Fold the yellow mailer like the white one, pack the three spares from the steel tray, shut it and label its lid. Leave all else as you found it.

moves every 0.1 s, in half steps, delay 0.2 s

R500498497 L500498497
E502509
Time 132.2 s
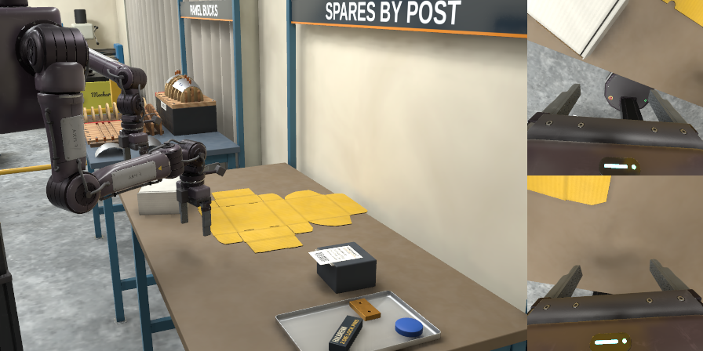C517 R451649618500600500561500421110e394596547 L399625680500600500561500421110e340526711

E505529
E508549
E508553
E506537
R498500499
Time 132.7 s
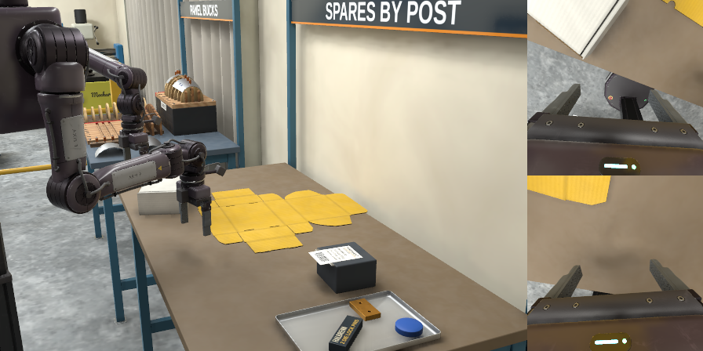C517 R452649618500600500561500421110e394596547 L399625680500600500561500421110e340526711

hold
hold
hold
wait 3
R500498500501500498500
R501494506502498497500
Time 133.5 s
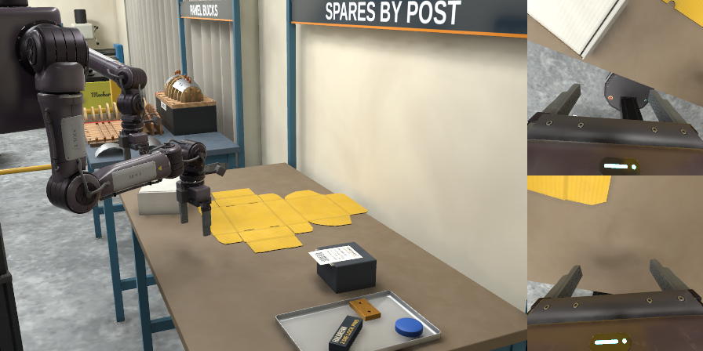C517 R451649618500600500561500421110e394596547 L399625680500600500561500421110e340526711

R505490514504494495500
R507486523504490491500
R507482530507488488500
R505478536509486484500
R504474544511484483500
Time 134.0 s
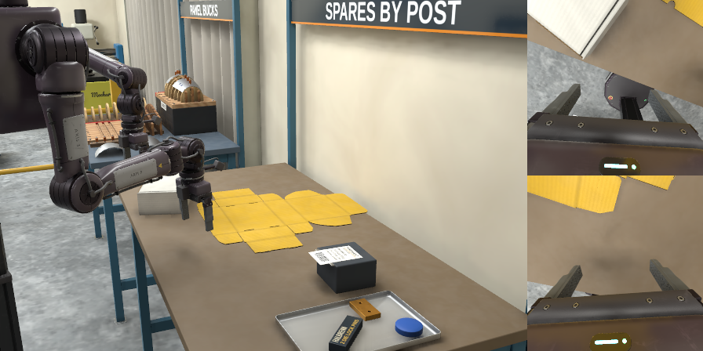C517 R453647622505600503565499424110e396596547 L399625680500600500561500421110e340526711

R501470551512480481500
R497466556513476480500
R494464561514474478500
R484462563515472477500
R476462565517468475500
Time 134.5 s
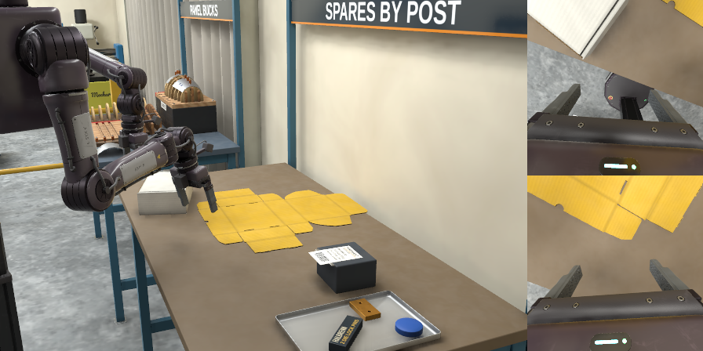C517 R453638639523596518579492439110e405595545 L399625680500600500561500421110e340526711

R464464563517466475500e536492495
R454466560518464476500e536492495
R442468556518460476500e542488492
R431472550520454477500e543484490
R419478544519450479500e544482488
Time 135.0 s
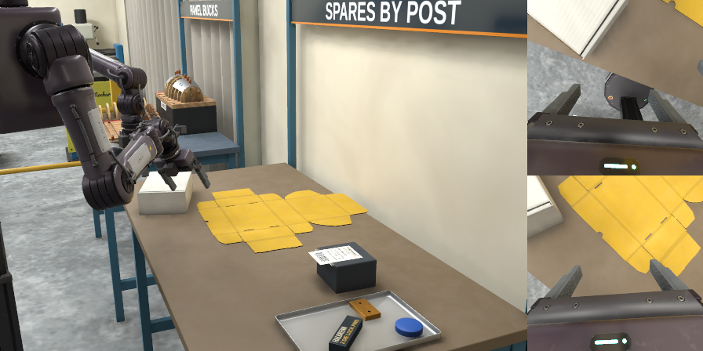C517 R442628656534584543592479467110e418592543 L399625680500600500561500421110e340526711

R407484532519448479500e547480488
R398492518519446482500e549476485
R387502499518442486500e551472483
R382514480513442490500e550468481
R380522456510442493500e549464479
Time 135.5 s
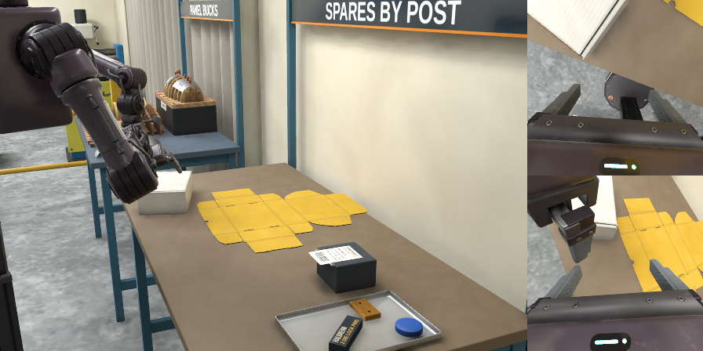C517 R419625664522570568594465505110e429587540 L399625680500600500561500421110e340526711

R379524437511438499500e553458477
R379514425513430500500e557450478
R382492420519424502500e560442488
R397466431520428507500e561438506
R419446458512440517500e557444531
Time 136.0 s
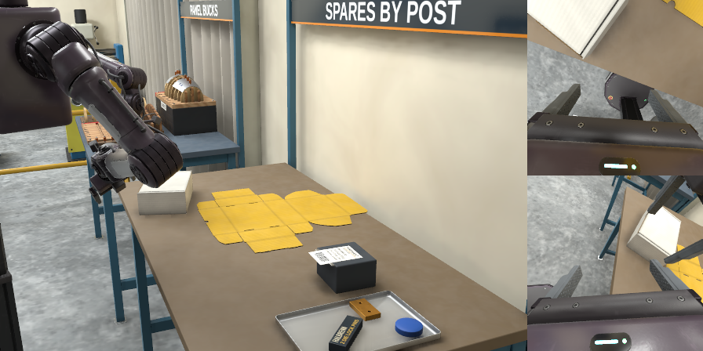C517 R383629647473558577569456557110e447573533 L399625680500600500561500421110e340526711

R443436486499458522500e550448553
R459438504486472522500e545450570
R470442507477478517500e539446578
R478452499473484509500e534440577
R487462487469486504500e529434570
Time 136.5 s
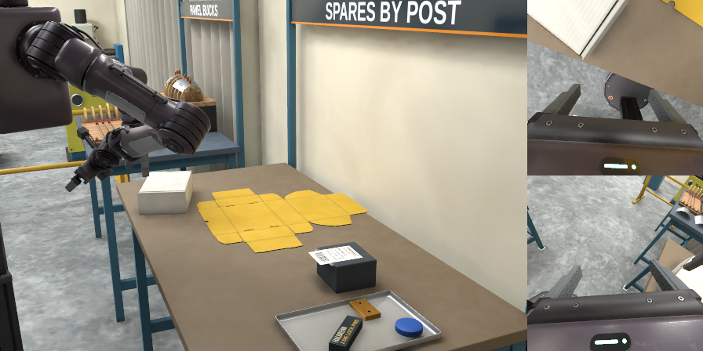C517 R368614643437552558550470581110e460558548 L400625680500600500561500421110e340526711

R496472479466488499500e523430568
R507478475463494492500e519422565
R518486471463498486500e512422557
R526490469463502482500e507424550
R536494470466506479500e500426546
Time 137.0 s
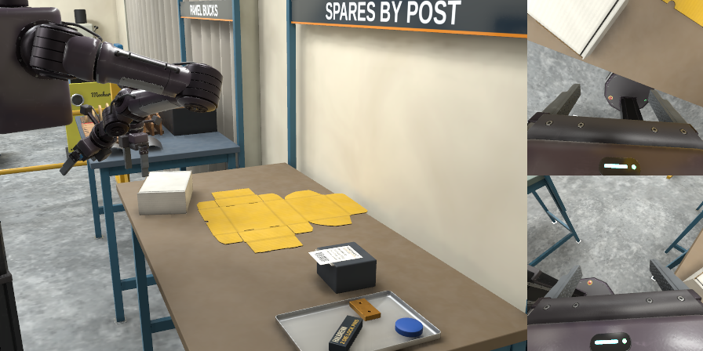C517 R368607638435567535543494590110e465543562 L399625680500600500561500421110e340526711

R543494470468510476500e497422540
R548494471469512474500e494424538
R550494471471514472500e486432535
R554492476475518471500e489432527
R555490477479518471500e486436522
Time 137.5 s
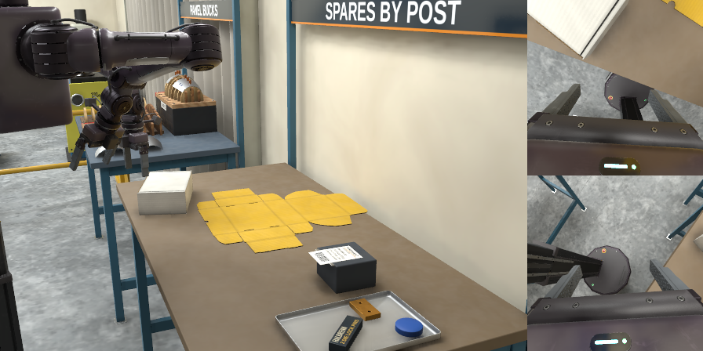C517 R379605631455588515552512585110e465521574 L399625680500600500561500421110e340526711

R554488479483518472500e485442516
R552486482486520472500e483448515
R548486484488518476500e483456512
R544486486491516478500e483458509
R538486486493514480500e487464507
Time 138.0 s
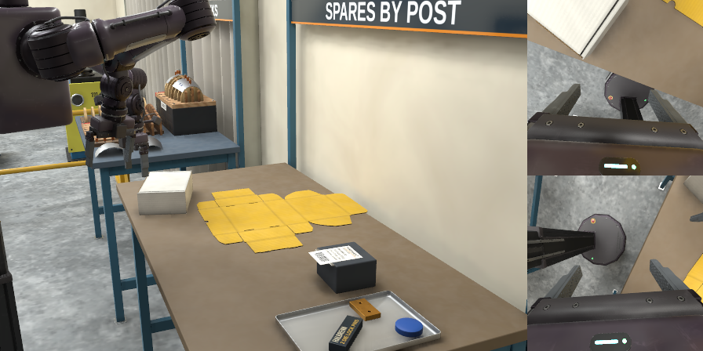C517 R395602626482598505569510571110e461505580 L399625680500600500561500421110e340526711

R531486489495514484500e484472508
R524488491495510486500
R519492492497508490500
R512494494499506494500
hold
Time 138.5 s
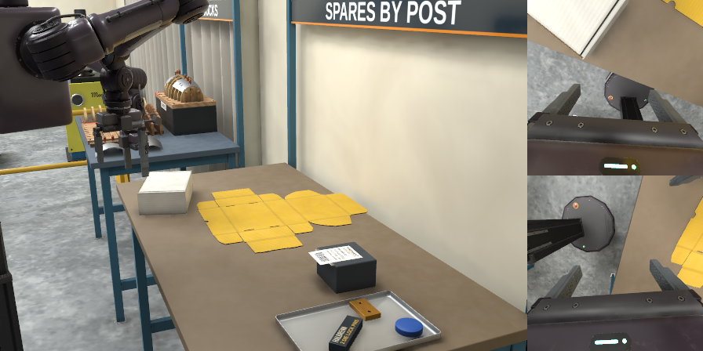C517 R404598623498600500579501561110e457495582 L399625680500600500561500421110e340526711

hold
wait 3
R498498496
R498498493
hold
hold
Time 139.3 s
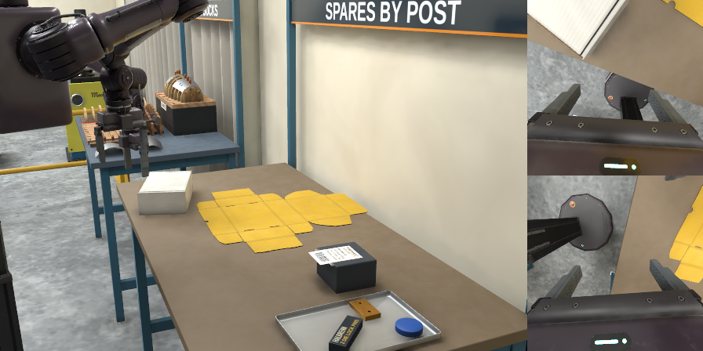C517 R405598623499600500580500560110e456495582 L399625680500600500561500421110e340526711

hold
B502501499
B506504495
B513509490
B521514485
B528518481
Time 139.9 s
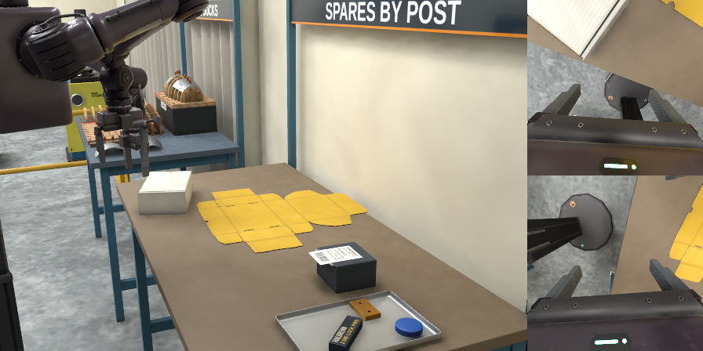C517 R406598623500600500580500560110e458495584 L401625681500600500560500420110e343526714

B533522477
B537525474
B541526471
B545528468
B546529467
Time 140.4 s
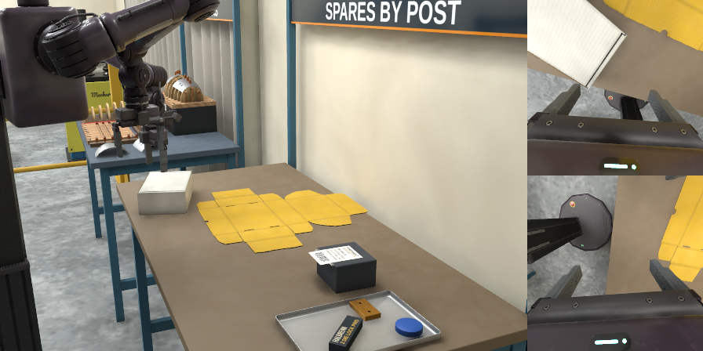C517 R417598639499600500585501552110e465495594 L417625696500600500553500415110e363526735

B547530466
B547530467
B545529468
L497498496 B542527470
B539525472
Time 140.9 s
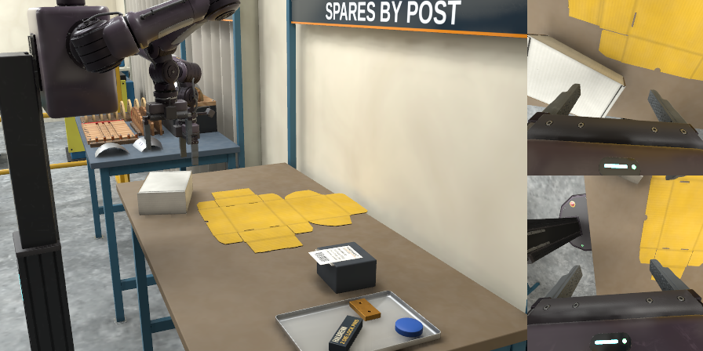C517 R435598658499600500591501541110e477495608 L443625715500600500542500409110e394526761

B535522475
B529519479
B523515484
B516511488
R495498496 B509507493
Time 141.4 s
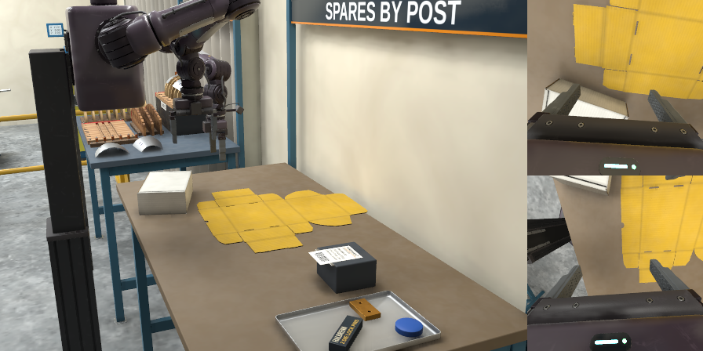C517 R450598670499600500595501532110e487494616 L463625727500600500533500406110e418526776

hold
hold
hold
hold
hold
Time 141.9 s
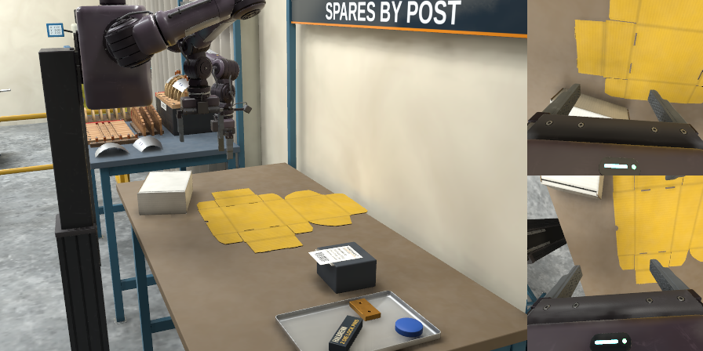C517 R452598672500600500595500530110e488494617 L466625728500600500531500405110e421526778

hold
hold
hold
hold
hold
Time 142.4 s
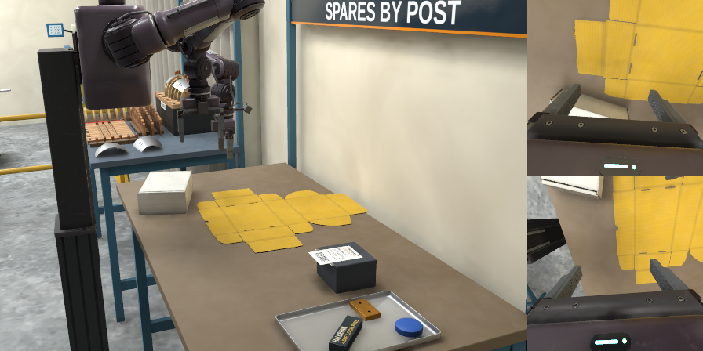C517 R453598673499600500595501530110e488495617 L467625729500600500531500405110e421526778

R499500497 L499500497
R499510497e501512498 L501510498e503512497
R499524497e501526498 L499524497e503526499
R499536497e501538498 L499536497e503538499
R499546497e502546501 L499546497e503544497
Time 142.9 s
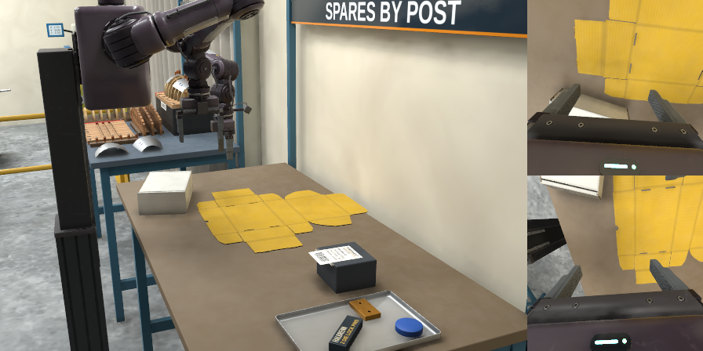C517 R453600672500600500595500530110e488497617 L467627728500600500531500405110e421529778

R499550497e504548501 L497548497e505546497
R499542497e502542501 L497542497e503542497
R499534497e501536498 L499534497e503536499
R497534497e501536498 L499532497e503534499
R497534497e501538498 L499532497e503536499
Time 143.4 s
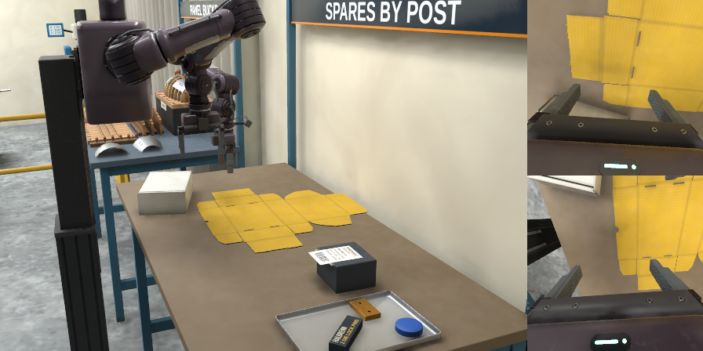C517 R453611672499600500595501530110e488507618 L467639728500600500531500405110e421539777

R499534497e499536497 L498532499e503536499
R499536497e499538496 L498536499e503540499
R499538497e501542496 L499540497e503544499
R499534497e501538496 L499534497e503540499
R499522497e498528493 L499522497e502530501
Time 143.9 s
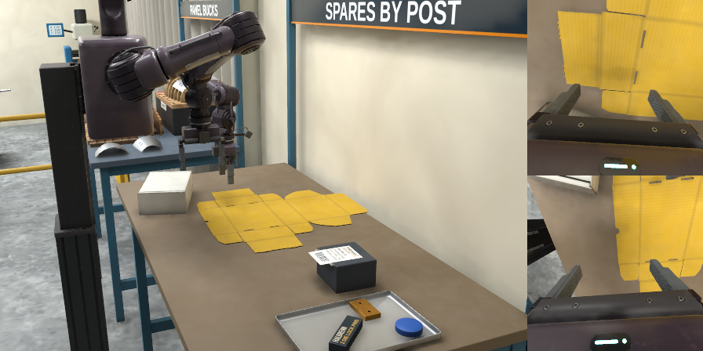C517 R453622672499600500595501530110e488517618 L467649728500600500531500405110e421549777

R499508497
hold
hold
hold
hold
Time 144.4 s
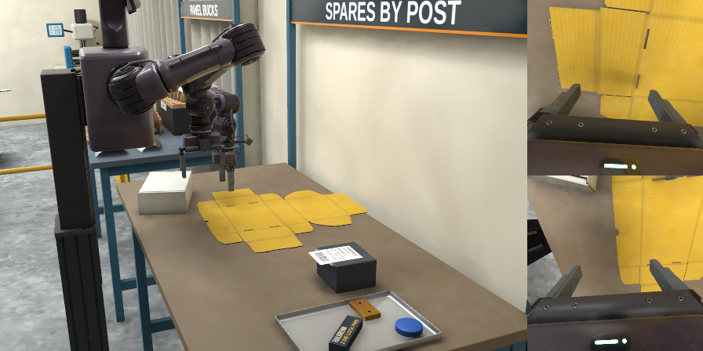C517 R453627672500600500595500530110e488523617 L467654728500600500531500405110e421555778

R495516496500500500460 L523486468500544500460
R489532494500500500460 L547470440500588500460
R489538494500500500460 L557464428500602500460e577474443
R490538492 L555466428500602500500e572470441
R487536494501500498460 L555468429501602498460e565470437
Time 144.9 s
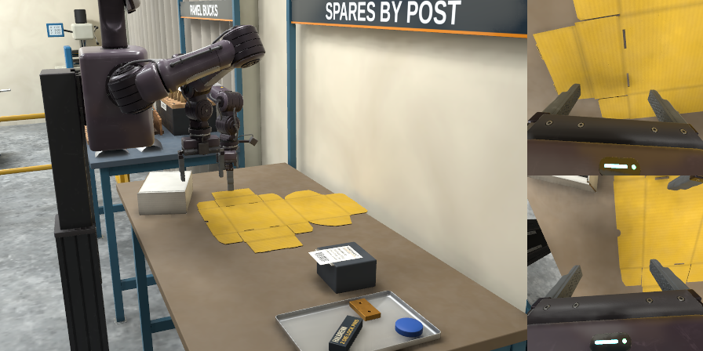C517 R451631672499600500595501530108e489527620 L473650720500600500489500401110e432552770

R485534495501500498460 L552466431501602498460e560466431
R490520499500500500460 L552464431500602500460
R496506499500500500460 L550468436500594500460
R499498497502500501460 L530482459500558500460
R499498497500500500465 L509494486501520498460
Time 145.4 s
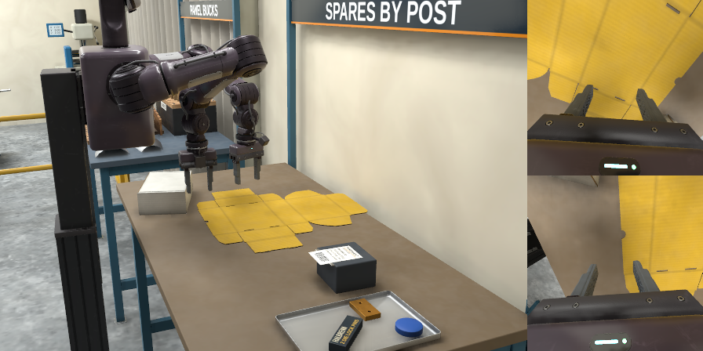C517 R449640671500600500595500530042e489531624 L489641701500600500411500454057e447543752

L498498499501502498465
hold
hold
hold
hold
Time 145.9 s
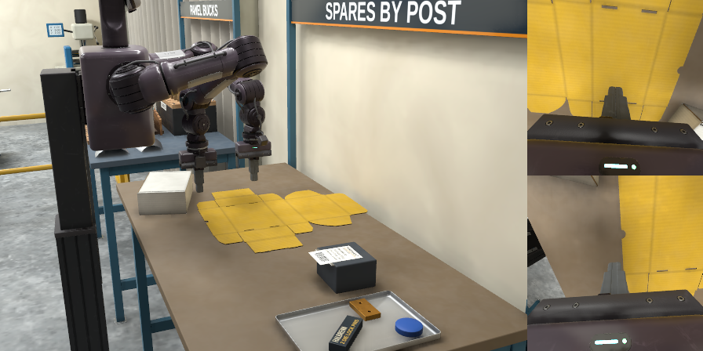C517 R449639671500600500595500530000e489531623 L492639698500600500405500470000e448542750

hold
hold
hold
L496498501
hold
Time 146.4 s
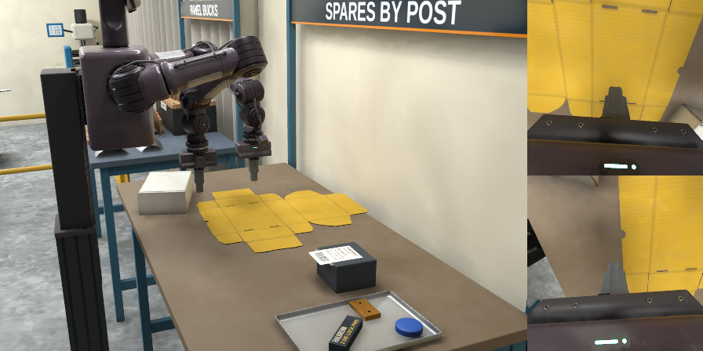C517 R449639671500600500595500530000e489531623 L492639698500600500405500469000e448542750

hold
hold
R501532498501500504500 L501544492489500496500
R501566498499500508500 L501590485477502494500
R503576499498500508500 L500610487473502493500e483572526
R503574499498500508500e503548509 L502602488473500491500e480566523
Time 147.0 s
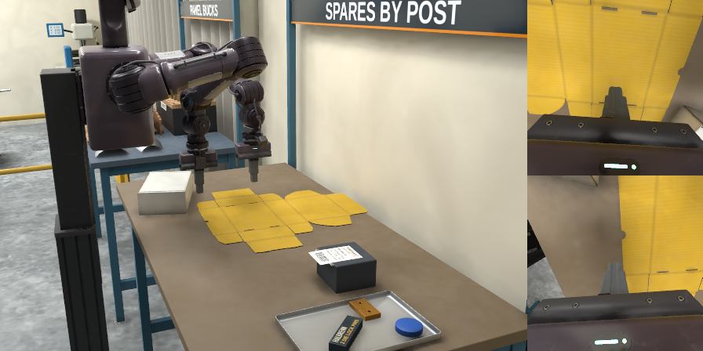C517 R449642671499600500595501530000e490534623 L492643697501600497405500469000e448545752

R501574496498500508500 L499576491484500493500e489550509
R501572496498500508500 L496546494495500496500
R499558496 L495528496
R501540496e502538494 L499520497
R502520501e501532490 L499516497
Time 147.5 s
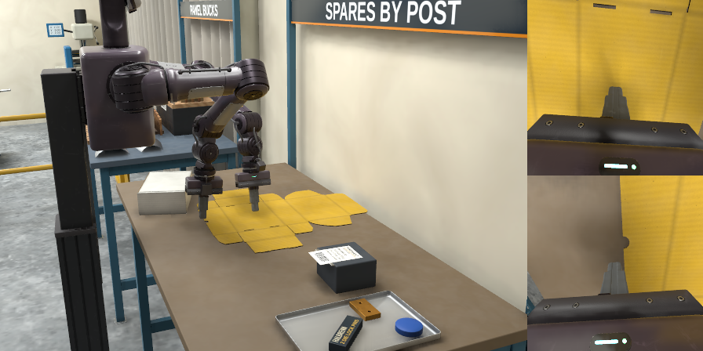C517 R451665671490599497595511530000e491550626 L492667695506598480405500470000e445560755

R508506502e502518488 L499520497
R516502503e501508492 L499524497
R520500504e502500494 L499526497
R520500504
hold
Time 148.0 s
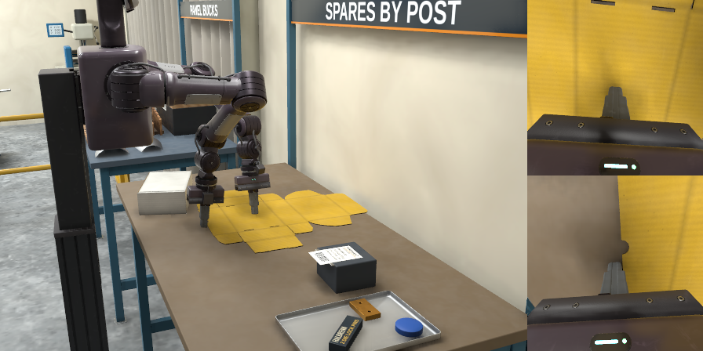C517 R451669671490599497595511531000e491555624 L492668695507598480405500470000e445561755

R514494502503500490500
R514488502506500483500
R511480504506502483500 L496528499
R511474506506502487500
R515472507506500487500
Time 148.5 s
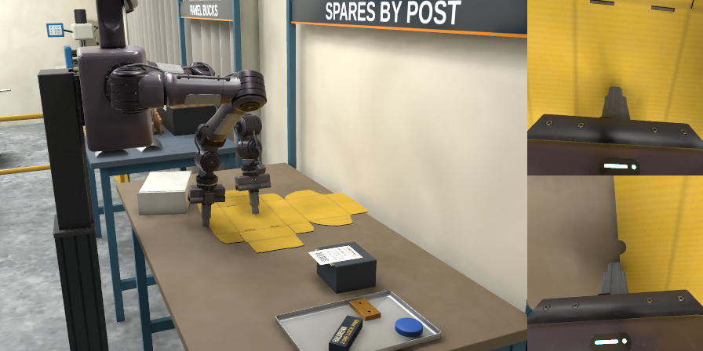C517 R453668671496600498595505531000e491553625 L493668695507598480405500470000e445561755

R517472506504500487500
R519470506504500489500
R518474508
R499496502502500501500
R478520495499500508500
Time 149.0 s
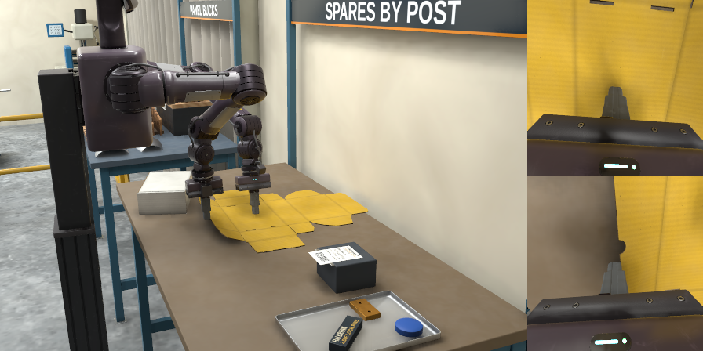C517 R455661671504600501595496531000e491549625 L493668695507598480405501470000e445561755

R477538493498500508500e496524511
R487542496
R504526499
R516506503
R516490503503500490500
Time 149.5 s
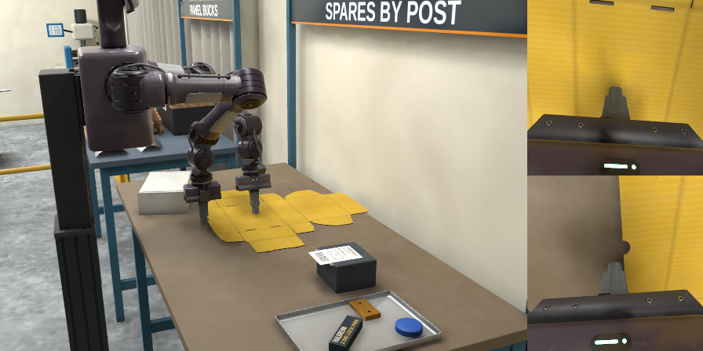C517 R451669671500600500595500531000e490555626 L493668695507598480405500470000e445561755

R508478502506500483500
R511470504507502479500
R516464503507502479500
R520462504506500483500
R525464506505500491500
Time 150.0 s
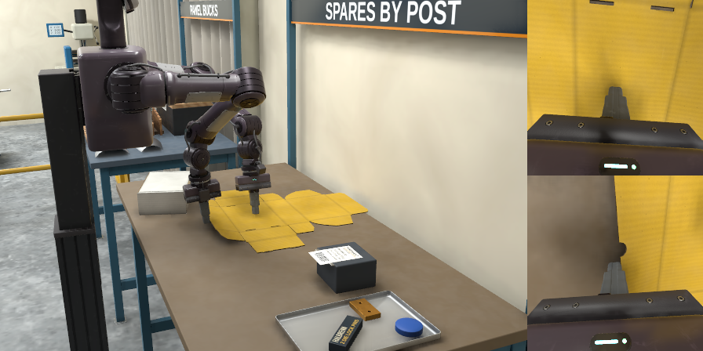C517 R454664672513599504595487530000e490551629 L493668695507598480405501470000e445561755

R531468508503500505500
R537470510503500516500e513468447
R544472512508500515500e512466437
R548478514512498508500
R554486515514498509500
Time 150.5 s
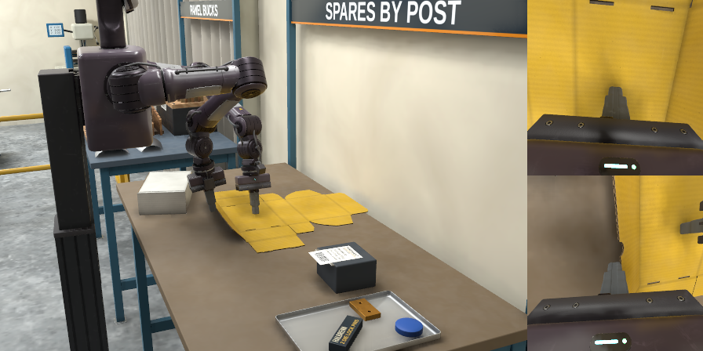C517 R461655674511599508595487530000e492543620 L493668695507598480405501470000e445561755

R559494519514500515500
R562504522515500513500
R559512526516500507500
R553524526514500502500e502516482
R545528523511500497500
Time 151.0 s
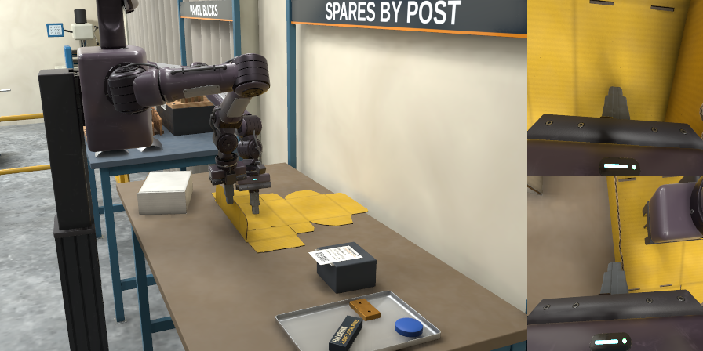C517 R475652679500598521595493530000e493543605 L493668695507598480405500470000e445561755

R527518515507500498500
R506504506
R484488497498500499500
R461474485493500502500 L494524498
R441478474489500503500 L494512498
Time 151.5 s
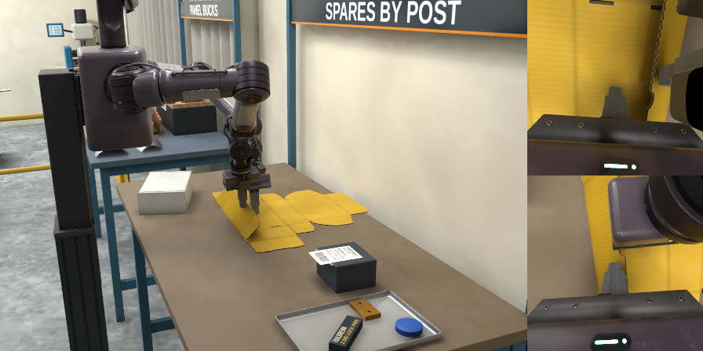C517 R482656682500596527595492529000e493546604 L493668695507598480405501470000e445561755

R431490467486500504500e499486523 L491494501
R418506463482498505500 L483456520504498499500
R415508464482498503500 L472420541510498495540
R452486455486502498500 L456416559513498494540
R501460444492504491540 L442428567512496495540
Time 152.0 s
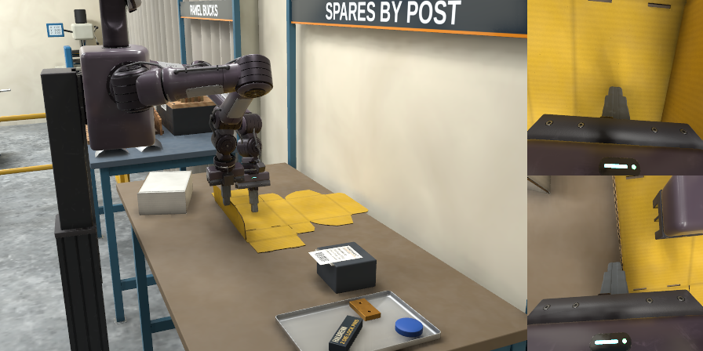C517 R465653675498599514595498530000e493543611 L491662698507598483405501469000e441555760

R532456435497504489540e494454441 L435442569512496495540e442456555
R540468429497504489540 L430454568514496496527e437462551
R545480426497504489540 L417470561514496496500e432478547
R547492427498504487531e487500418 L405484553514496496500e431488543
R546498429496504486500e485532405 L397496544514496496500e435498538
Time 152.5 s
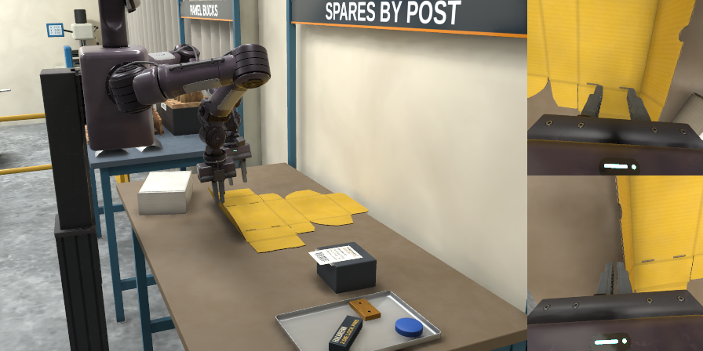C517 R468644658507599508596491527020e491533596 L474645717513599495406511466044e424544776

R543498432495504488500e480536407 L400500535512498495500e437500532
R525500456498502493500 L438504518507498498500e465506516
R507500485 L480502504
hold
hold
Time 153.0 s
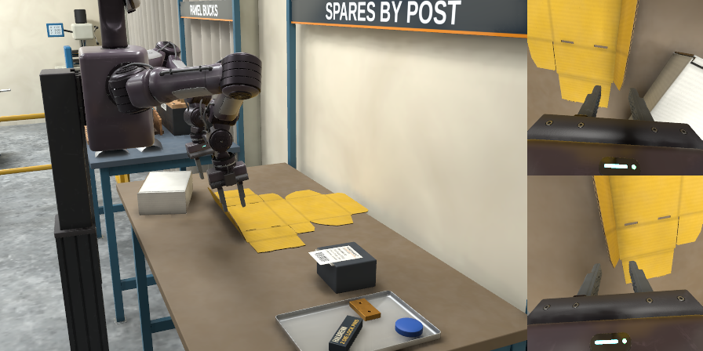C517 R478643642516598506595483525044e487538578 L452644726517598504408517465044e410544783

hold
hold
hold
hold
hold
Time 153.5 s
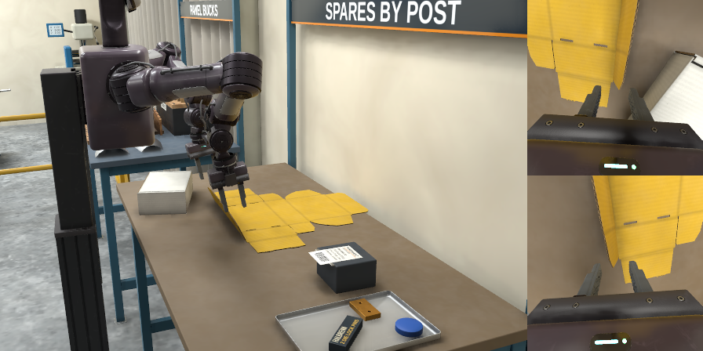C517 R478644643516599506595483525044e488538578 L452644726516599504408517465044e411544783

hold
R499522496498498499500e503528499 L493522496502502501500
R498546493e504552495 L489544494503504499500
R500554494500498500500 L495552496
R505552497501496498500 L503550499500502500500
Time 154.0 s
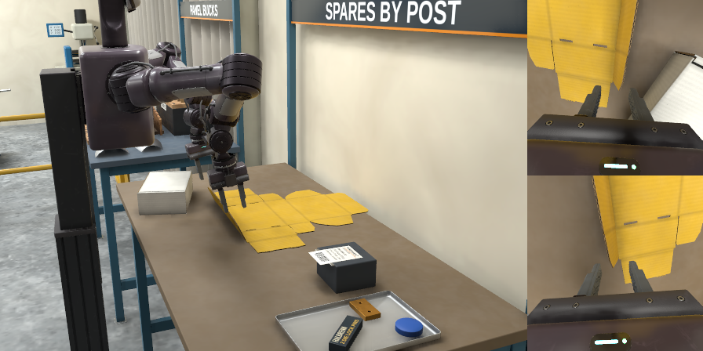C517 R478646643516599505595483525044e488541578 L452646726516599505408517466044e412545782

R506552500 L504552501502502501500
R508546502500500500460e502534507 L510546503501502498460
R515524507500500500460e501524503 L515524505500500500460
R522498509500494500460e499502502 L521500507499502502460
R527490509494472504500e505484510 L523492506501514504500
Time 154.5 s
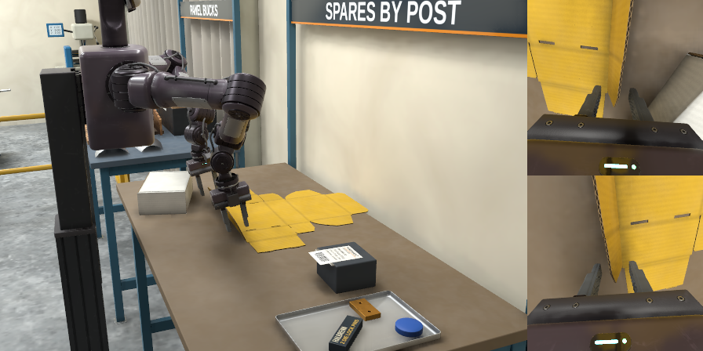C517 R481661642517599505595483527044e489553579 L453661726516599505407517468044e416553780

R529494514489444507500e511478525 L522494505501528511460
R536494524485416508467 L524496504502546513500
R538494533485400506500 L530496504503560509500
R529496541489394503500e512496546 L526500498504566508500
R519498544490390499500 L527502496507568504500
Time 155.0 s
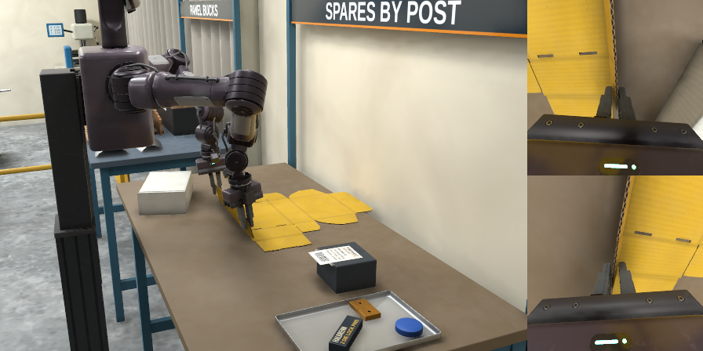C517 R490659648510599503570491571003e491547587 L460659727510599503401510494003e421550778

R507498549490388497500e509500549 L526502492508570502500
R498498552491388495500e508502553 L523502487506570502500
R486498550491388495500e505492561 L522502484506568502500e527502481
R479500546491392495500e503486562 L519502481506566500500e522510484
R476500534493412496500e502504540 L512502483504552499500
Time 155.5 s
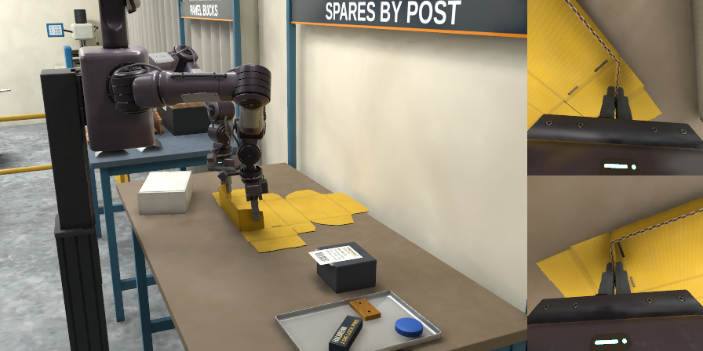C517 R493659660508600502471500596003e493546601 L469659725508600502418505556002e429547773

R476500524494432498500e500506525 L505502485504538501500
R475502517496440499500 L504504487504534501500
R474502515494438498500 L503502484504534501500
R464502514492420498500e498500531 L504504482504540501500
R456504511492408498500e498506527 L505504478504550501500e516512488
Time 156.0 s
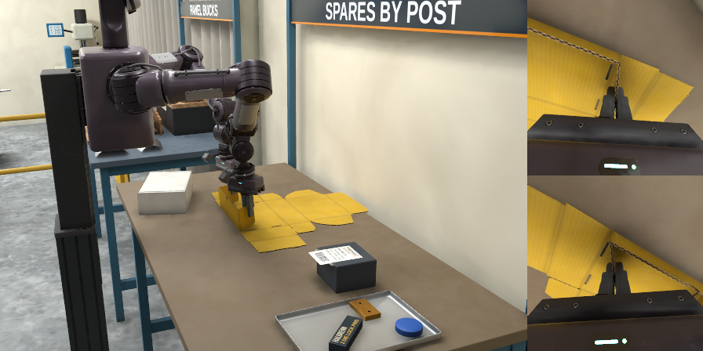C517 R487659668508600503413506549003e493544610 L473659721508600503449502586002e433547769

R468502507494438498500e498502520 L502504475504554501500e516514488
R489500501498482499500 L500504475504552499500
R505500497502520501500 L500504475504548499500
R519498494504546501500 L499504477504544501500
R528498490504558501500 L497504478504540501500
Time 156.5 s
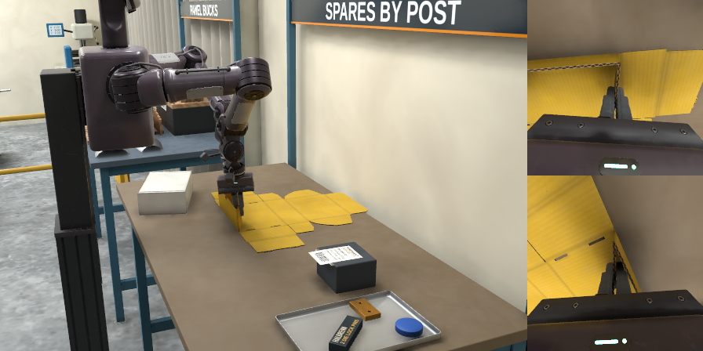C517 R480660670508600503400508504003e493545613 L474659715508600503494498600002e438547765

R531498489504566499500 L495504477504542499500
R534498480506584500500 L488504471504562499500e513506485
R537498470508598501500 L482506465506580500500e517508480
R532498466508592501500 L474506464508590502500e521498473
R521498469506574500500 L470506469508584502500
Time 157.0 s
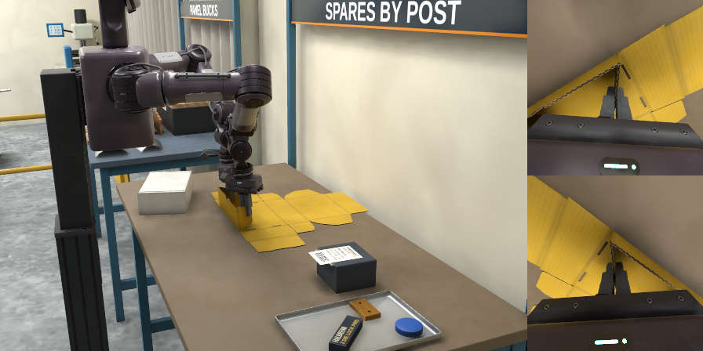C517 R489659667508600502425504566003e493550603 L473659708508600503543494590002e442546760

R512498475504554501500 L478506482504552501500
R506500481502538501500 L490504497502514501500
R503500490500522500500 L499504508498480499500
R502500494500512500500 L509502518496454499500
R501500496500506500500 L513502525494442498500
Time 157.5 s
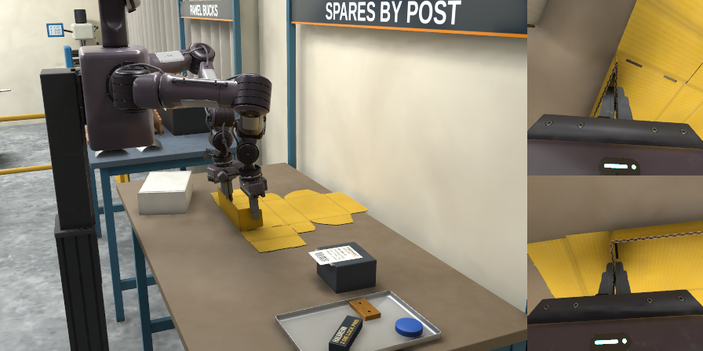C517 R493659660508600503473500596003e493553595 L470659703508600503578492563003e444545757

R499498496501504498500 L514502528494438498500
R499498497501504498500 L510502528495438496500
R499498497501502498500 L505502531497440497500
R499500497500502500500 L503502530494440498500
R499500497500504500500 L500502532494438498500e480508523
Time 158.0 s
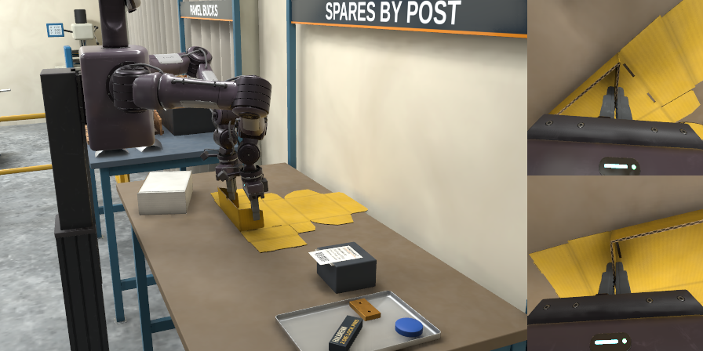C517 R494659660508600503480499598003e492553594 L474659708508600503538495592002e441548762

L496502532496440499500
L492502531497440497500
L490502530497440497500
R498498499499498497522 L489502528496444499522
L493504516496466499500
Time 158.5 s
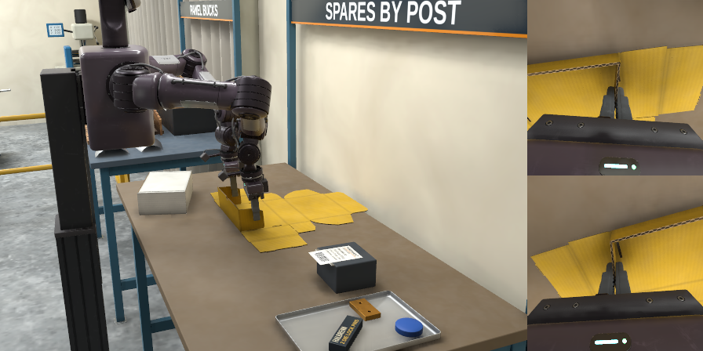C517 R494659659508600503483499598003e492553593 L474659717508600503476499597002e433551769

L496502507
hold
R498500499500500500500
hold
R496492499 L496492499
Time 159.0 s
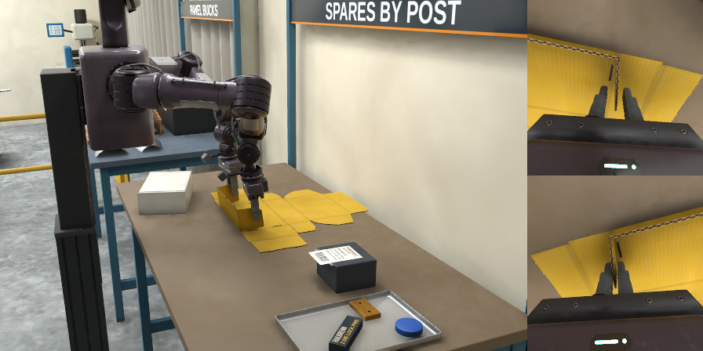C517 R494659659509600502482499598015e492553593 L473659720508600502457502590024e431552771

R494460498 L494460498
R495426496500500500476e499458489 L494428500500500500476
R513422492 L504422514502500501500
R535438488498498499500 L522438528
R561468486495496503500 L541468547503504505500
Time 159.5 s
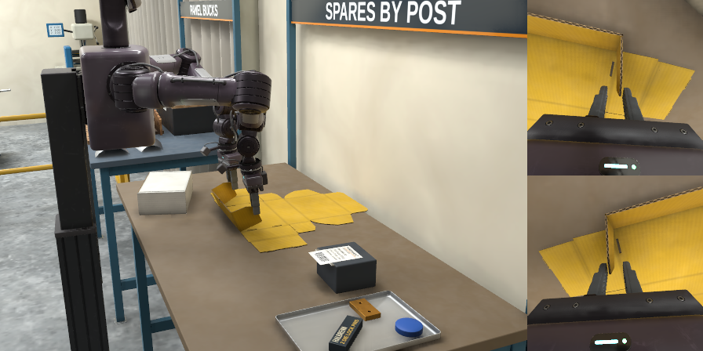C517 R494648659508600502482499598025e492546590 L473649721508600502457502590024e428546773

R581494484492494504500 L556494560504508508500e514488488
R588512482491492503500 L561512566506508508500e526494479
R586520482491492501500 L559520563506508506500e528502478
R575534482493492502500 L551534557504508506500
R567546482493492502500 L541548553504508508500
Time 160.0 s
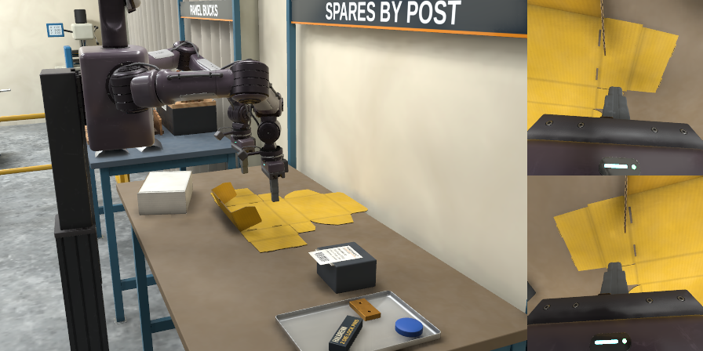C517 R511644655506600497477504597000e492544591 L485644734504600505461497592000e430543772

R562556482492492504500 L540556551506508508500
R560552484493492502500 L540552547506508506500
R537532491496494501500 L524532529
hold
hold
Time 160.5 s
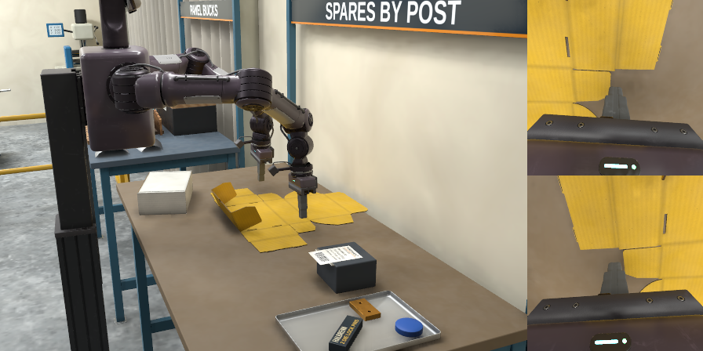C517 R531657651503599490470510595000e493551603 L498657749497599510469490594000e440549763

hold
hold
hold
R500502500 L502502501
R500500500
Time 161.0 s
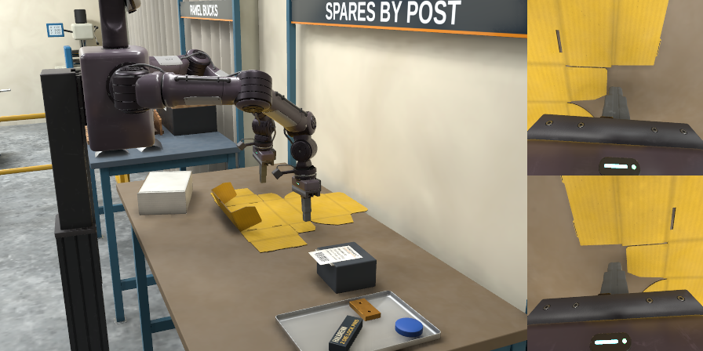C517 R532658650503599490469511594000e493551604 L499658750497599510469489594000e440550762

hold
hold
hold
R499500497
R500514500 L496514501
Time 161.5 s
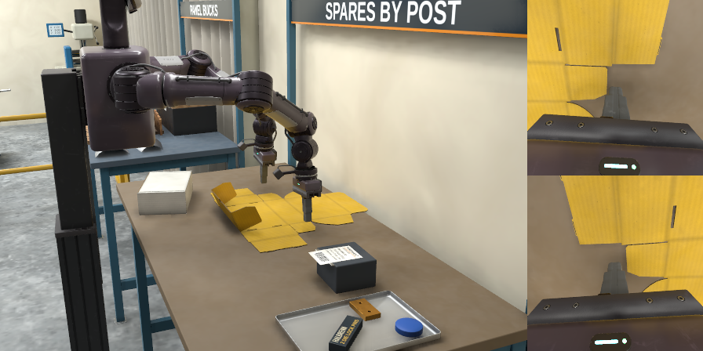C517 R533658651503599490469511594000e494551604 L499658750497599510469489594000e440550762

R502538507500498500500 L491538501500498500500
R501550509500496500500 L489550503500496500500
R501546504 L491546501
R497528503 L497530497
R494510504 L499510491
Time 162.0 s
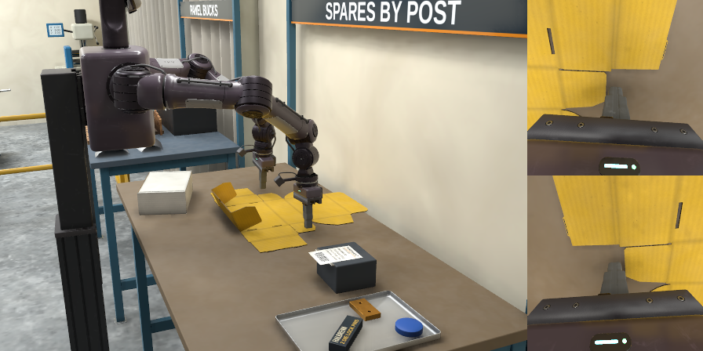C517 R533667652503599490467511594000e493558609 L498667751496599510467490594000e441556761

R494500506 L502502488
R492500512 L504502482
R494500511 L504502480
hold
R496498505504500501500 L502500486494500498500
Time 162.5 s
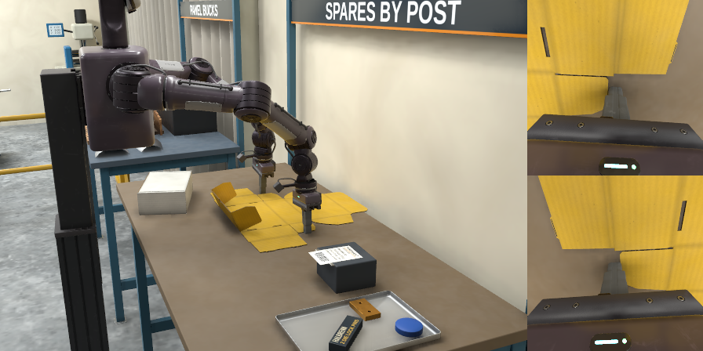C517 R533669654504599489467511594000e493559611 L498669750496599511467488594000e442557759

R496492505508500502500e501494496 L502494486490500497500
R496484505e503488499 L502486486492502498500
R496478507501500498500 L502476486500502500500
R492470512489498494500 L503470484510500503500
R491464516477498493500 L502464480521500507500
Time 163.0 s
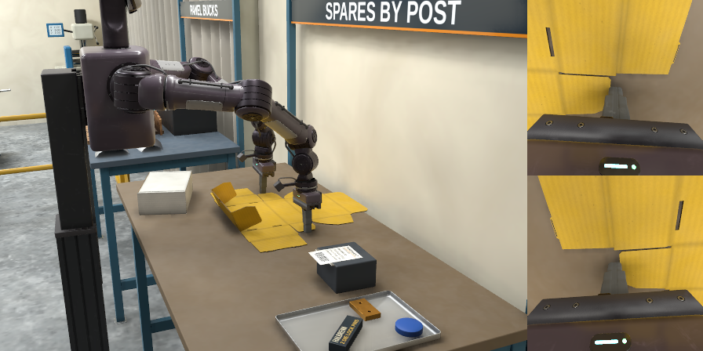C517 R533668653503600491467509594000e493557610 L499668749497600508467491594000e441557761

R490460524471500491500 L506460475528502511500
R489460528470500488500 L510458470532502512500
R492480518492500498500 L506478481508502502500e522484463
R499512496536500514500e515492427 L497510503464500486500
R505532478562500522500e519498357 L489532520438500478500
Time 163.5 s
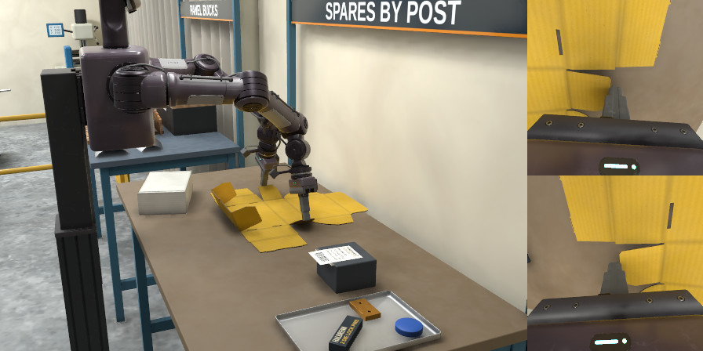C517 R532658657512594467469535588000e491553625 L500658746488594532469466589000e450552748

R505540478548500515500e506516397 L489542520453500483500
R503546484520500504500 L491546514482500492500
R499534496 L497532501
R494510506 L501508490
R494482513 L505480485
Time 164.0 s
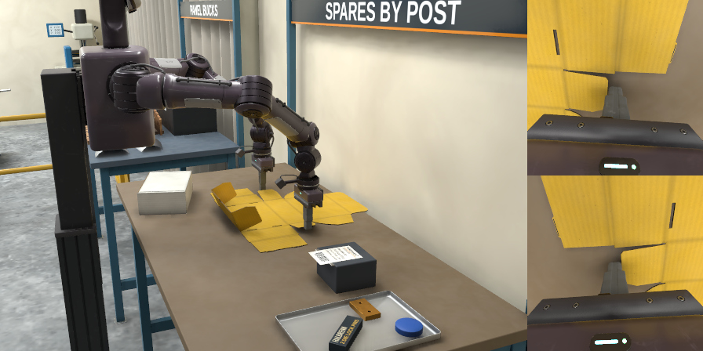C517 R533667653500600499467501594000e493555605 L498667750500600500467500594000e438555764

R492464512 L501464485
R490456518 L502456480
R488456523 L506456475
R486460529 L509460467
R486464536 L510464461
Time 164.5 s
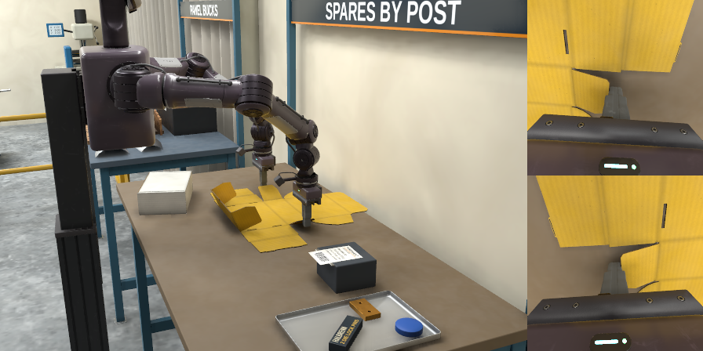C517 R532662657500600500467501594000e493552605 L500662746500600500467500594000e438551764

R483474539504500501500 L511474459497500501500
R482482543508500502500 L514482456494500498500
R482492543510500503500 L513492454490500497500
R481500544511500504500 L511500453487502496500
R481506544513500506500 L513506454485500495500
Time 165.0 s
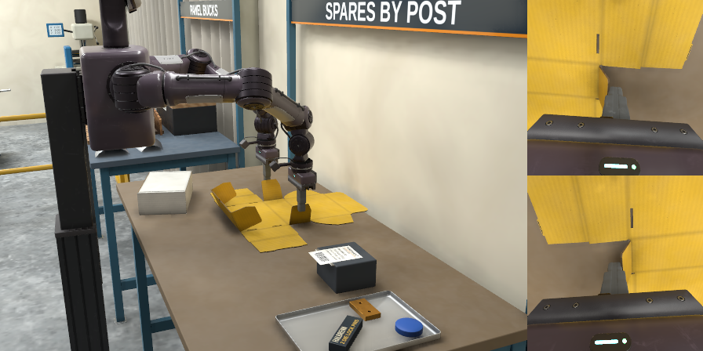C517 R528654668499600503467497594000e493550609 L504654735501600497467504594000e441550761

R482512543515500505500 L515512454485500495500
R483520539511500504500 L512520458489500496500
R484526535506500502500 L510524463
R487528527 L507526471
R491526522 L506526477
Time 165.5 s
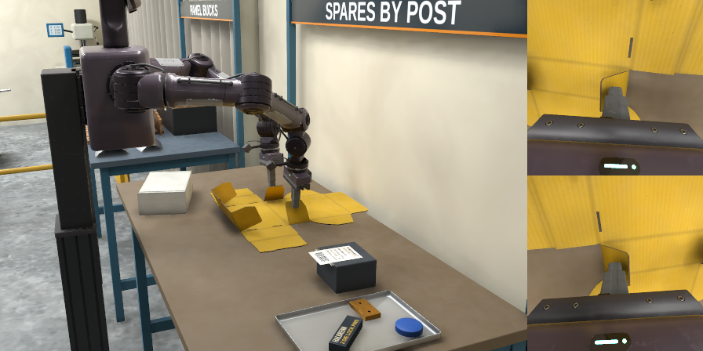C517 R524657678495599514467486593000e493554611 L507657724504599485467516593000e442554759

R492522518502500501500 L504524480499500497500
R491518516504500501500 L504518480497500497500
R493510508 L501510485
L497500495
R504478482499500497500 L493478516504500501500
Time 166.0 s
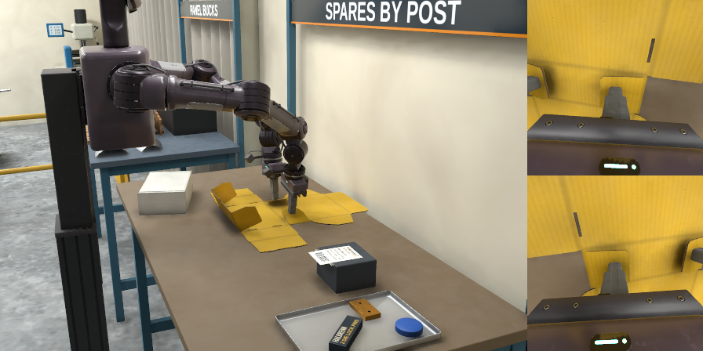C517 R522665685494599516467483593000e492560617 L510665717506598483467518593000e445559754

R510452461492500498500 L486452537508500502500
R515446446489500496500 L479446550511500504500e493456516
R515456440485500495500 L474456559515500505500
R521470429483500494500 L473470569516500507500
R523478421483500494500 L469482576516500507500
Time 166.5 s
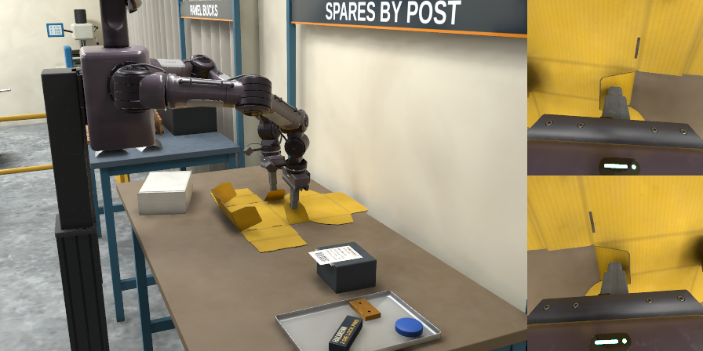C517 R524656677497599510467490594000e493552611 L507656726504599490467511594000e443550759

R488464439e502464461 L451494572513500504500
R441440468502500501500 L428504561510500503500
R415450510508500502500 L415508554506500502500
R407476547510500503500 L411510553506500502500
R408498569507500504500 L414512556508500502500
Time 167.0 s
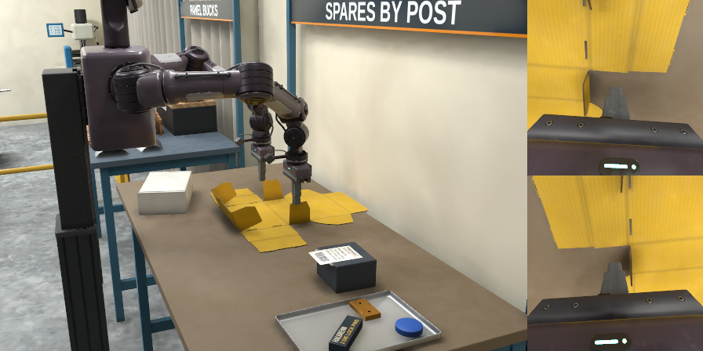C517 R523647663499600502467498594000e493544600 L496654743499600502467498594000e436547767

R414512577507500504500 L419512556508500502500
R423540568510500503500 L418514553505500504500e435510540
R435564550510500503500 L419512549505500504500e431520537
R458550526 L443506532506500502500
R483518507 L478500510
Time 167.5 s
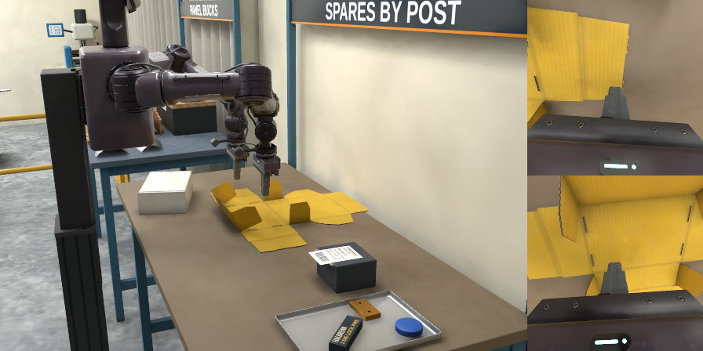C517 R499648680497599510467489594000e494548605 L472657759497600507467492594000e418547780

R499502497502500501500
hold
hold
hold
R496496499 L496498499
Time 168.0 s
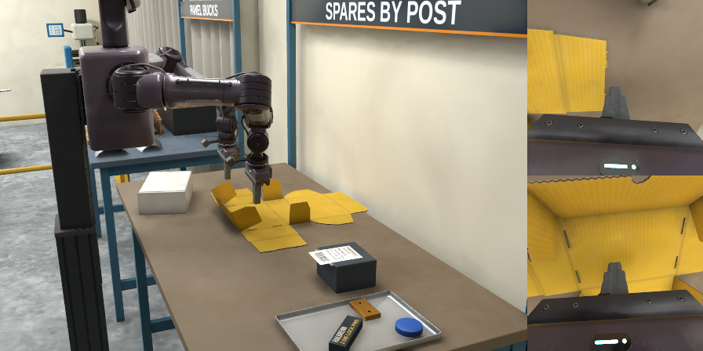C517 R494655683495599513467487593000e493553608 L465658763496599510467490594000e411549783

L494496498
R497496495
hold
hold
hold
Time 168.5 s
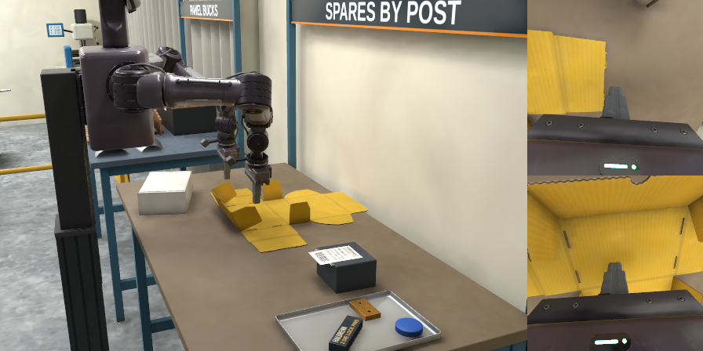C517 R493654684495599512467487593000e493553608 L465658763496599510467490594000e411549783

R501534498 L499526496
R501566498 L499552496
R501564498 L501554496
R501542498503500499500 L501538498
R497528497e498512512 L499518497
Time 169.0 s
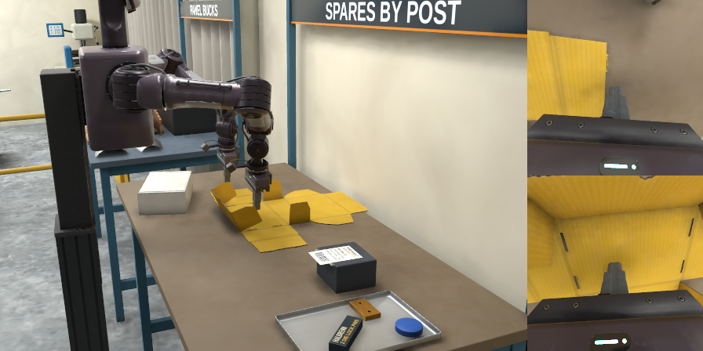C517 R494663683495599512467487594000e493559610 L465665763496599510467490594000e414553781

R497518497 L497504495
R498512499 L498502493
R498516499 L500502487
L504502482
R499516497 L507502479
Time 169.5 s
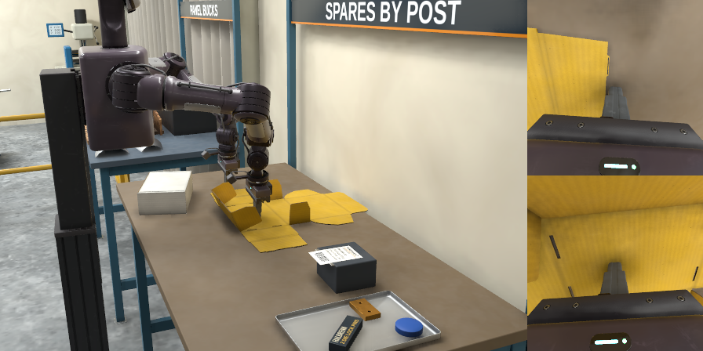C517 R494668683496599513467486593000e493560611 L465669763497599510467489594000e415554781

L506502483
L504500487496500499500
L504496487490500497500
L504488489485500495500
L504478489483500494500
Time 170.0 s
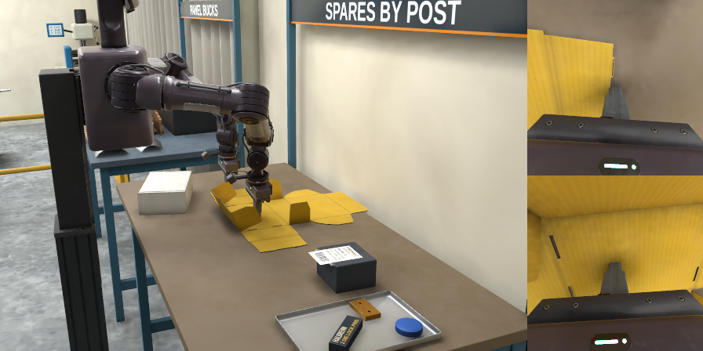C517 R494669683496599513467487593000e492560611 L465669761496599510467489594000e416554780

L505472485485502495500
L506470481487502496500
L507468477485500495500
L511466474481500494500
L512466468475502492500
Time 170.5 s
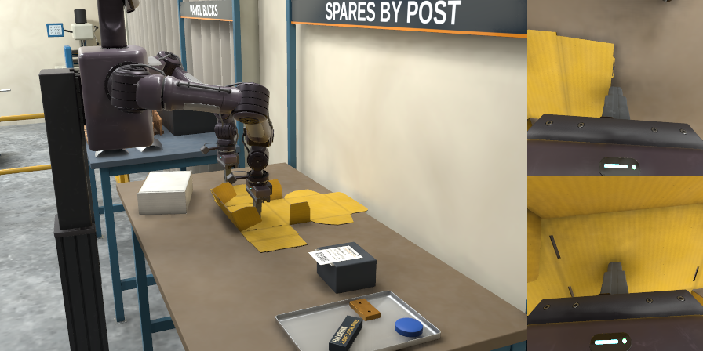C517 R494669683496599513467487593000e492560611 L466663760500600498466502594000e408552784

L515470461470502490500
L517476453464500486500
R498516499 L520490445457500484500
L516504451454500485500
L512512464464500486500
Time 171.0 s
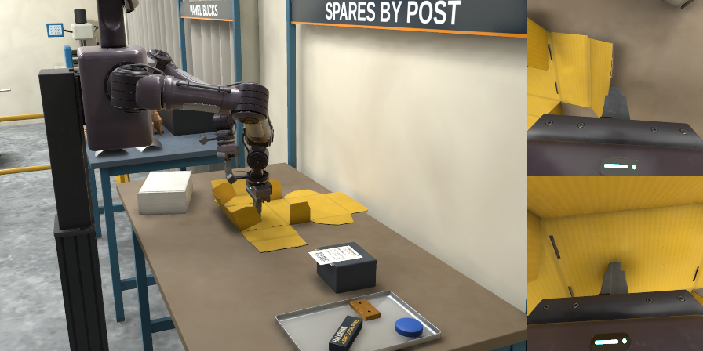C517 R494668683496599513467487593000e492560611 L468656754508597477467525591000e400551786

L509512473478500491500e502512501
L510492468485500495500e508502501
L513470460490500497500e504496501
L515456454
L517454449504500501500
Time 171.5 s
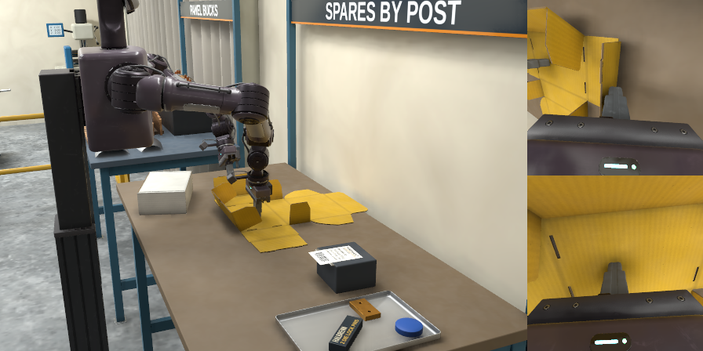C517 R494669683496599513467487593000e493561611 L472656744517585450471553580000e397554786

L521460442515500505500
L524466432525500508500
L526476426532500512500
L528488421536502514500
L530500415534502511500
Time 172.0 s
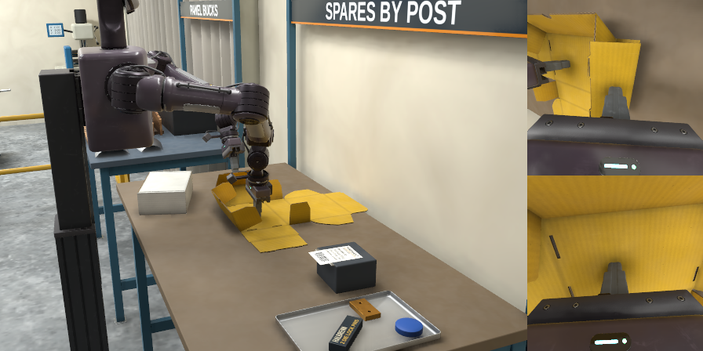C517 R494669683496599513467487593000e493561611 L476647731515590458470544584000e404552785

L530508415529500509500e620490428
L518506445517500506500
L506498483508500502500
L498476506506500502500
L497454510508500502500
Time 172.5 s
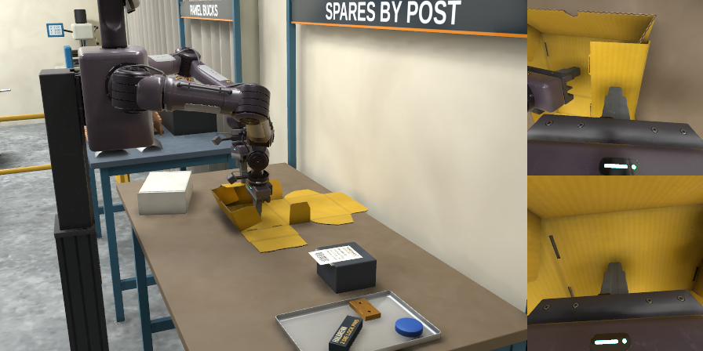C517 R494669683495599514467486593000e492561611 L484646710505599484467517593000e432548770

L499444502
R498514499 L502444494
R498504499 L503450490
R499488497 L504460489
R502446492496500499500 L501476492
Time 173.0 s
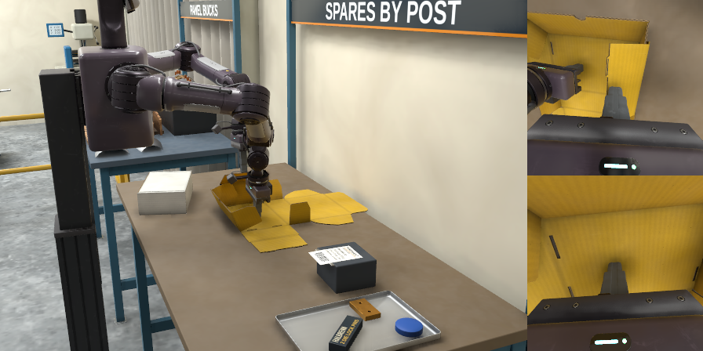C517 R494668683496599513467486593000e493561611 L484633710504599488467513593000e432542770

R507406484492500498500 L498494493
R512396468492500498500 L497522489
R518408451492500498500 L501546484
R526440426490500497500 L504556480
R533472406490500497500e495470439 L506556481e523524480
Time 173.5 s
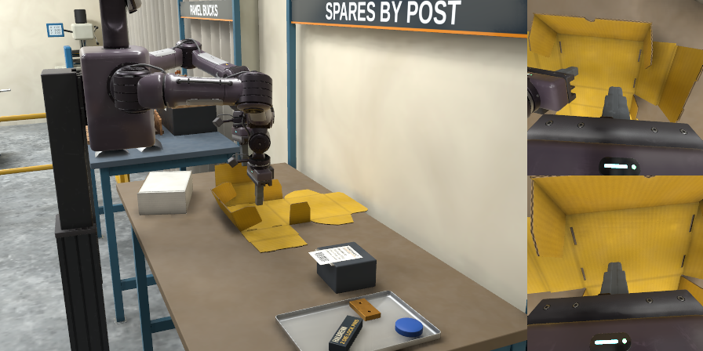C517 R496650679497600508467491594000e494548604 L484633708504599488467513593000e434543768

R536492396492500498500e491478432 L506556481498500499500
R535498393492500498500 L504554480
R532504395490500497500 L502554482
R533510397490500497500 L504550482
R530524400490500497500 L501530490
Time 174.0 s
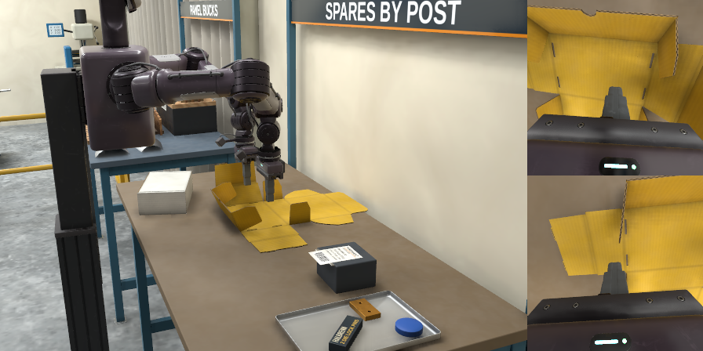C517 R506644652500600500467500594000e490542585 L486649703504599487467514593000e440551763

R528540406490500497500 L499508497
R525556411490500497500
R519560422490500497500
R509538453e495526488
Re498518493
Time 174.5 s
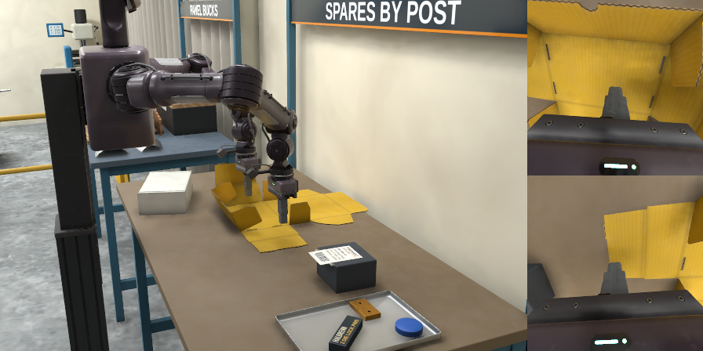C517 R514655625503600492467509594000e486547574 L487654701504599487467514593000e441553761

hold
hold
hold
L497500501
hold
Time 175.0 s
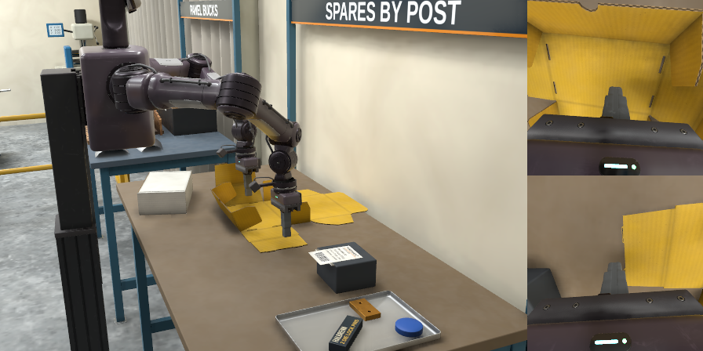C517 R515658622503599490467510594000e486549572 L487654701504599487467514593000e441553761

R499500504 L497500501
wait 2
L497500501
hold
R496512499 L497518501
R496536499 L496552501499500497500
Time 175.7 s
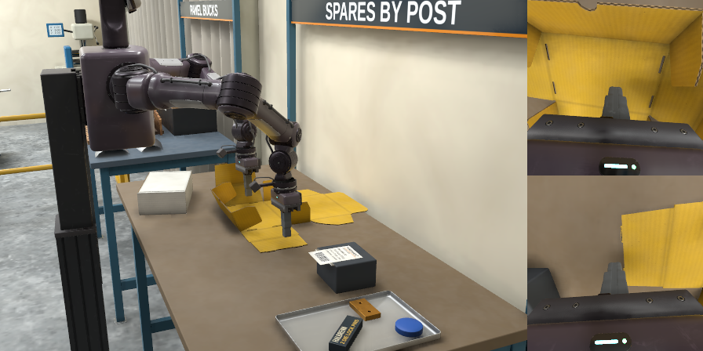C517 R516658622503599490467510594000e486549573 L487654701504599487467514593000e441553761

R498550499499498497500 L496564501
R500546500 L498552499
R498530499500500500500 L498534499
L497524501
R496500501 L497516501
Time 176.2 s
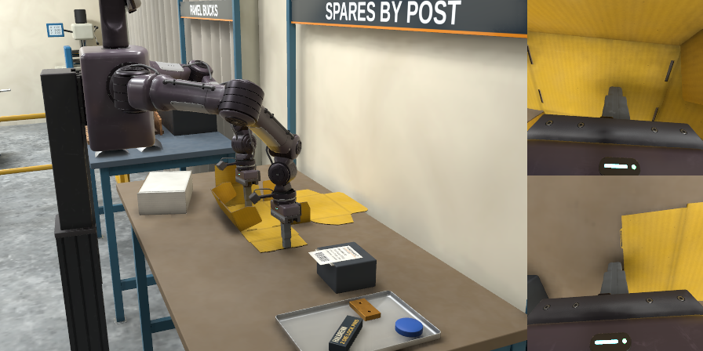C517 R516668622504599490466511593000e487554576 L487667701505599486467514593000e441561759

R496498507 L497516501
R496500511 L497518501
R497500516
R497500516
hold
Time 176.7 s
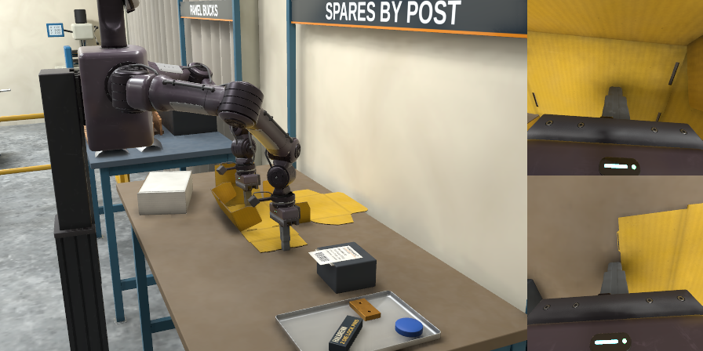C517 R515669623504599490466511594000e487555577 L487668701506599486467515593000e441562759

R496496511506500502500
R496490511513500504500
R496482511515498505500
R495476515515498505500
R494472519513500504500
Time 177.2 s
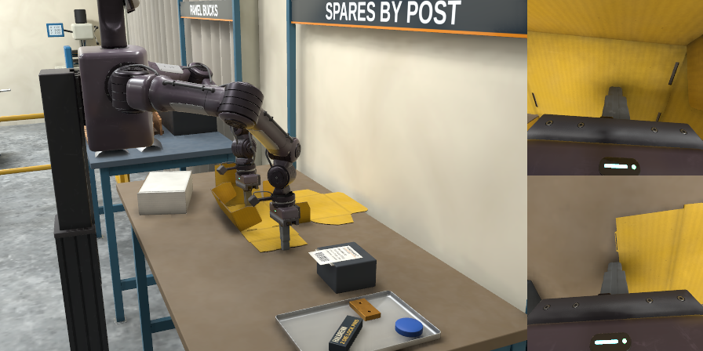C517 R515668623502600494467507594000e486554574 L487668701505599487467514593000e442562759

R493470523515500505500
R491468527517498506500e490486480
R490466530521498507500e488488477
R488468538529498509500e483494474 Le504508493
R486472544534498513500
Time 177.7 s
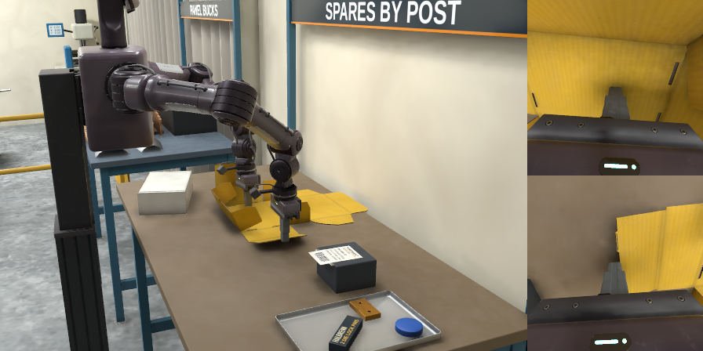C517 R514660625498600505467494594000e483551567 L487668701505599487467514593000e442562759

R484484549539498515500
R480500555547500517500
R481516553544500514500
R489518532529500509500
R491504527517500506500
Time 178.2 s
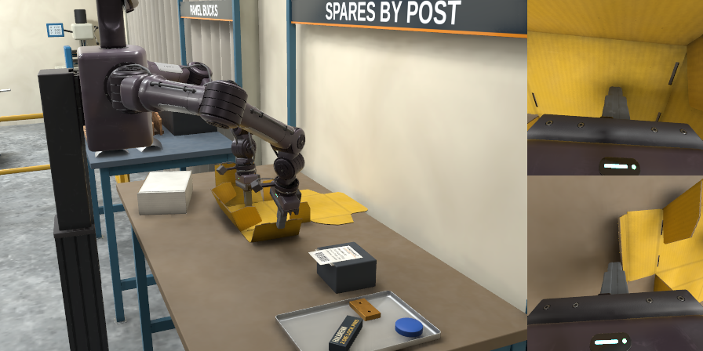C517 R510656634487593535469463587000e479553561 L487668701505599487467514593000e442561759

R489480532511500504500
R484462541
R483454547
R480456556491500495500 L497518501
R477464564480500491500
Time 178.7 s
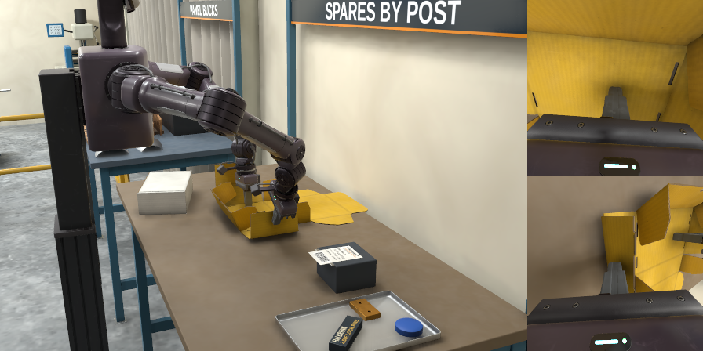C517 R507653644482585549471448580000e478555560 L487668701505599487467514593000e442561759

R475472570471500491500e549478571
R471484575466500489500e554474598 Le502512494
R470496581466500489500
R467506588468500489500
R473510569478500491500
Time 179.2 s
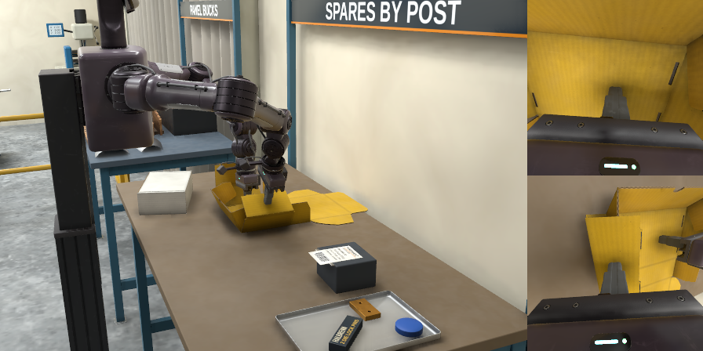C517 R501645660489594532468466589000e486550574 L487668701505599487467514593000e442561759

R487506534489500494500
R499488504494500498500
R503464490492500498500
R502448494492500498500
R499442504
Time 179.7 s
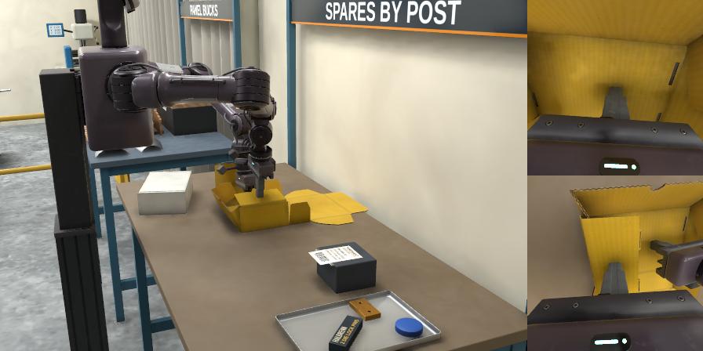C517 R497644674496599514467486593000e493547596 L487668701505599486467515593000e442561759

R497446510 L497512501
R496454511 L497502501
R510470509499522504500e499486515 L497490501
R532488506496564507500e501490517 L497478501
R549500503493592508500e501492521 L498468499496486501500
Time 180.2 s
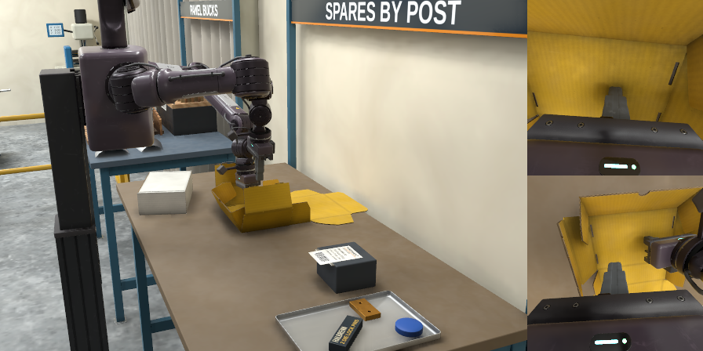C517 R497630675496599511469488594000e493541597 L487668701505599486467514593000e442561759

R552504502493600508500e501494528 L496462499491462503500
R552504502494602506500e501496530 L497460495487448506500
R554504503494602506500e502508532 L502462488487444506500
R554506501494602506500e502506534 L507470477487444508500
R554508501494602504500e501508536 L512480468484444510500
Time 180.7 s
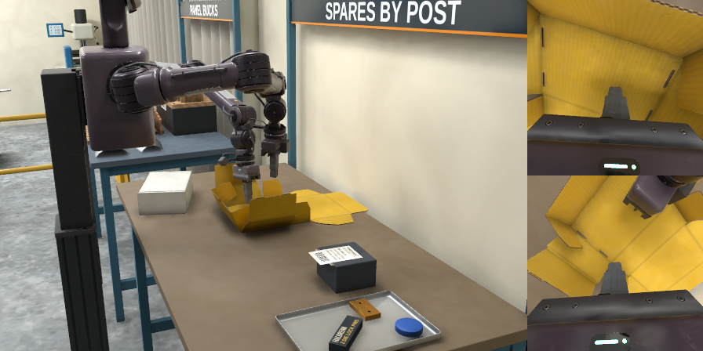C517 R511630676497600508554495584000e493540604 L487659701507598481441519578000e437560765

R554512501494602504500e501518536 L514488464484444510500
R551518500494600504500e500520546 L512492462486444512500
R547524503495600503500e498520546 L512494462485444514500
R546530502496602501500e497532547 L512496462483444513500e504524489
R544532502496602501500e494532551 L512498462483446513500e504522487
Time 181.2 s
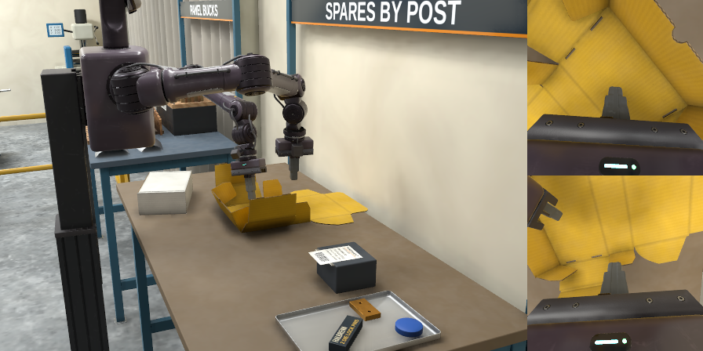C517 R526634677498600504600502502000e493543613 L491655692510595472407519533000e437565763

R541532503496602501500e492534558 L515496461483446513500
R539536502496602499500e488546561 L513496460482446515500
R539536502496600499500e479552571 L512496462482448517500
R527528500496578499500 L509498471485460514500
R509512499499536497500 L502498486494482506500
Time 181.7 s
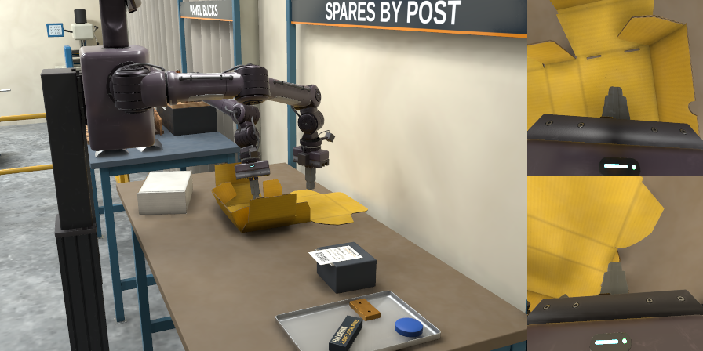C517 R538643678500600501564501423000e491551624 L495654682514592463402508484000e437570761

R499498496501508498500
L496498499500500500500
hold
hold
hold
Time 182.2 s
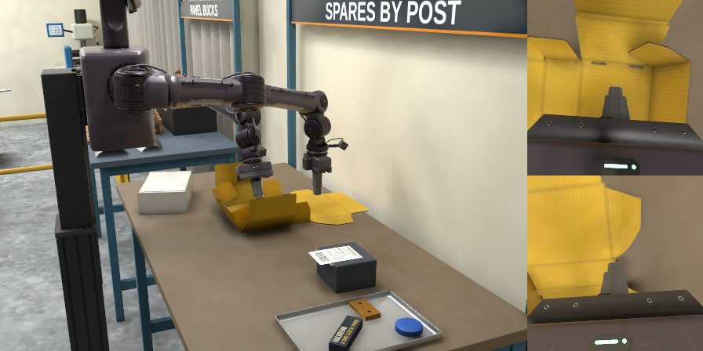C517 R542646678500600500534500406000e489556631 L496654678515590460406500466000e437574760

hold
R494500494 L499498497
R492498493
hold
R495498496
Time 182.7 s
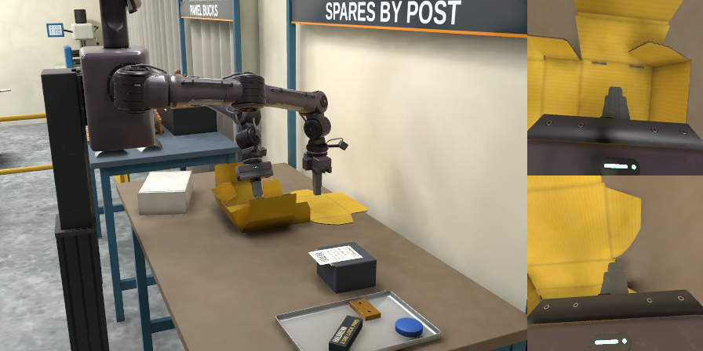C517 R542647678500600500534500406000e489556630 L496654678515590459406500466000e437574760

hold
R494502498 L499502497
R493520496 L503526484
R492544493 L509556467502502501500
R492558493 L509560465
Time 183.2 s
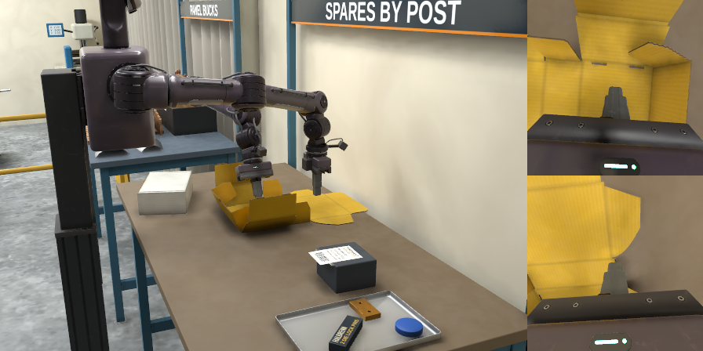C517 R542647678500600500534500406000e489556630 L496654678515590459406500466000e437574760

R492558493 L507546477
R490536497500500500500 L502530488
R490510497 L498520493
R485498493 L499516496
R479498487 L497518497
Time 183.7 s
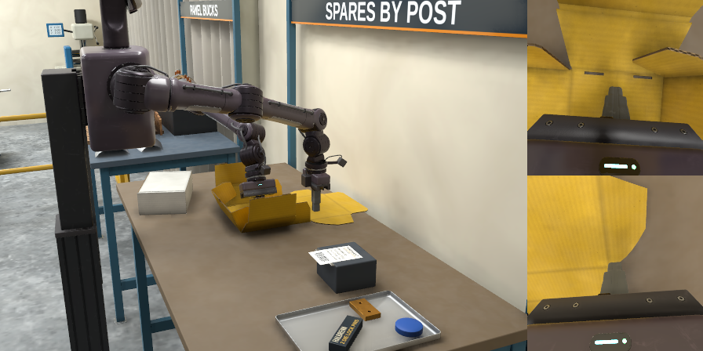C517 R541660677500600500534500406000e487564633 L499667671514591460406500467000e441580751

R480490485
R479478487 L497520497
R471470486
R463466484
R455468483e510476461
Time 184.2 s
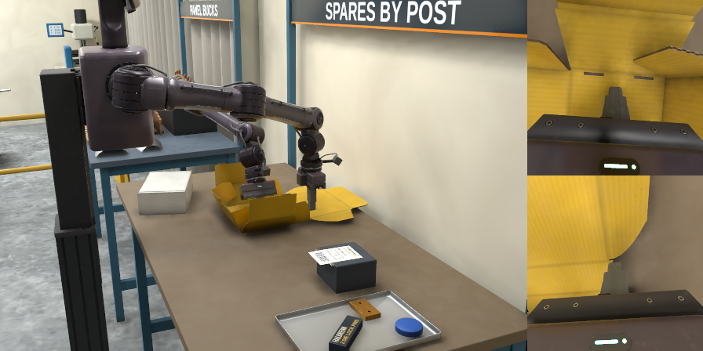C517 R537658676501600500534499406000e490561624 L499668671514590460406500467000e441581750

R447474483e507468465
R439480482
R434488483
R434498483
R436506483
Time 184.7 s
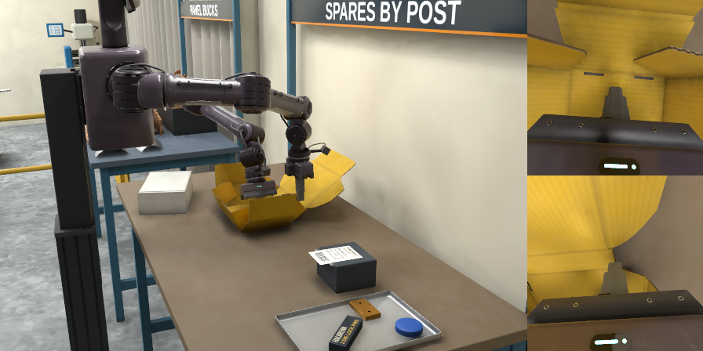C517 R525648672502600500534499406000e493554609 L499668671514590460406500467000e441580750

R442512483
R449516483
R459518484e499506485
R472516489 L497518497
R484512493 L497506497
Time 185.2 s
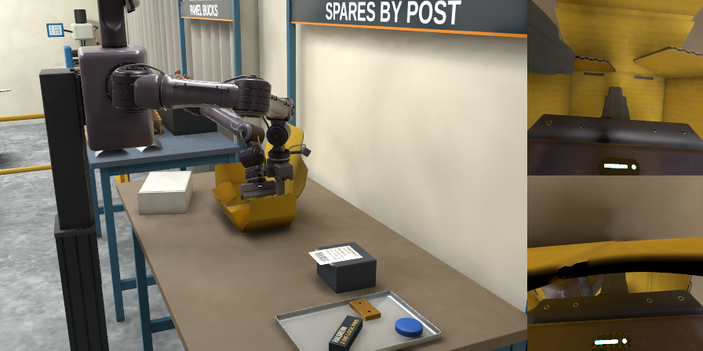C517 R511649669501600500534499406000e493556602 L499668671514590460406500467000e441580750

L496490499
L491462510
L484434524500498500540e490466539
L476424534504484501540e483464545
L479416533506466502540e483468541
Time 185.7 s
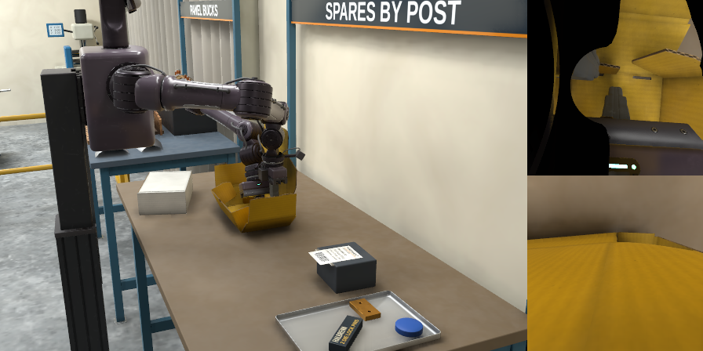C517 R508651668501600500534500406000e493556600 L498664672514591460406500467000e440579752

L479406539505448497540e474468546
L484410556506432494540
L474448567505426497533
L468476572506426496500
L469490576502426492500
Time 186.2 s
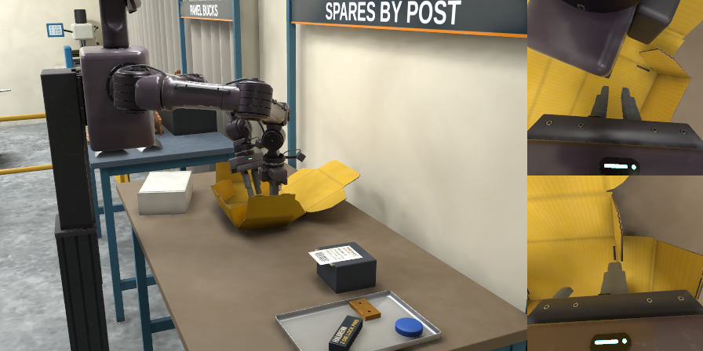C517 R507652667499600500534500406000e493556600 L492645683523594475424501435027e436571762

L468498578501426490500
L466500577501426485500e464502528
L469500576497428482500e462502526
L469500576495430477500e458506526
L470500574493432475500e459508522
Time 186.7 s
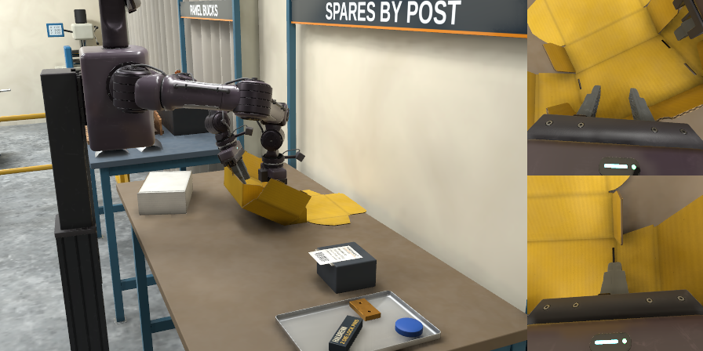C517 R507652667500600500534500406000e493556600 L483642706543590503493506400046e423572773

L478500548494454481500
L490500518
hold
hold
hold
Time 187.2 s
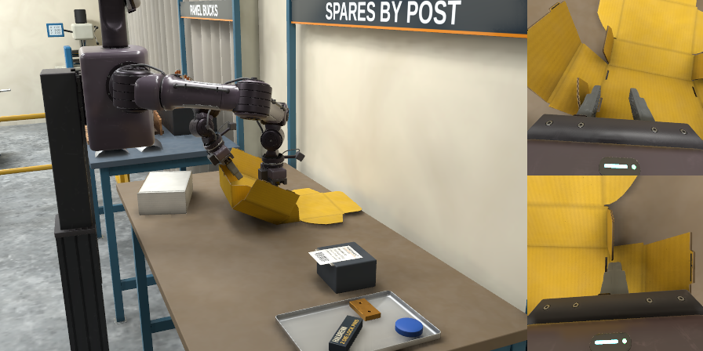C517 R507652668500600500534500406000e493556600 L478642719552584518533499406046e416573776

hold
L497498497
R500498500 L497498495
hold
hold
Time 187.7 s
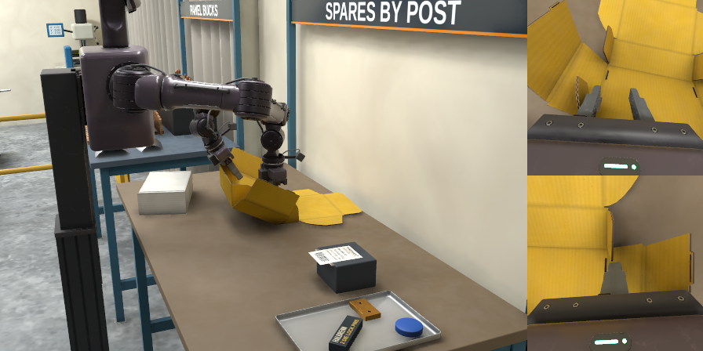C517 R507652667500600500534500406000e493556601 L478642719552584518533500406046e416573776

hold
R497466503500504500500 L512492475503520509460
R499438510500508500500e504462508 L528486452506544519460e544476481
R521448513500508500500e503456522 L534486442509564524460e547462486
R548474515500508500500e502464539 L531488443508576526500e538466487
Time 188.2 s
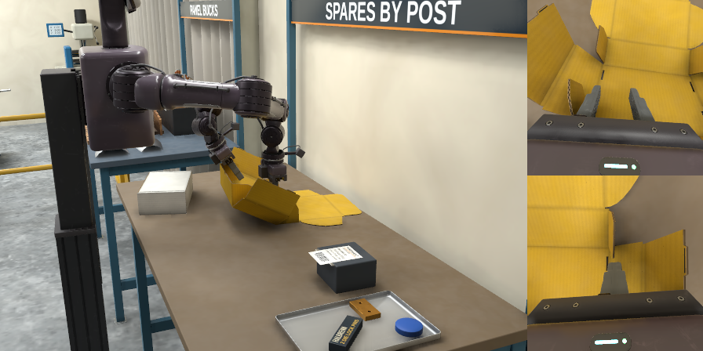C517 R508647669500600500532500405000e493555601 L480641715549586513522503403046e418572775

R563496519500508500500e499478548 L526490439503582522468e527480488
R570508518500508500500e498496552 L520494437498584518500e524488485
R570512517500508500500e497510554 L516498438496584511500e522494484
R563510514501508498500e495516555 L513498435494586506500e525496481
R537506508e496512537 L511502434491586503500e524508478
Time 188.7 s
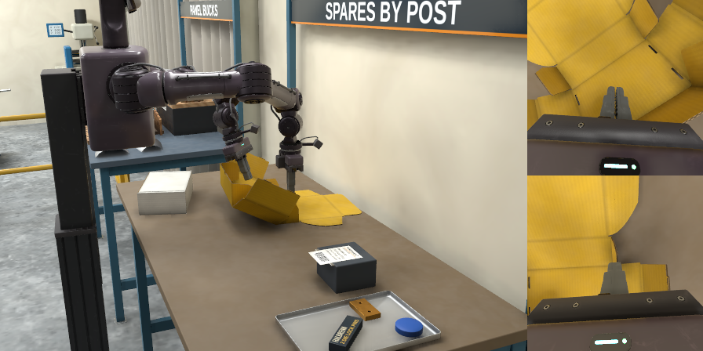C517 R525644674499600499523500403000e493548613 L489639697529594484443503418000e430565770

L510506436488582498500e526514473
L505516439487570494500
L505528445487554494500
L502542454493530496500
L501552465
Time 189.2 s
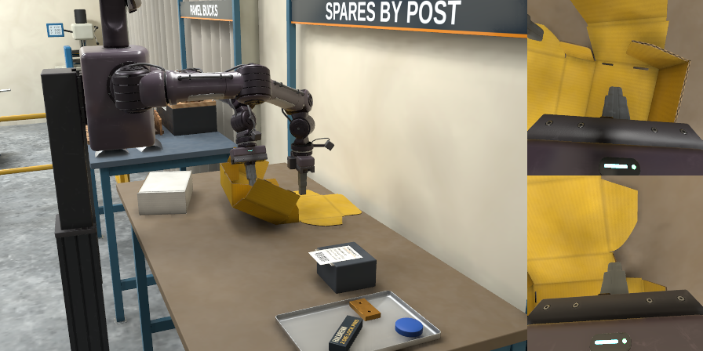C517 R530645675500600499522499402000e493549617 L491642682511592462404499470000e435567765

L498556480
L497554495
L492548499
L487538500
L488532498
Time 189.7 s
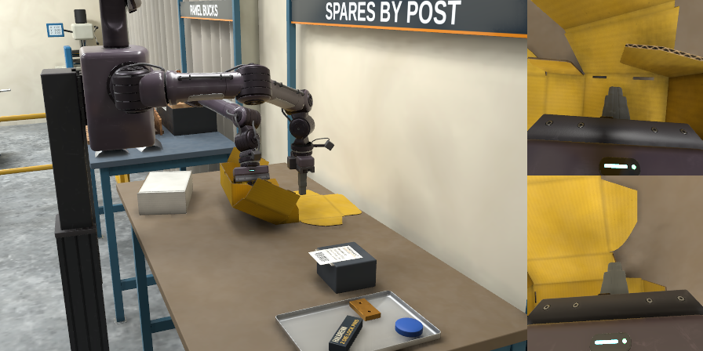C517 R530645675500600500522500402000e493549616 L492657676509591459402500479000e438574758

L490528499
L492524498
L496522499
L496518499
L496518499
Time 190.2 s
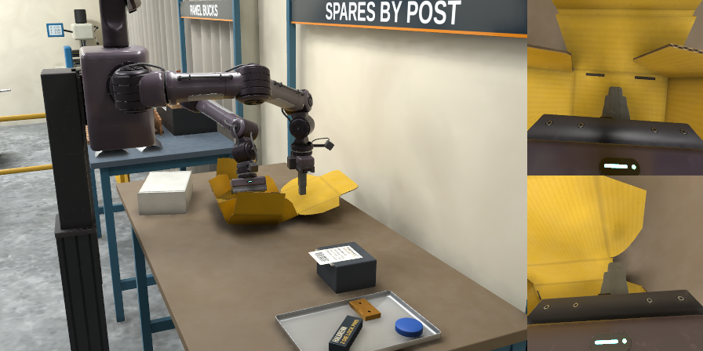C517 R530645675500600500522500402000e493549616 L490666675509591459402500478000e437579757

L498516499
L497518501
R501500498
L497520501
hold
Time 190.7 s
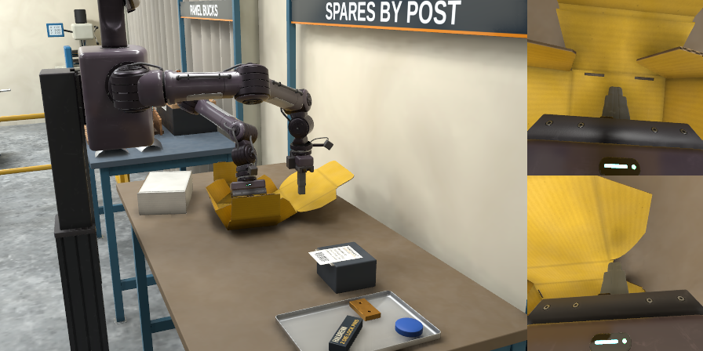C517 R530644675500600500522499402000e493549617 L490668675510590458402501478000e436580756

hold
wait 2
R503500499
hold
R501500498
R501500498
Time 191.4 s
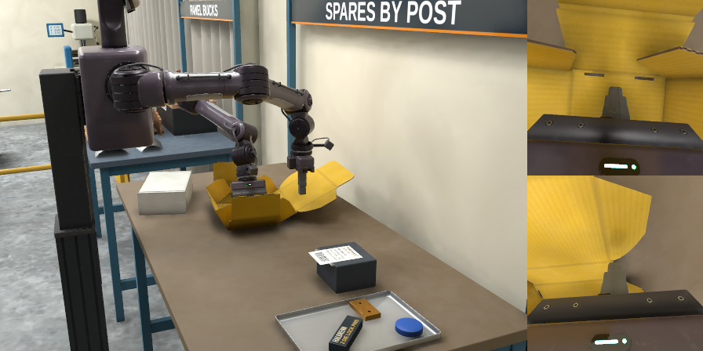C517 R530645675500600500522499402000e493549617 L490668675509590458402500479000e436580756

hold
R497504497
R484526497501500503500
R470546495
R469536492
R470512490
R465492491
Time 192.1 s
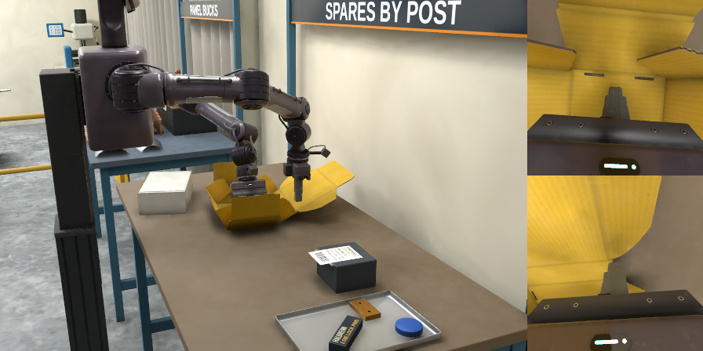C517 R526651674499600500522500402000e493552616 L490668675509590458402500479000e436580756

R460482487
R452482486
R446486486e504486476
R444494486
R444500486
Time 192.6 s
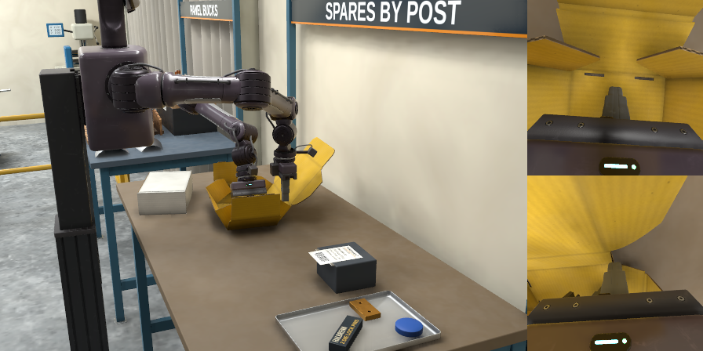C517 R513648671500600500522500402000e494550606 L490668675509590458402500479000e436580756

R447508489
R453514491
R464516495
R476514496
R486510498
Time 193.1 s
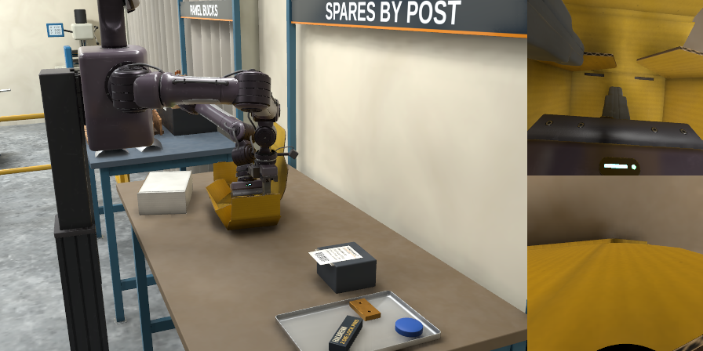C517 R500650669500600500522500402000e493552602 L490668675509590458402500479000e436580756

hold
hold
hold
L498504499e504494499
L497486503
L491456516
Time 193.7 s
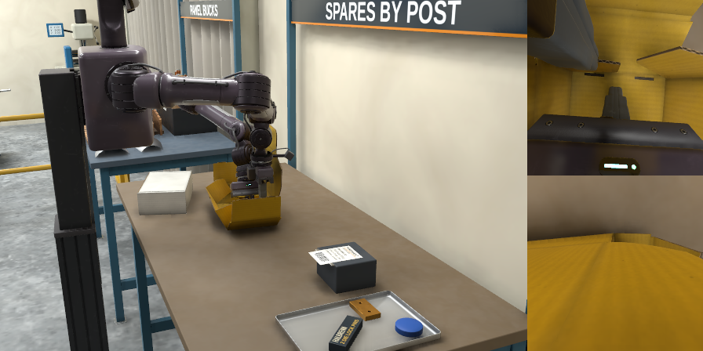C517 R499651669500600501521500402000e493552601 L490668675509590458402500478000e437579756

L484428529500496500540
L480422536504482501540
R502514486 L484412537506464500540
L481424544510444501540
L480444555512432502540e472476535
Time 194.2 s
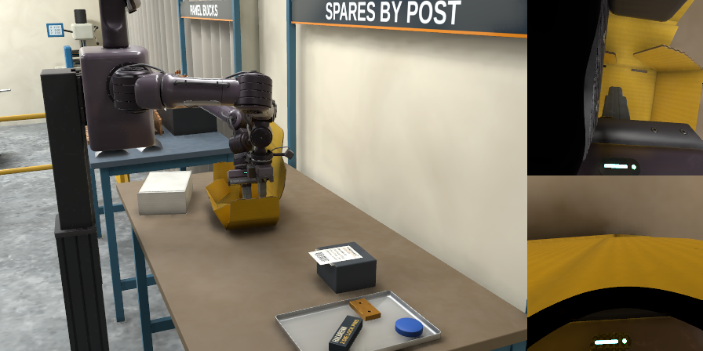C517 R498650669499600501522501402000e493552601 L486653682512592462405499469000e432572765

R505512497498500499500 L480466567509428499540e465480535
L479484577506426496540
L478494581502426492500
L478498579499426489500
L478502579496426486500
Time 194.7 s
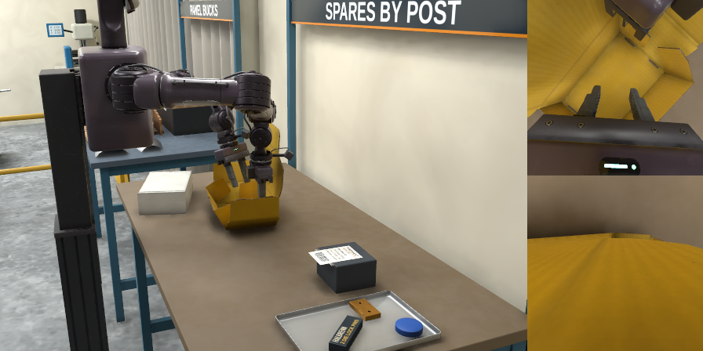C517 R498650669499600500522500402000e493552601 L480642700532593484445505417060e420569775

L480502580495428482500
L478500579492430479500e430494528
L480500574491436476500e429490525
L487500546495460484500
hold
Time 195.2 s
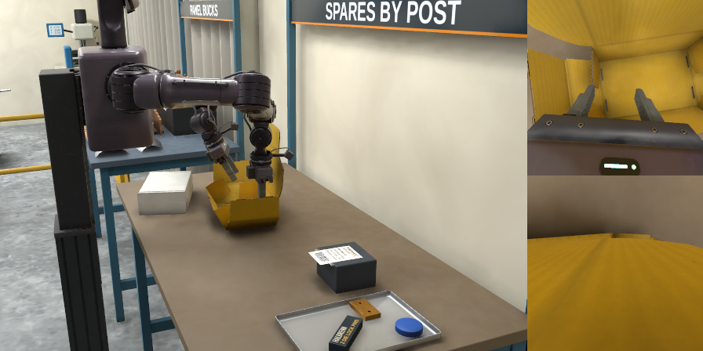C517 R498650669499600500522500402000e493552602 L474642723550586508511502401064e401568783

hold
hold
L501500498
hold
L501514498
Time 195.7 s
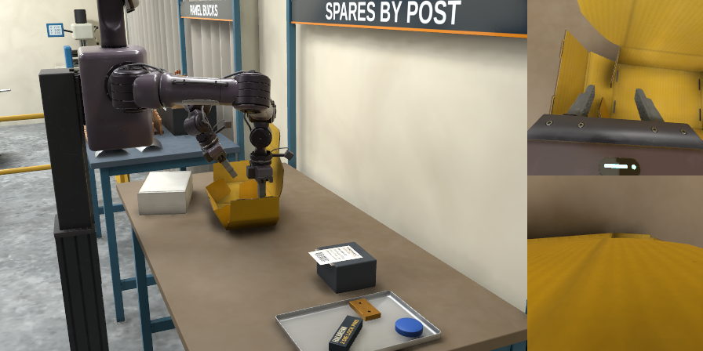C517 R498650669499600500522500402000e493552602 L473642726553584513523500403064e400568784

L503540499499502502500
L502556501
L501562503498502499500
L503554499498502499478
L501538496
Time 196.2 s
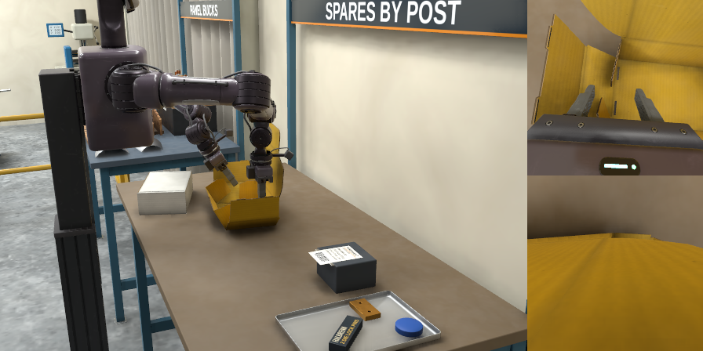C517 R498650669499600500522500402000e493552602 L474651727552584512522500402064e398570783

L502528492500502500468
L504524493
L502520492500500500469
L500518494e511504497
L508512496501500498494
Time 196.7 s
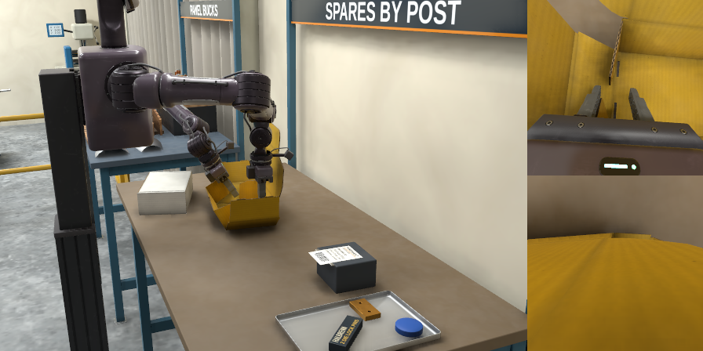C517 R498650669499600500522500402000e493552602 L474662726553584511521500402031e398574782

L518508502
R503512497 L526512504500500500497
R499512497 L528514505
R494512498 L530516505499500497493
R492512498 L527520502
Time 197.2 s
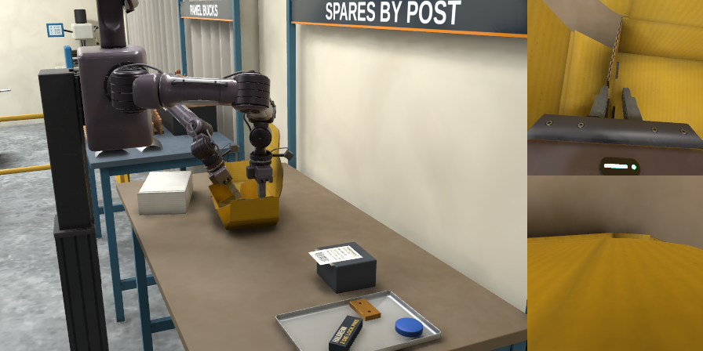C517 R498650669500600500522500402000e493552601 L478663726552585511521500402022e402575781

R492512498 L520522502502500494484
L513522500
L508526502
L508528502
hold
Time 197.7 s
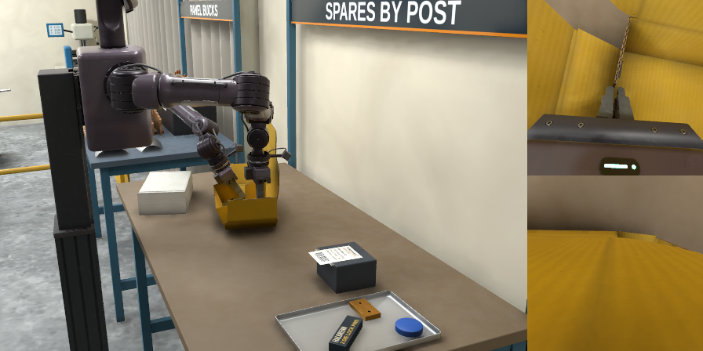C517 R497650668500600500522500402000e493552601 L481664727550586510521499402005e403576780

hold
hold
hold
R496486499
R492444499e501466492 Le503508497
R495414488e498448474
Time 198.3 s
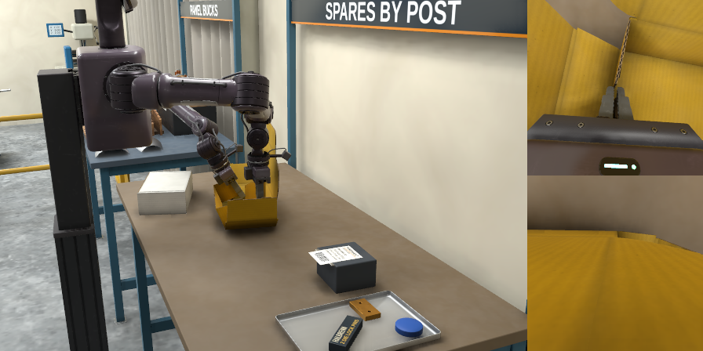C517 R496650668500600500522500402000e493553601 L481664727551586509521498402005e403576780

R498416466e492434460
R505442439508500502500e482450419
R513474414523500506500e462488359
R517496402535500509530e436510328
R517506402541502511500e413522335
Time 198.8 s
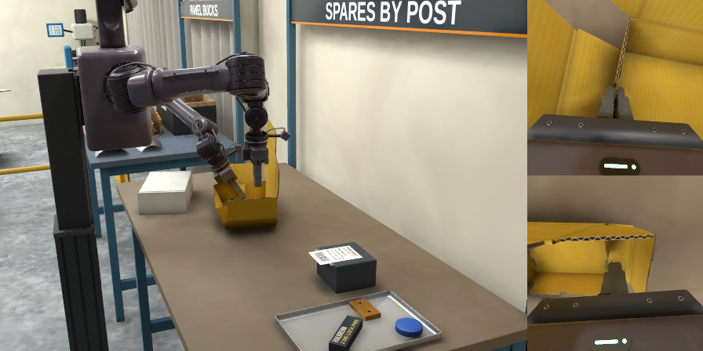C517 R496632656498600508522508403000e489540581 L481664727551586509520498402004e403575780

R516518413543502510500e400536360
R513548428545502510500e407544392
R512558449539502509500e433536434
R509536473522500505500
hold
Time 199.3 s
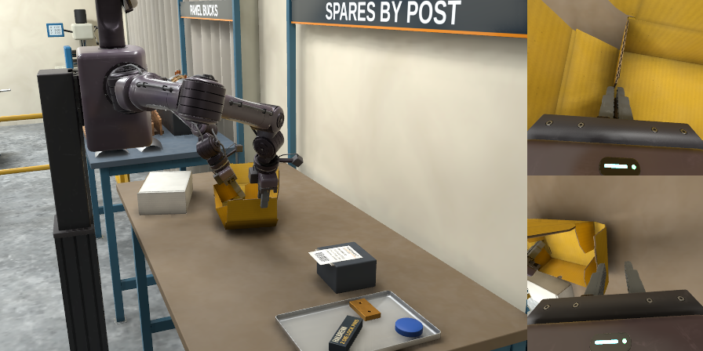C517 R499640634490588547518548414030e466549547 L481664726551586508519498402004e402575781

hold
hold
hold
hold
R503502503
hold
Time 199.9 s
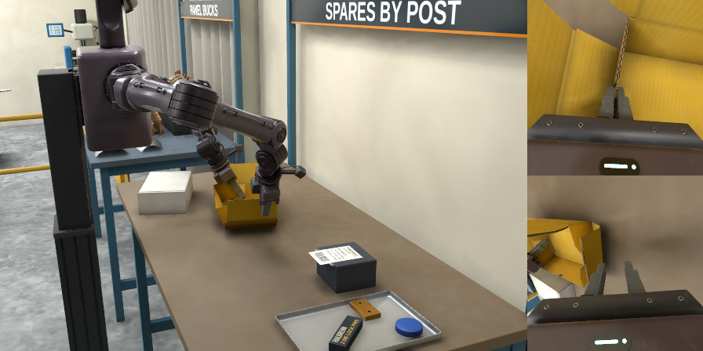C517 R499641633489587549518550415030e465550546 L481664727551586508519498402004e403575781

hold
hold
R497466528480500496470
R492438556463500492500
R493450580455500490500
R493482592455498490500
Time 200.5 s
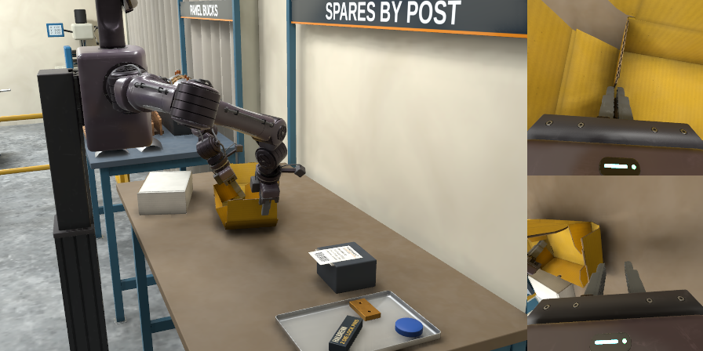C517 R499636637491591540519541411030e471546552 L481664726551585508519498402004e402575781

R494506595459498491500
R494524590461498491500
R492548575473498493500
R495572559489500496500
R498570533498500499500
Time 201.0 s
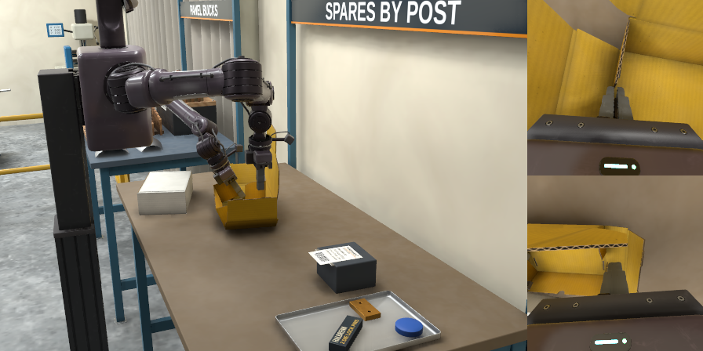C517 R497636661499600502522502403000e492543594 L481664727551586509520498402004e403575780

R501550511
R503530499
R501520498
R501516498 L508528501
R503516499 L508528501504498495512
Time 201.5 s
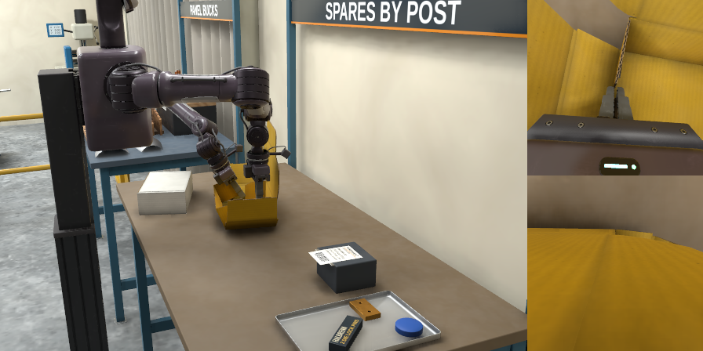C517 R496649667500600499522499402000e493550601 L481664727551586509520498402004e403575781

R503514499 L509522499504504493500
L509514499506514489500
R503514499 L510512501506514489500
L512512502
L515512501
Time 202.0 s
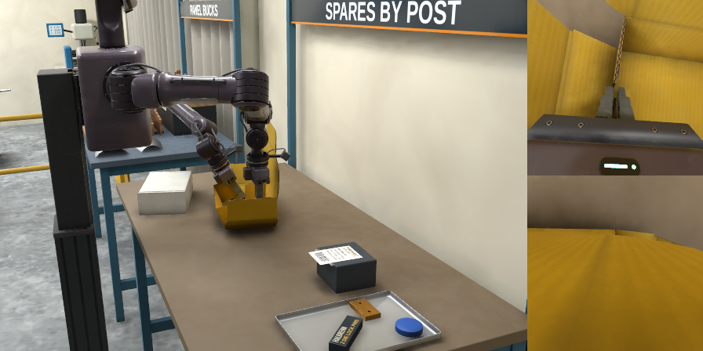C517 R496650667500600500522500402000e493550601 L481664726552585506513499401016e402574781

L520512502
L527514502
L528518499
L526520498e514504496
L525522500500500494497
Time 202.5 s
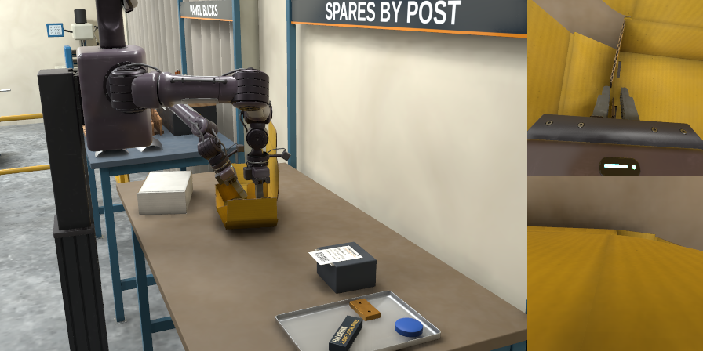C517 R496650668501600500522499402000e493550602 L484664727553585506512500401016e404575781

L521522499
L507522498500500494484
L499520497
hold
L492520498
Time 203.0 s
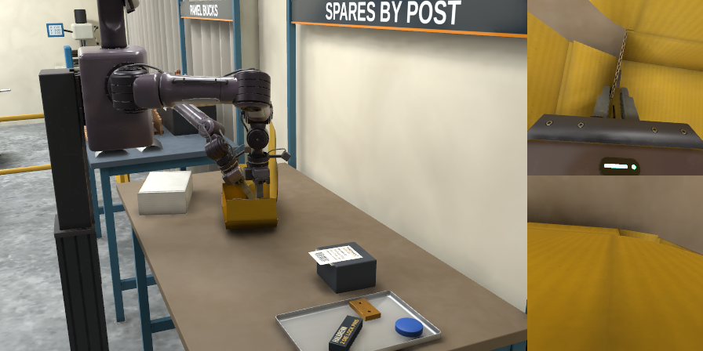C517 R496651668500600500522500402000e493551601 L490665728553584506512499401016e407575779

hold
hold
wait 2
R499470496
R496430492
R493412483e495448469
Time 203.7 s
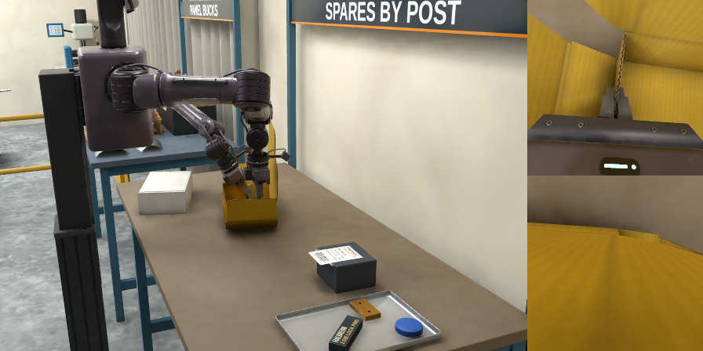C517 R496650667500600499522499402000e493549601 L489665727553584505512499401003e407575780

R491424463502500501500e490448453
R495454437516506503500e476474393
R498484417530510504530e453506342
R499498407539512504500e423520323
R499500411541512505500e400524337
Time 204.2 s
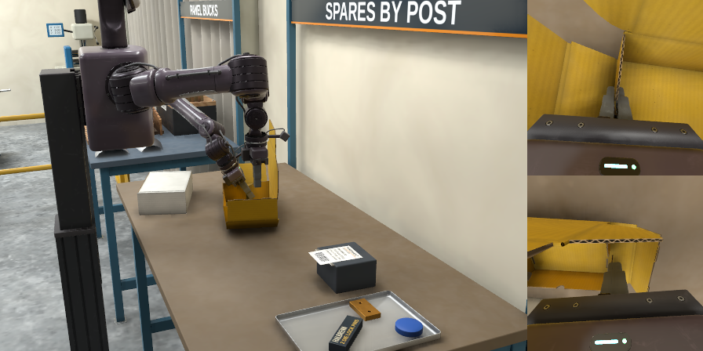C517 R495633657499600508519508402000e487541576 L489665727553584506512499401003e407575780

R499518424542512507500
R498542441544512508500
R499566472532510506500
R499580510516506503528
R495564553518502502500
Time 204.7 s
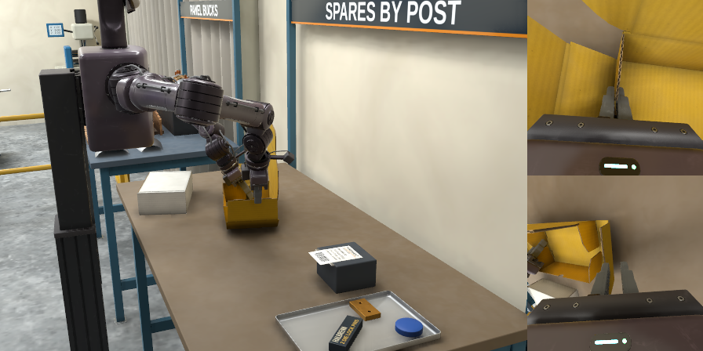C517 R495639636497589546507546412030e462550544 L489665727553584505512499401003e406575780

R494534584531500502512
R492512584533500502500
R495502568525502500497e522518522
R495502553513502500500e525510525
R495502547502500501500e530508531
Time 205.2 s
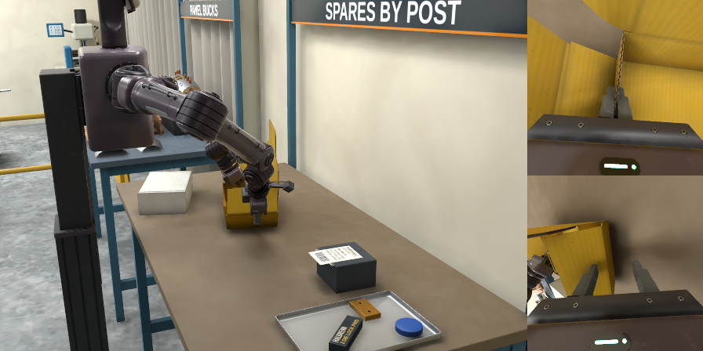C517 R494651651495577564505564424056e468556549 L489665727553584506512499401003e406575780

R497494541494496500500
R498484533486492498500
R498482533480490498500
R496488539472488497504
R495500541465490493500
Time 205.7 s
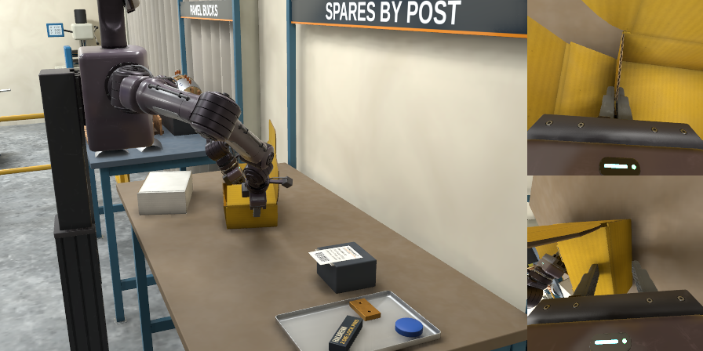C517 R493648663494577564507564424053e477556559 L489665727553584506512499401003e406575780

R496512539460492487500e559480603
R497522528458496480500e552480612
R497530516460502474500
R498534508466506470496e527510591
R497534501470506469488e514538578
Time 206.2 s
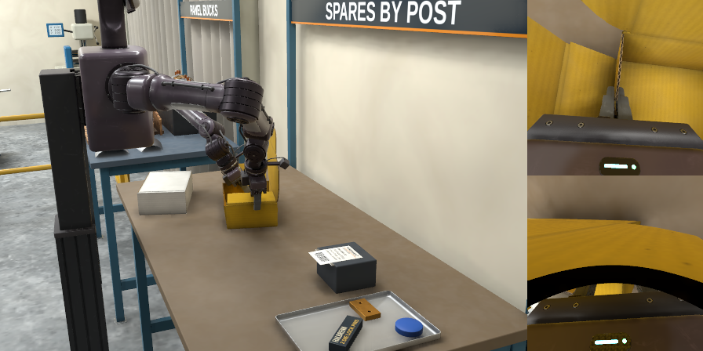C517 R493651672501594534519533407057e491552585 L489665727553584506512499401003e407575780

R499530497474506469500e502576553
R499528496481508469476e479626525
R497528495486510472500e460648508
R495528496493510477490e443640500
R496528492495510482490e449602494
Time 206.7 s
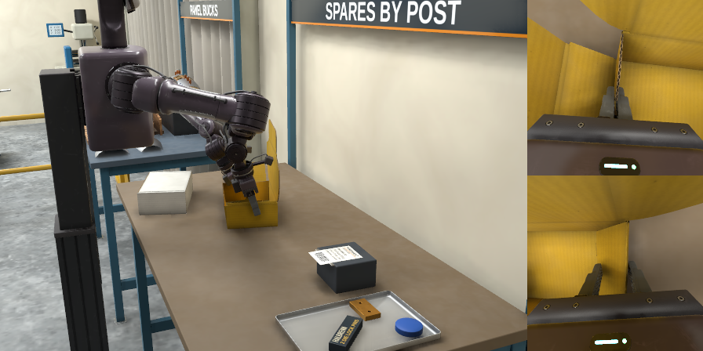C517 R493658671531595509516504401035e488576596 L489665727553585506512499401003e406575780

R495532490499510491490e463560490
R498526487501508498490e473536485
R498518487499506502490e480526485
R498510487499504502480e484518491
R498508493 L494518498
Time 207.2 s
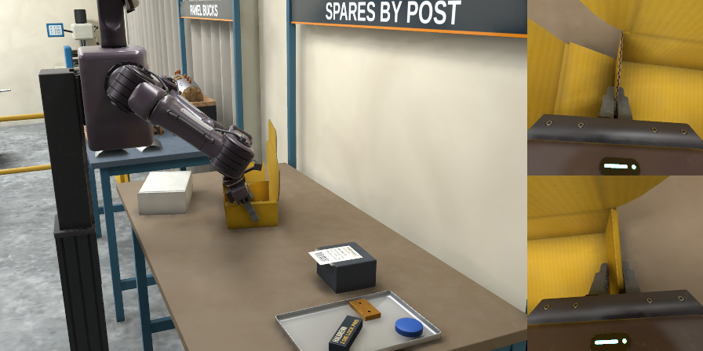C517 R493663669543590504508500400020e480592595 L489665728553585506512499401003e407575779

R499506497
hold
R499510497
R499518497498504499500
R499528497
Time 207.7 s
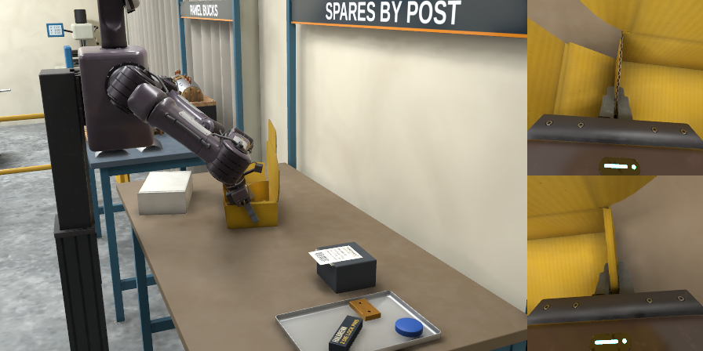C517 R493664668542591504508500400009e478594593 L489665728553585506512499401003e407575780

R499536497
R499540497
R499540497
R499540497e489514494
R499538497
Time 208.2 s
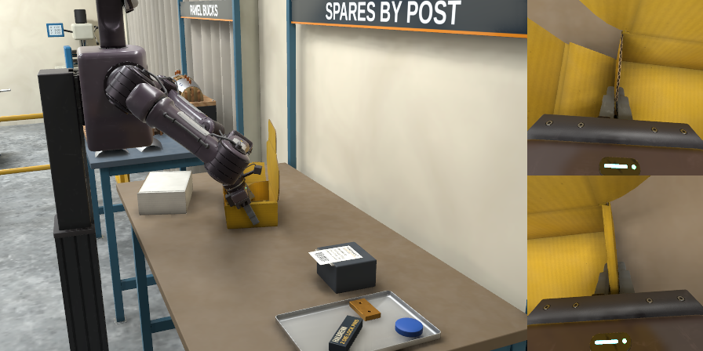C517 R493665668543590504508500400010e477594592 L489665728553585506512499401003e407575779

hold
hold
R501536498499504497510
R501538498499504497505e490512492 L494516498502500494525
R501540498e484516491 L494512498
R501542498e488512492 L494502498
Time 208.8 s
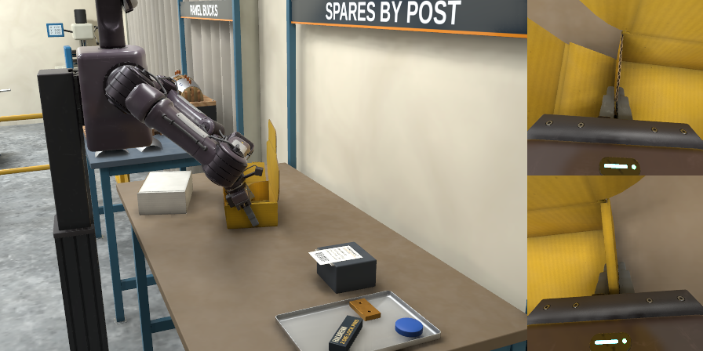C517 R493666668541591503508500400010e475596592 L489665728553585506512499401003e407575779

Re494506494 L494474498
R503536497 L499442497
R503524497e488514498 L506424502
R503512497e481522500 L504422501
R505510497e487514500 L501422503
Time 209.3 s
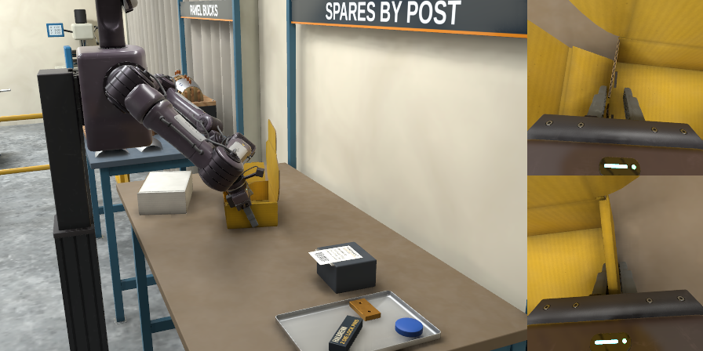C517 R492667668538592504508501400015e473599591 L488657727555584506512500401028e405571781

Re496504501 L500426506500500500500
L498440525494502504500
R501514496 L497456547487504513500
L496478564480508523500
L497496573474510529503
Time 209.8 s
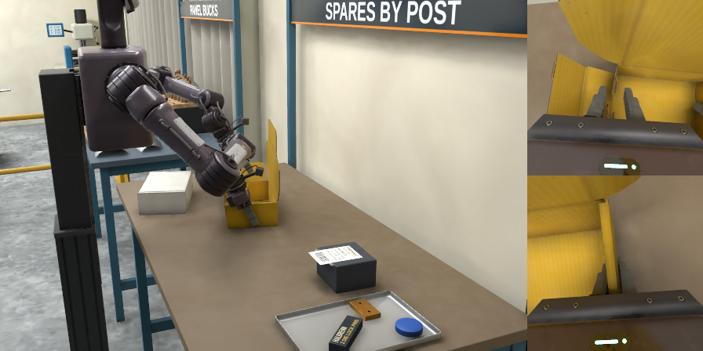C517 R493666668540591503507501400015e471601591 L489639730554584504511498401028e402565784

L496502577469512532500
L495502574466512533500
L495500572467512531500e535492495
L497504568467512531500e557492487
L496520551467512529500e576498479
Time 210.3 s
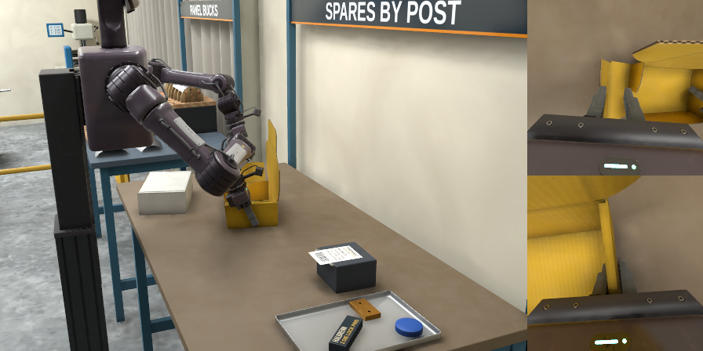C517 R493666668541591503507500400015e471601591 L487636752526593474505472404029e399559786

L498538533470510526500e593504467
L500532521480506517500e575500470
L501512509e537500485
hold
L498500499502500501500
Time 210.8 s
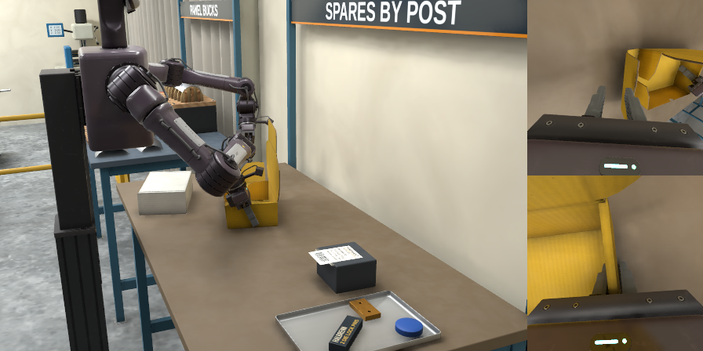C517 R493666668541591503507501400015e471601591 L487642763503586449505449414031e416559780

L498502499
hold
hold
hold
L501502498
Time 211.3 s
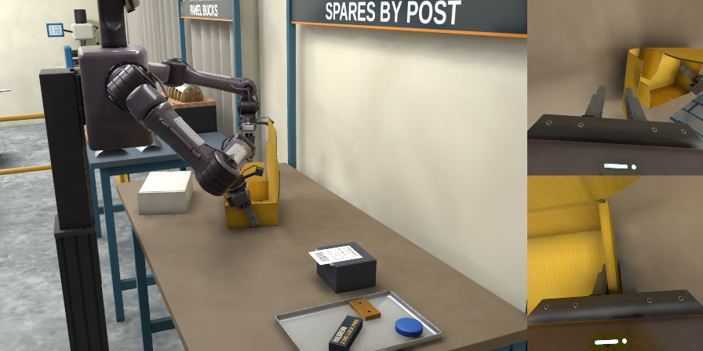C517 R493666668541591503507500400015e471601591 L487642763503586450505450414031e416559780

hold
L501500498
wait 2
L492524487500494500500e488506505
L484544472498490499513e475512511
L488538452490492499500
L501520437482498498521
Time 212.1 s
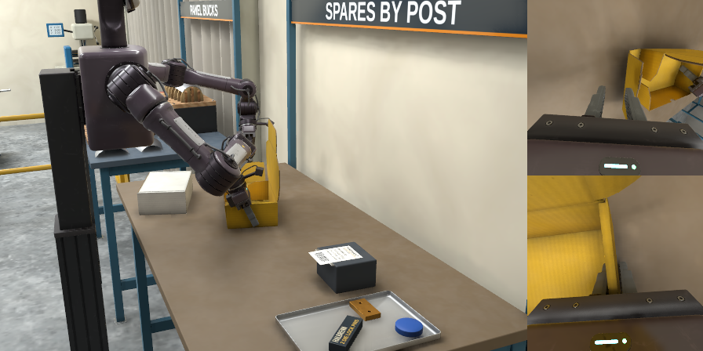C517 R493666668541591503507500400015e471601591 L486646762504586450508450414031e414560781

L507506433478500497500
L509500434478500497525
L505500439480500498500
L506502443484500499496
L503502451492500499500
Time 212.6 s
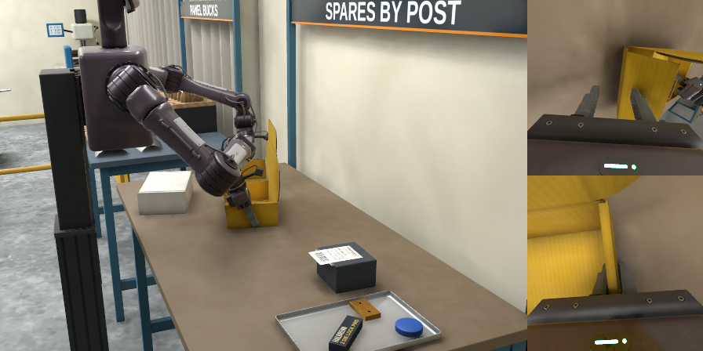C517 R493666668541591503507500400015e471601591 L486650745507576435508435424056e413566780

L503500457500500500500
L503490465508500501500
L502482467515500501500
L503482465522500503503
L504490461530500504504
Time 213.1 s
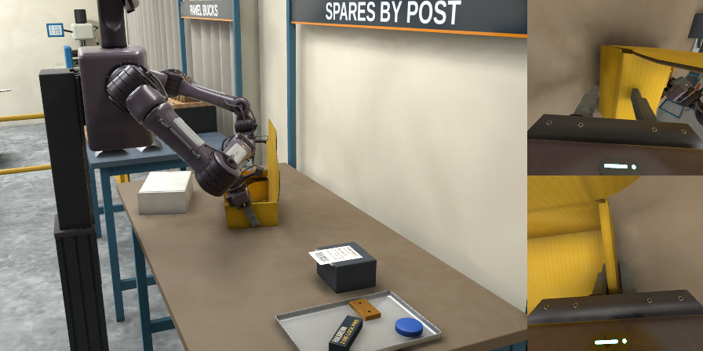C517 R493666668541591503507500400015e471601591 L487649734507574433508432427052e412568779

L504504461537500502500e526486492
L505516466543498497500e529488488
L502526475545496490500
L501532485543496485496
L499534496540494481500
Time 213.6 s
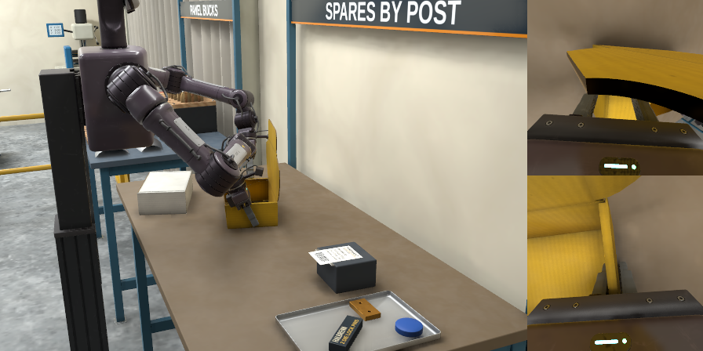C517 R493666668541591503507500400015e471601591 L489649724509592462509461408056e417565778

L500534500537494478488
L499532504531496476500
L498530506526496477479
L498528506518498476500
L499528504511498478490
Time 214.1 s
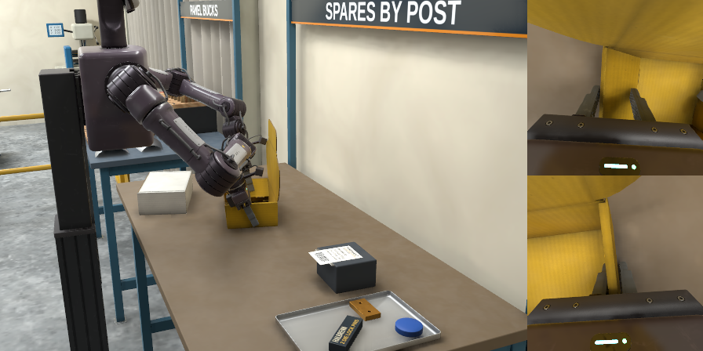C517 R493666668541591503507500400015e471601591 L489657724527596493510490401045e418568777

L498528508504498487490
L496526507500500494486
L496522511e492500504
L498514508499502502490
L498510506499502502491
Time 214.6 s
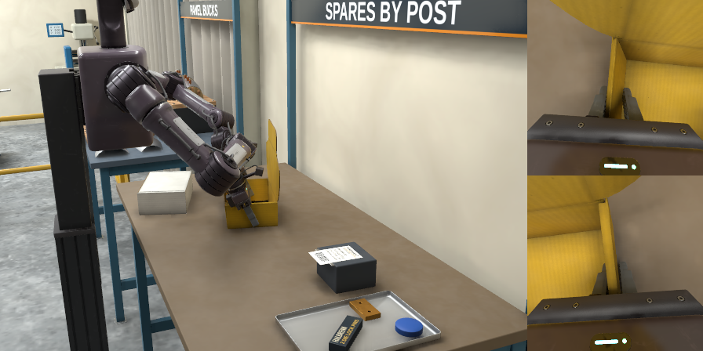C517 R493666668541591503507500400015e471601591 L488662727543590505512500401020e414571778

L497508503499500502493
L497508501499500502494
L498508499499500502494
L498516499499500502495
L498524499499500502495
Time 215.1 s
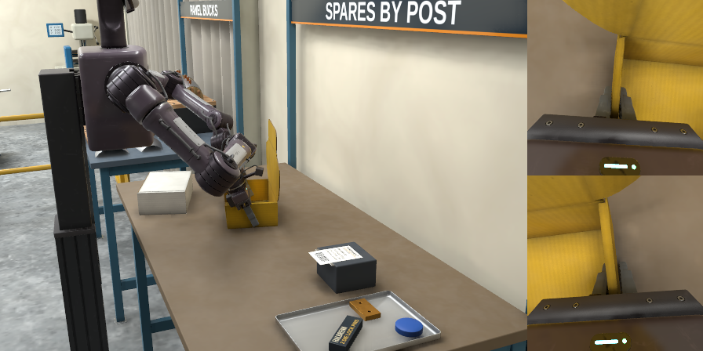C517 R493666668541591503507500400015e471601591 L488663728543590504511499401010e413570779

L498532499
L497540497
L497540497
L497538497
L497538497
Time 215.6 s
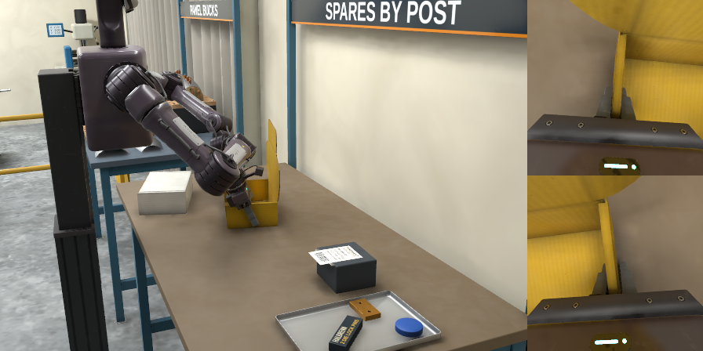C517 R493666668541591503507500400015e471601591 L488665728544590505511500401009e413571778

hold
hold
hold
hold
hold
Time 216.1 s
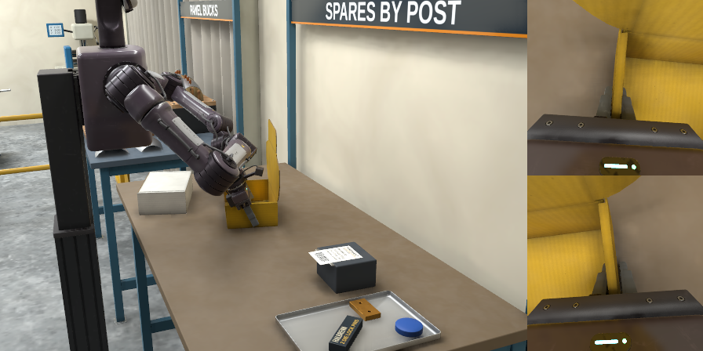C517 R493666668541591503506500400015e471601591 L488666728542590505511500401009e414572778

hold
hold
hold
hold
L499534497498500499510
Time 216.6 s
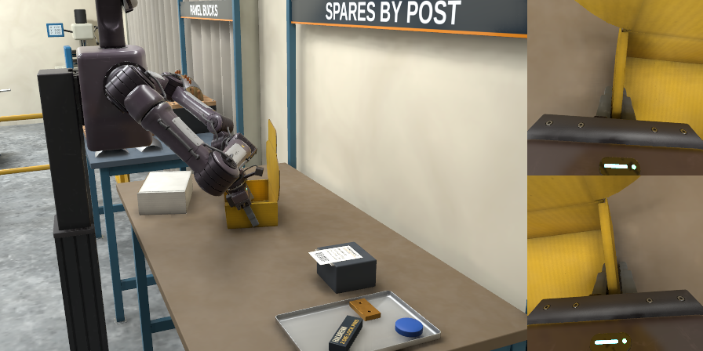C517 R493666668541591503506500400015e471601591 L488666728542591505511500401009e414572778

L499536497498500499505
L499538497
L499540497
hold
L500534500501500496500
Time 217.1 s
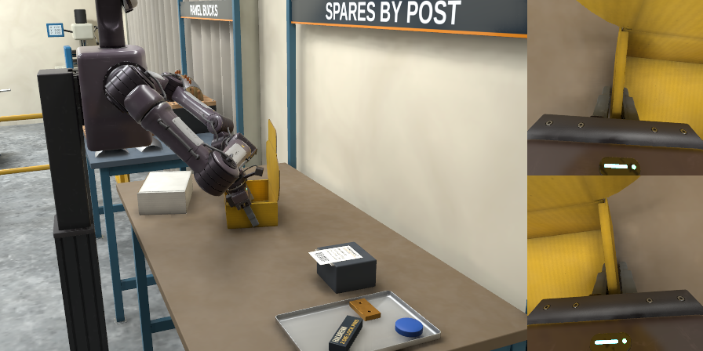C517 R493666668541591503506500400015e471601591 L488667728541591504511499401016e414572778

R501510498 L500518500
R501508496e491508495 L501504498
R506508487499498496500e490504478 L501500490502496494500
R514508477499494496500e497490463 L501502477502492494500
R523506468499490496500 L499504464502490494500
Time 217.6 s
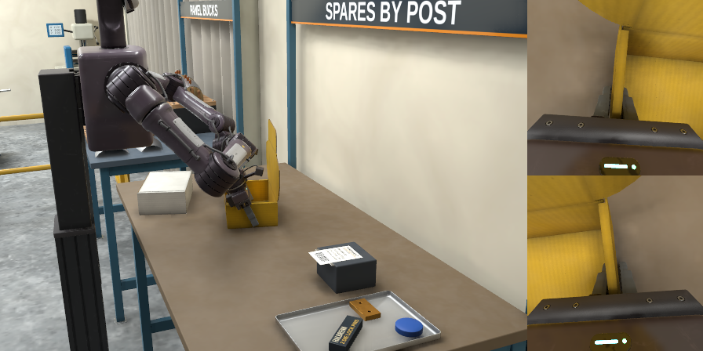C517 R493666668540591503507500400015e470602590 L488666728540592504511499401014e414572777

R529506457499486496500 L498504453501488496500e528516478
R532508454501486498500 L498506449501484498500e536518472
R533508452501484498500 L500506449501482498500
R531506456501484498500 L499506451501484498500
R528506461501486498500 L498504455503486499500
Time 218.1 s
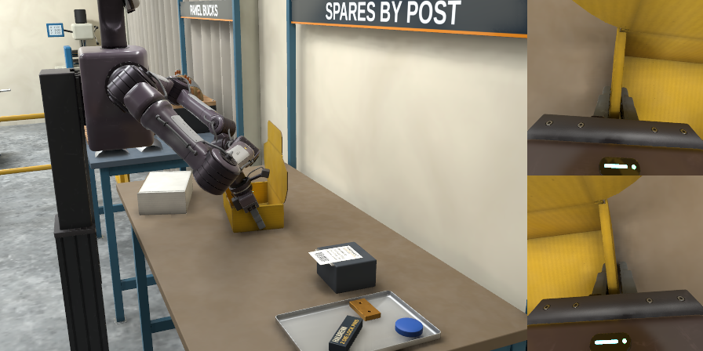C517 R499666659540591507518500402015e471593575 L487666718540591509523499403014e422576772

R519506475 L497504472
R508506488501496498500 L499506489501496498500
hold
hold
R500500500501496498509 L498498499500500500510
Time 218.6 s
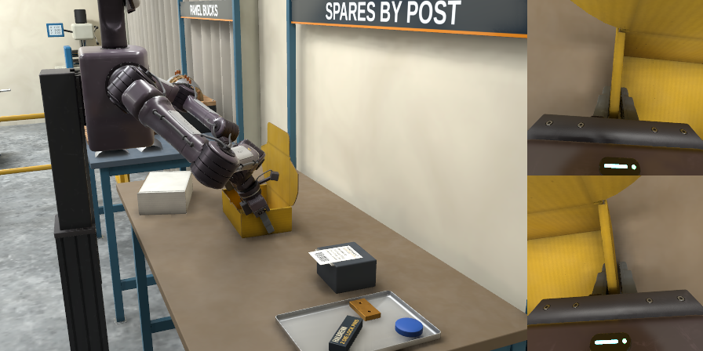C517 R504666653540591511526500404015e471589569 L487666711540591513531500405014e426580767

R499492502501492498512 L498488499500500500512
R499478502 L500476500
R498460499 L499462502
R496428499 L497432501e511474504
R501402492e529462509 L496406505e515462507
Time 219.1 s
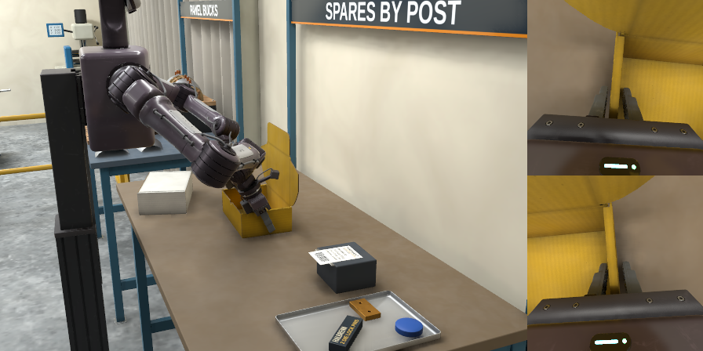C517 R504663653540591513530500405027e471587568 L488662710540591512531499405026e426579768

R512408462e521440480 L483410526e497456522
R522432425498500499532e492438441 L469430551e472442541
R528458402 L456454572e438448555
R529478392 L445474585501504503500e405466559
R530486390 L442486593509528511500e394468554
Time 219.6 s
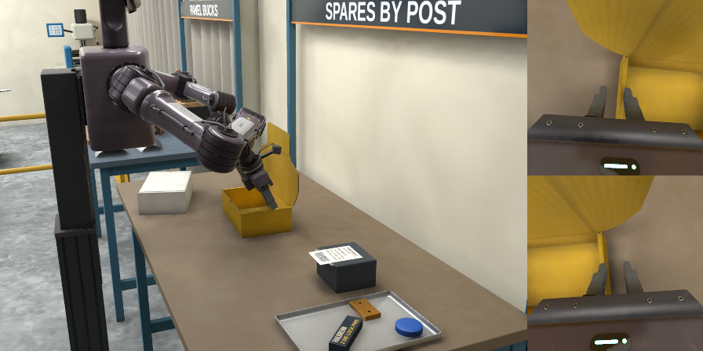C517 R508642642540591513530500405027e470573557 L483641718540591512531499405026e420566777

R528490389499498502500 L444488595517552520510e401462539
R524494388497492503500 L446486594519568527500
R521498385492486506500 L444488593518578529500
R519500384487478508500 L444488593516582528500
R516502385484474512500 L444486593512584529500
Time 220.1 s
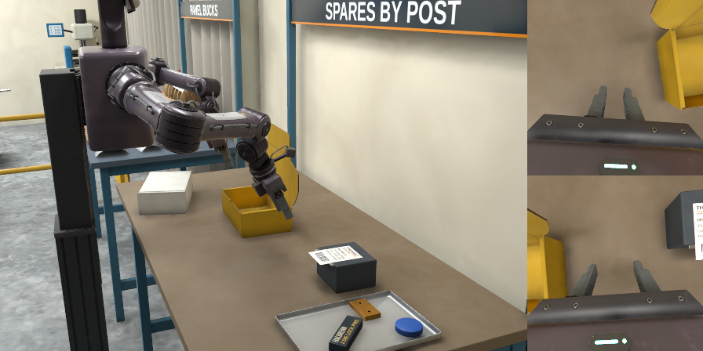C517 R516639611538592512534498406059e451556538 L468637744529595509488512401026e391556787

R516500385485472514500 L445486591508584528500
R515500389487472515500 L446488590507582525500
R510500411488476511500 L456490572503566518500
R507500433491482508500 L466492554500550513500
R506500443494484506500 L470492547500544513500
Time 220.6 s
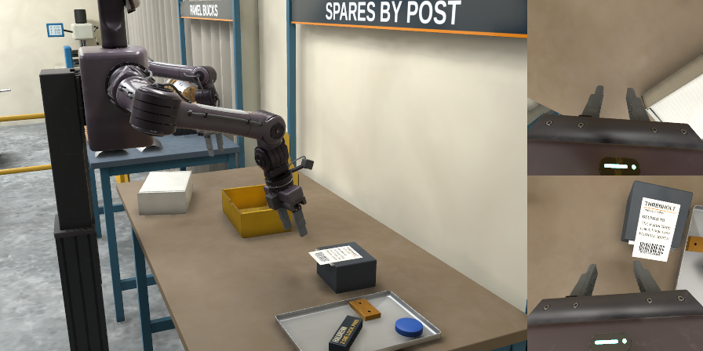C517 R521639580524597508557492418059e445549535 L453633769509600502420508440036e377552787

R507500441494484506500e503504503 L473494544498540512500e502488501
R511500421493480508500 L482496528498524506500e501488503
R514500397490474511500 Le502496501
R514500385489470515500 L496500499502502501500
R514500385491470516500
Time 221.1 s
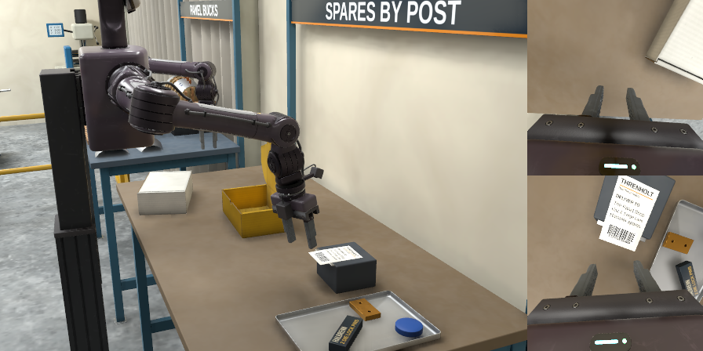C517 R524639560515599505572492431059e446550536 L447632780500600499405500469036e375550787

R514502391493470515500
R513502397493472515500
R506498428494480511500e547514530
R501498471e524502516
hold
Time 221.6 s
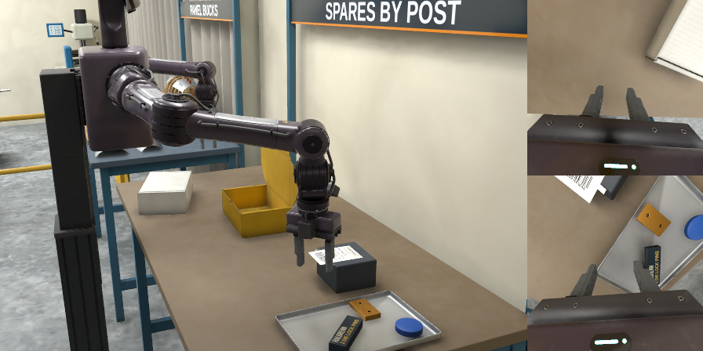C517 R528640530500600501588500453059e458557542 L447632779500600500405500469036e376550787

hold
hold
hold
R497498501
R496498501
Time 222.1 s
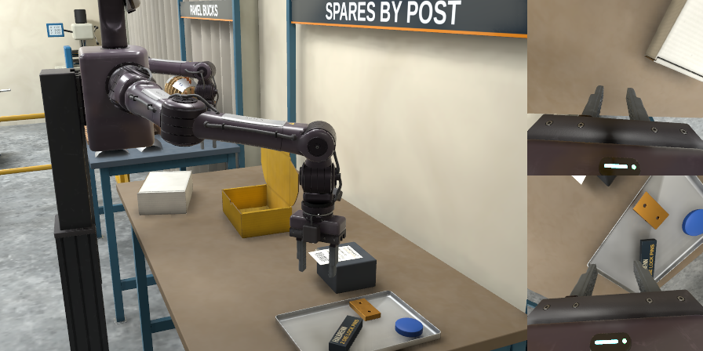C517 R528640528500600500589500455059e458557542 L447632779500600500405500469036e376550787

R494496500 L497498503
hold
L497500501
hold
B501499500
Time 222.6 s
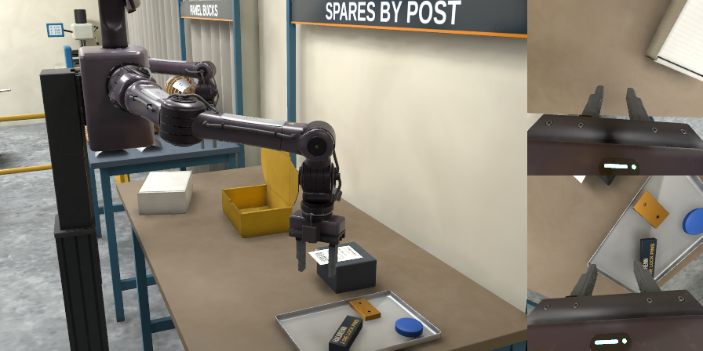C517 R528639528500600500589500454059e458557542 L447632780500600500405500469036e376550787

B503490500
B507477500
B512465500
B514459499
B513460499
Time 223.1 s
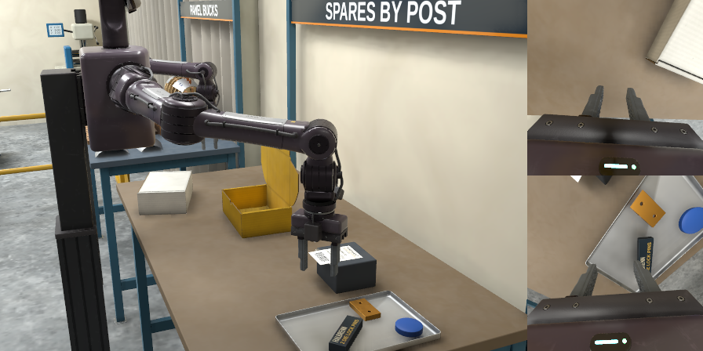C517 R530638526500600499589499455059e461557538 L449632777500600499405500469036e378550783

B510470500
L489500507 B505486500
hold
R486484517
hold
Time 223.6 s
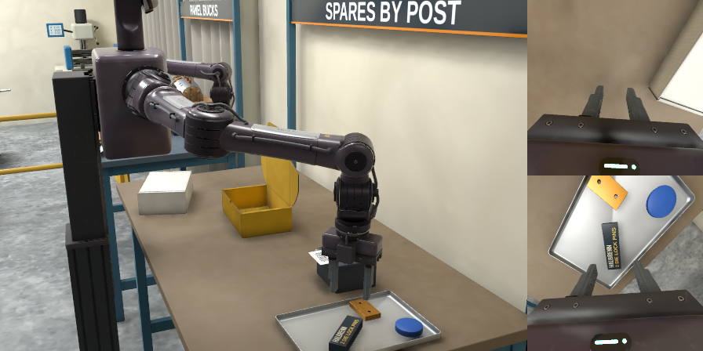C517 R543641507499600501589501454059e471556523 L463631759499600501405500470036e389550768

hold
hold
hold
hold
hold
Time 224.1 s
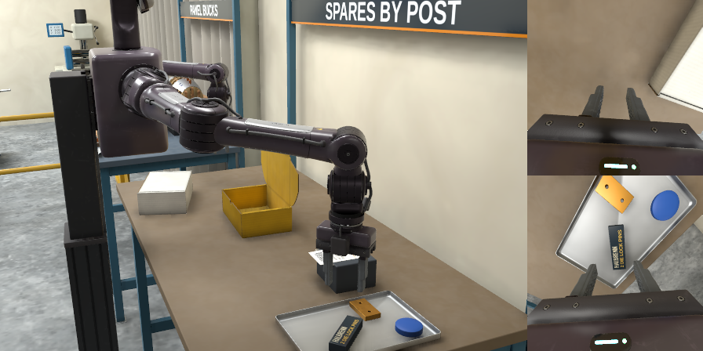C517 R541640510500600500589500454059e471557524 L461632761500600500405500469036e390550769

hold
R497540503
R501586498
R501602496500498500500
R501594498
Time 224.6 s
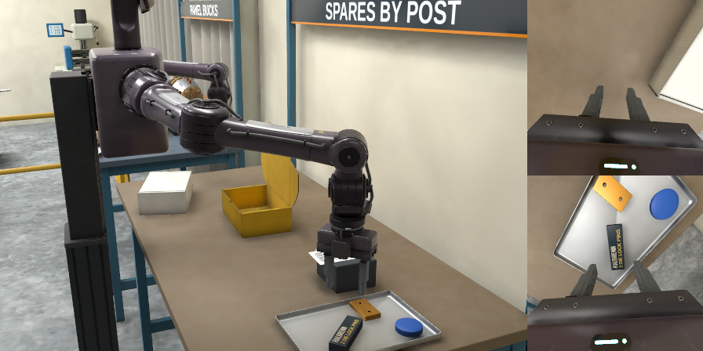C517 R541646510500600500589500454059e473560525 L460632761500600500405500469036e389550769

R498568499
R496542501
R496522501
R497512503
R497504501
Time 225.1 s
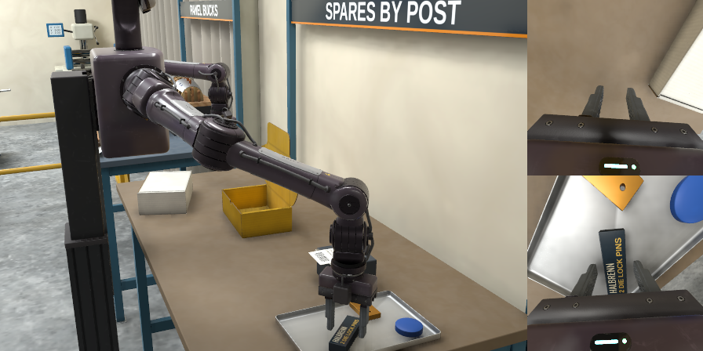C517 R542666509499600500589500455059e477568530 L461632761500600500405500469036e389550769

hold
R497498501
R497498501500500500473
hold
hold
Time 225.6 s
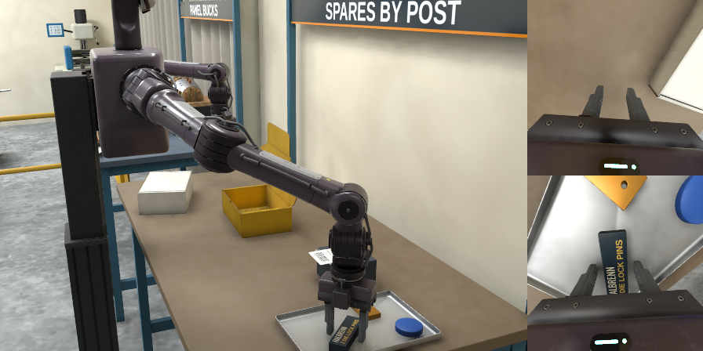C517 R542667509500600500589500455059e477568531 L461632761500600500405500469036e389550769

hold
hold
hold
hold
hold
hold
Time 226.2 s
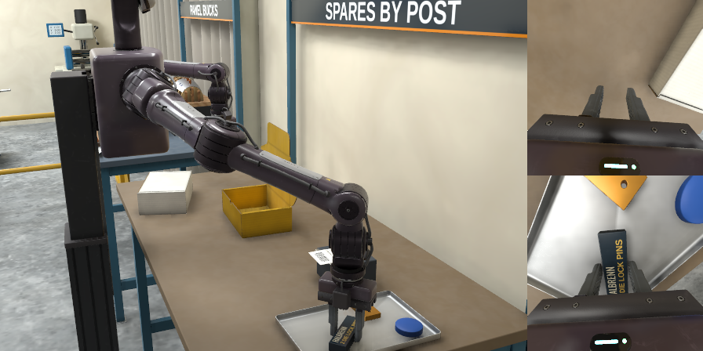C517 R542667509500600500589500455036e478568531 L461632761500600500405500469036e389550769

hold
R497496501501500498495
R497488501
R496474501
R496450501
R496434501
R496452501
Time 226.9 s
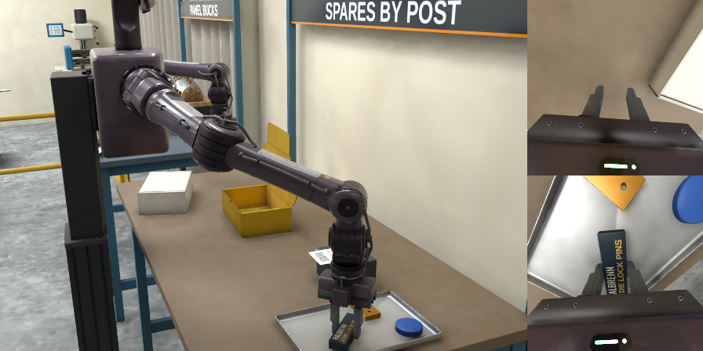C517 R542664509500600500589500455036e475565528 L461632761500600500405500469036e389550769

hold
R499496504
hold
hold
hold
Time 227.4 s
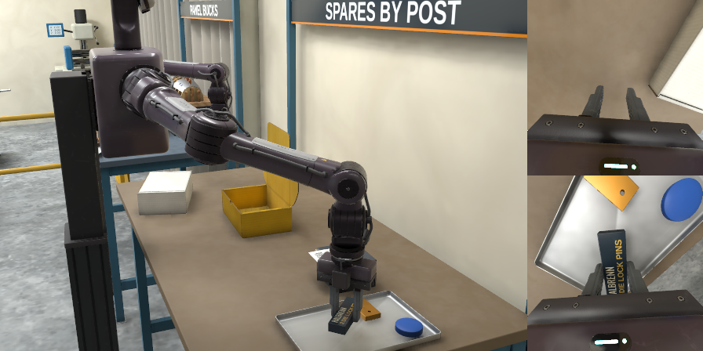C517 R542656509500600500589500455036e474563526 L461632761500600500405500469036e389550769

hold
hold
hold
R496496501
hold
hold
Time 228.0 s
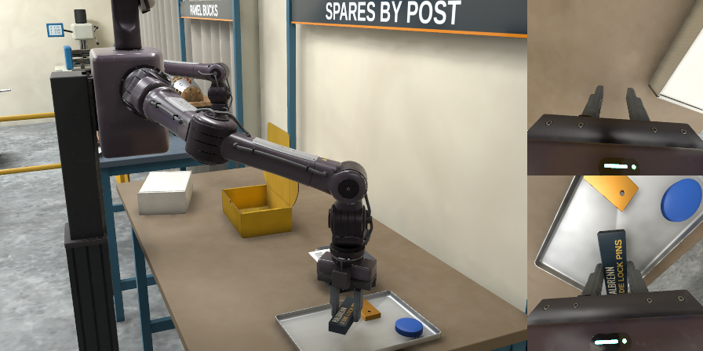C517 R541656509500600500589500455036e474562526 L461632761500600500405500469036e389550769

hold
R494446513498502499504
R490402530498506499500
R478420567500512500500
R469462603502520501500
R465486621499524502500
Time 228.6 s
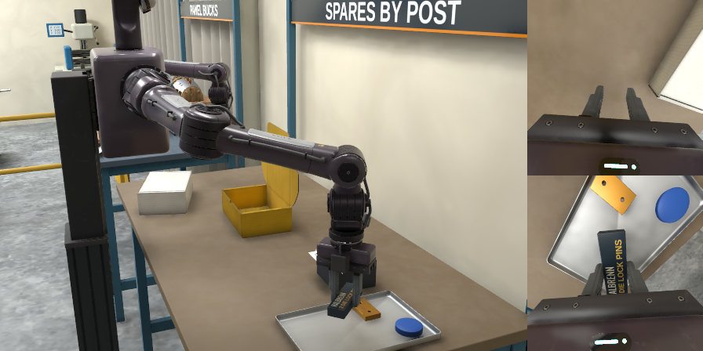C517 R541645512501600499588499453036e470558523 L461632761500600500405500469036e389550769

R466494624500524500500
R466498624502524501500
R464498623502524501500
R464498623502524501500
R465496621502524501500e532516519
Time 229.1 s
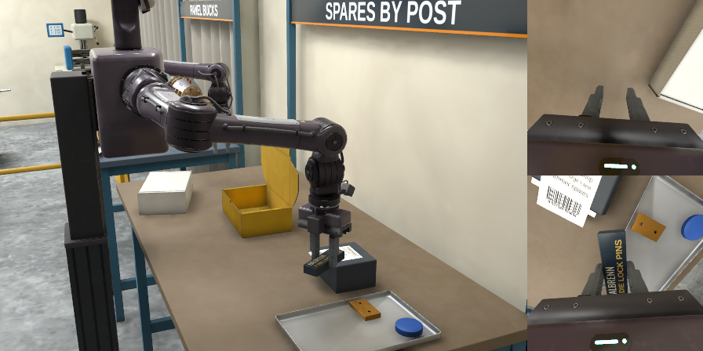C517 R531640547500600499575499434036e466556521 L461632761500600500405500469036e389550769

R467498622500524500500e544510527
R469496622500526500500e554502534
R467496622502526501500e560500542
R465496621502524501500e565500553
R465498621500524500500e571498565
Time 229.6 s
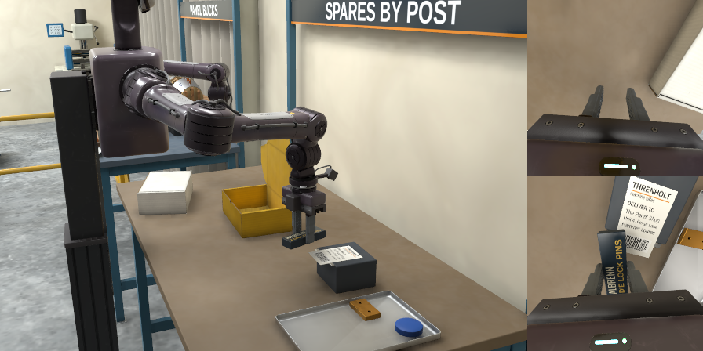C517 R523640581500600499557499418036e478557528 L461632761500600500405500469036e389550769

R466498619500524500500e572492576
R465498621502522501500e571478586
R465498621502520501500e569464598
R464498619500512500500e565452611
R462498618e552450620
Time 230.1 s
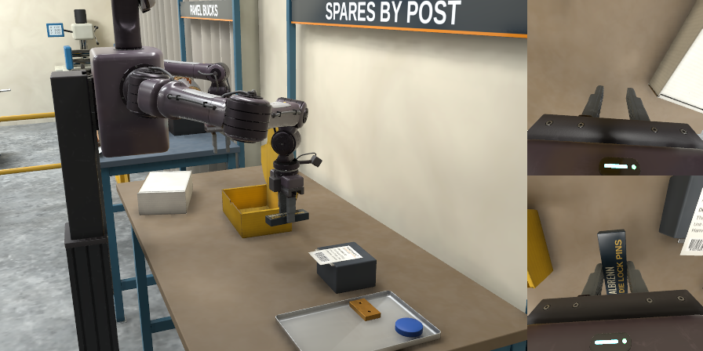C517 R513640615500600499538499408036e497553550 L461632761500600500405500469036e389550769

R462500618e539472620
R460500617e526496620
R458500617e517506617
R460500617e506512618
R461502615e492506623
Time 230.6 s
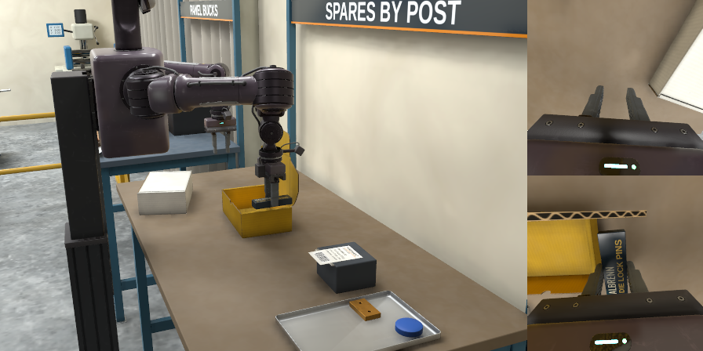C517 R503640649500600499535499406036e507547584 L461632762500600499405500469036e389550769

R461500615e482508620
R460500617e473520617
R459504615e462528612
R462526603e453528607
R470552587
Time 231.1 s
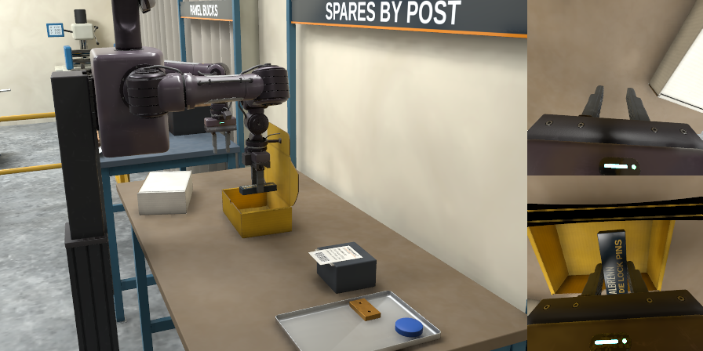C517 R493641682500600499535499406036e501551617 L461632762500600500405500469036e389550769

R484584549
R496606513503500499500 L499498496
R501586496e480564508
R502552492e486550504
R500528494e489534501
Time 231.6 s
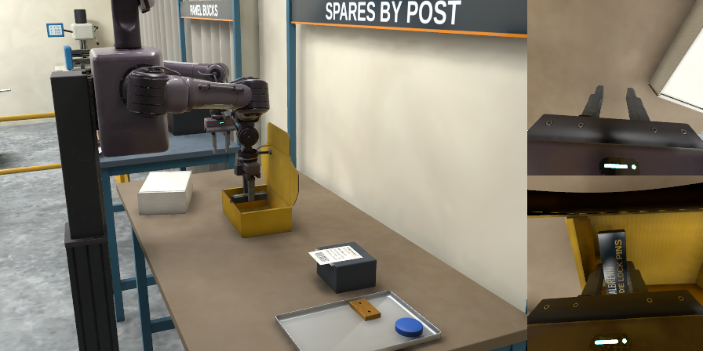C517 R487662699500600499535499406036e491565631 L461632762500600499405500469036e389550769

R497516497500500500514e489526501
R499508496e492512504
hold
hold
hold
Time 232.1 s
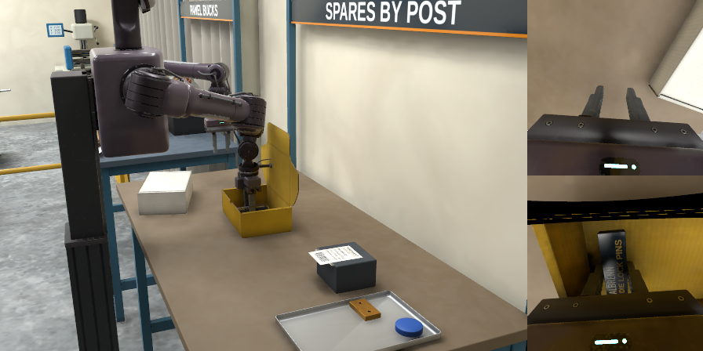C517 R487668698500600499535499406043e490570630 L461632762500600499405500469036e389550769

hold
R497490497
R497446497
R500402494
R507388479e530440478
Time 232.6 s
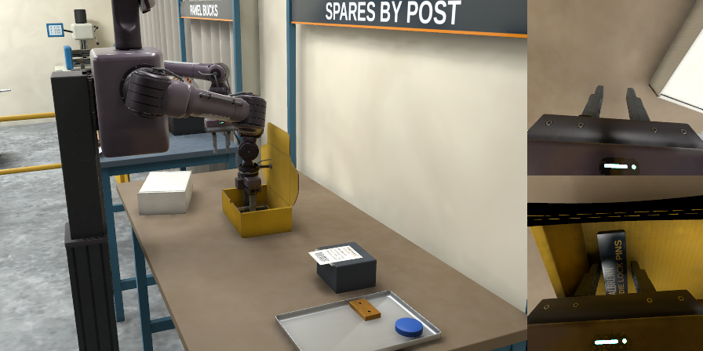C517 R487666698500600499535499406050e491568630 L461632762500600499405500469036e389550769

R511400459e534426465
R520436426500500500500e541430438
R529472396500500500513e543452411
R536488383e539466399
R536492383e529474398
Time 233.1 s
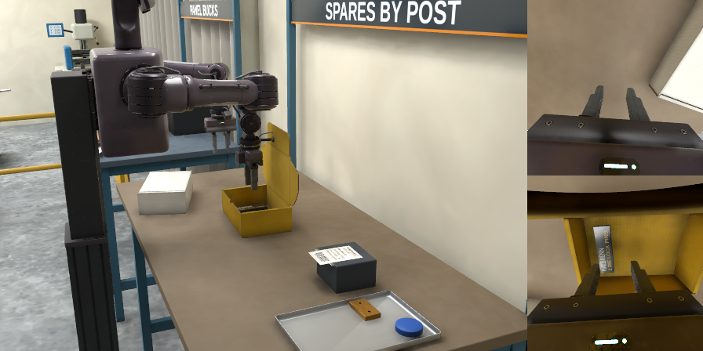C517 R490643690501600500535499406050e500553620 L461632762500600499405500469036e389550769

R533494385e519486397
R533492386e512484392
R533492385
R535492385498496499500
R535494385498480499500
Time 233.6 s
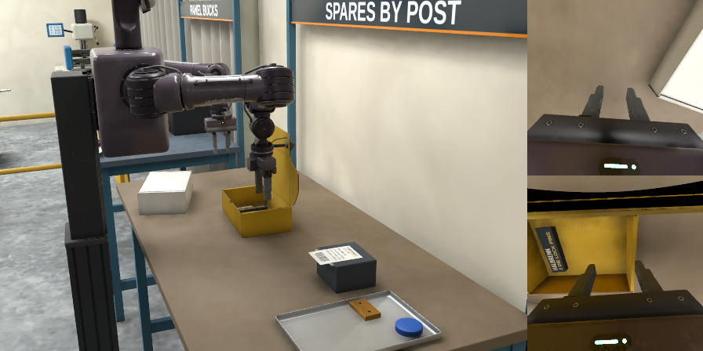C517 R501640655500600500535500406063e507546582 L461632762500600499405500469036e389549769

R535494385500464500500
R537494386499458502500e467484401
R539496386499456502500e462484416
R546496391500454500500
R552498393498454499500
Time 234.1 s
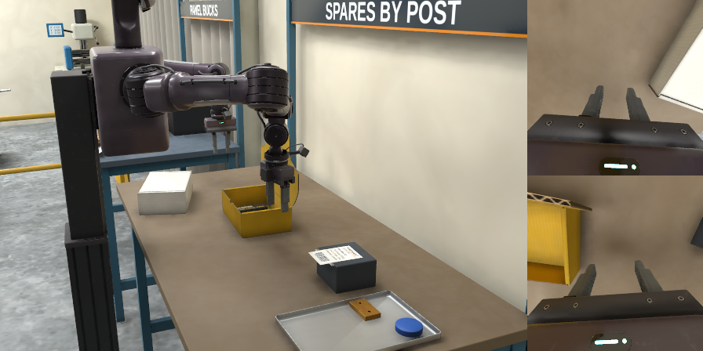C517 R512639623500600500559500419063e499542553 L461632761500600499405500469036e389550769

R554500391498454499500
R553500393500454500500
R553500395500454500500
R553500393499454497500
R552500393499454497500
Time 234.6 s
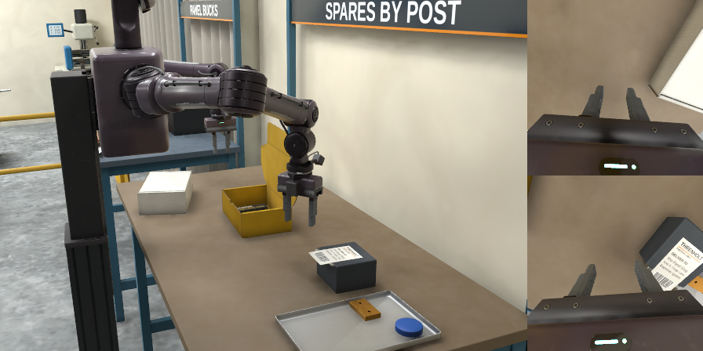C517 R526639594499600500588501452063e486543536 L461632761500600499405500469036e389550769

R553498393500454500500
R553500395500454500500
R553500395498454499500e501492503
R553500395498456499500
R555496396499456497500
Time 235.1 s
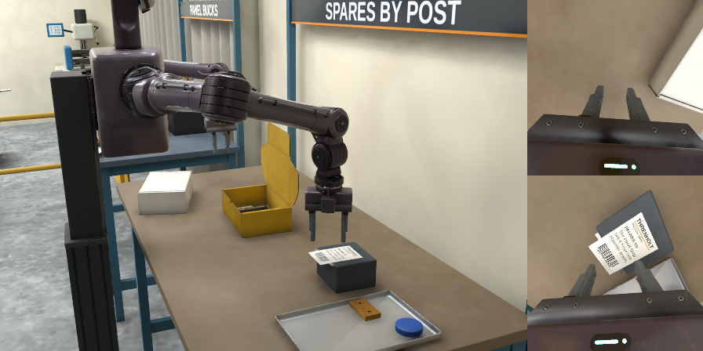C517 R542639564499600500600501493063e481543531 L461632761500600500405500469036e389550769

R550500396498454499500
R548498404498456499500e534512532
R530498440501474498500e522514522
R506500481501492498500
R498496499
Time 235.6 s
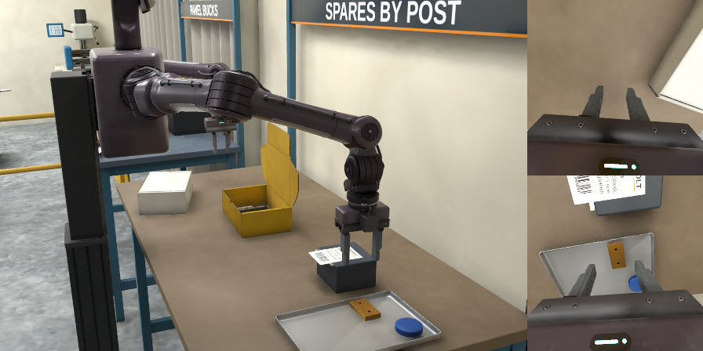C517 R556639537500600500594500533063e486545535 L461632761500600500405500469036e389550769

R497496503498500499500
R497498501
hold
R498506499
R499542497
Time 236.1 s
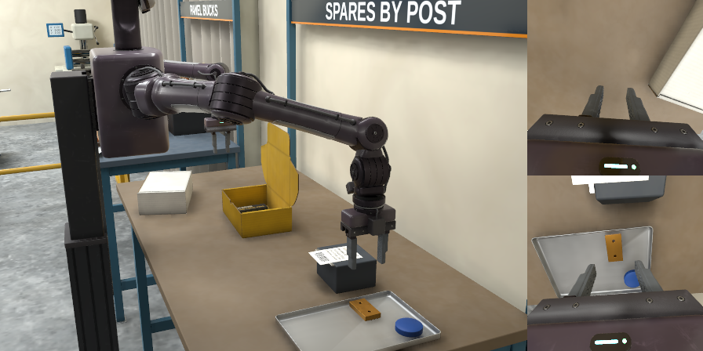C517 R556639536500600500594500535063e486545536 L461632761500600500405500469036e389550769

R501582496
R499600496
R500596500
R498570499
R496542499
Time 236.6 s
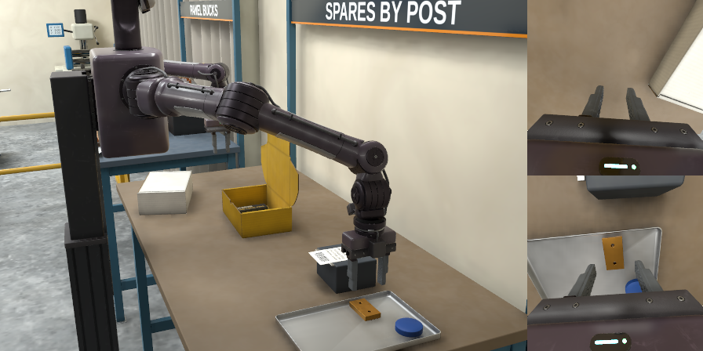C517 R557658535499600499594501535063e491554541 L461632761500600500405500469036e389550769

R496522501
R497512501
R498504499
hold
hold
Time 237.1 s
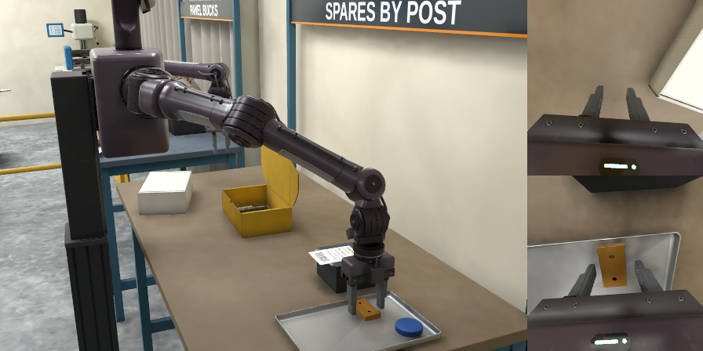C517 R557667535500600500594500535063e492558544 L461632761500600500405500469036e389550769

R497498501500498500470
hold
hold
hold
hold
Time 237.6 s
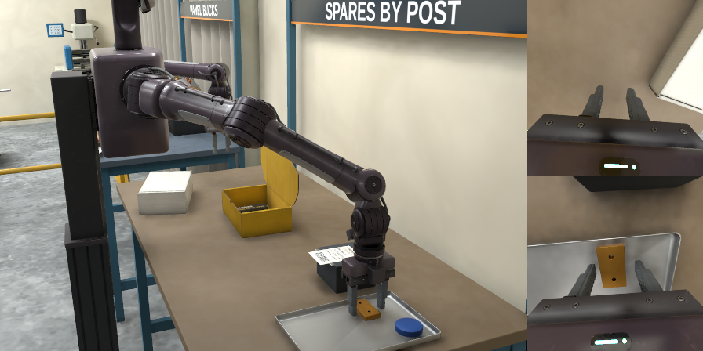C517 R557668535500600500594500535063e492559544 L461632761500600500405500469036e389550769

hold
hold
hold
R498494499
R498484499500500500490
R496462501
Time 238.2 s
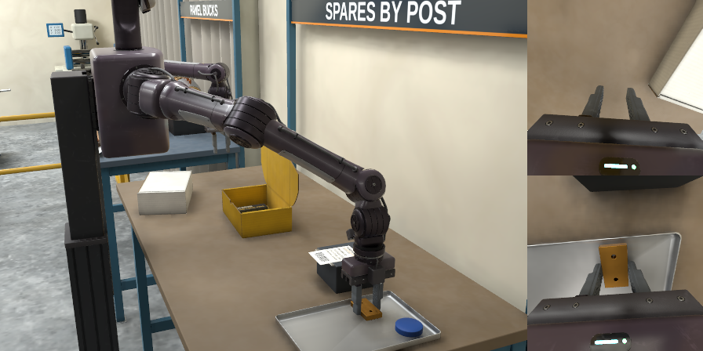C517 R557667535500600499594500535040e493559544 L461632761500600500405500469036e389550769

R496436501
R496436501
R496464501
hold
hold
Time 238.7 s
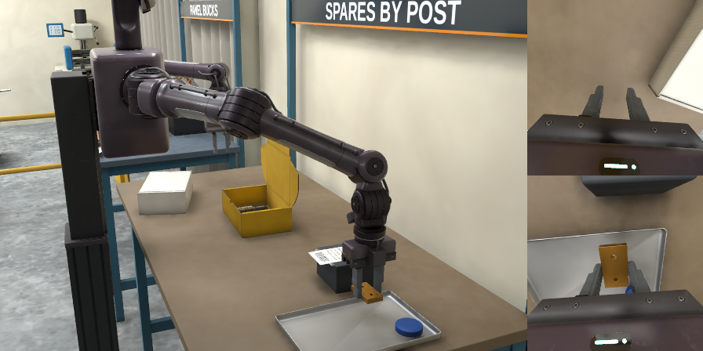C517 R557656535500600499594500535040e490553540 L461632761500600500405500469036e389550769

hold
hold
hold
hold
R497496501
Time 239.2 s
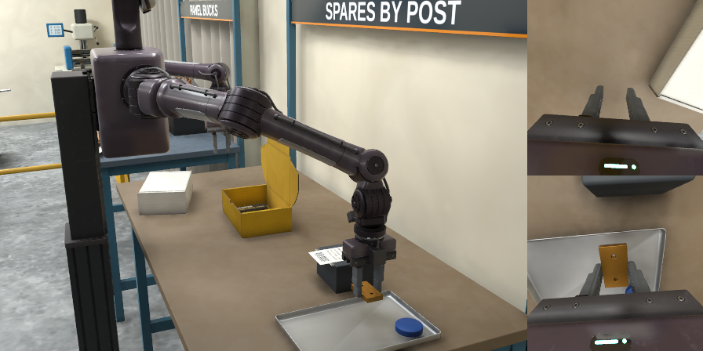C517 R557656535500600499594501535040e490552540 L461632761500600500405500469036e389550769

R496470507500504500500
R491422514500512500500
R477410539501526498500
R456440576500544500500
R445472600500554500500
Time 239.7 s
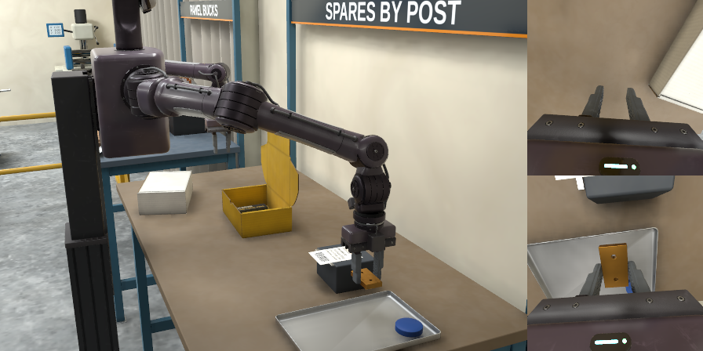C517 R555644539500600500597500525040e485547534 L461632761500600500405500469036e389550769

R442488607500558500500
R441496609502558501500
R444496608502558501500
R442496607502558501500
R441496609502558501500e524498523 Le506500502
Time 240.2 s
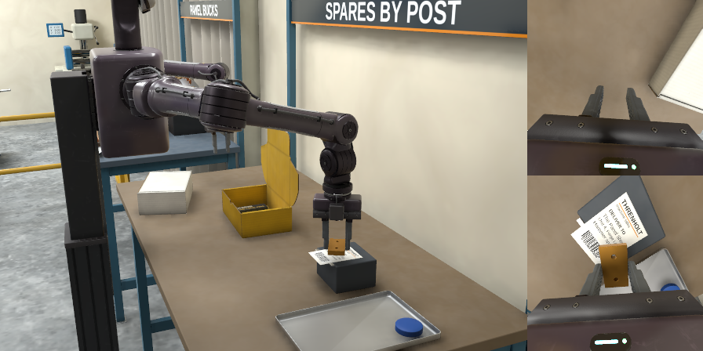C517 R540641568501600499596499472040e481548530 L461632761500600500405500469036e389550769

R442496607500558500500e532496531
R442496607500560500500e537502535
R442496607502560501500e539506542
R442496607502558501500e547494557 Le506500502
R445496606502554501500e550490567 Le506500502
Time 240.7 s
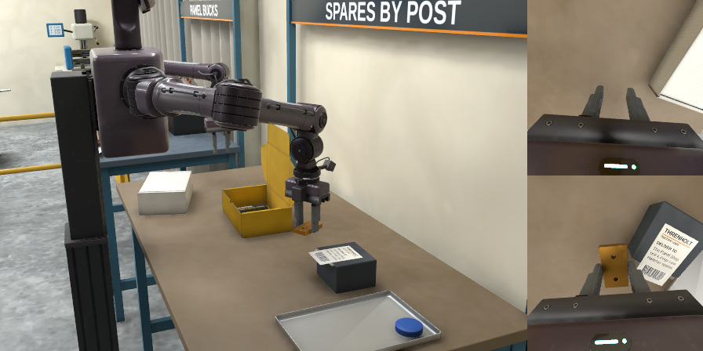C517 R525640598500600499566499425040e489549538 L461632761500600500405500469036e389550769

R447494607502548501500e549496577 Le506500502
R448498609500534500500e550488592
R454500611500516500500e547486601
R460498611e538500603
R462498612e529508606
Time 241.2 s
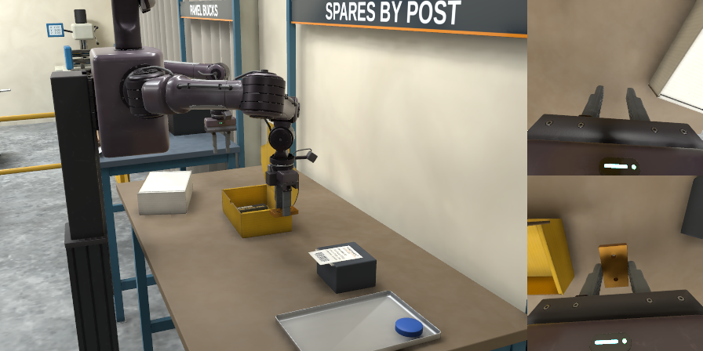C517 R511640629500600499535499406040e502546561 L461632761500600500405500469036e389550769

R464500612e521512610
R464500612e514510614
R462500612e500506618
R463500614e490490621
R466516605e479498617
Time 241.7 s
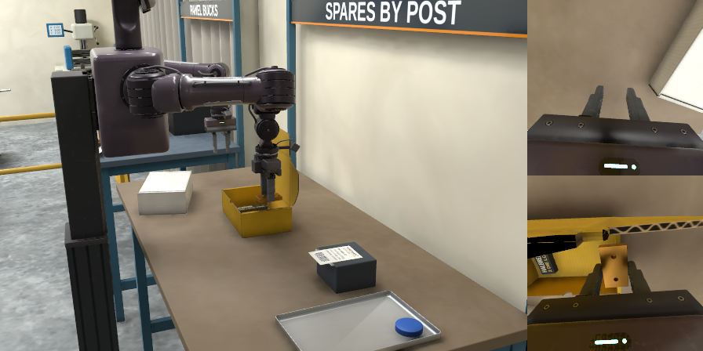C517 R502641658500600499535499406040e507548586 L461632762500600499405500469036e389550769

R470538591e476522601
R478570562e476556574
R489598526e480568542
R498594499e486564518
R501564492e490552505
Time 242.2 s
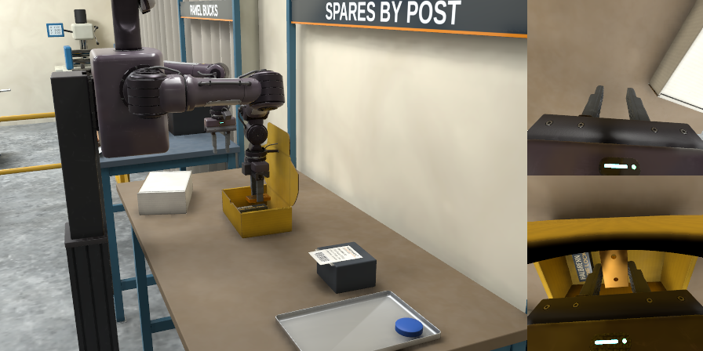C517 R494657683500600499535499406040e501557616 L461632762500600499405500469036e389550769

R500538494e492540499
R499520496
R499512497500500500513
hold
hold
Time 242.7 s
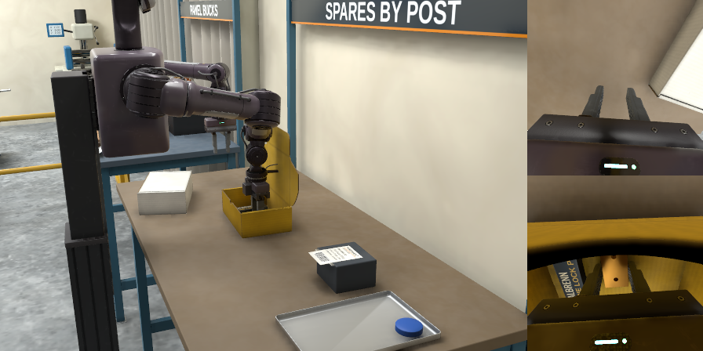C517 R494668682500600499535499406040e499565616 L461632761500600499405500469036e389550769

hold
hold
hold
R497470495
R497420495
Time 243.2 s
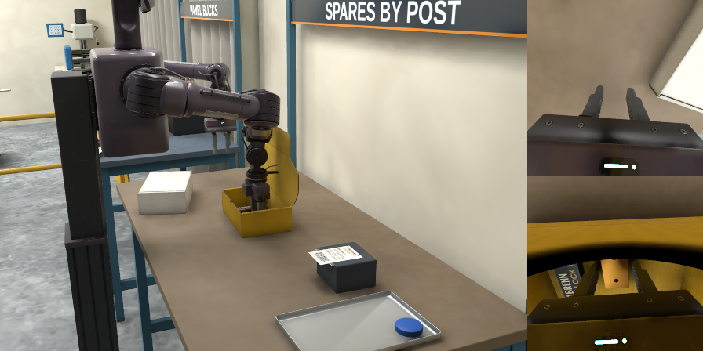C517 R494668682500600499535500406053e499566616 L461632762500600499405500469036e389550769

R502392486e518442476
R508390469e521438463
R517416442e522454444
R527456410e522460419
R534482387500500500511e517460401 Le506498500
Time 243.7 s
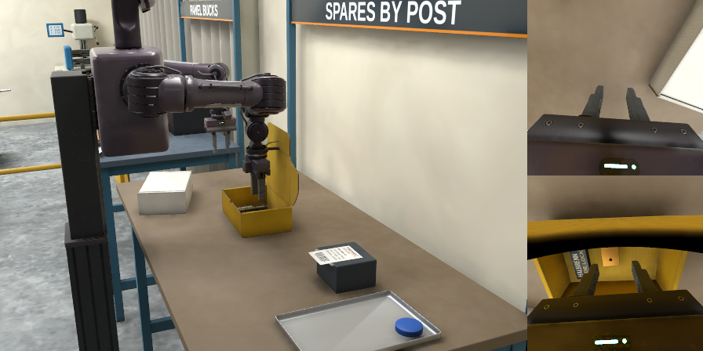C517 R496644676500600500535500406053e504553606 L461632762500600499405500469036e389550769

R536490381e509472396
R534492383e500482395
R533490385e491486392
R535492385500502500500e482486393
R535492385498504499500
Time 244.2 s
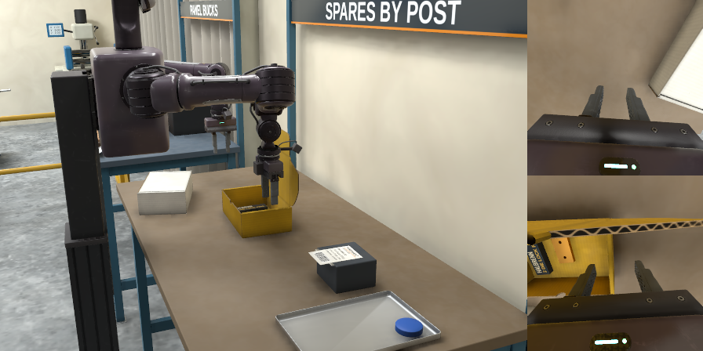C517 R506640645500600500535500406064e506545576 L461632761500600500405500469036e389550769

R541492387499510497500
R546496389497514495500
R554498391498516493500
R561500396498518493500e461498433
R564500399498518493500e464496448
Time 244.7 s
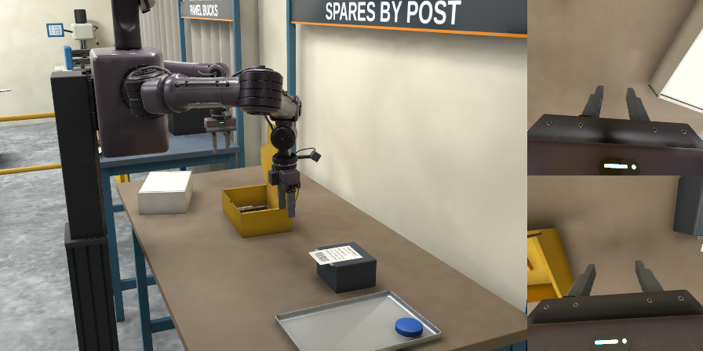C517 R519639614504600499526498403064e496544549 L461632761500600499405500469036e389550769

R566498399500518494500e465500453
R564498399500518494500
R564500399501518492500
R564502401501518492500
R566500401498518493500
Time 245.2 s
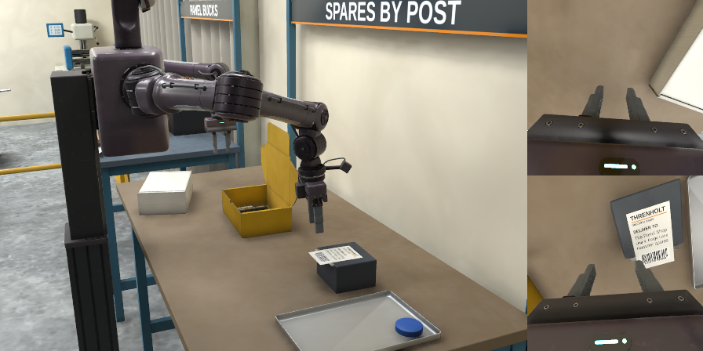C517 R537639586509600498508497400064e485545535 L461632761500600499405500469036e389550769

R566500401498516493500
R566498401501516492500e495500496
R566498401501518492500e500498500
R564498401501518492500e506498506
R564500401501518492500
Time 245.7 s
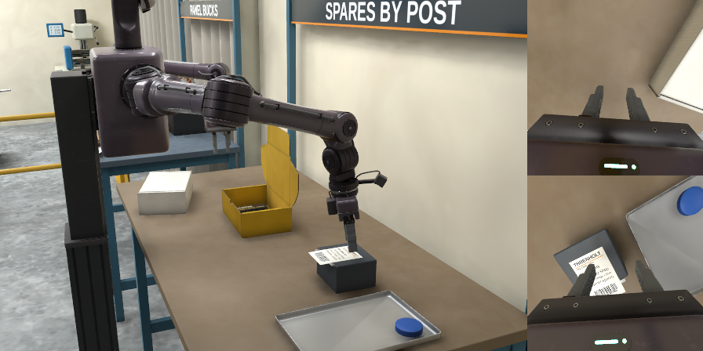C517 R556640558515599496491498400064e482546531 L461632761500600500405500469036e389550769

R566498401502518492500
R549498426502512494500
R521498467499506496500
hold
hold
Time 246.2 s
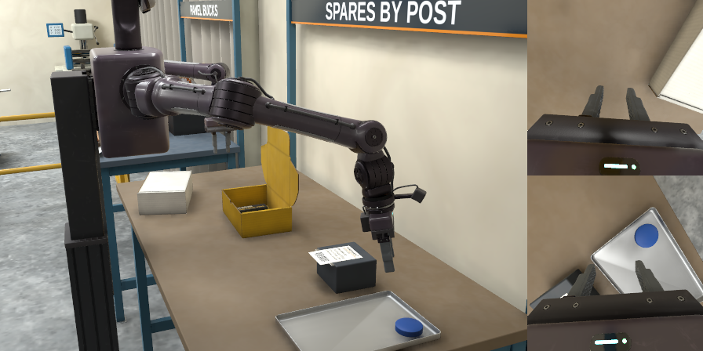C517 R571640537520598496479500402064e486547535 L461632761500600500405500469036e389550769

hold
hold
B500496500
B500485500
B500471500
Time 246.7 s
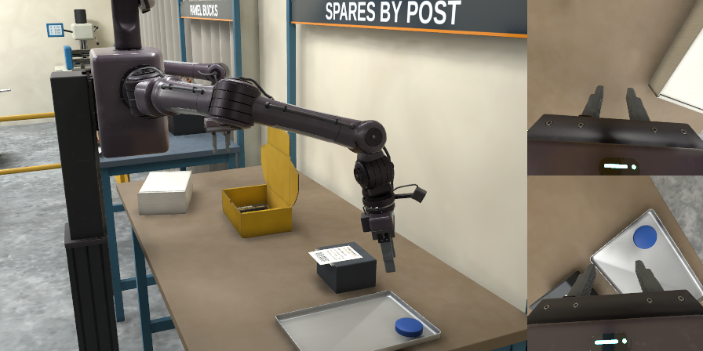C517 R570640537520598495478499402064e486547534 L461632761500600499405500469036e389550769

B500461500
B500458500
B500463500
B500474500
hold
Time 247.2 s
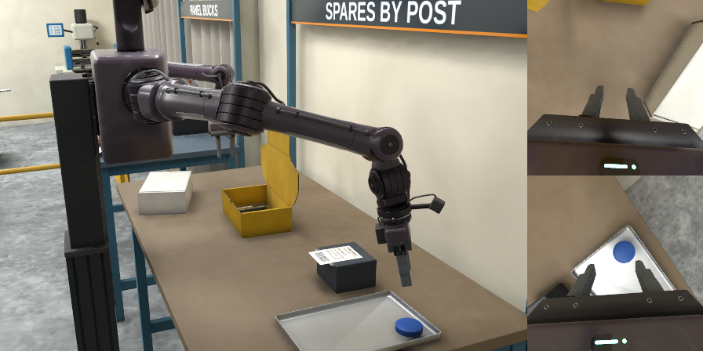C517 R577641517520598496478500402064e492547516 L468631741500600500405500470036e395550750

hold
hold
hold
hold
hold
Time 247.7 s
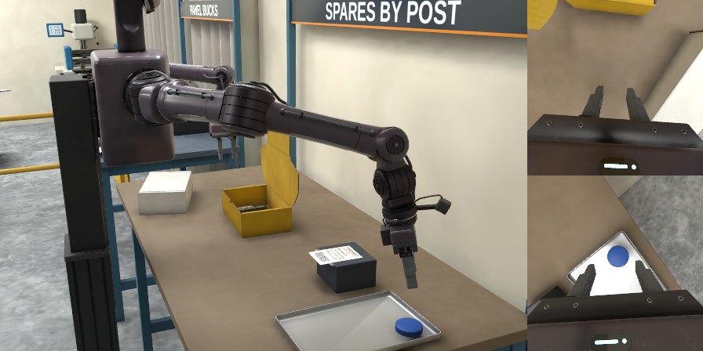C517 R577639518521598495479499402064e493547514 L467632742500600499405500469036e396550748

hold
hold
hold
hold
R493538502500512500505
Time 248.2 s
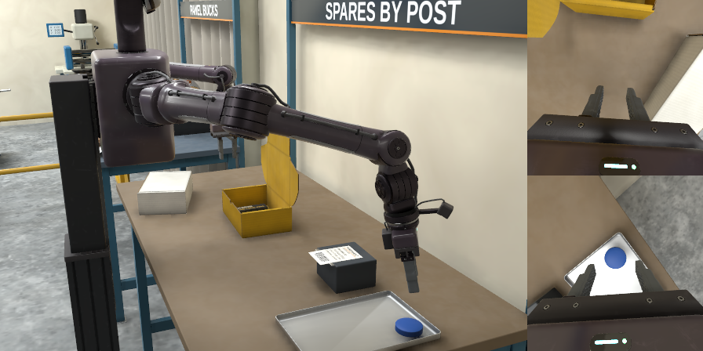C517 R577640516520598495478500402064e493547514 L468632740500600500405500469036e396550748

R491582501500522500500
R494598500500522500500
R496590501501518498500
R495568503501510498500
R495540503
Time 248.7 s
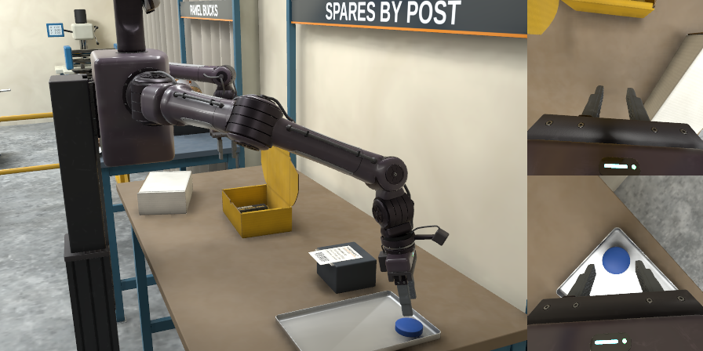C517 R576659516519598492463500407064e496556518 L468632740500600500405500469036e396550748

R496522501
R498512499
R498506499
hold
hold
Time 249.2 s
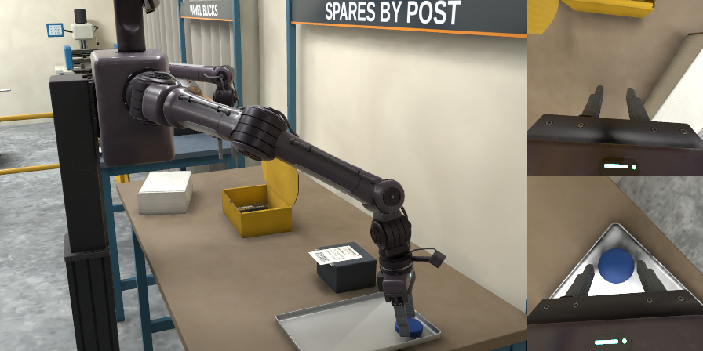C517 R576667517519598492462500407069e498560521 L468632740500600500405500469036e396550748

R498496499500500500484
hold
hold
hold
hold
hold
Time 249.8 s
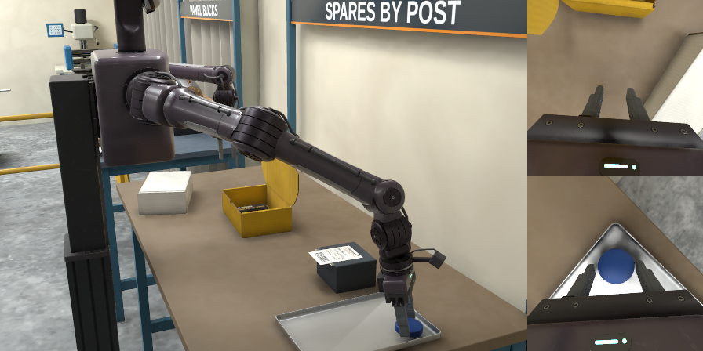C517 R576667516519598492462500407058e498560521 L468632740500600500405500469036e396550748

hold
R497488501500500500496
R496474501
R496450499e497470491
R496436501
R497454501
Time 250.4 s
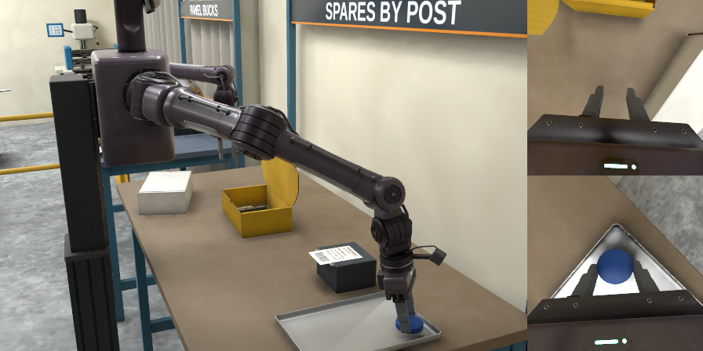C517 R576664517519598492462500407056e497558520 L468632740500600500405500469036e396550748

R497484501
hold
hold
R498498499
hold
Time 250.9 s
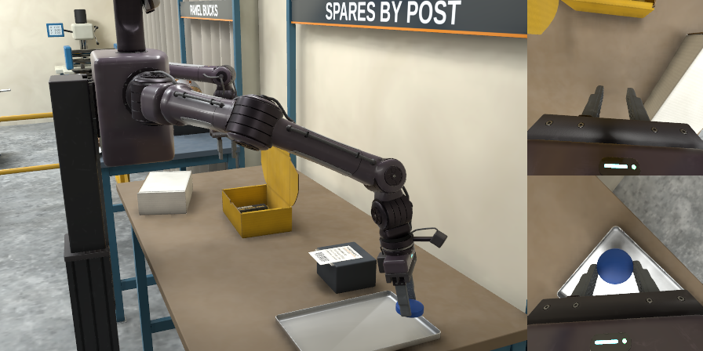C517 R576655517519598492462500407056e496553517 L468632740500600500405500469036e396550748

R496496499
R497496497
hold
hold
hold
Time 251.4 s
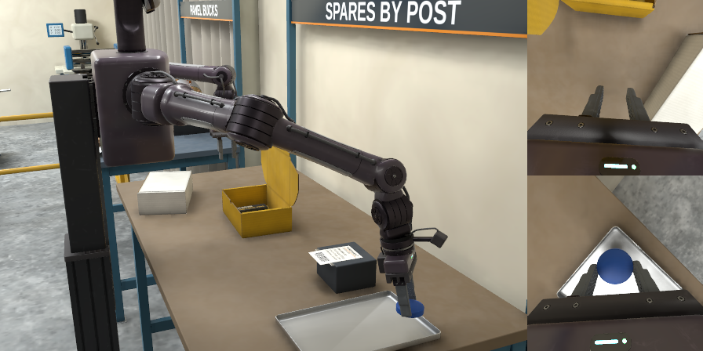C517 R576655516519598492462500407056e496553517 L468632740500600500405500469036e396550748

R492450510499492502492
R481408525499480504500
R461422555498458508500
R444462583497436510500
R437484597496426511500
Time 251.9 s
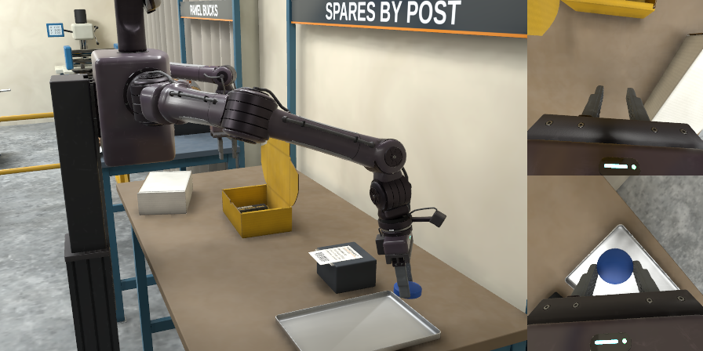C517 R574643520518598494473499404056e493549514 L468632740500600500405500469036e396550748

R434494600499424510500e496484499
R436498601501426509500
R434498600501426509500
R432498600502424507500
R432498600505424504500
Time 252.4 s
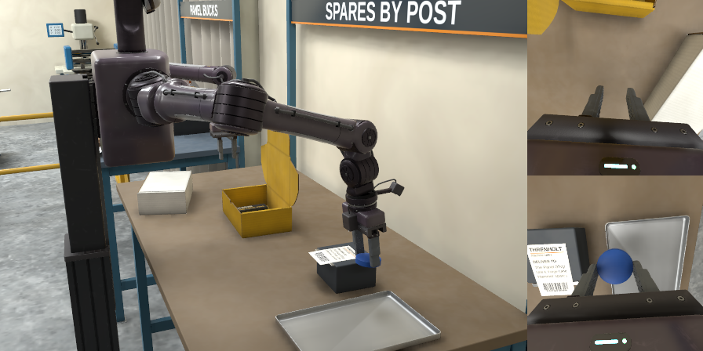C517 R555640550510599503549498413056e489545511 L468632740500600500405500469036e396550748

R434498599508426502500
R436498599508426502500e524490524
R436498599508426501500e528486530
R434498599509426499500
R433498598509426497500
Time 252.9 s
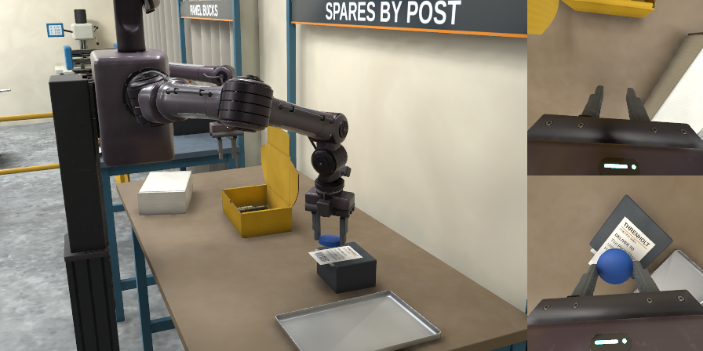C517 R539640575503599512592502461056e492544513 L468632740500600500405500469036e396550748

R434496599511430497500
R435496597509450497500e535496549
R435498597505472497500e540494564
R437498597e544498573
R440498600502498501500e542502579
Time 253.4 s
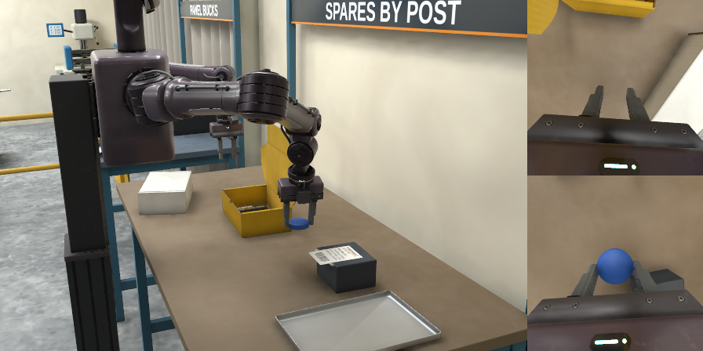C517 R519640606496598519598500521056e502542527 L467632740500600500405500469036e396550748

R444500602e539508595
R451500606e535510606
R459502609e528510608
R462502610e519512611
R463502608e509510616
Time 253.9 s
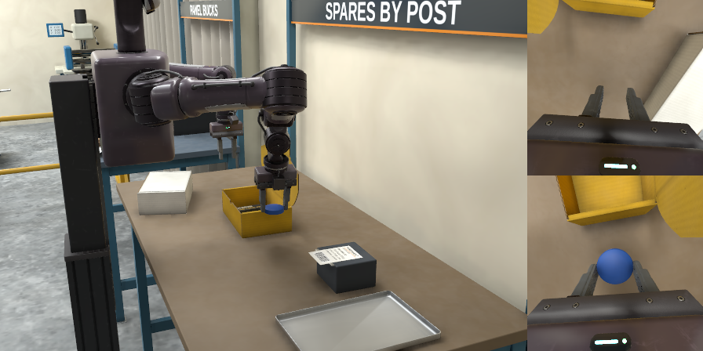C517 R505641636495598519597500522056e513544554 L468632740500600500405500469036e396551748

R464506606
R467528596
R473556577
R486584544
R494600511
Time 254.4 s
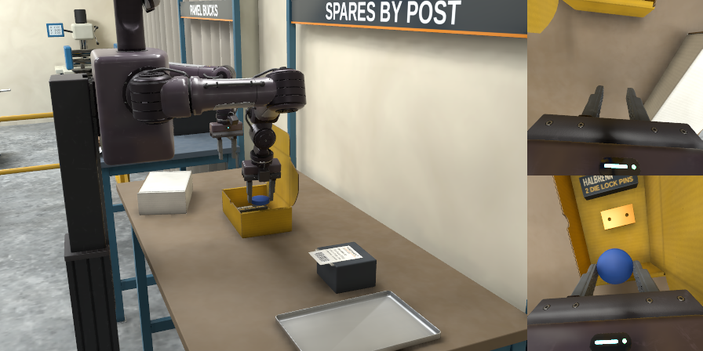C517 R496648664495598519597501522056e512550583 L467632740500600499405500469036e396550748

R499580496e491546516
R502550492e494524513
R502528494
R499518496500500500515
hold
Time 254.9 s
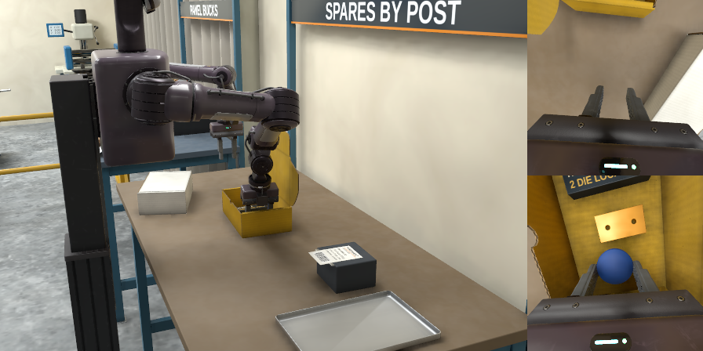C517 R495666666495598520598500522056e510561588 L468632740500600500405500469036e396550748

R499502497
hold
R499500497
hold
R499490497
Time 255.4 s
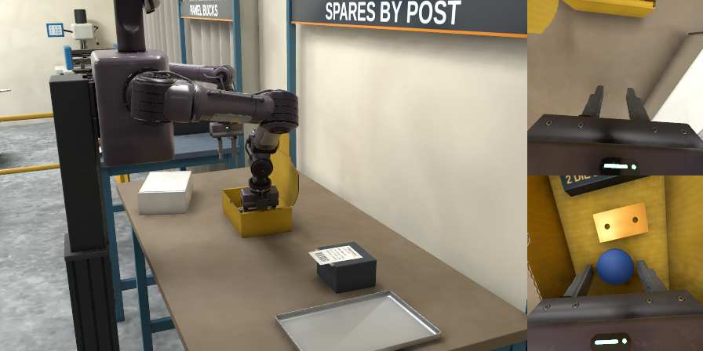C517 R495668666495598520597501522071e510562588 L468632740500600499405500469036e396550748

R499454497
R499416496
R500402494e509440484
R502404488498500499493
R510420463492496498500
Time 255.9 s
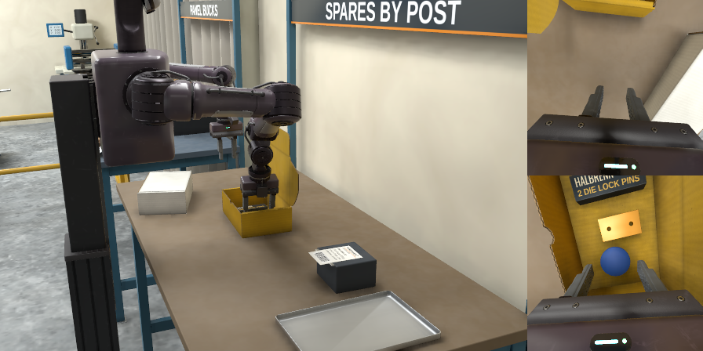C517 R495652665495598520598500522071e511553585 L468632740500600499405500469036e396550748

R519440435487494496500
R527454416483492494500
R530464409480492496500
R530466407480492496493e500462462
R528470414482494496500e497456465
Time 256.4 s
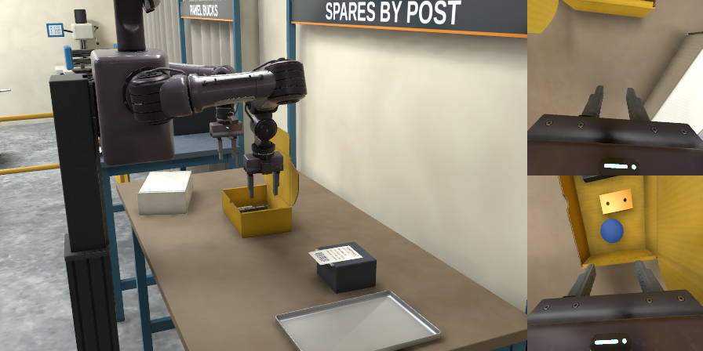C517 R501636648498600508596499527064e513541574 L468632740500600499405500469036e396550748

R515482448490496499493e495466484
R504494482
R499498497498500499493
hold
R499500497500500500493
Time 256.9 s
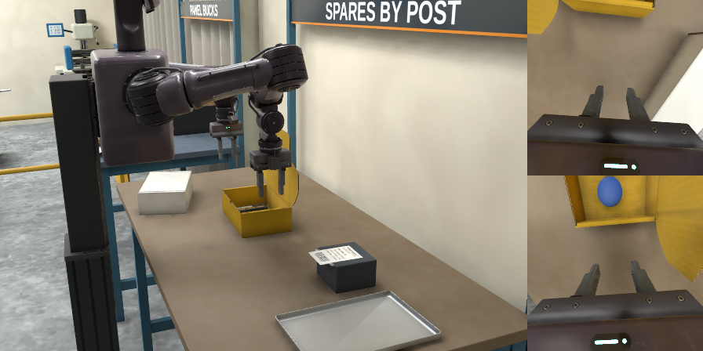C517 R505632637500600499595500531043e512534569 L467632740500600499405500469036e396550748

hold
hold
R499498497 B494506500
B485517500
B475529501
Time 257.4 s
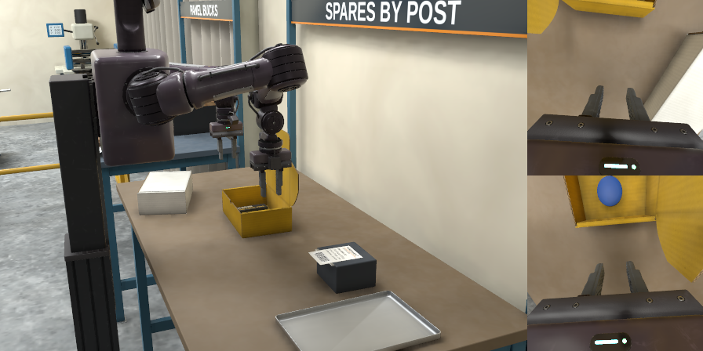C517 R505632637499600499595501531036e511534570 L467632740500600500405500469036e395550748

B468537501
B464540502
B464540502
B468536501
B476527500
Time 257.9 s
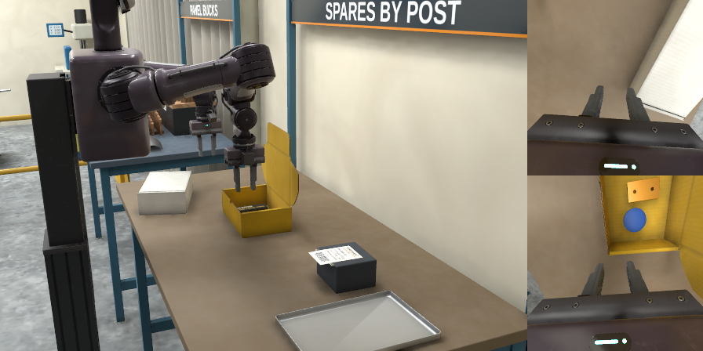C517 R480631652500600499595500531036e489533584 L442632755500600499405500469036e371550761

B485516500
hold
hold
hold
hold
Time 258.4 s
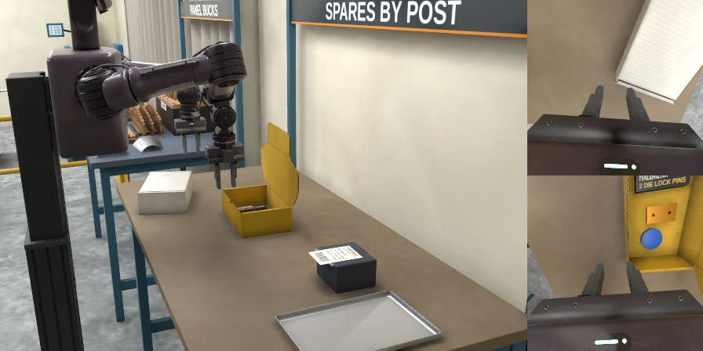C517 R472632657500600499595500531036e479534589 L434632760500600499405500469036e363550767

R491496503501500498500
hold
hold
hold
hold
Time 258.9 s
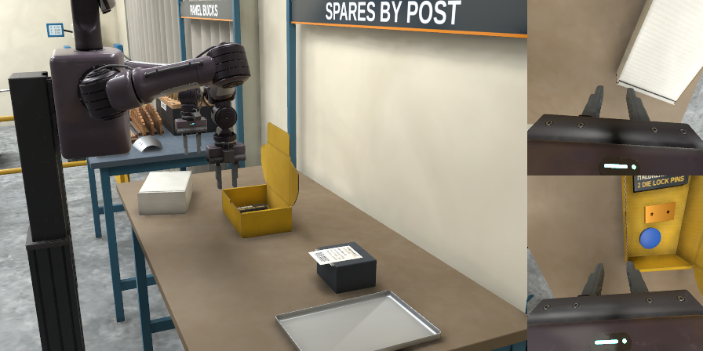C517 R472632657500600499595500531036e480534589 L433632760500600499405500469036e362550767

R525488477508456503500 L528486478496544499500
R545474458516412503500 L554472459491588495500
R555468449521398501500e486472409 L565466450490602492500e563468502
R557470449522398497500e479472415 L565468450490602491500e565448500
R556468451523398493500e477478423 L565466456494602487500e561446493
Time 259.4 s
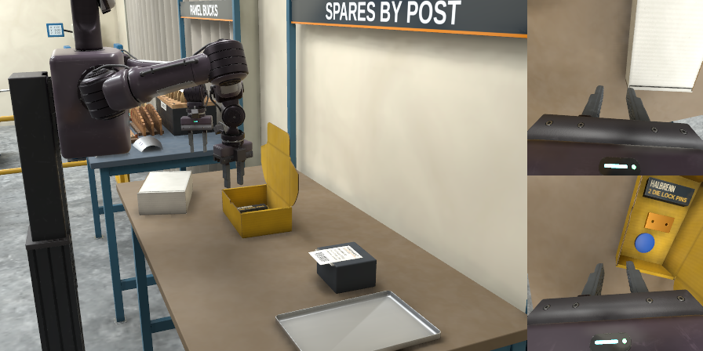C517 R481628650497600509567496574036e478529575 L444628753501600493402503521036e372547767

R554470452525398489500e476484433 L561470457492600485500e559460488
R553470454526398485500e474486439 L561470457493600483500
R553470454527400482500e476490452 L561470455494602481500
R557470454528400480500e479490461 L566468454494602479500
R561474457529402476500e485492476 L567470457494600479500
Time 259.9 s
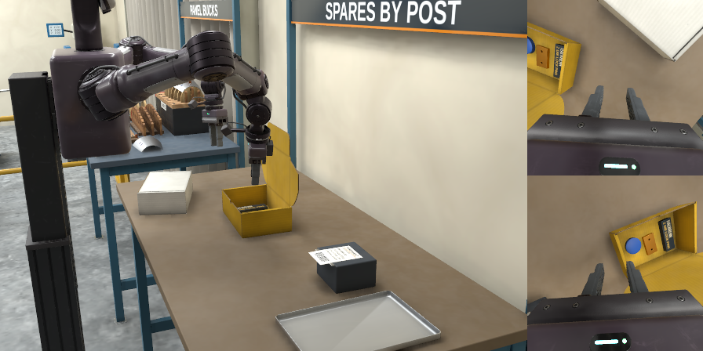C517 R496619637490596526476472593036e470524555 L462619741505599484464517592036e387536765

R564480473530406472500e497504491 L568476466495598477500
R568488491529408470500e513516513 L571480475496596473500
R570496512530408466500e526530530 L575484483495596471500
R568502529533408463500e532540538 L578488492495596469500
R567508533537410459500e532538549 L580490495498598468500
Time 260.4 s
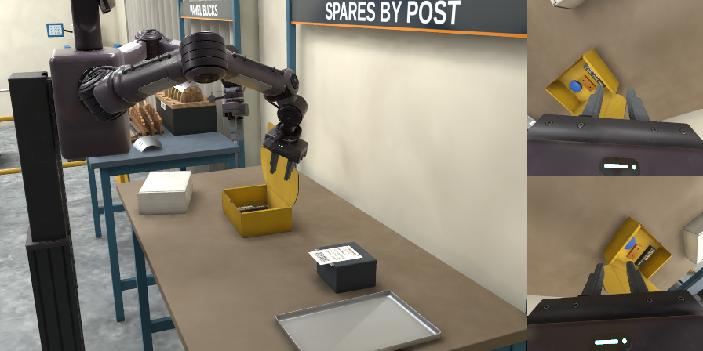C517 R513615631485590540412469536036e469525552 L480613733507597475549519585036e400531759

R563510533535416457500e530532556 L576492493498594468500
R533526534522446471500 L551516487499560477500
R497546535508480488500 L517548480
R480554535 L501562479501502498500
R480550535500502500465 L499560479500500500464
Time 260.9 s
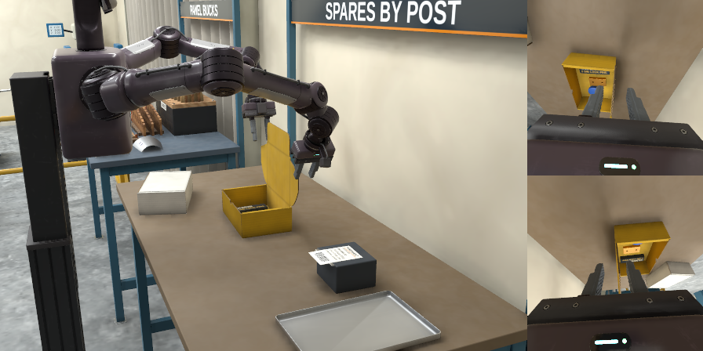C517 R528622641480583552406499465036e477535565 L499617729509594467596501529036e417531748

R488534523 L499538485
hold
L499500497
hold
hold
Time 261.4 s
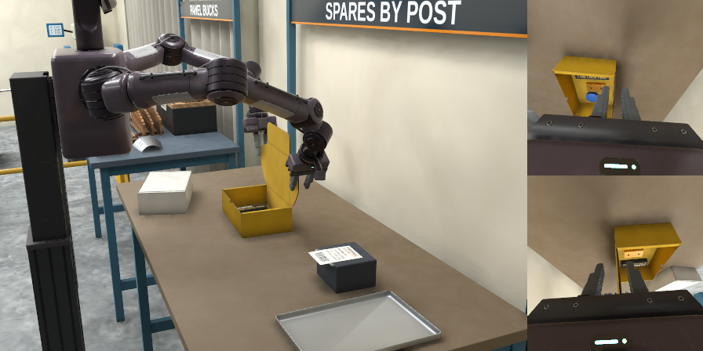C517 R526630647480583552406499466026e479540567 L500626727508594467596502529004e420535748

hold
hold
R496498499500504500500 L494498498500496500500
R485500495501526498500 L485498495501476498500
R469500492501554498500 L474498489501452498500
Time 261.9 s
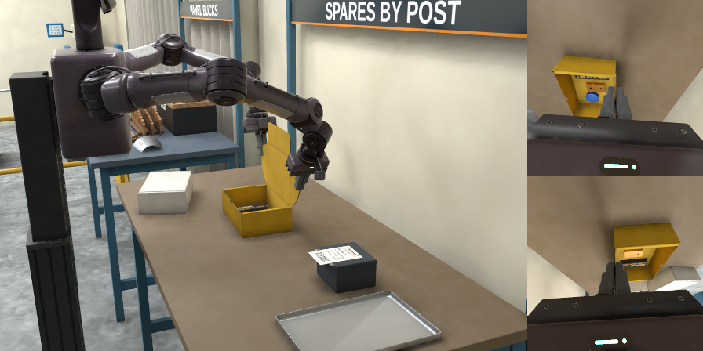C517 R525630646480583552406499466003e479540567 L500626727509594467596501529002e420535748

R455500496501576498500 L466498480501430498500
R451500501500588500500 L464498474498416499500
R452500512502594501500 L470498465498408499500
R455500521502596501500e503508505 L478498459498404499500
R461502529503594499500e528508549 L485498457498406499500
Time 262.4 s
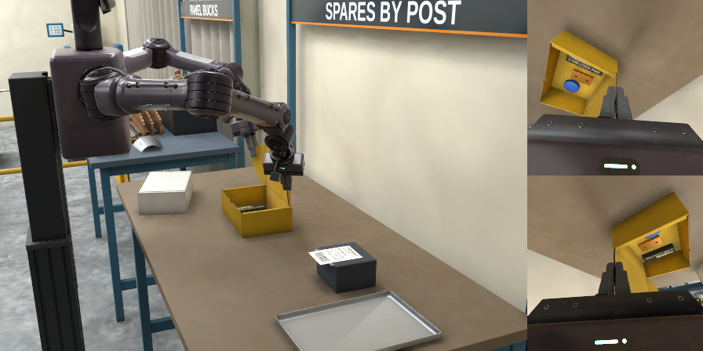C517 R515629646521583551407500538003e470545546 L492626721529594482555499584002e404540759

R467502531501590498500e543532581 L491500457499412497500
R471504530504580495500e540542602 L494502460498420493500
R475508530505570491500e538536620 L495504463499430489500
R476510522507554485500 L491508470501448484500
R478516510509530478500 L484512478504472476500
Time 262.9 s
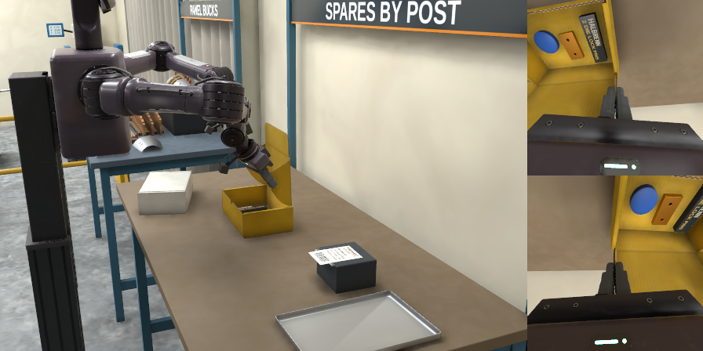C517 R507630653554581525457500590003e477550561 L489626711537593507483499598002e410541756

R477520499509512472500 L476518484508488471500
R477524494511504468500 L475522487509496467500
R481524494508500469500 L478522491508502469500
R485522495507496473500 L479520493509504473500
R489516494504498480500 L484514497506502483500
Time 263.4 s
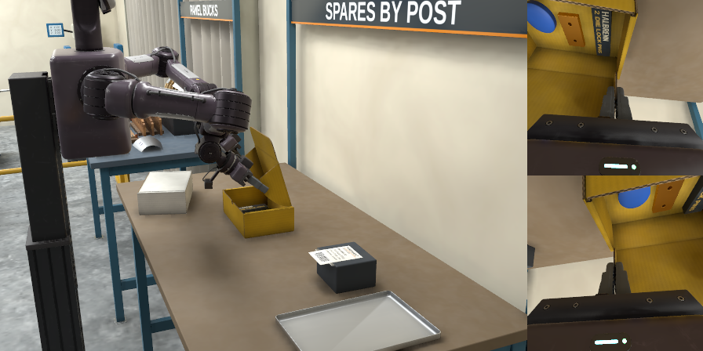C517 R501635655576562520476497597003e480559578 L485631707558579521464502593003e413546754

L491506497
R497502497498500499500 L496502499500500500500
R499500497
hold
hold
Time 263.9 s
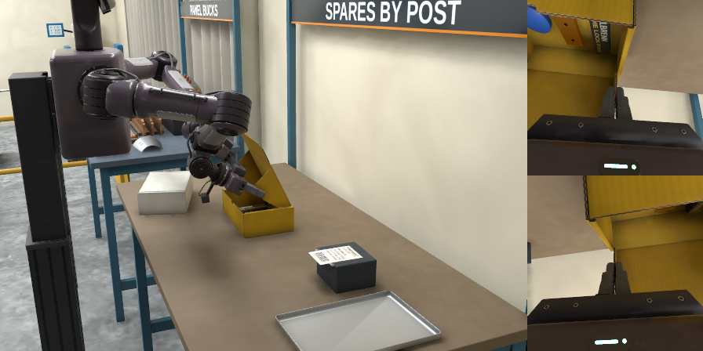C517 R500637654583551523474497597003e480560581 L482633706567570523465502594002e411550756

L496500499497500501524
hold
hold
hold
L499498497500500500500
hold
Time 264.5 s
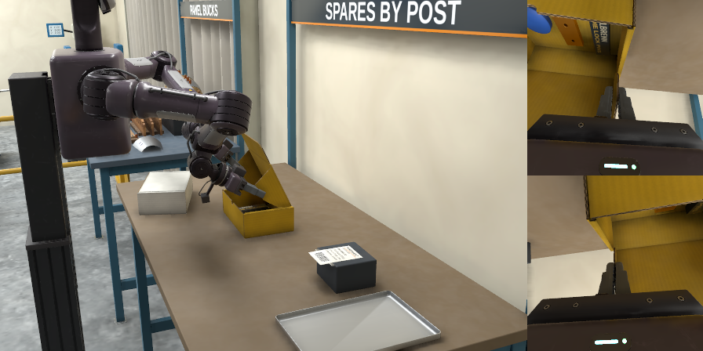C517 R500637654582551523474497597003e480560580 L482634706567571523466502594016e410550756

L486482491500498500500
L462456481497496501500e510490495
L454438504480478508500e487476506
L469434555452450524500
L491432585437428536536
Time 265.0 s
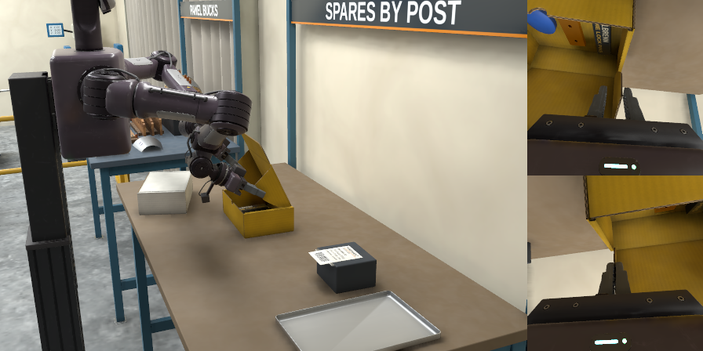C517 R500637654582552523474497597003e480560580 L478629705566572523464503593026e411549756

L515424583438418543500e473432506
L539428553448418544500e532400468
L561438518462424540500e576404437
L570450498473432537500e595418411
L561462480480438535500e598436395
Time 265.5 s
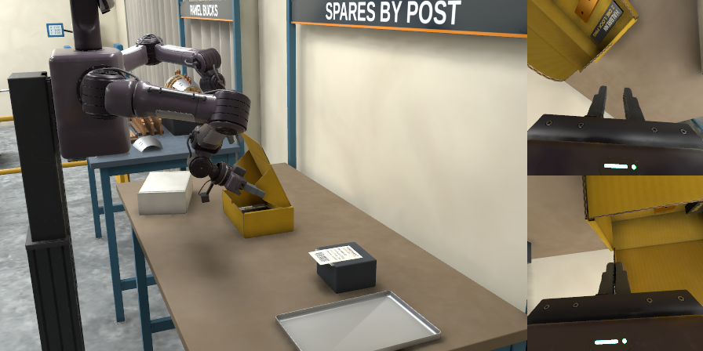C517 R499637655583552523475498597003e480560580 L481609722523597509409518538033e408528754

L548474463487442534500e598458383
Re499496502 L540484454491444535500e597482366
L537490439492452531500e587502358
L533500408496466520500e564510370
L524510388498482512500e543512390
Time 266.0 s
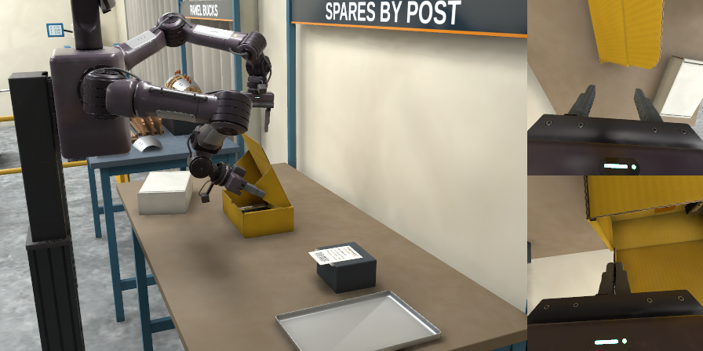C517 R499637654582552523474497597003e480561580 L496602714487599496403486480062e433518721

L518516382e532518409
L507518401500498500500e519516441
L487520445e504506489
L473522480
L468524494
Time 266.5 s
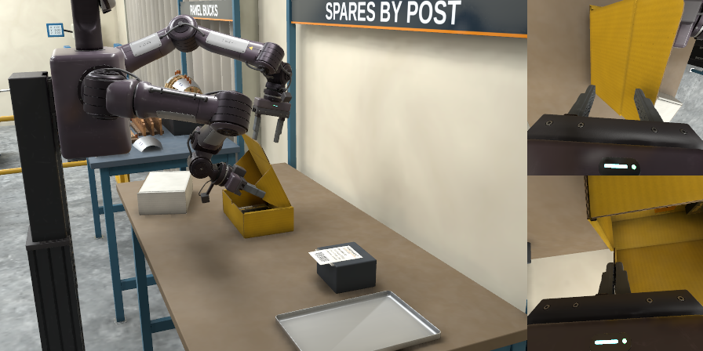C517 R500637654582552524474497596003e480561580 L502605686479598493408478468062e439520703

L466532493
L466538493
L470542494
L478542497
L485540499
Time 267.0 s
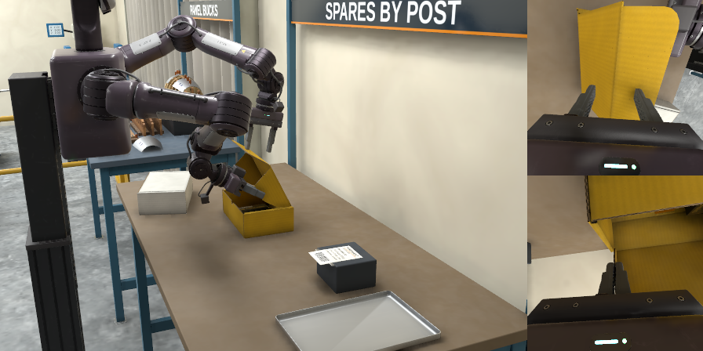C517 R499638654582551524474497597003e480561580 L495611684480598492408478468062e438521711

L493538502
L501534503500502500496
L503530503
R502496501499500497522 L504524506501500496491
R505494504499498497500 L504518506502500494500
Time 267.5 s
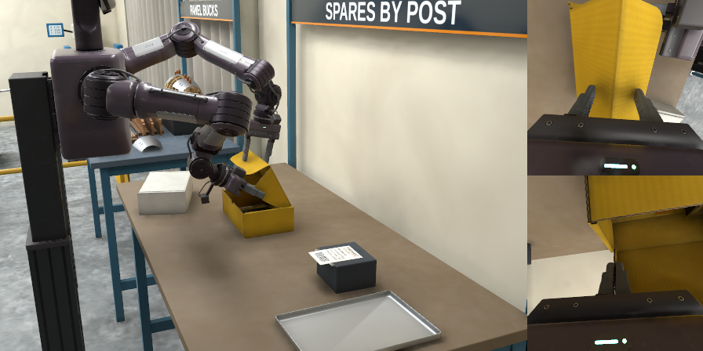C517 R499638654582552524474497597003e480561580 L494621683479597492408478468063e439526712

R503496503498498499500 L503510505503500492500
R491502497 L501506504503500492500
R475504492 L501504504503500492500
R461506485 L499504504503500492500
R461506472 L495504503503502492500
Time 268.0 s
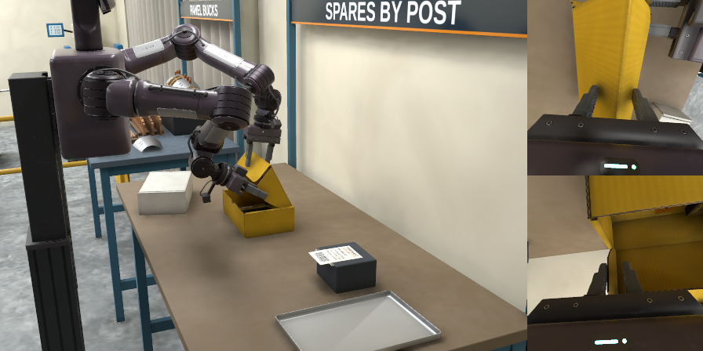C517 R500637654582552524472498596025e481558581 L495624684483598493407482468054e440527713

R483504450500498500500 L489508501503502491500
R506494437498498506500 L484514499505500485500
R527478437492500518500e501358484 L478522497506500481500
R537470445486500531500e480378432 L474528496508500477500
R547462454485496539500e465424389 L470534494510500470500
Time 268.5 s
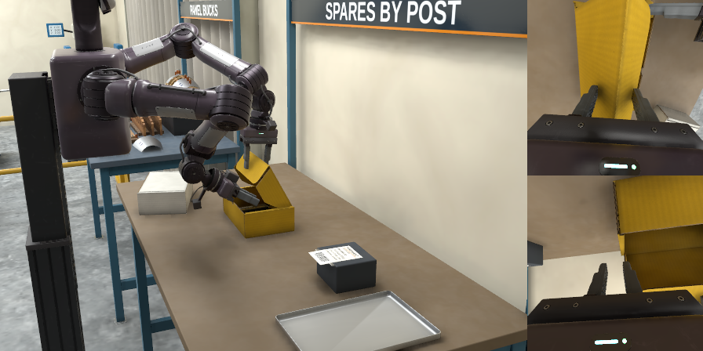C517 R495639643581554525471498596025e481553577 L493625683491600497406491467055e437526719

R554460463486494542500e459474383 L468540494514500463500
R563460470486494542500e468504418 L473542493515500461500
R563468470489500539516e480502458 L477540494513500462500
R542486449509522524500e474506451 L482538496511502466500
R519506422529546508500 L485534499510502470505
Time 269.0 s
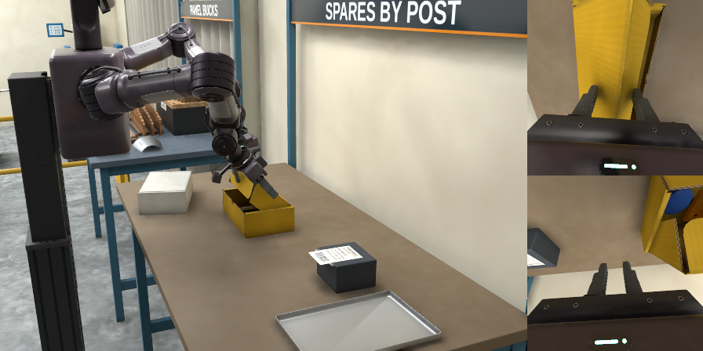C517 R511628630553583517469500595025e472536551 L486635681526596509409527468055e434527726

R506516405538558500500 L488528498509500473500
R505516403540558499500 L488522498506500483500
R505514407540556499500 L487512500494500517500e499502504
R507514408542556499500 L484504499482500553500
R509514410542554499500 L487498500477500568500
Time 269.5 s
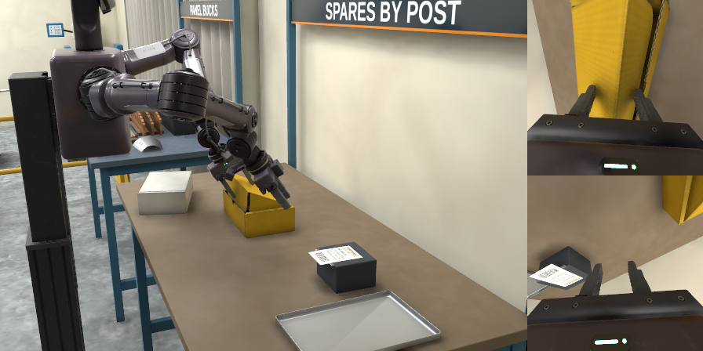C517 R516630607555581518513470594041e452545526 L483643679545588515417548471062e437531723

R507516410544554500500 L487502500475502570500
R508516406546552500500 L489506501477500562500
R508514406549550499500 L492510499481500551500
R508514406549548499500e436500483 L492514499488500536500e523526457
R505512413544544500500e453494489 L494516500492500523500
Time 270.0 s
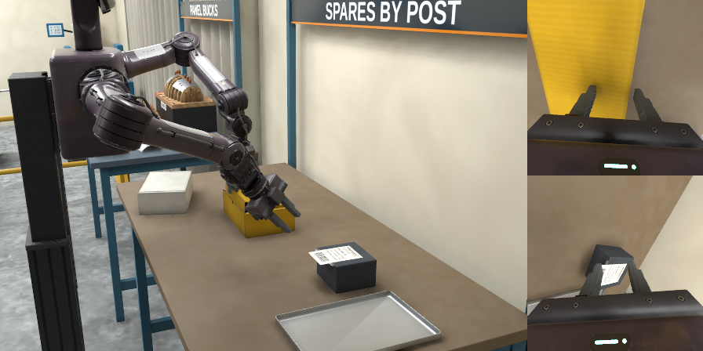C517 R519635581565573521554436555041e426553513 L481644679489599496406488467060e439536722

R502506448527528501500e477498494 L494516500
L494516500497502503500
L496512501
R497498503 L496502501
R497498501500500500500 L496476501
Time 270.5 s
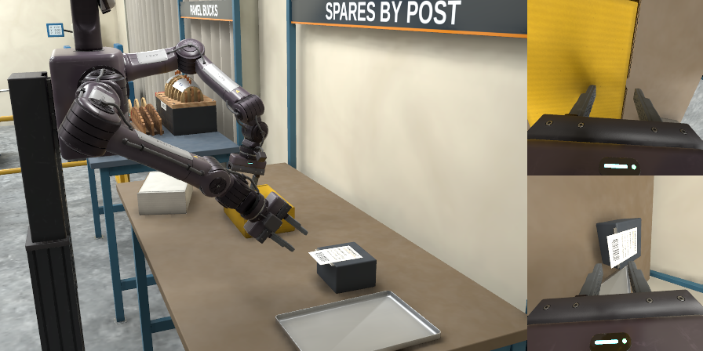C517 R521637566571567521564426520041e418552511 L480647679475597491409474469060e441539718

L496452501
L497460503
hold
L496498501
hold
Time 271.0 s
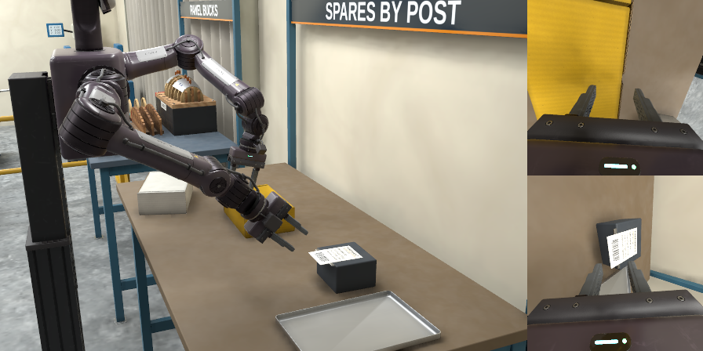C517 R521637566571568521564426520041e418552511 L480641679475596491409473469060e440535719

hold
hold
R497500503 L495498503
R499500504
L495498503
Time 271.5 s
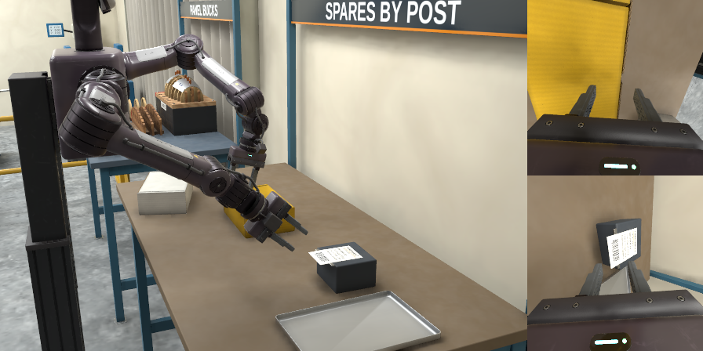C517 R521637566571568521564426520041e418552511 L480641679475596491409473469060e440535719

R497498501
hold
hold
R513514504500498500500 L503486524503498492500
R530532510 L510476547505498485460
R537538514501498498500 L513482561506500483460
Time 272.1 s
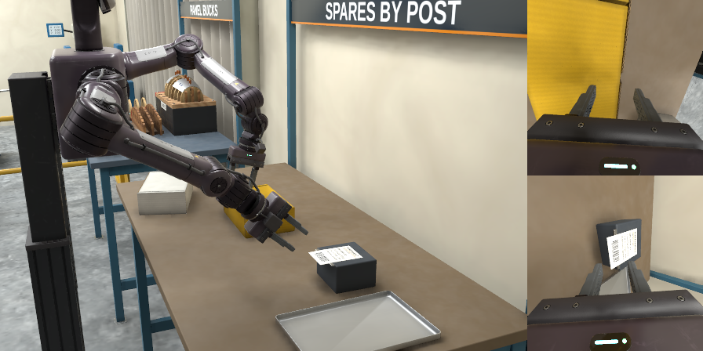C517 R522638567571567521564426520041e421552512 L480640679475597491409474469060e439534721

R535536514501498498500 L513490568507500485460
R530532510 L515492568507500485500
R525526508 L514492566506500483460e477500539
R517516506 L512492565506500483460e474502540
R509508505 L511492563506500483470e475504536
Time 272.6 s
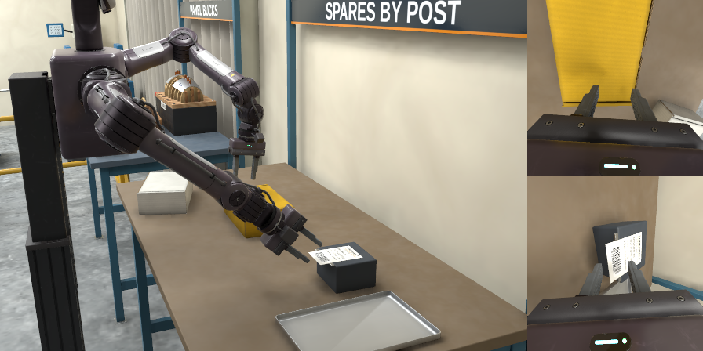C517 R531647570571567523564426521041e435552516 L484637695489599496406488467044e433530730

Re509508505 L506494538e487506521
L500498513
R496500499
R500498500501498498460
hold
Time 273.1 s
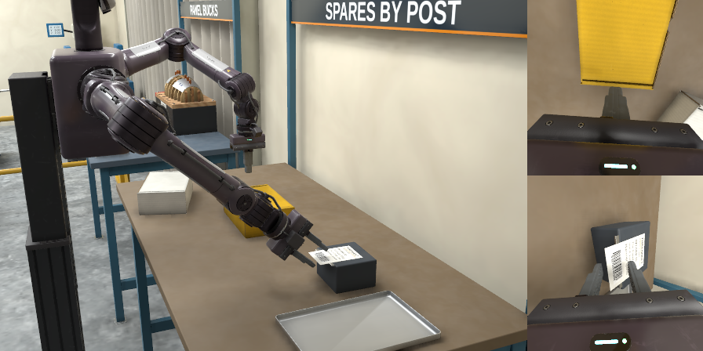C517 R534650571571567523564426521041e439554518 L487635707500600499406500467000e428531738

R497498503500500500500
R497496503
hold
hold
hold
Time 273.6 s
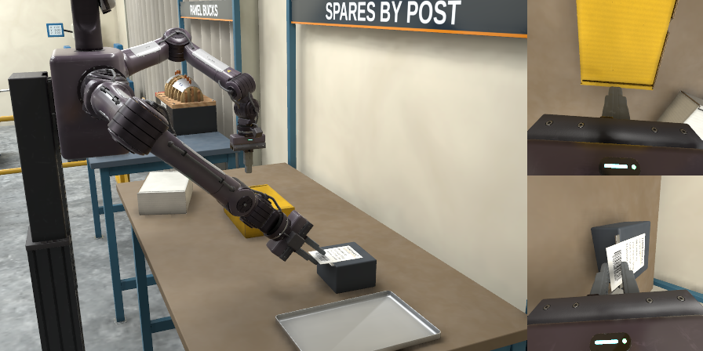C517 R534651570570567523564426521012e439554518 L487635707500600500406500467000e428531738

hold
R499510502
R502494501
R504478501
R501470503501500498500
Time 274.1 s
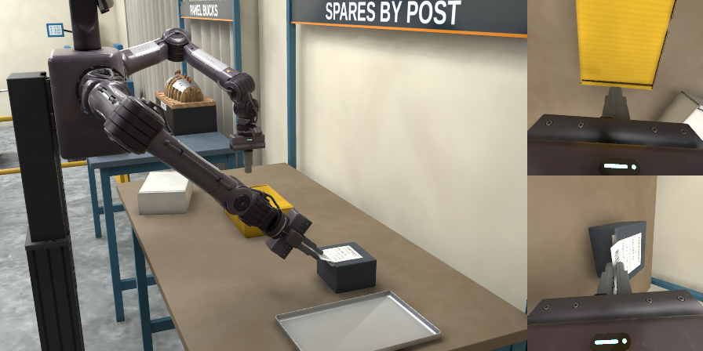C517 R534648571572566523562424520004e438553517 L487635707500600500406500467000e428531737

R501458503504500487500
R501444503509500473500
R495444503511500468500
R485440499511500466500
R483438494511500468500 L499500502
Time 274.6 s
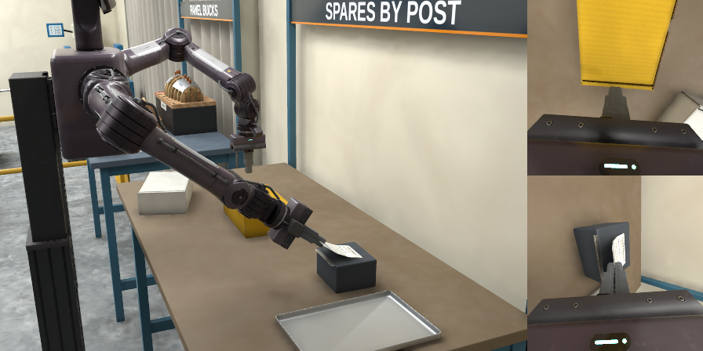C517 R536639571578558526555418518000e433552515 L487635707500600500406500467000e428531738

R487460496507500479500
R494486500
hold
hold
R481498546498480499500
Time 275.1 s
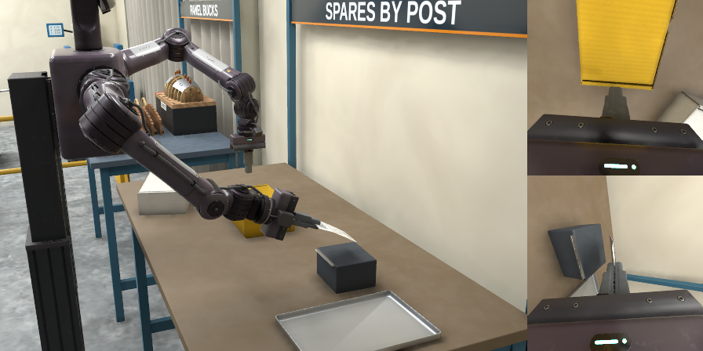C517 R533628570588538529536407512000e428551513 L487635707500600500406500467000e428531738

R463496593497460501500
R458496608497454501500
R460498609497454501500
R460498609497454501500
R460496607497454501500
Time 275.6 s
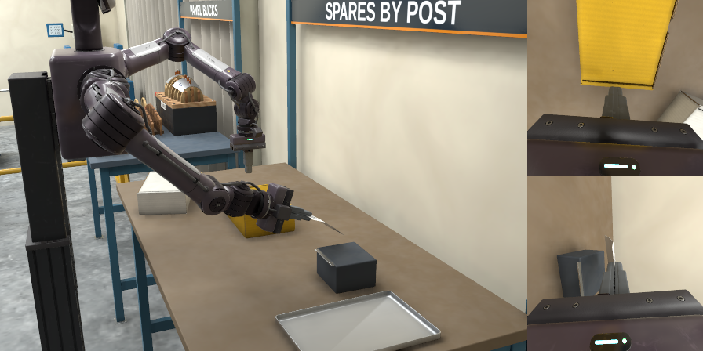C517 R526628589576539552531408523000e431552514 L487635707500600500406500467000e428531738

R461498605497454501500
R461496605497454501500e555508525
R460496607497454501500e561504531
R460496607496454501500e567504539
R459500606496454501500e571504547
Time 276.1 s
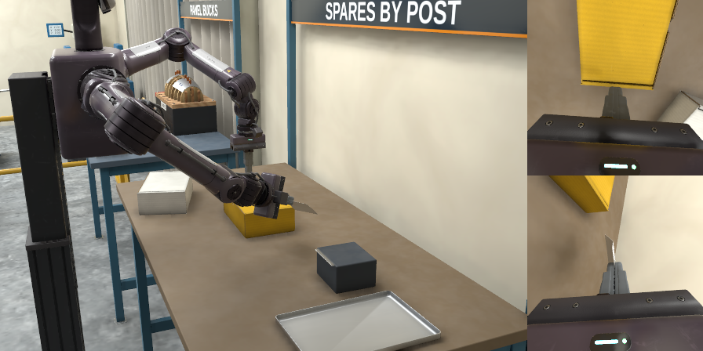C517 R517628616550541576521409535000e439554518 L487635707500600500406500467000e428531738

R460498607497456501500
R461500605497456501500
R459504604497454501500
R459508604497454501500
R459514604497456501500e572506602
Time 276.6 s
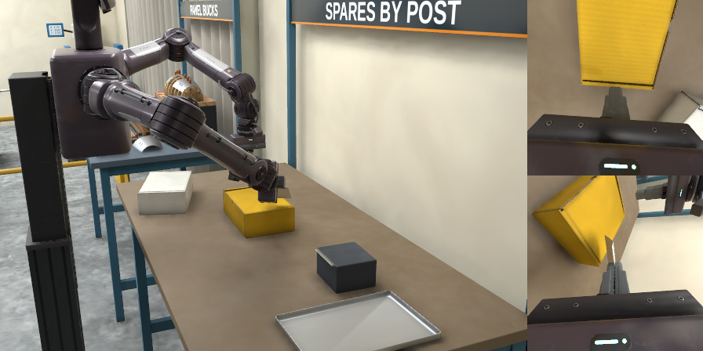C517 R506628648509544590502410544000e462556536 L487635707500600500406500467000e428530738

R459518604497456501500
R464518598497458501500
R477522556497474501500
R492528510 L497500495
R499534483 L498502468
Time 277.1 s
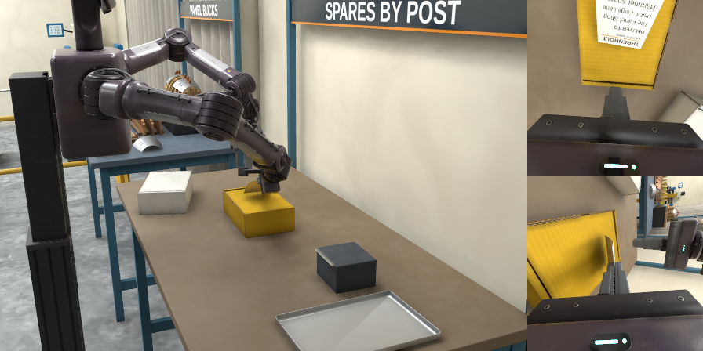C517 R496632674473545585487411543000e476558559 L487635707500600500406500467000e428531738

R503536478 L502506442503500499500
R504536480 L509522435
R505532485 L515536442500500500500
R503522492 L513544460
R499512497 L508546477
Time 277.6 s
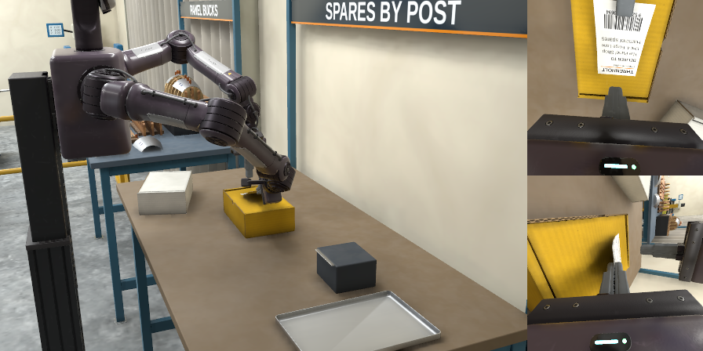C517 R496643672470546584485411543000e477563563 L489639696500600501406500467000e434535730

R498504499 L499542489
R497500501501500498512 L497534497
R497496501 L498520499
R498494499
R502494488
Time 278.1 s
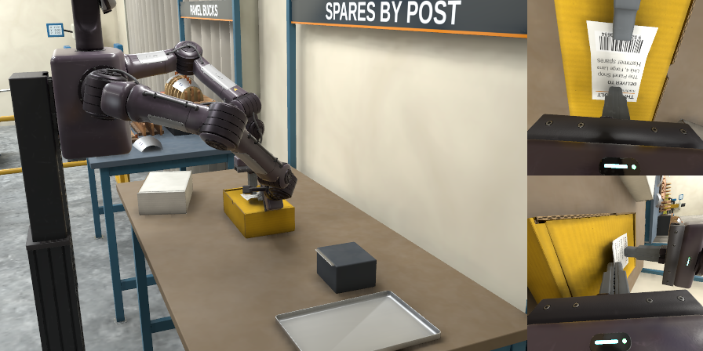C517 R497645672471546584484411543000e476564563 L491649691500600500406500467000e437541727

R509492473 L498506499
R517482455 L499494496e502492494
R521472437500500500540 L502482486
R523462425500500500540 L510482463
R523452419500500500534 L514492446
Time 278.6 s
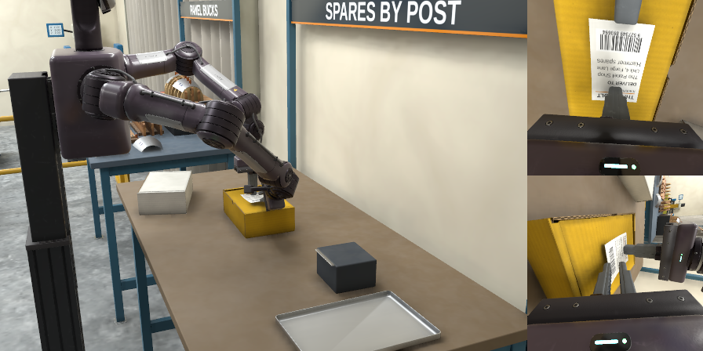C517 R500642664471546584485411543019e475561557 L491649690500600500406500467000e438540725

R525448418e483458461 L509510459
R526450420e483460467 L503522484
R525452424e481470468 L497518501
R523454432 L497508503
R514472458 L497494501
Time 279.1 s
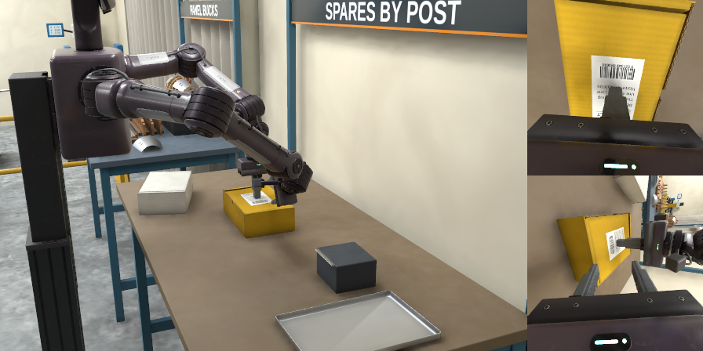C517 R507631643471546584485411543053e470552546 L494649681500600500406500467000e441542719

L500482494
L511482468
L515492448
R496498499 L509512461
L501524484
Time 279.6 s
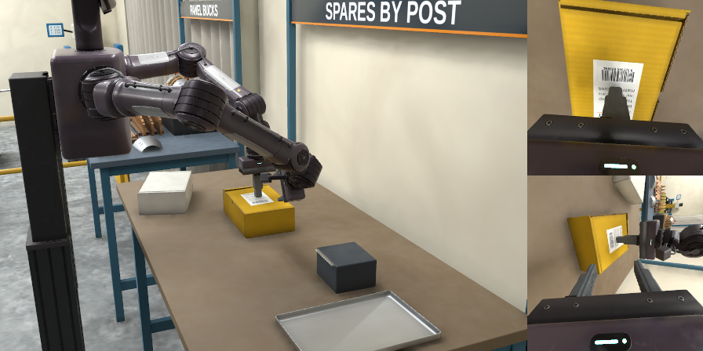C517 R510625634471546584485411543060e467548541 L496647676500600500406500467000e443542713

L498518499
R496498505 L497504503498500499540
L495472509500500500540e497478501
L492438516500500500540
L488426536500500500540
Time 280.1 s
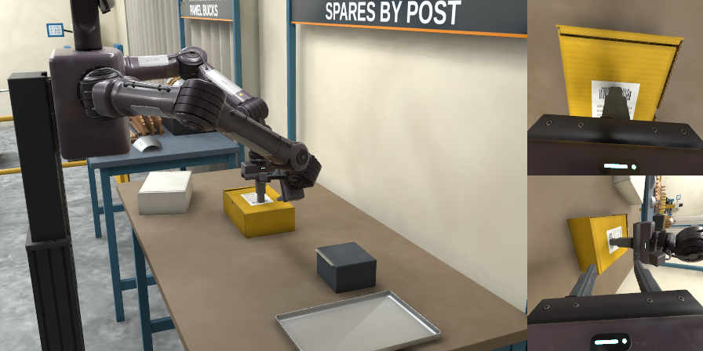C517 R510625634471546584485411543060e467548541 L497649672500600500406500467000e443542712

L479436556500500500540
L478452573498500499540
L477464581500500500528
L479470582
L480472573e470476541
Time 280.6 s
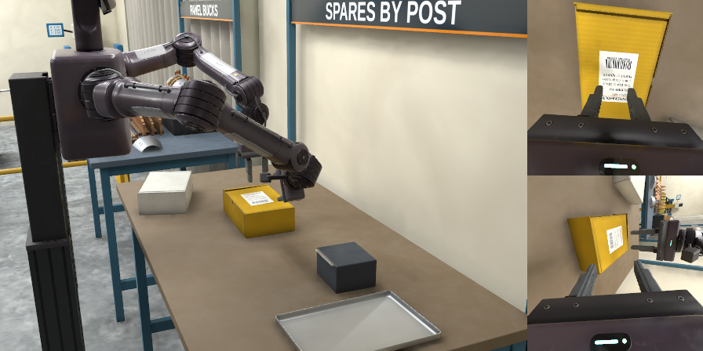C517 R510625633471546584485411543060e467548541 L494633686501600500406501467053e435532726

L485482546
hold
hold
hold
hold
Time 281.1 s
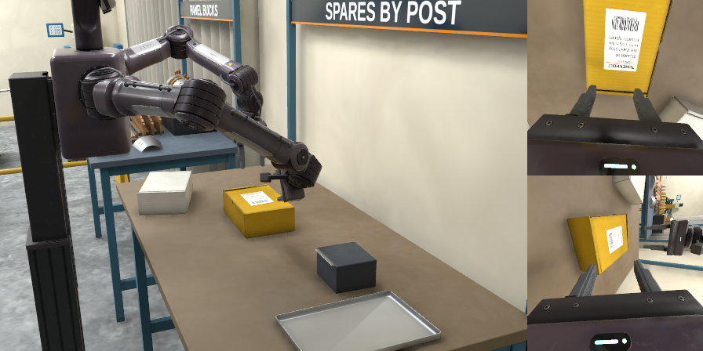C517 R510625634471546584485411543060e467548541 L491628698500600500405501467060e431528733

hold
L497498503
R495496503 L497498503
L497498503
R497498501
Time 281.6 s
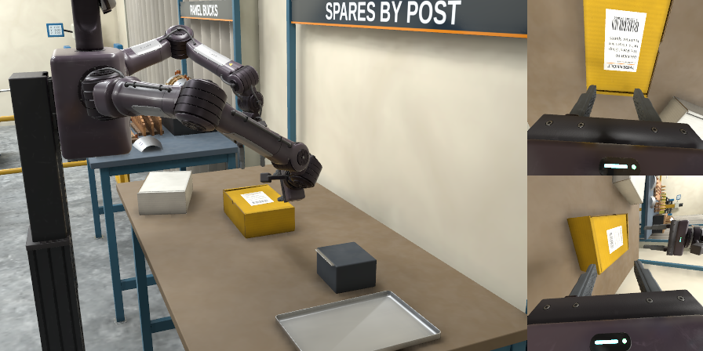C517 R510625634471546584485411543060e467548541 L491628699500600500406500467060e431528733

hold
hold
hold
hold
hold
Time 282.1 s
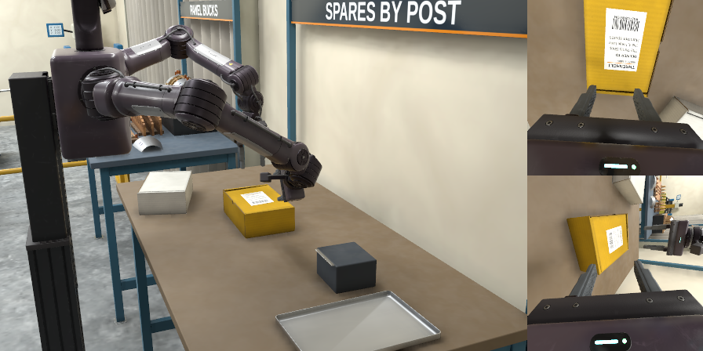C517 R510625634471546584485411543060e467548541 L491628699500600500406500467060e431528733

hold
hold
hold
hold
hold
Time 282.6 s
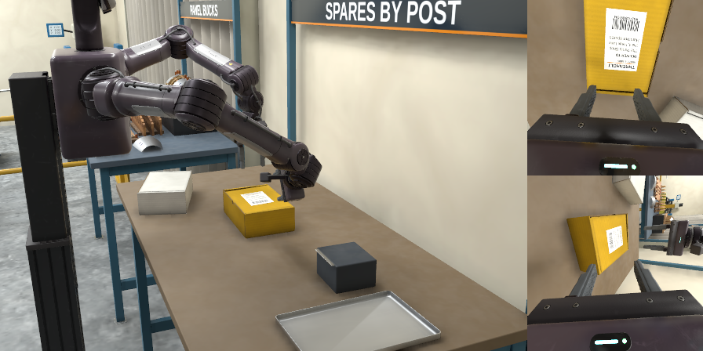C517 R510625634471546584485411543060e467548541 L491628699500600500406500467060e431528733

done
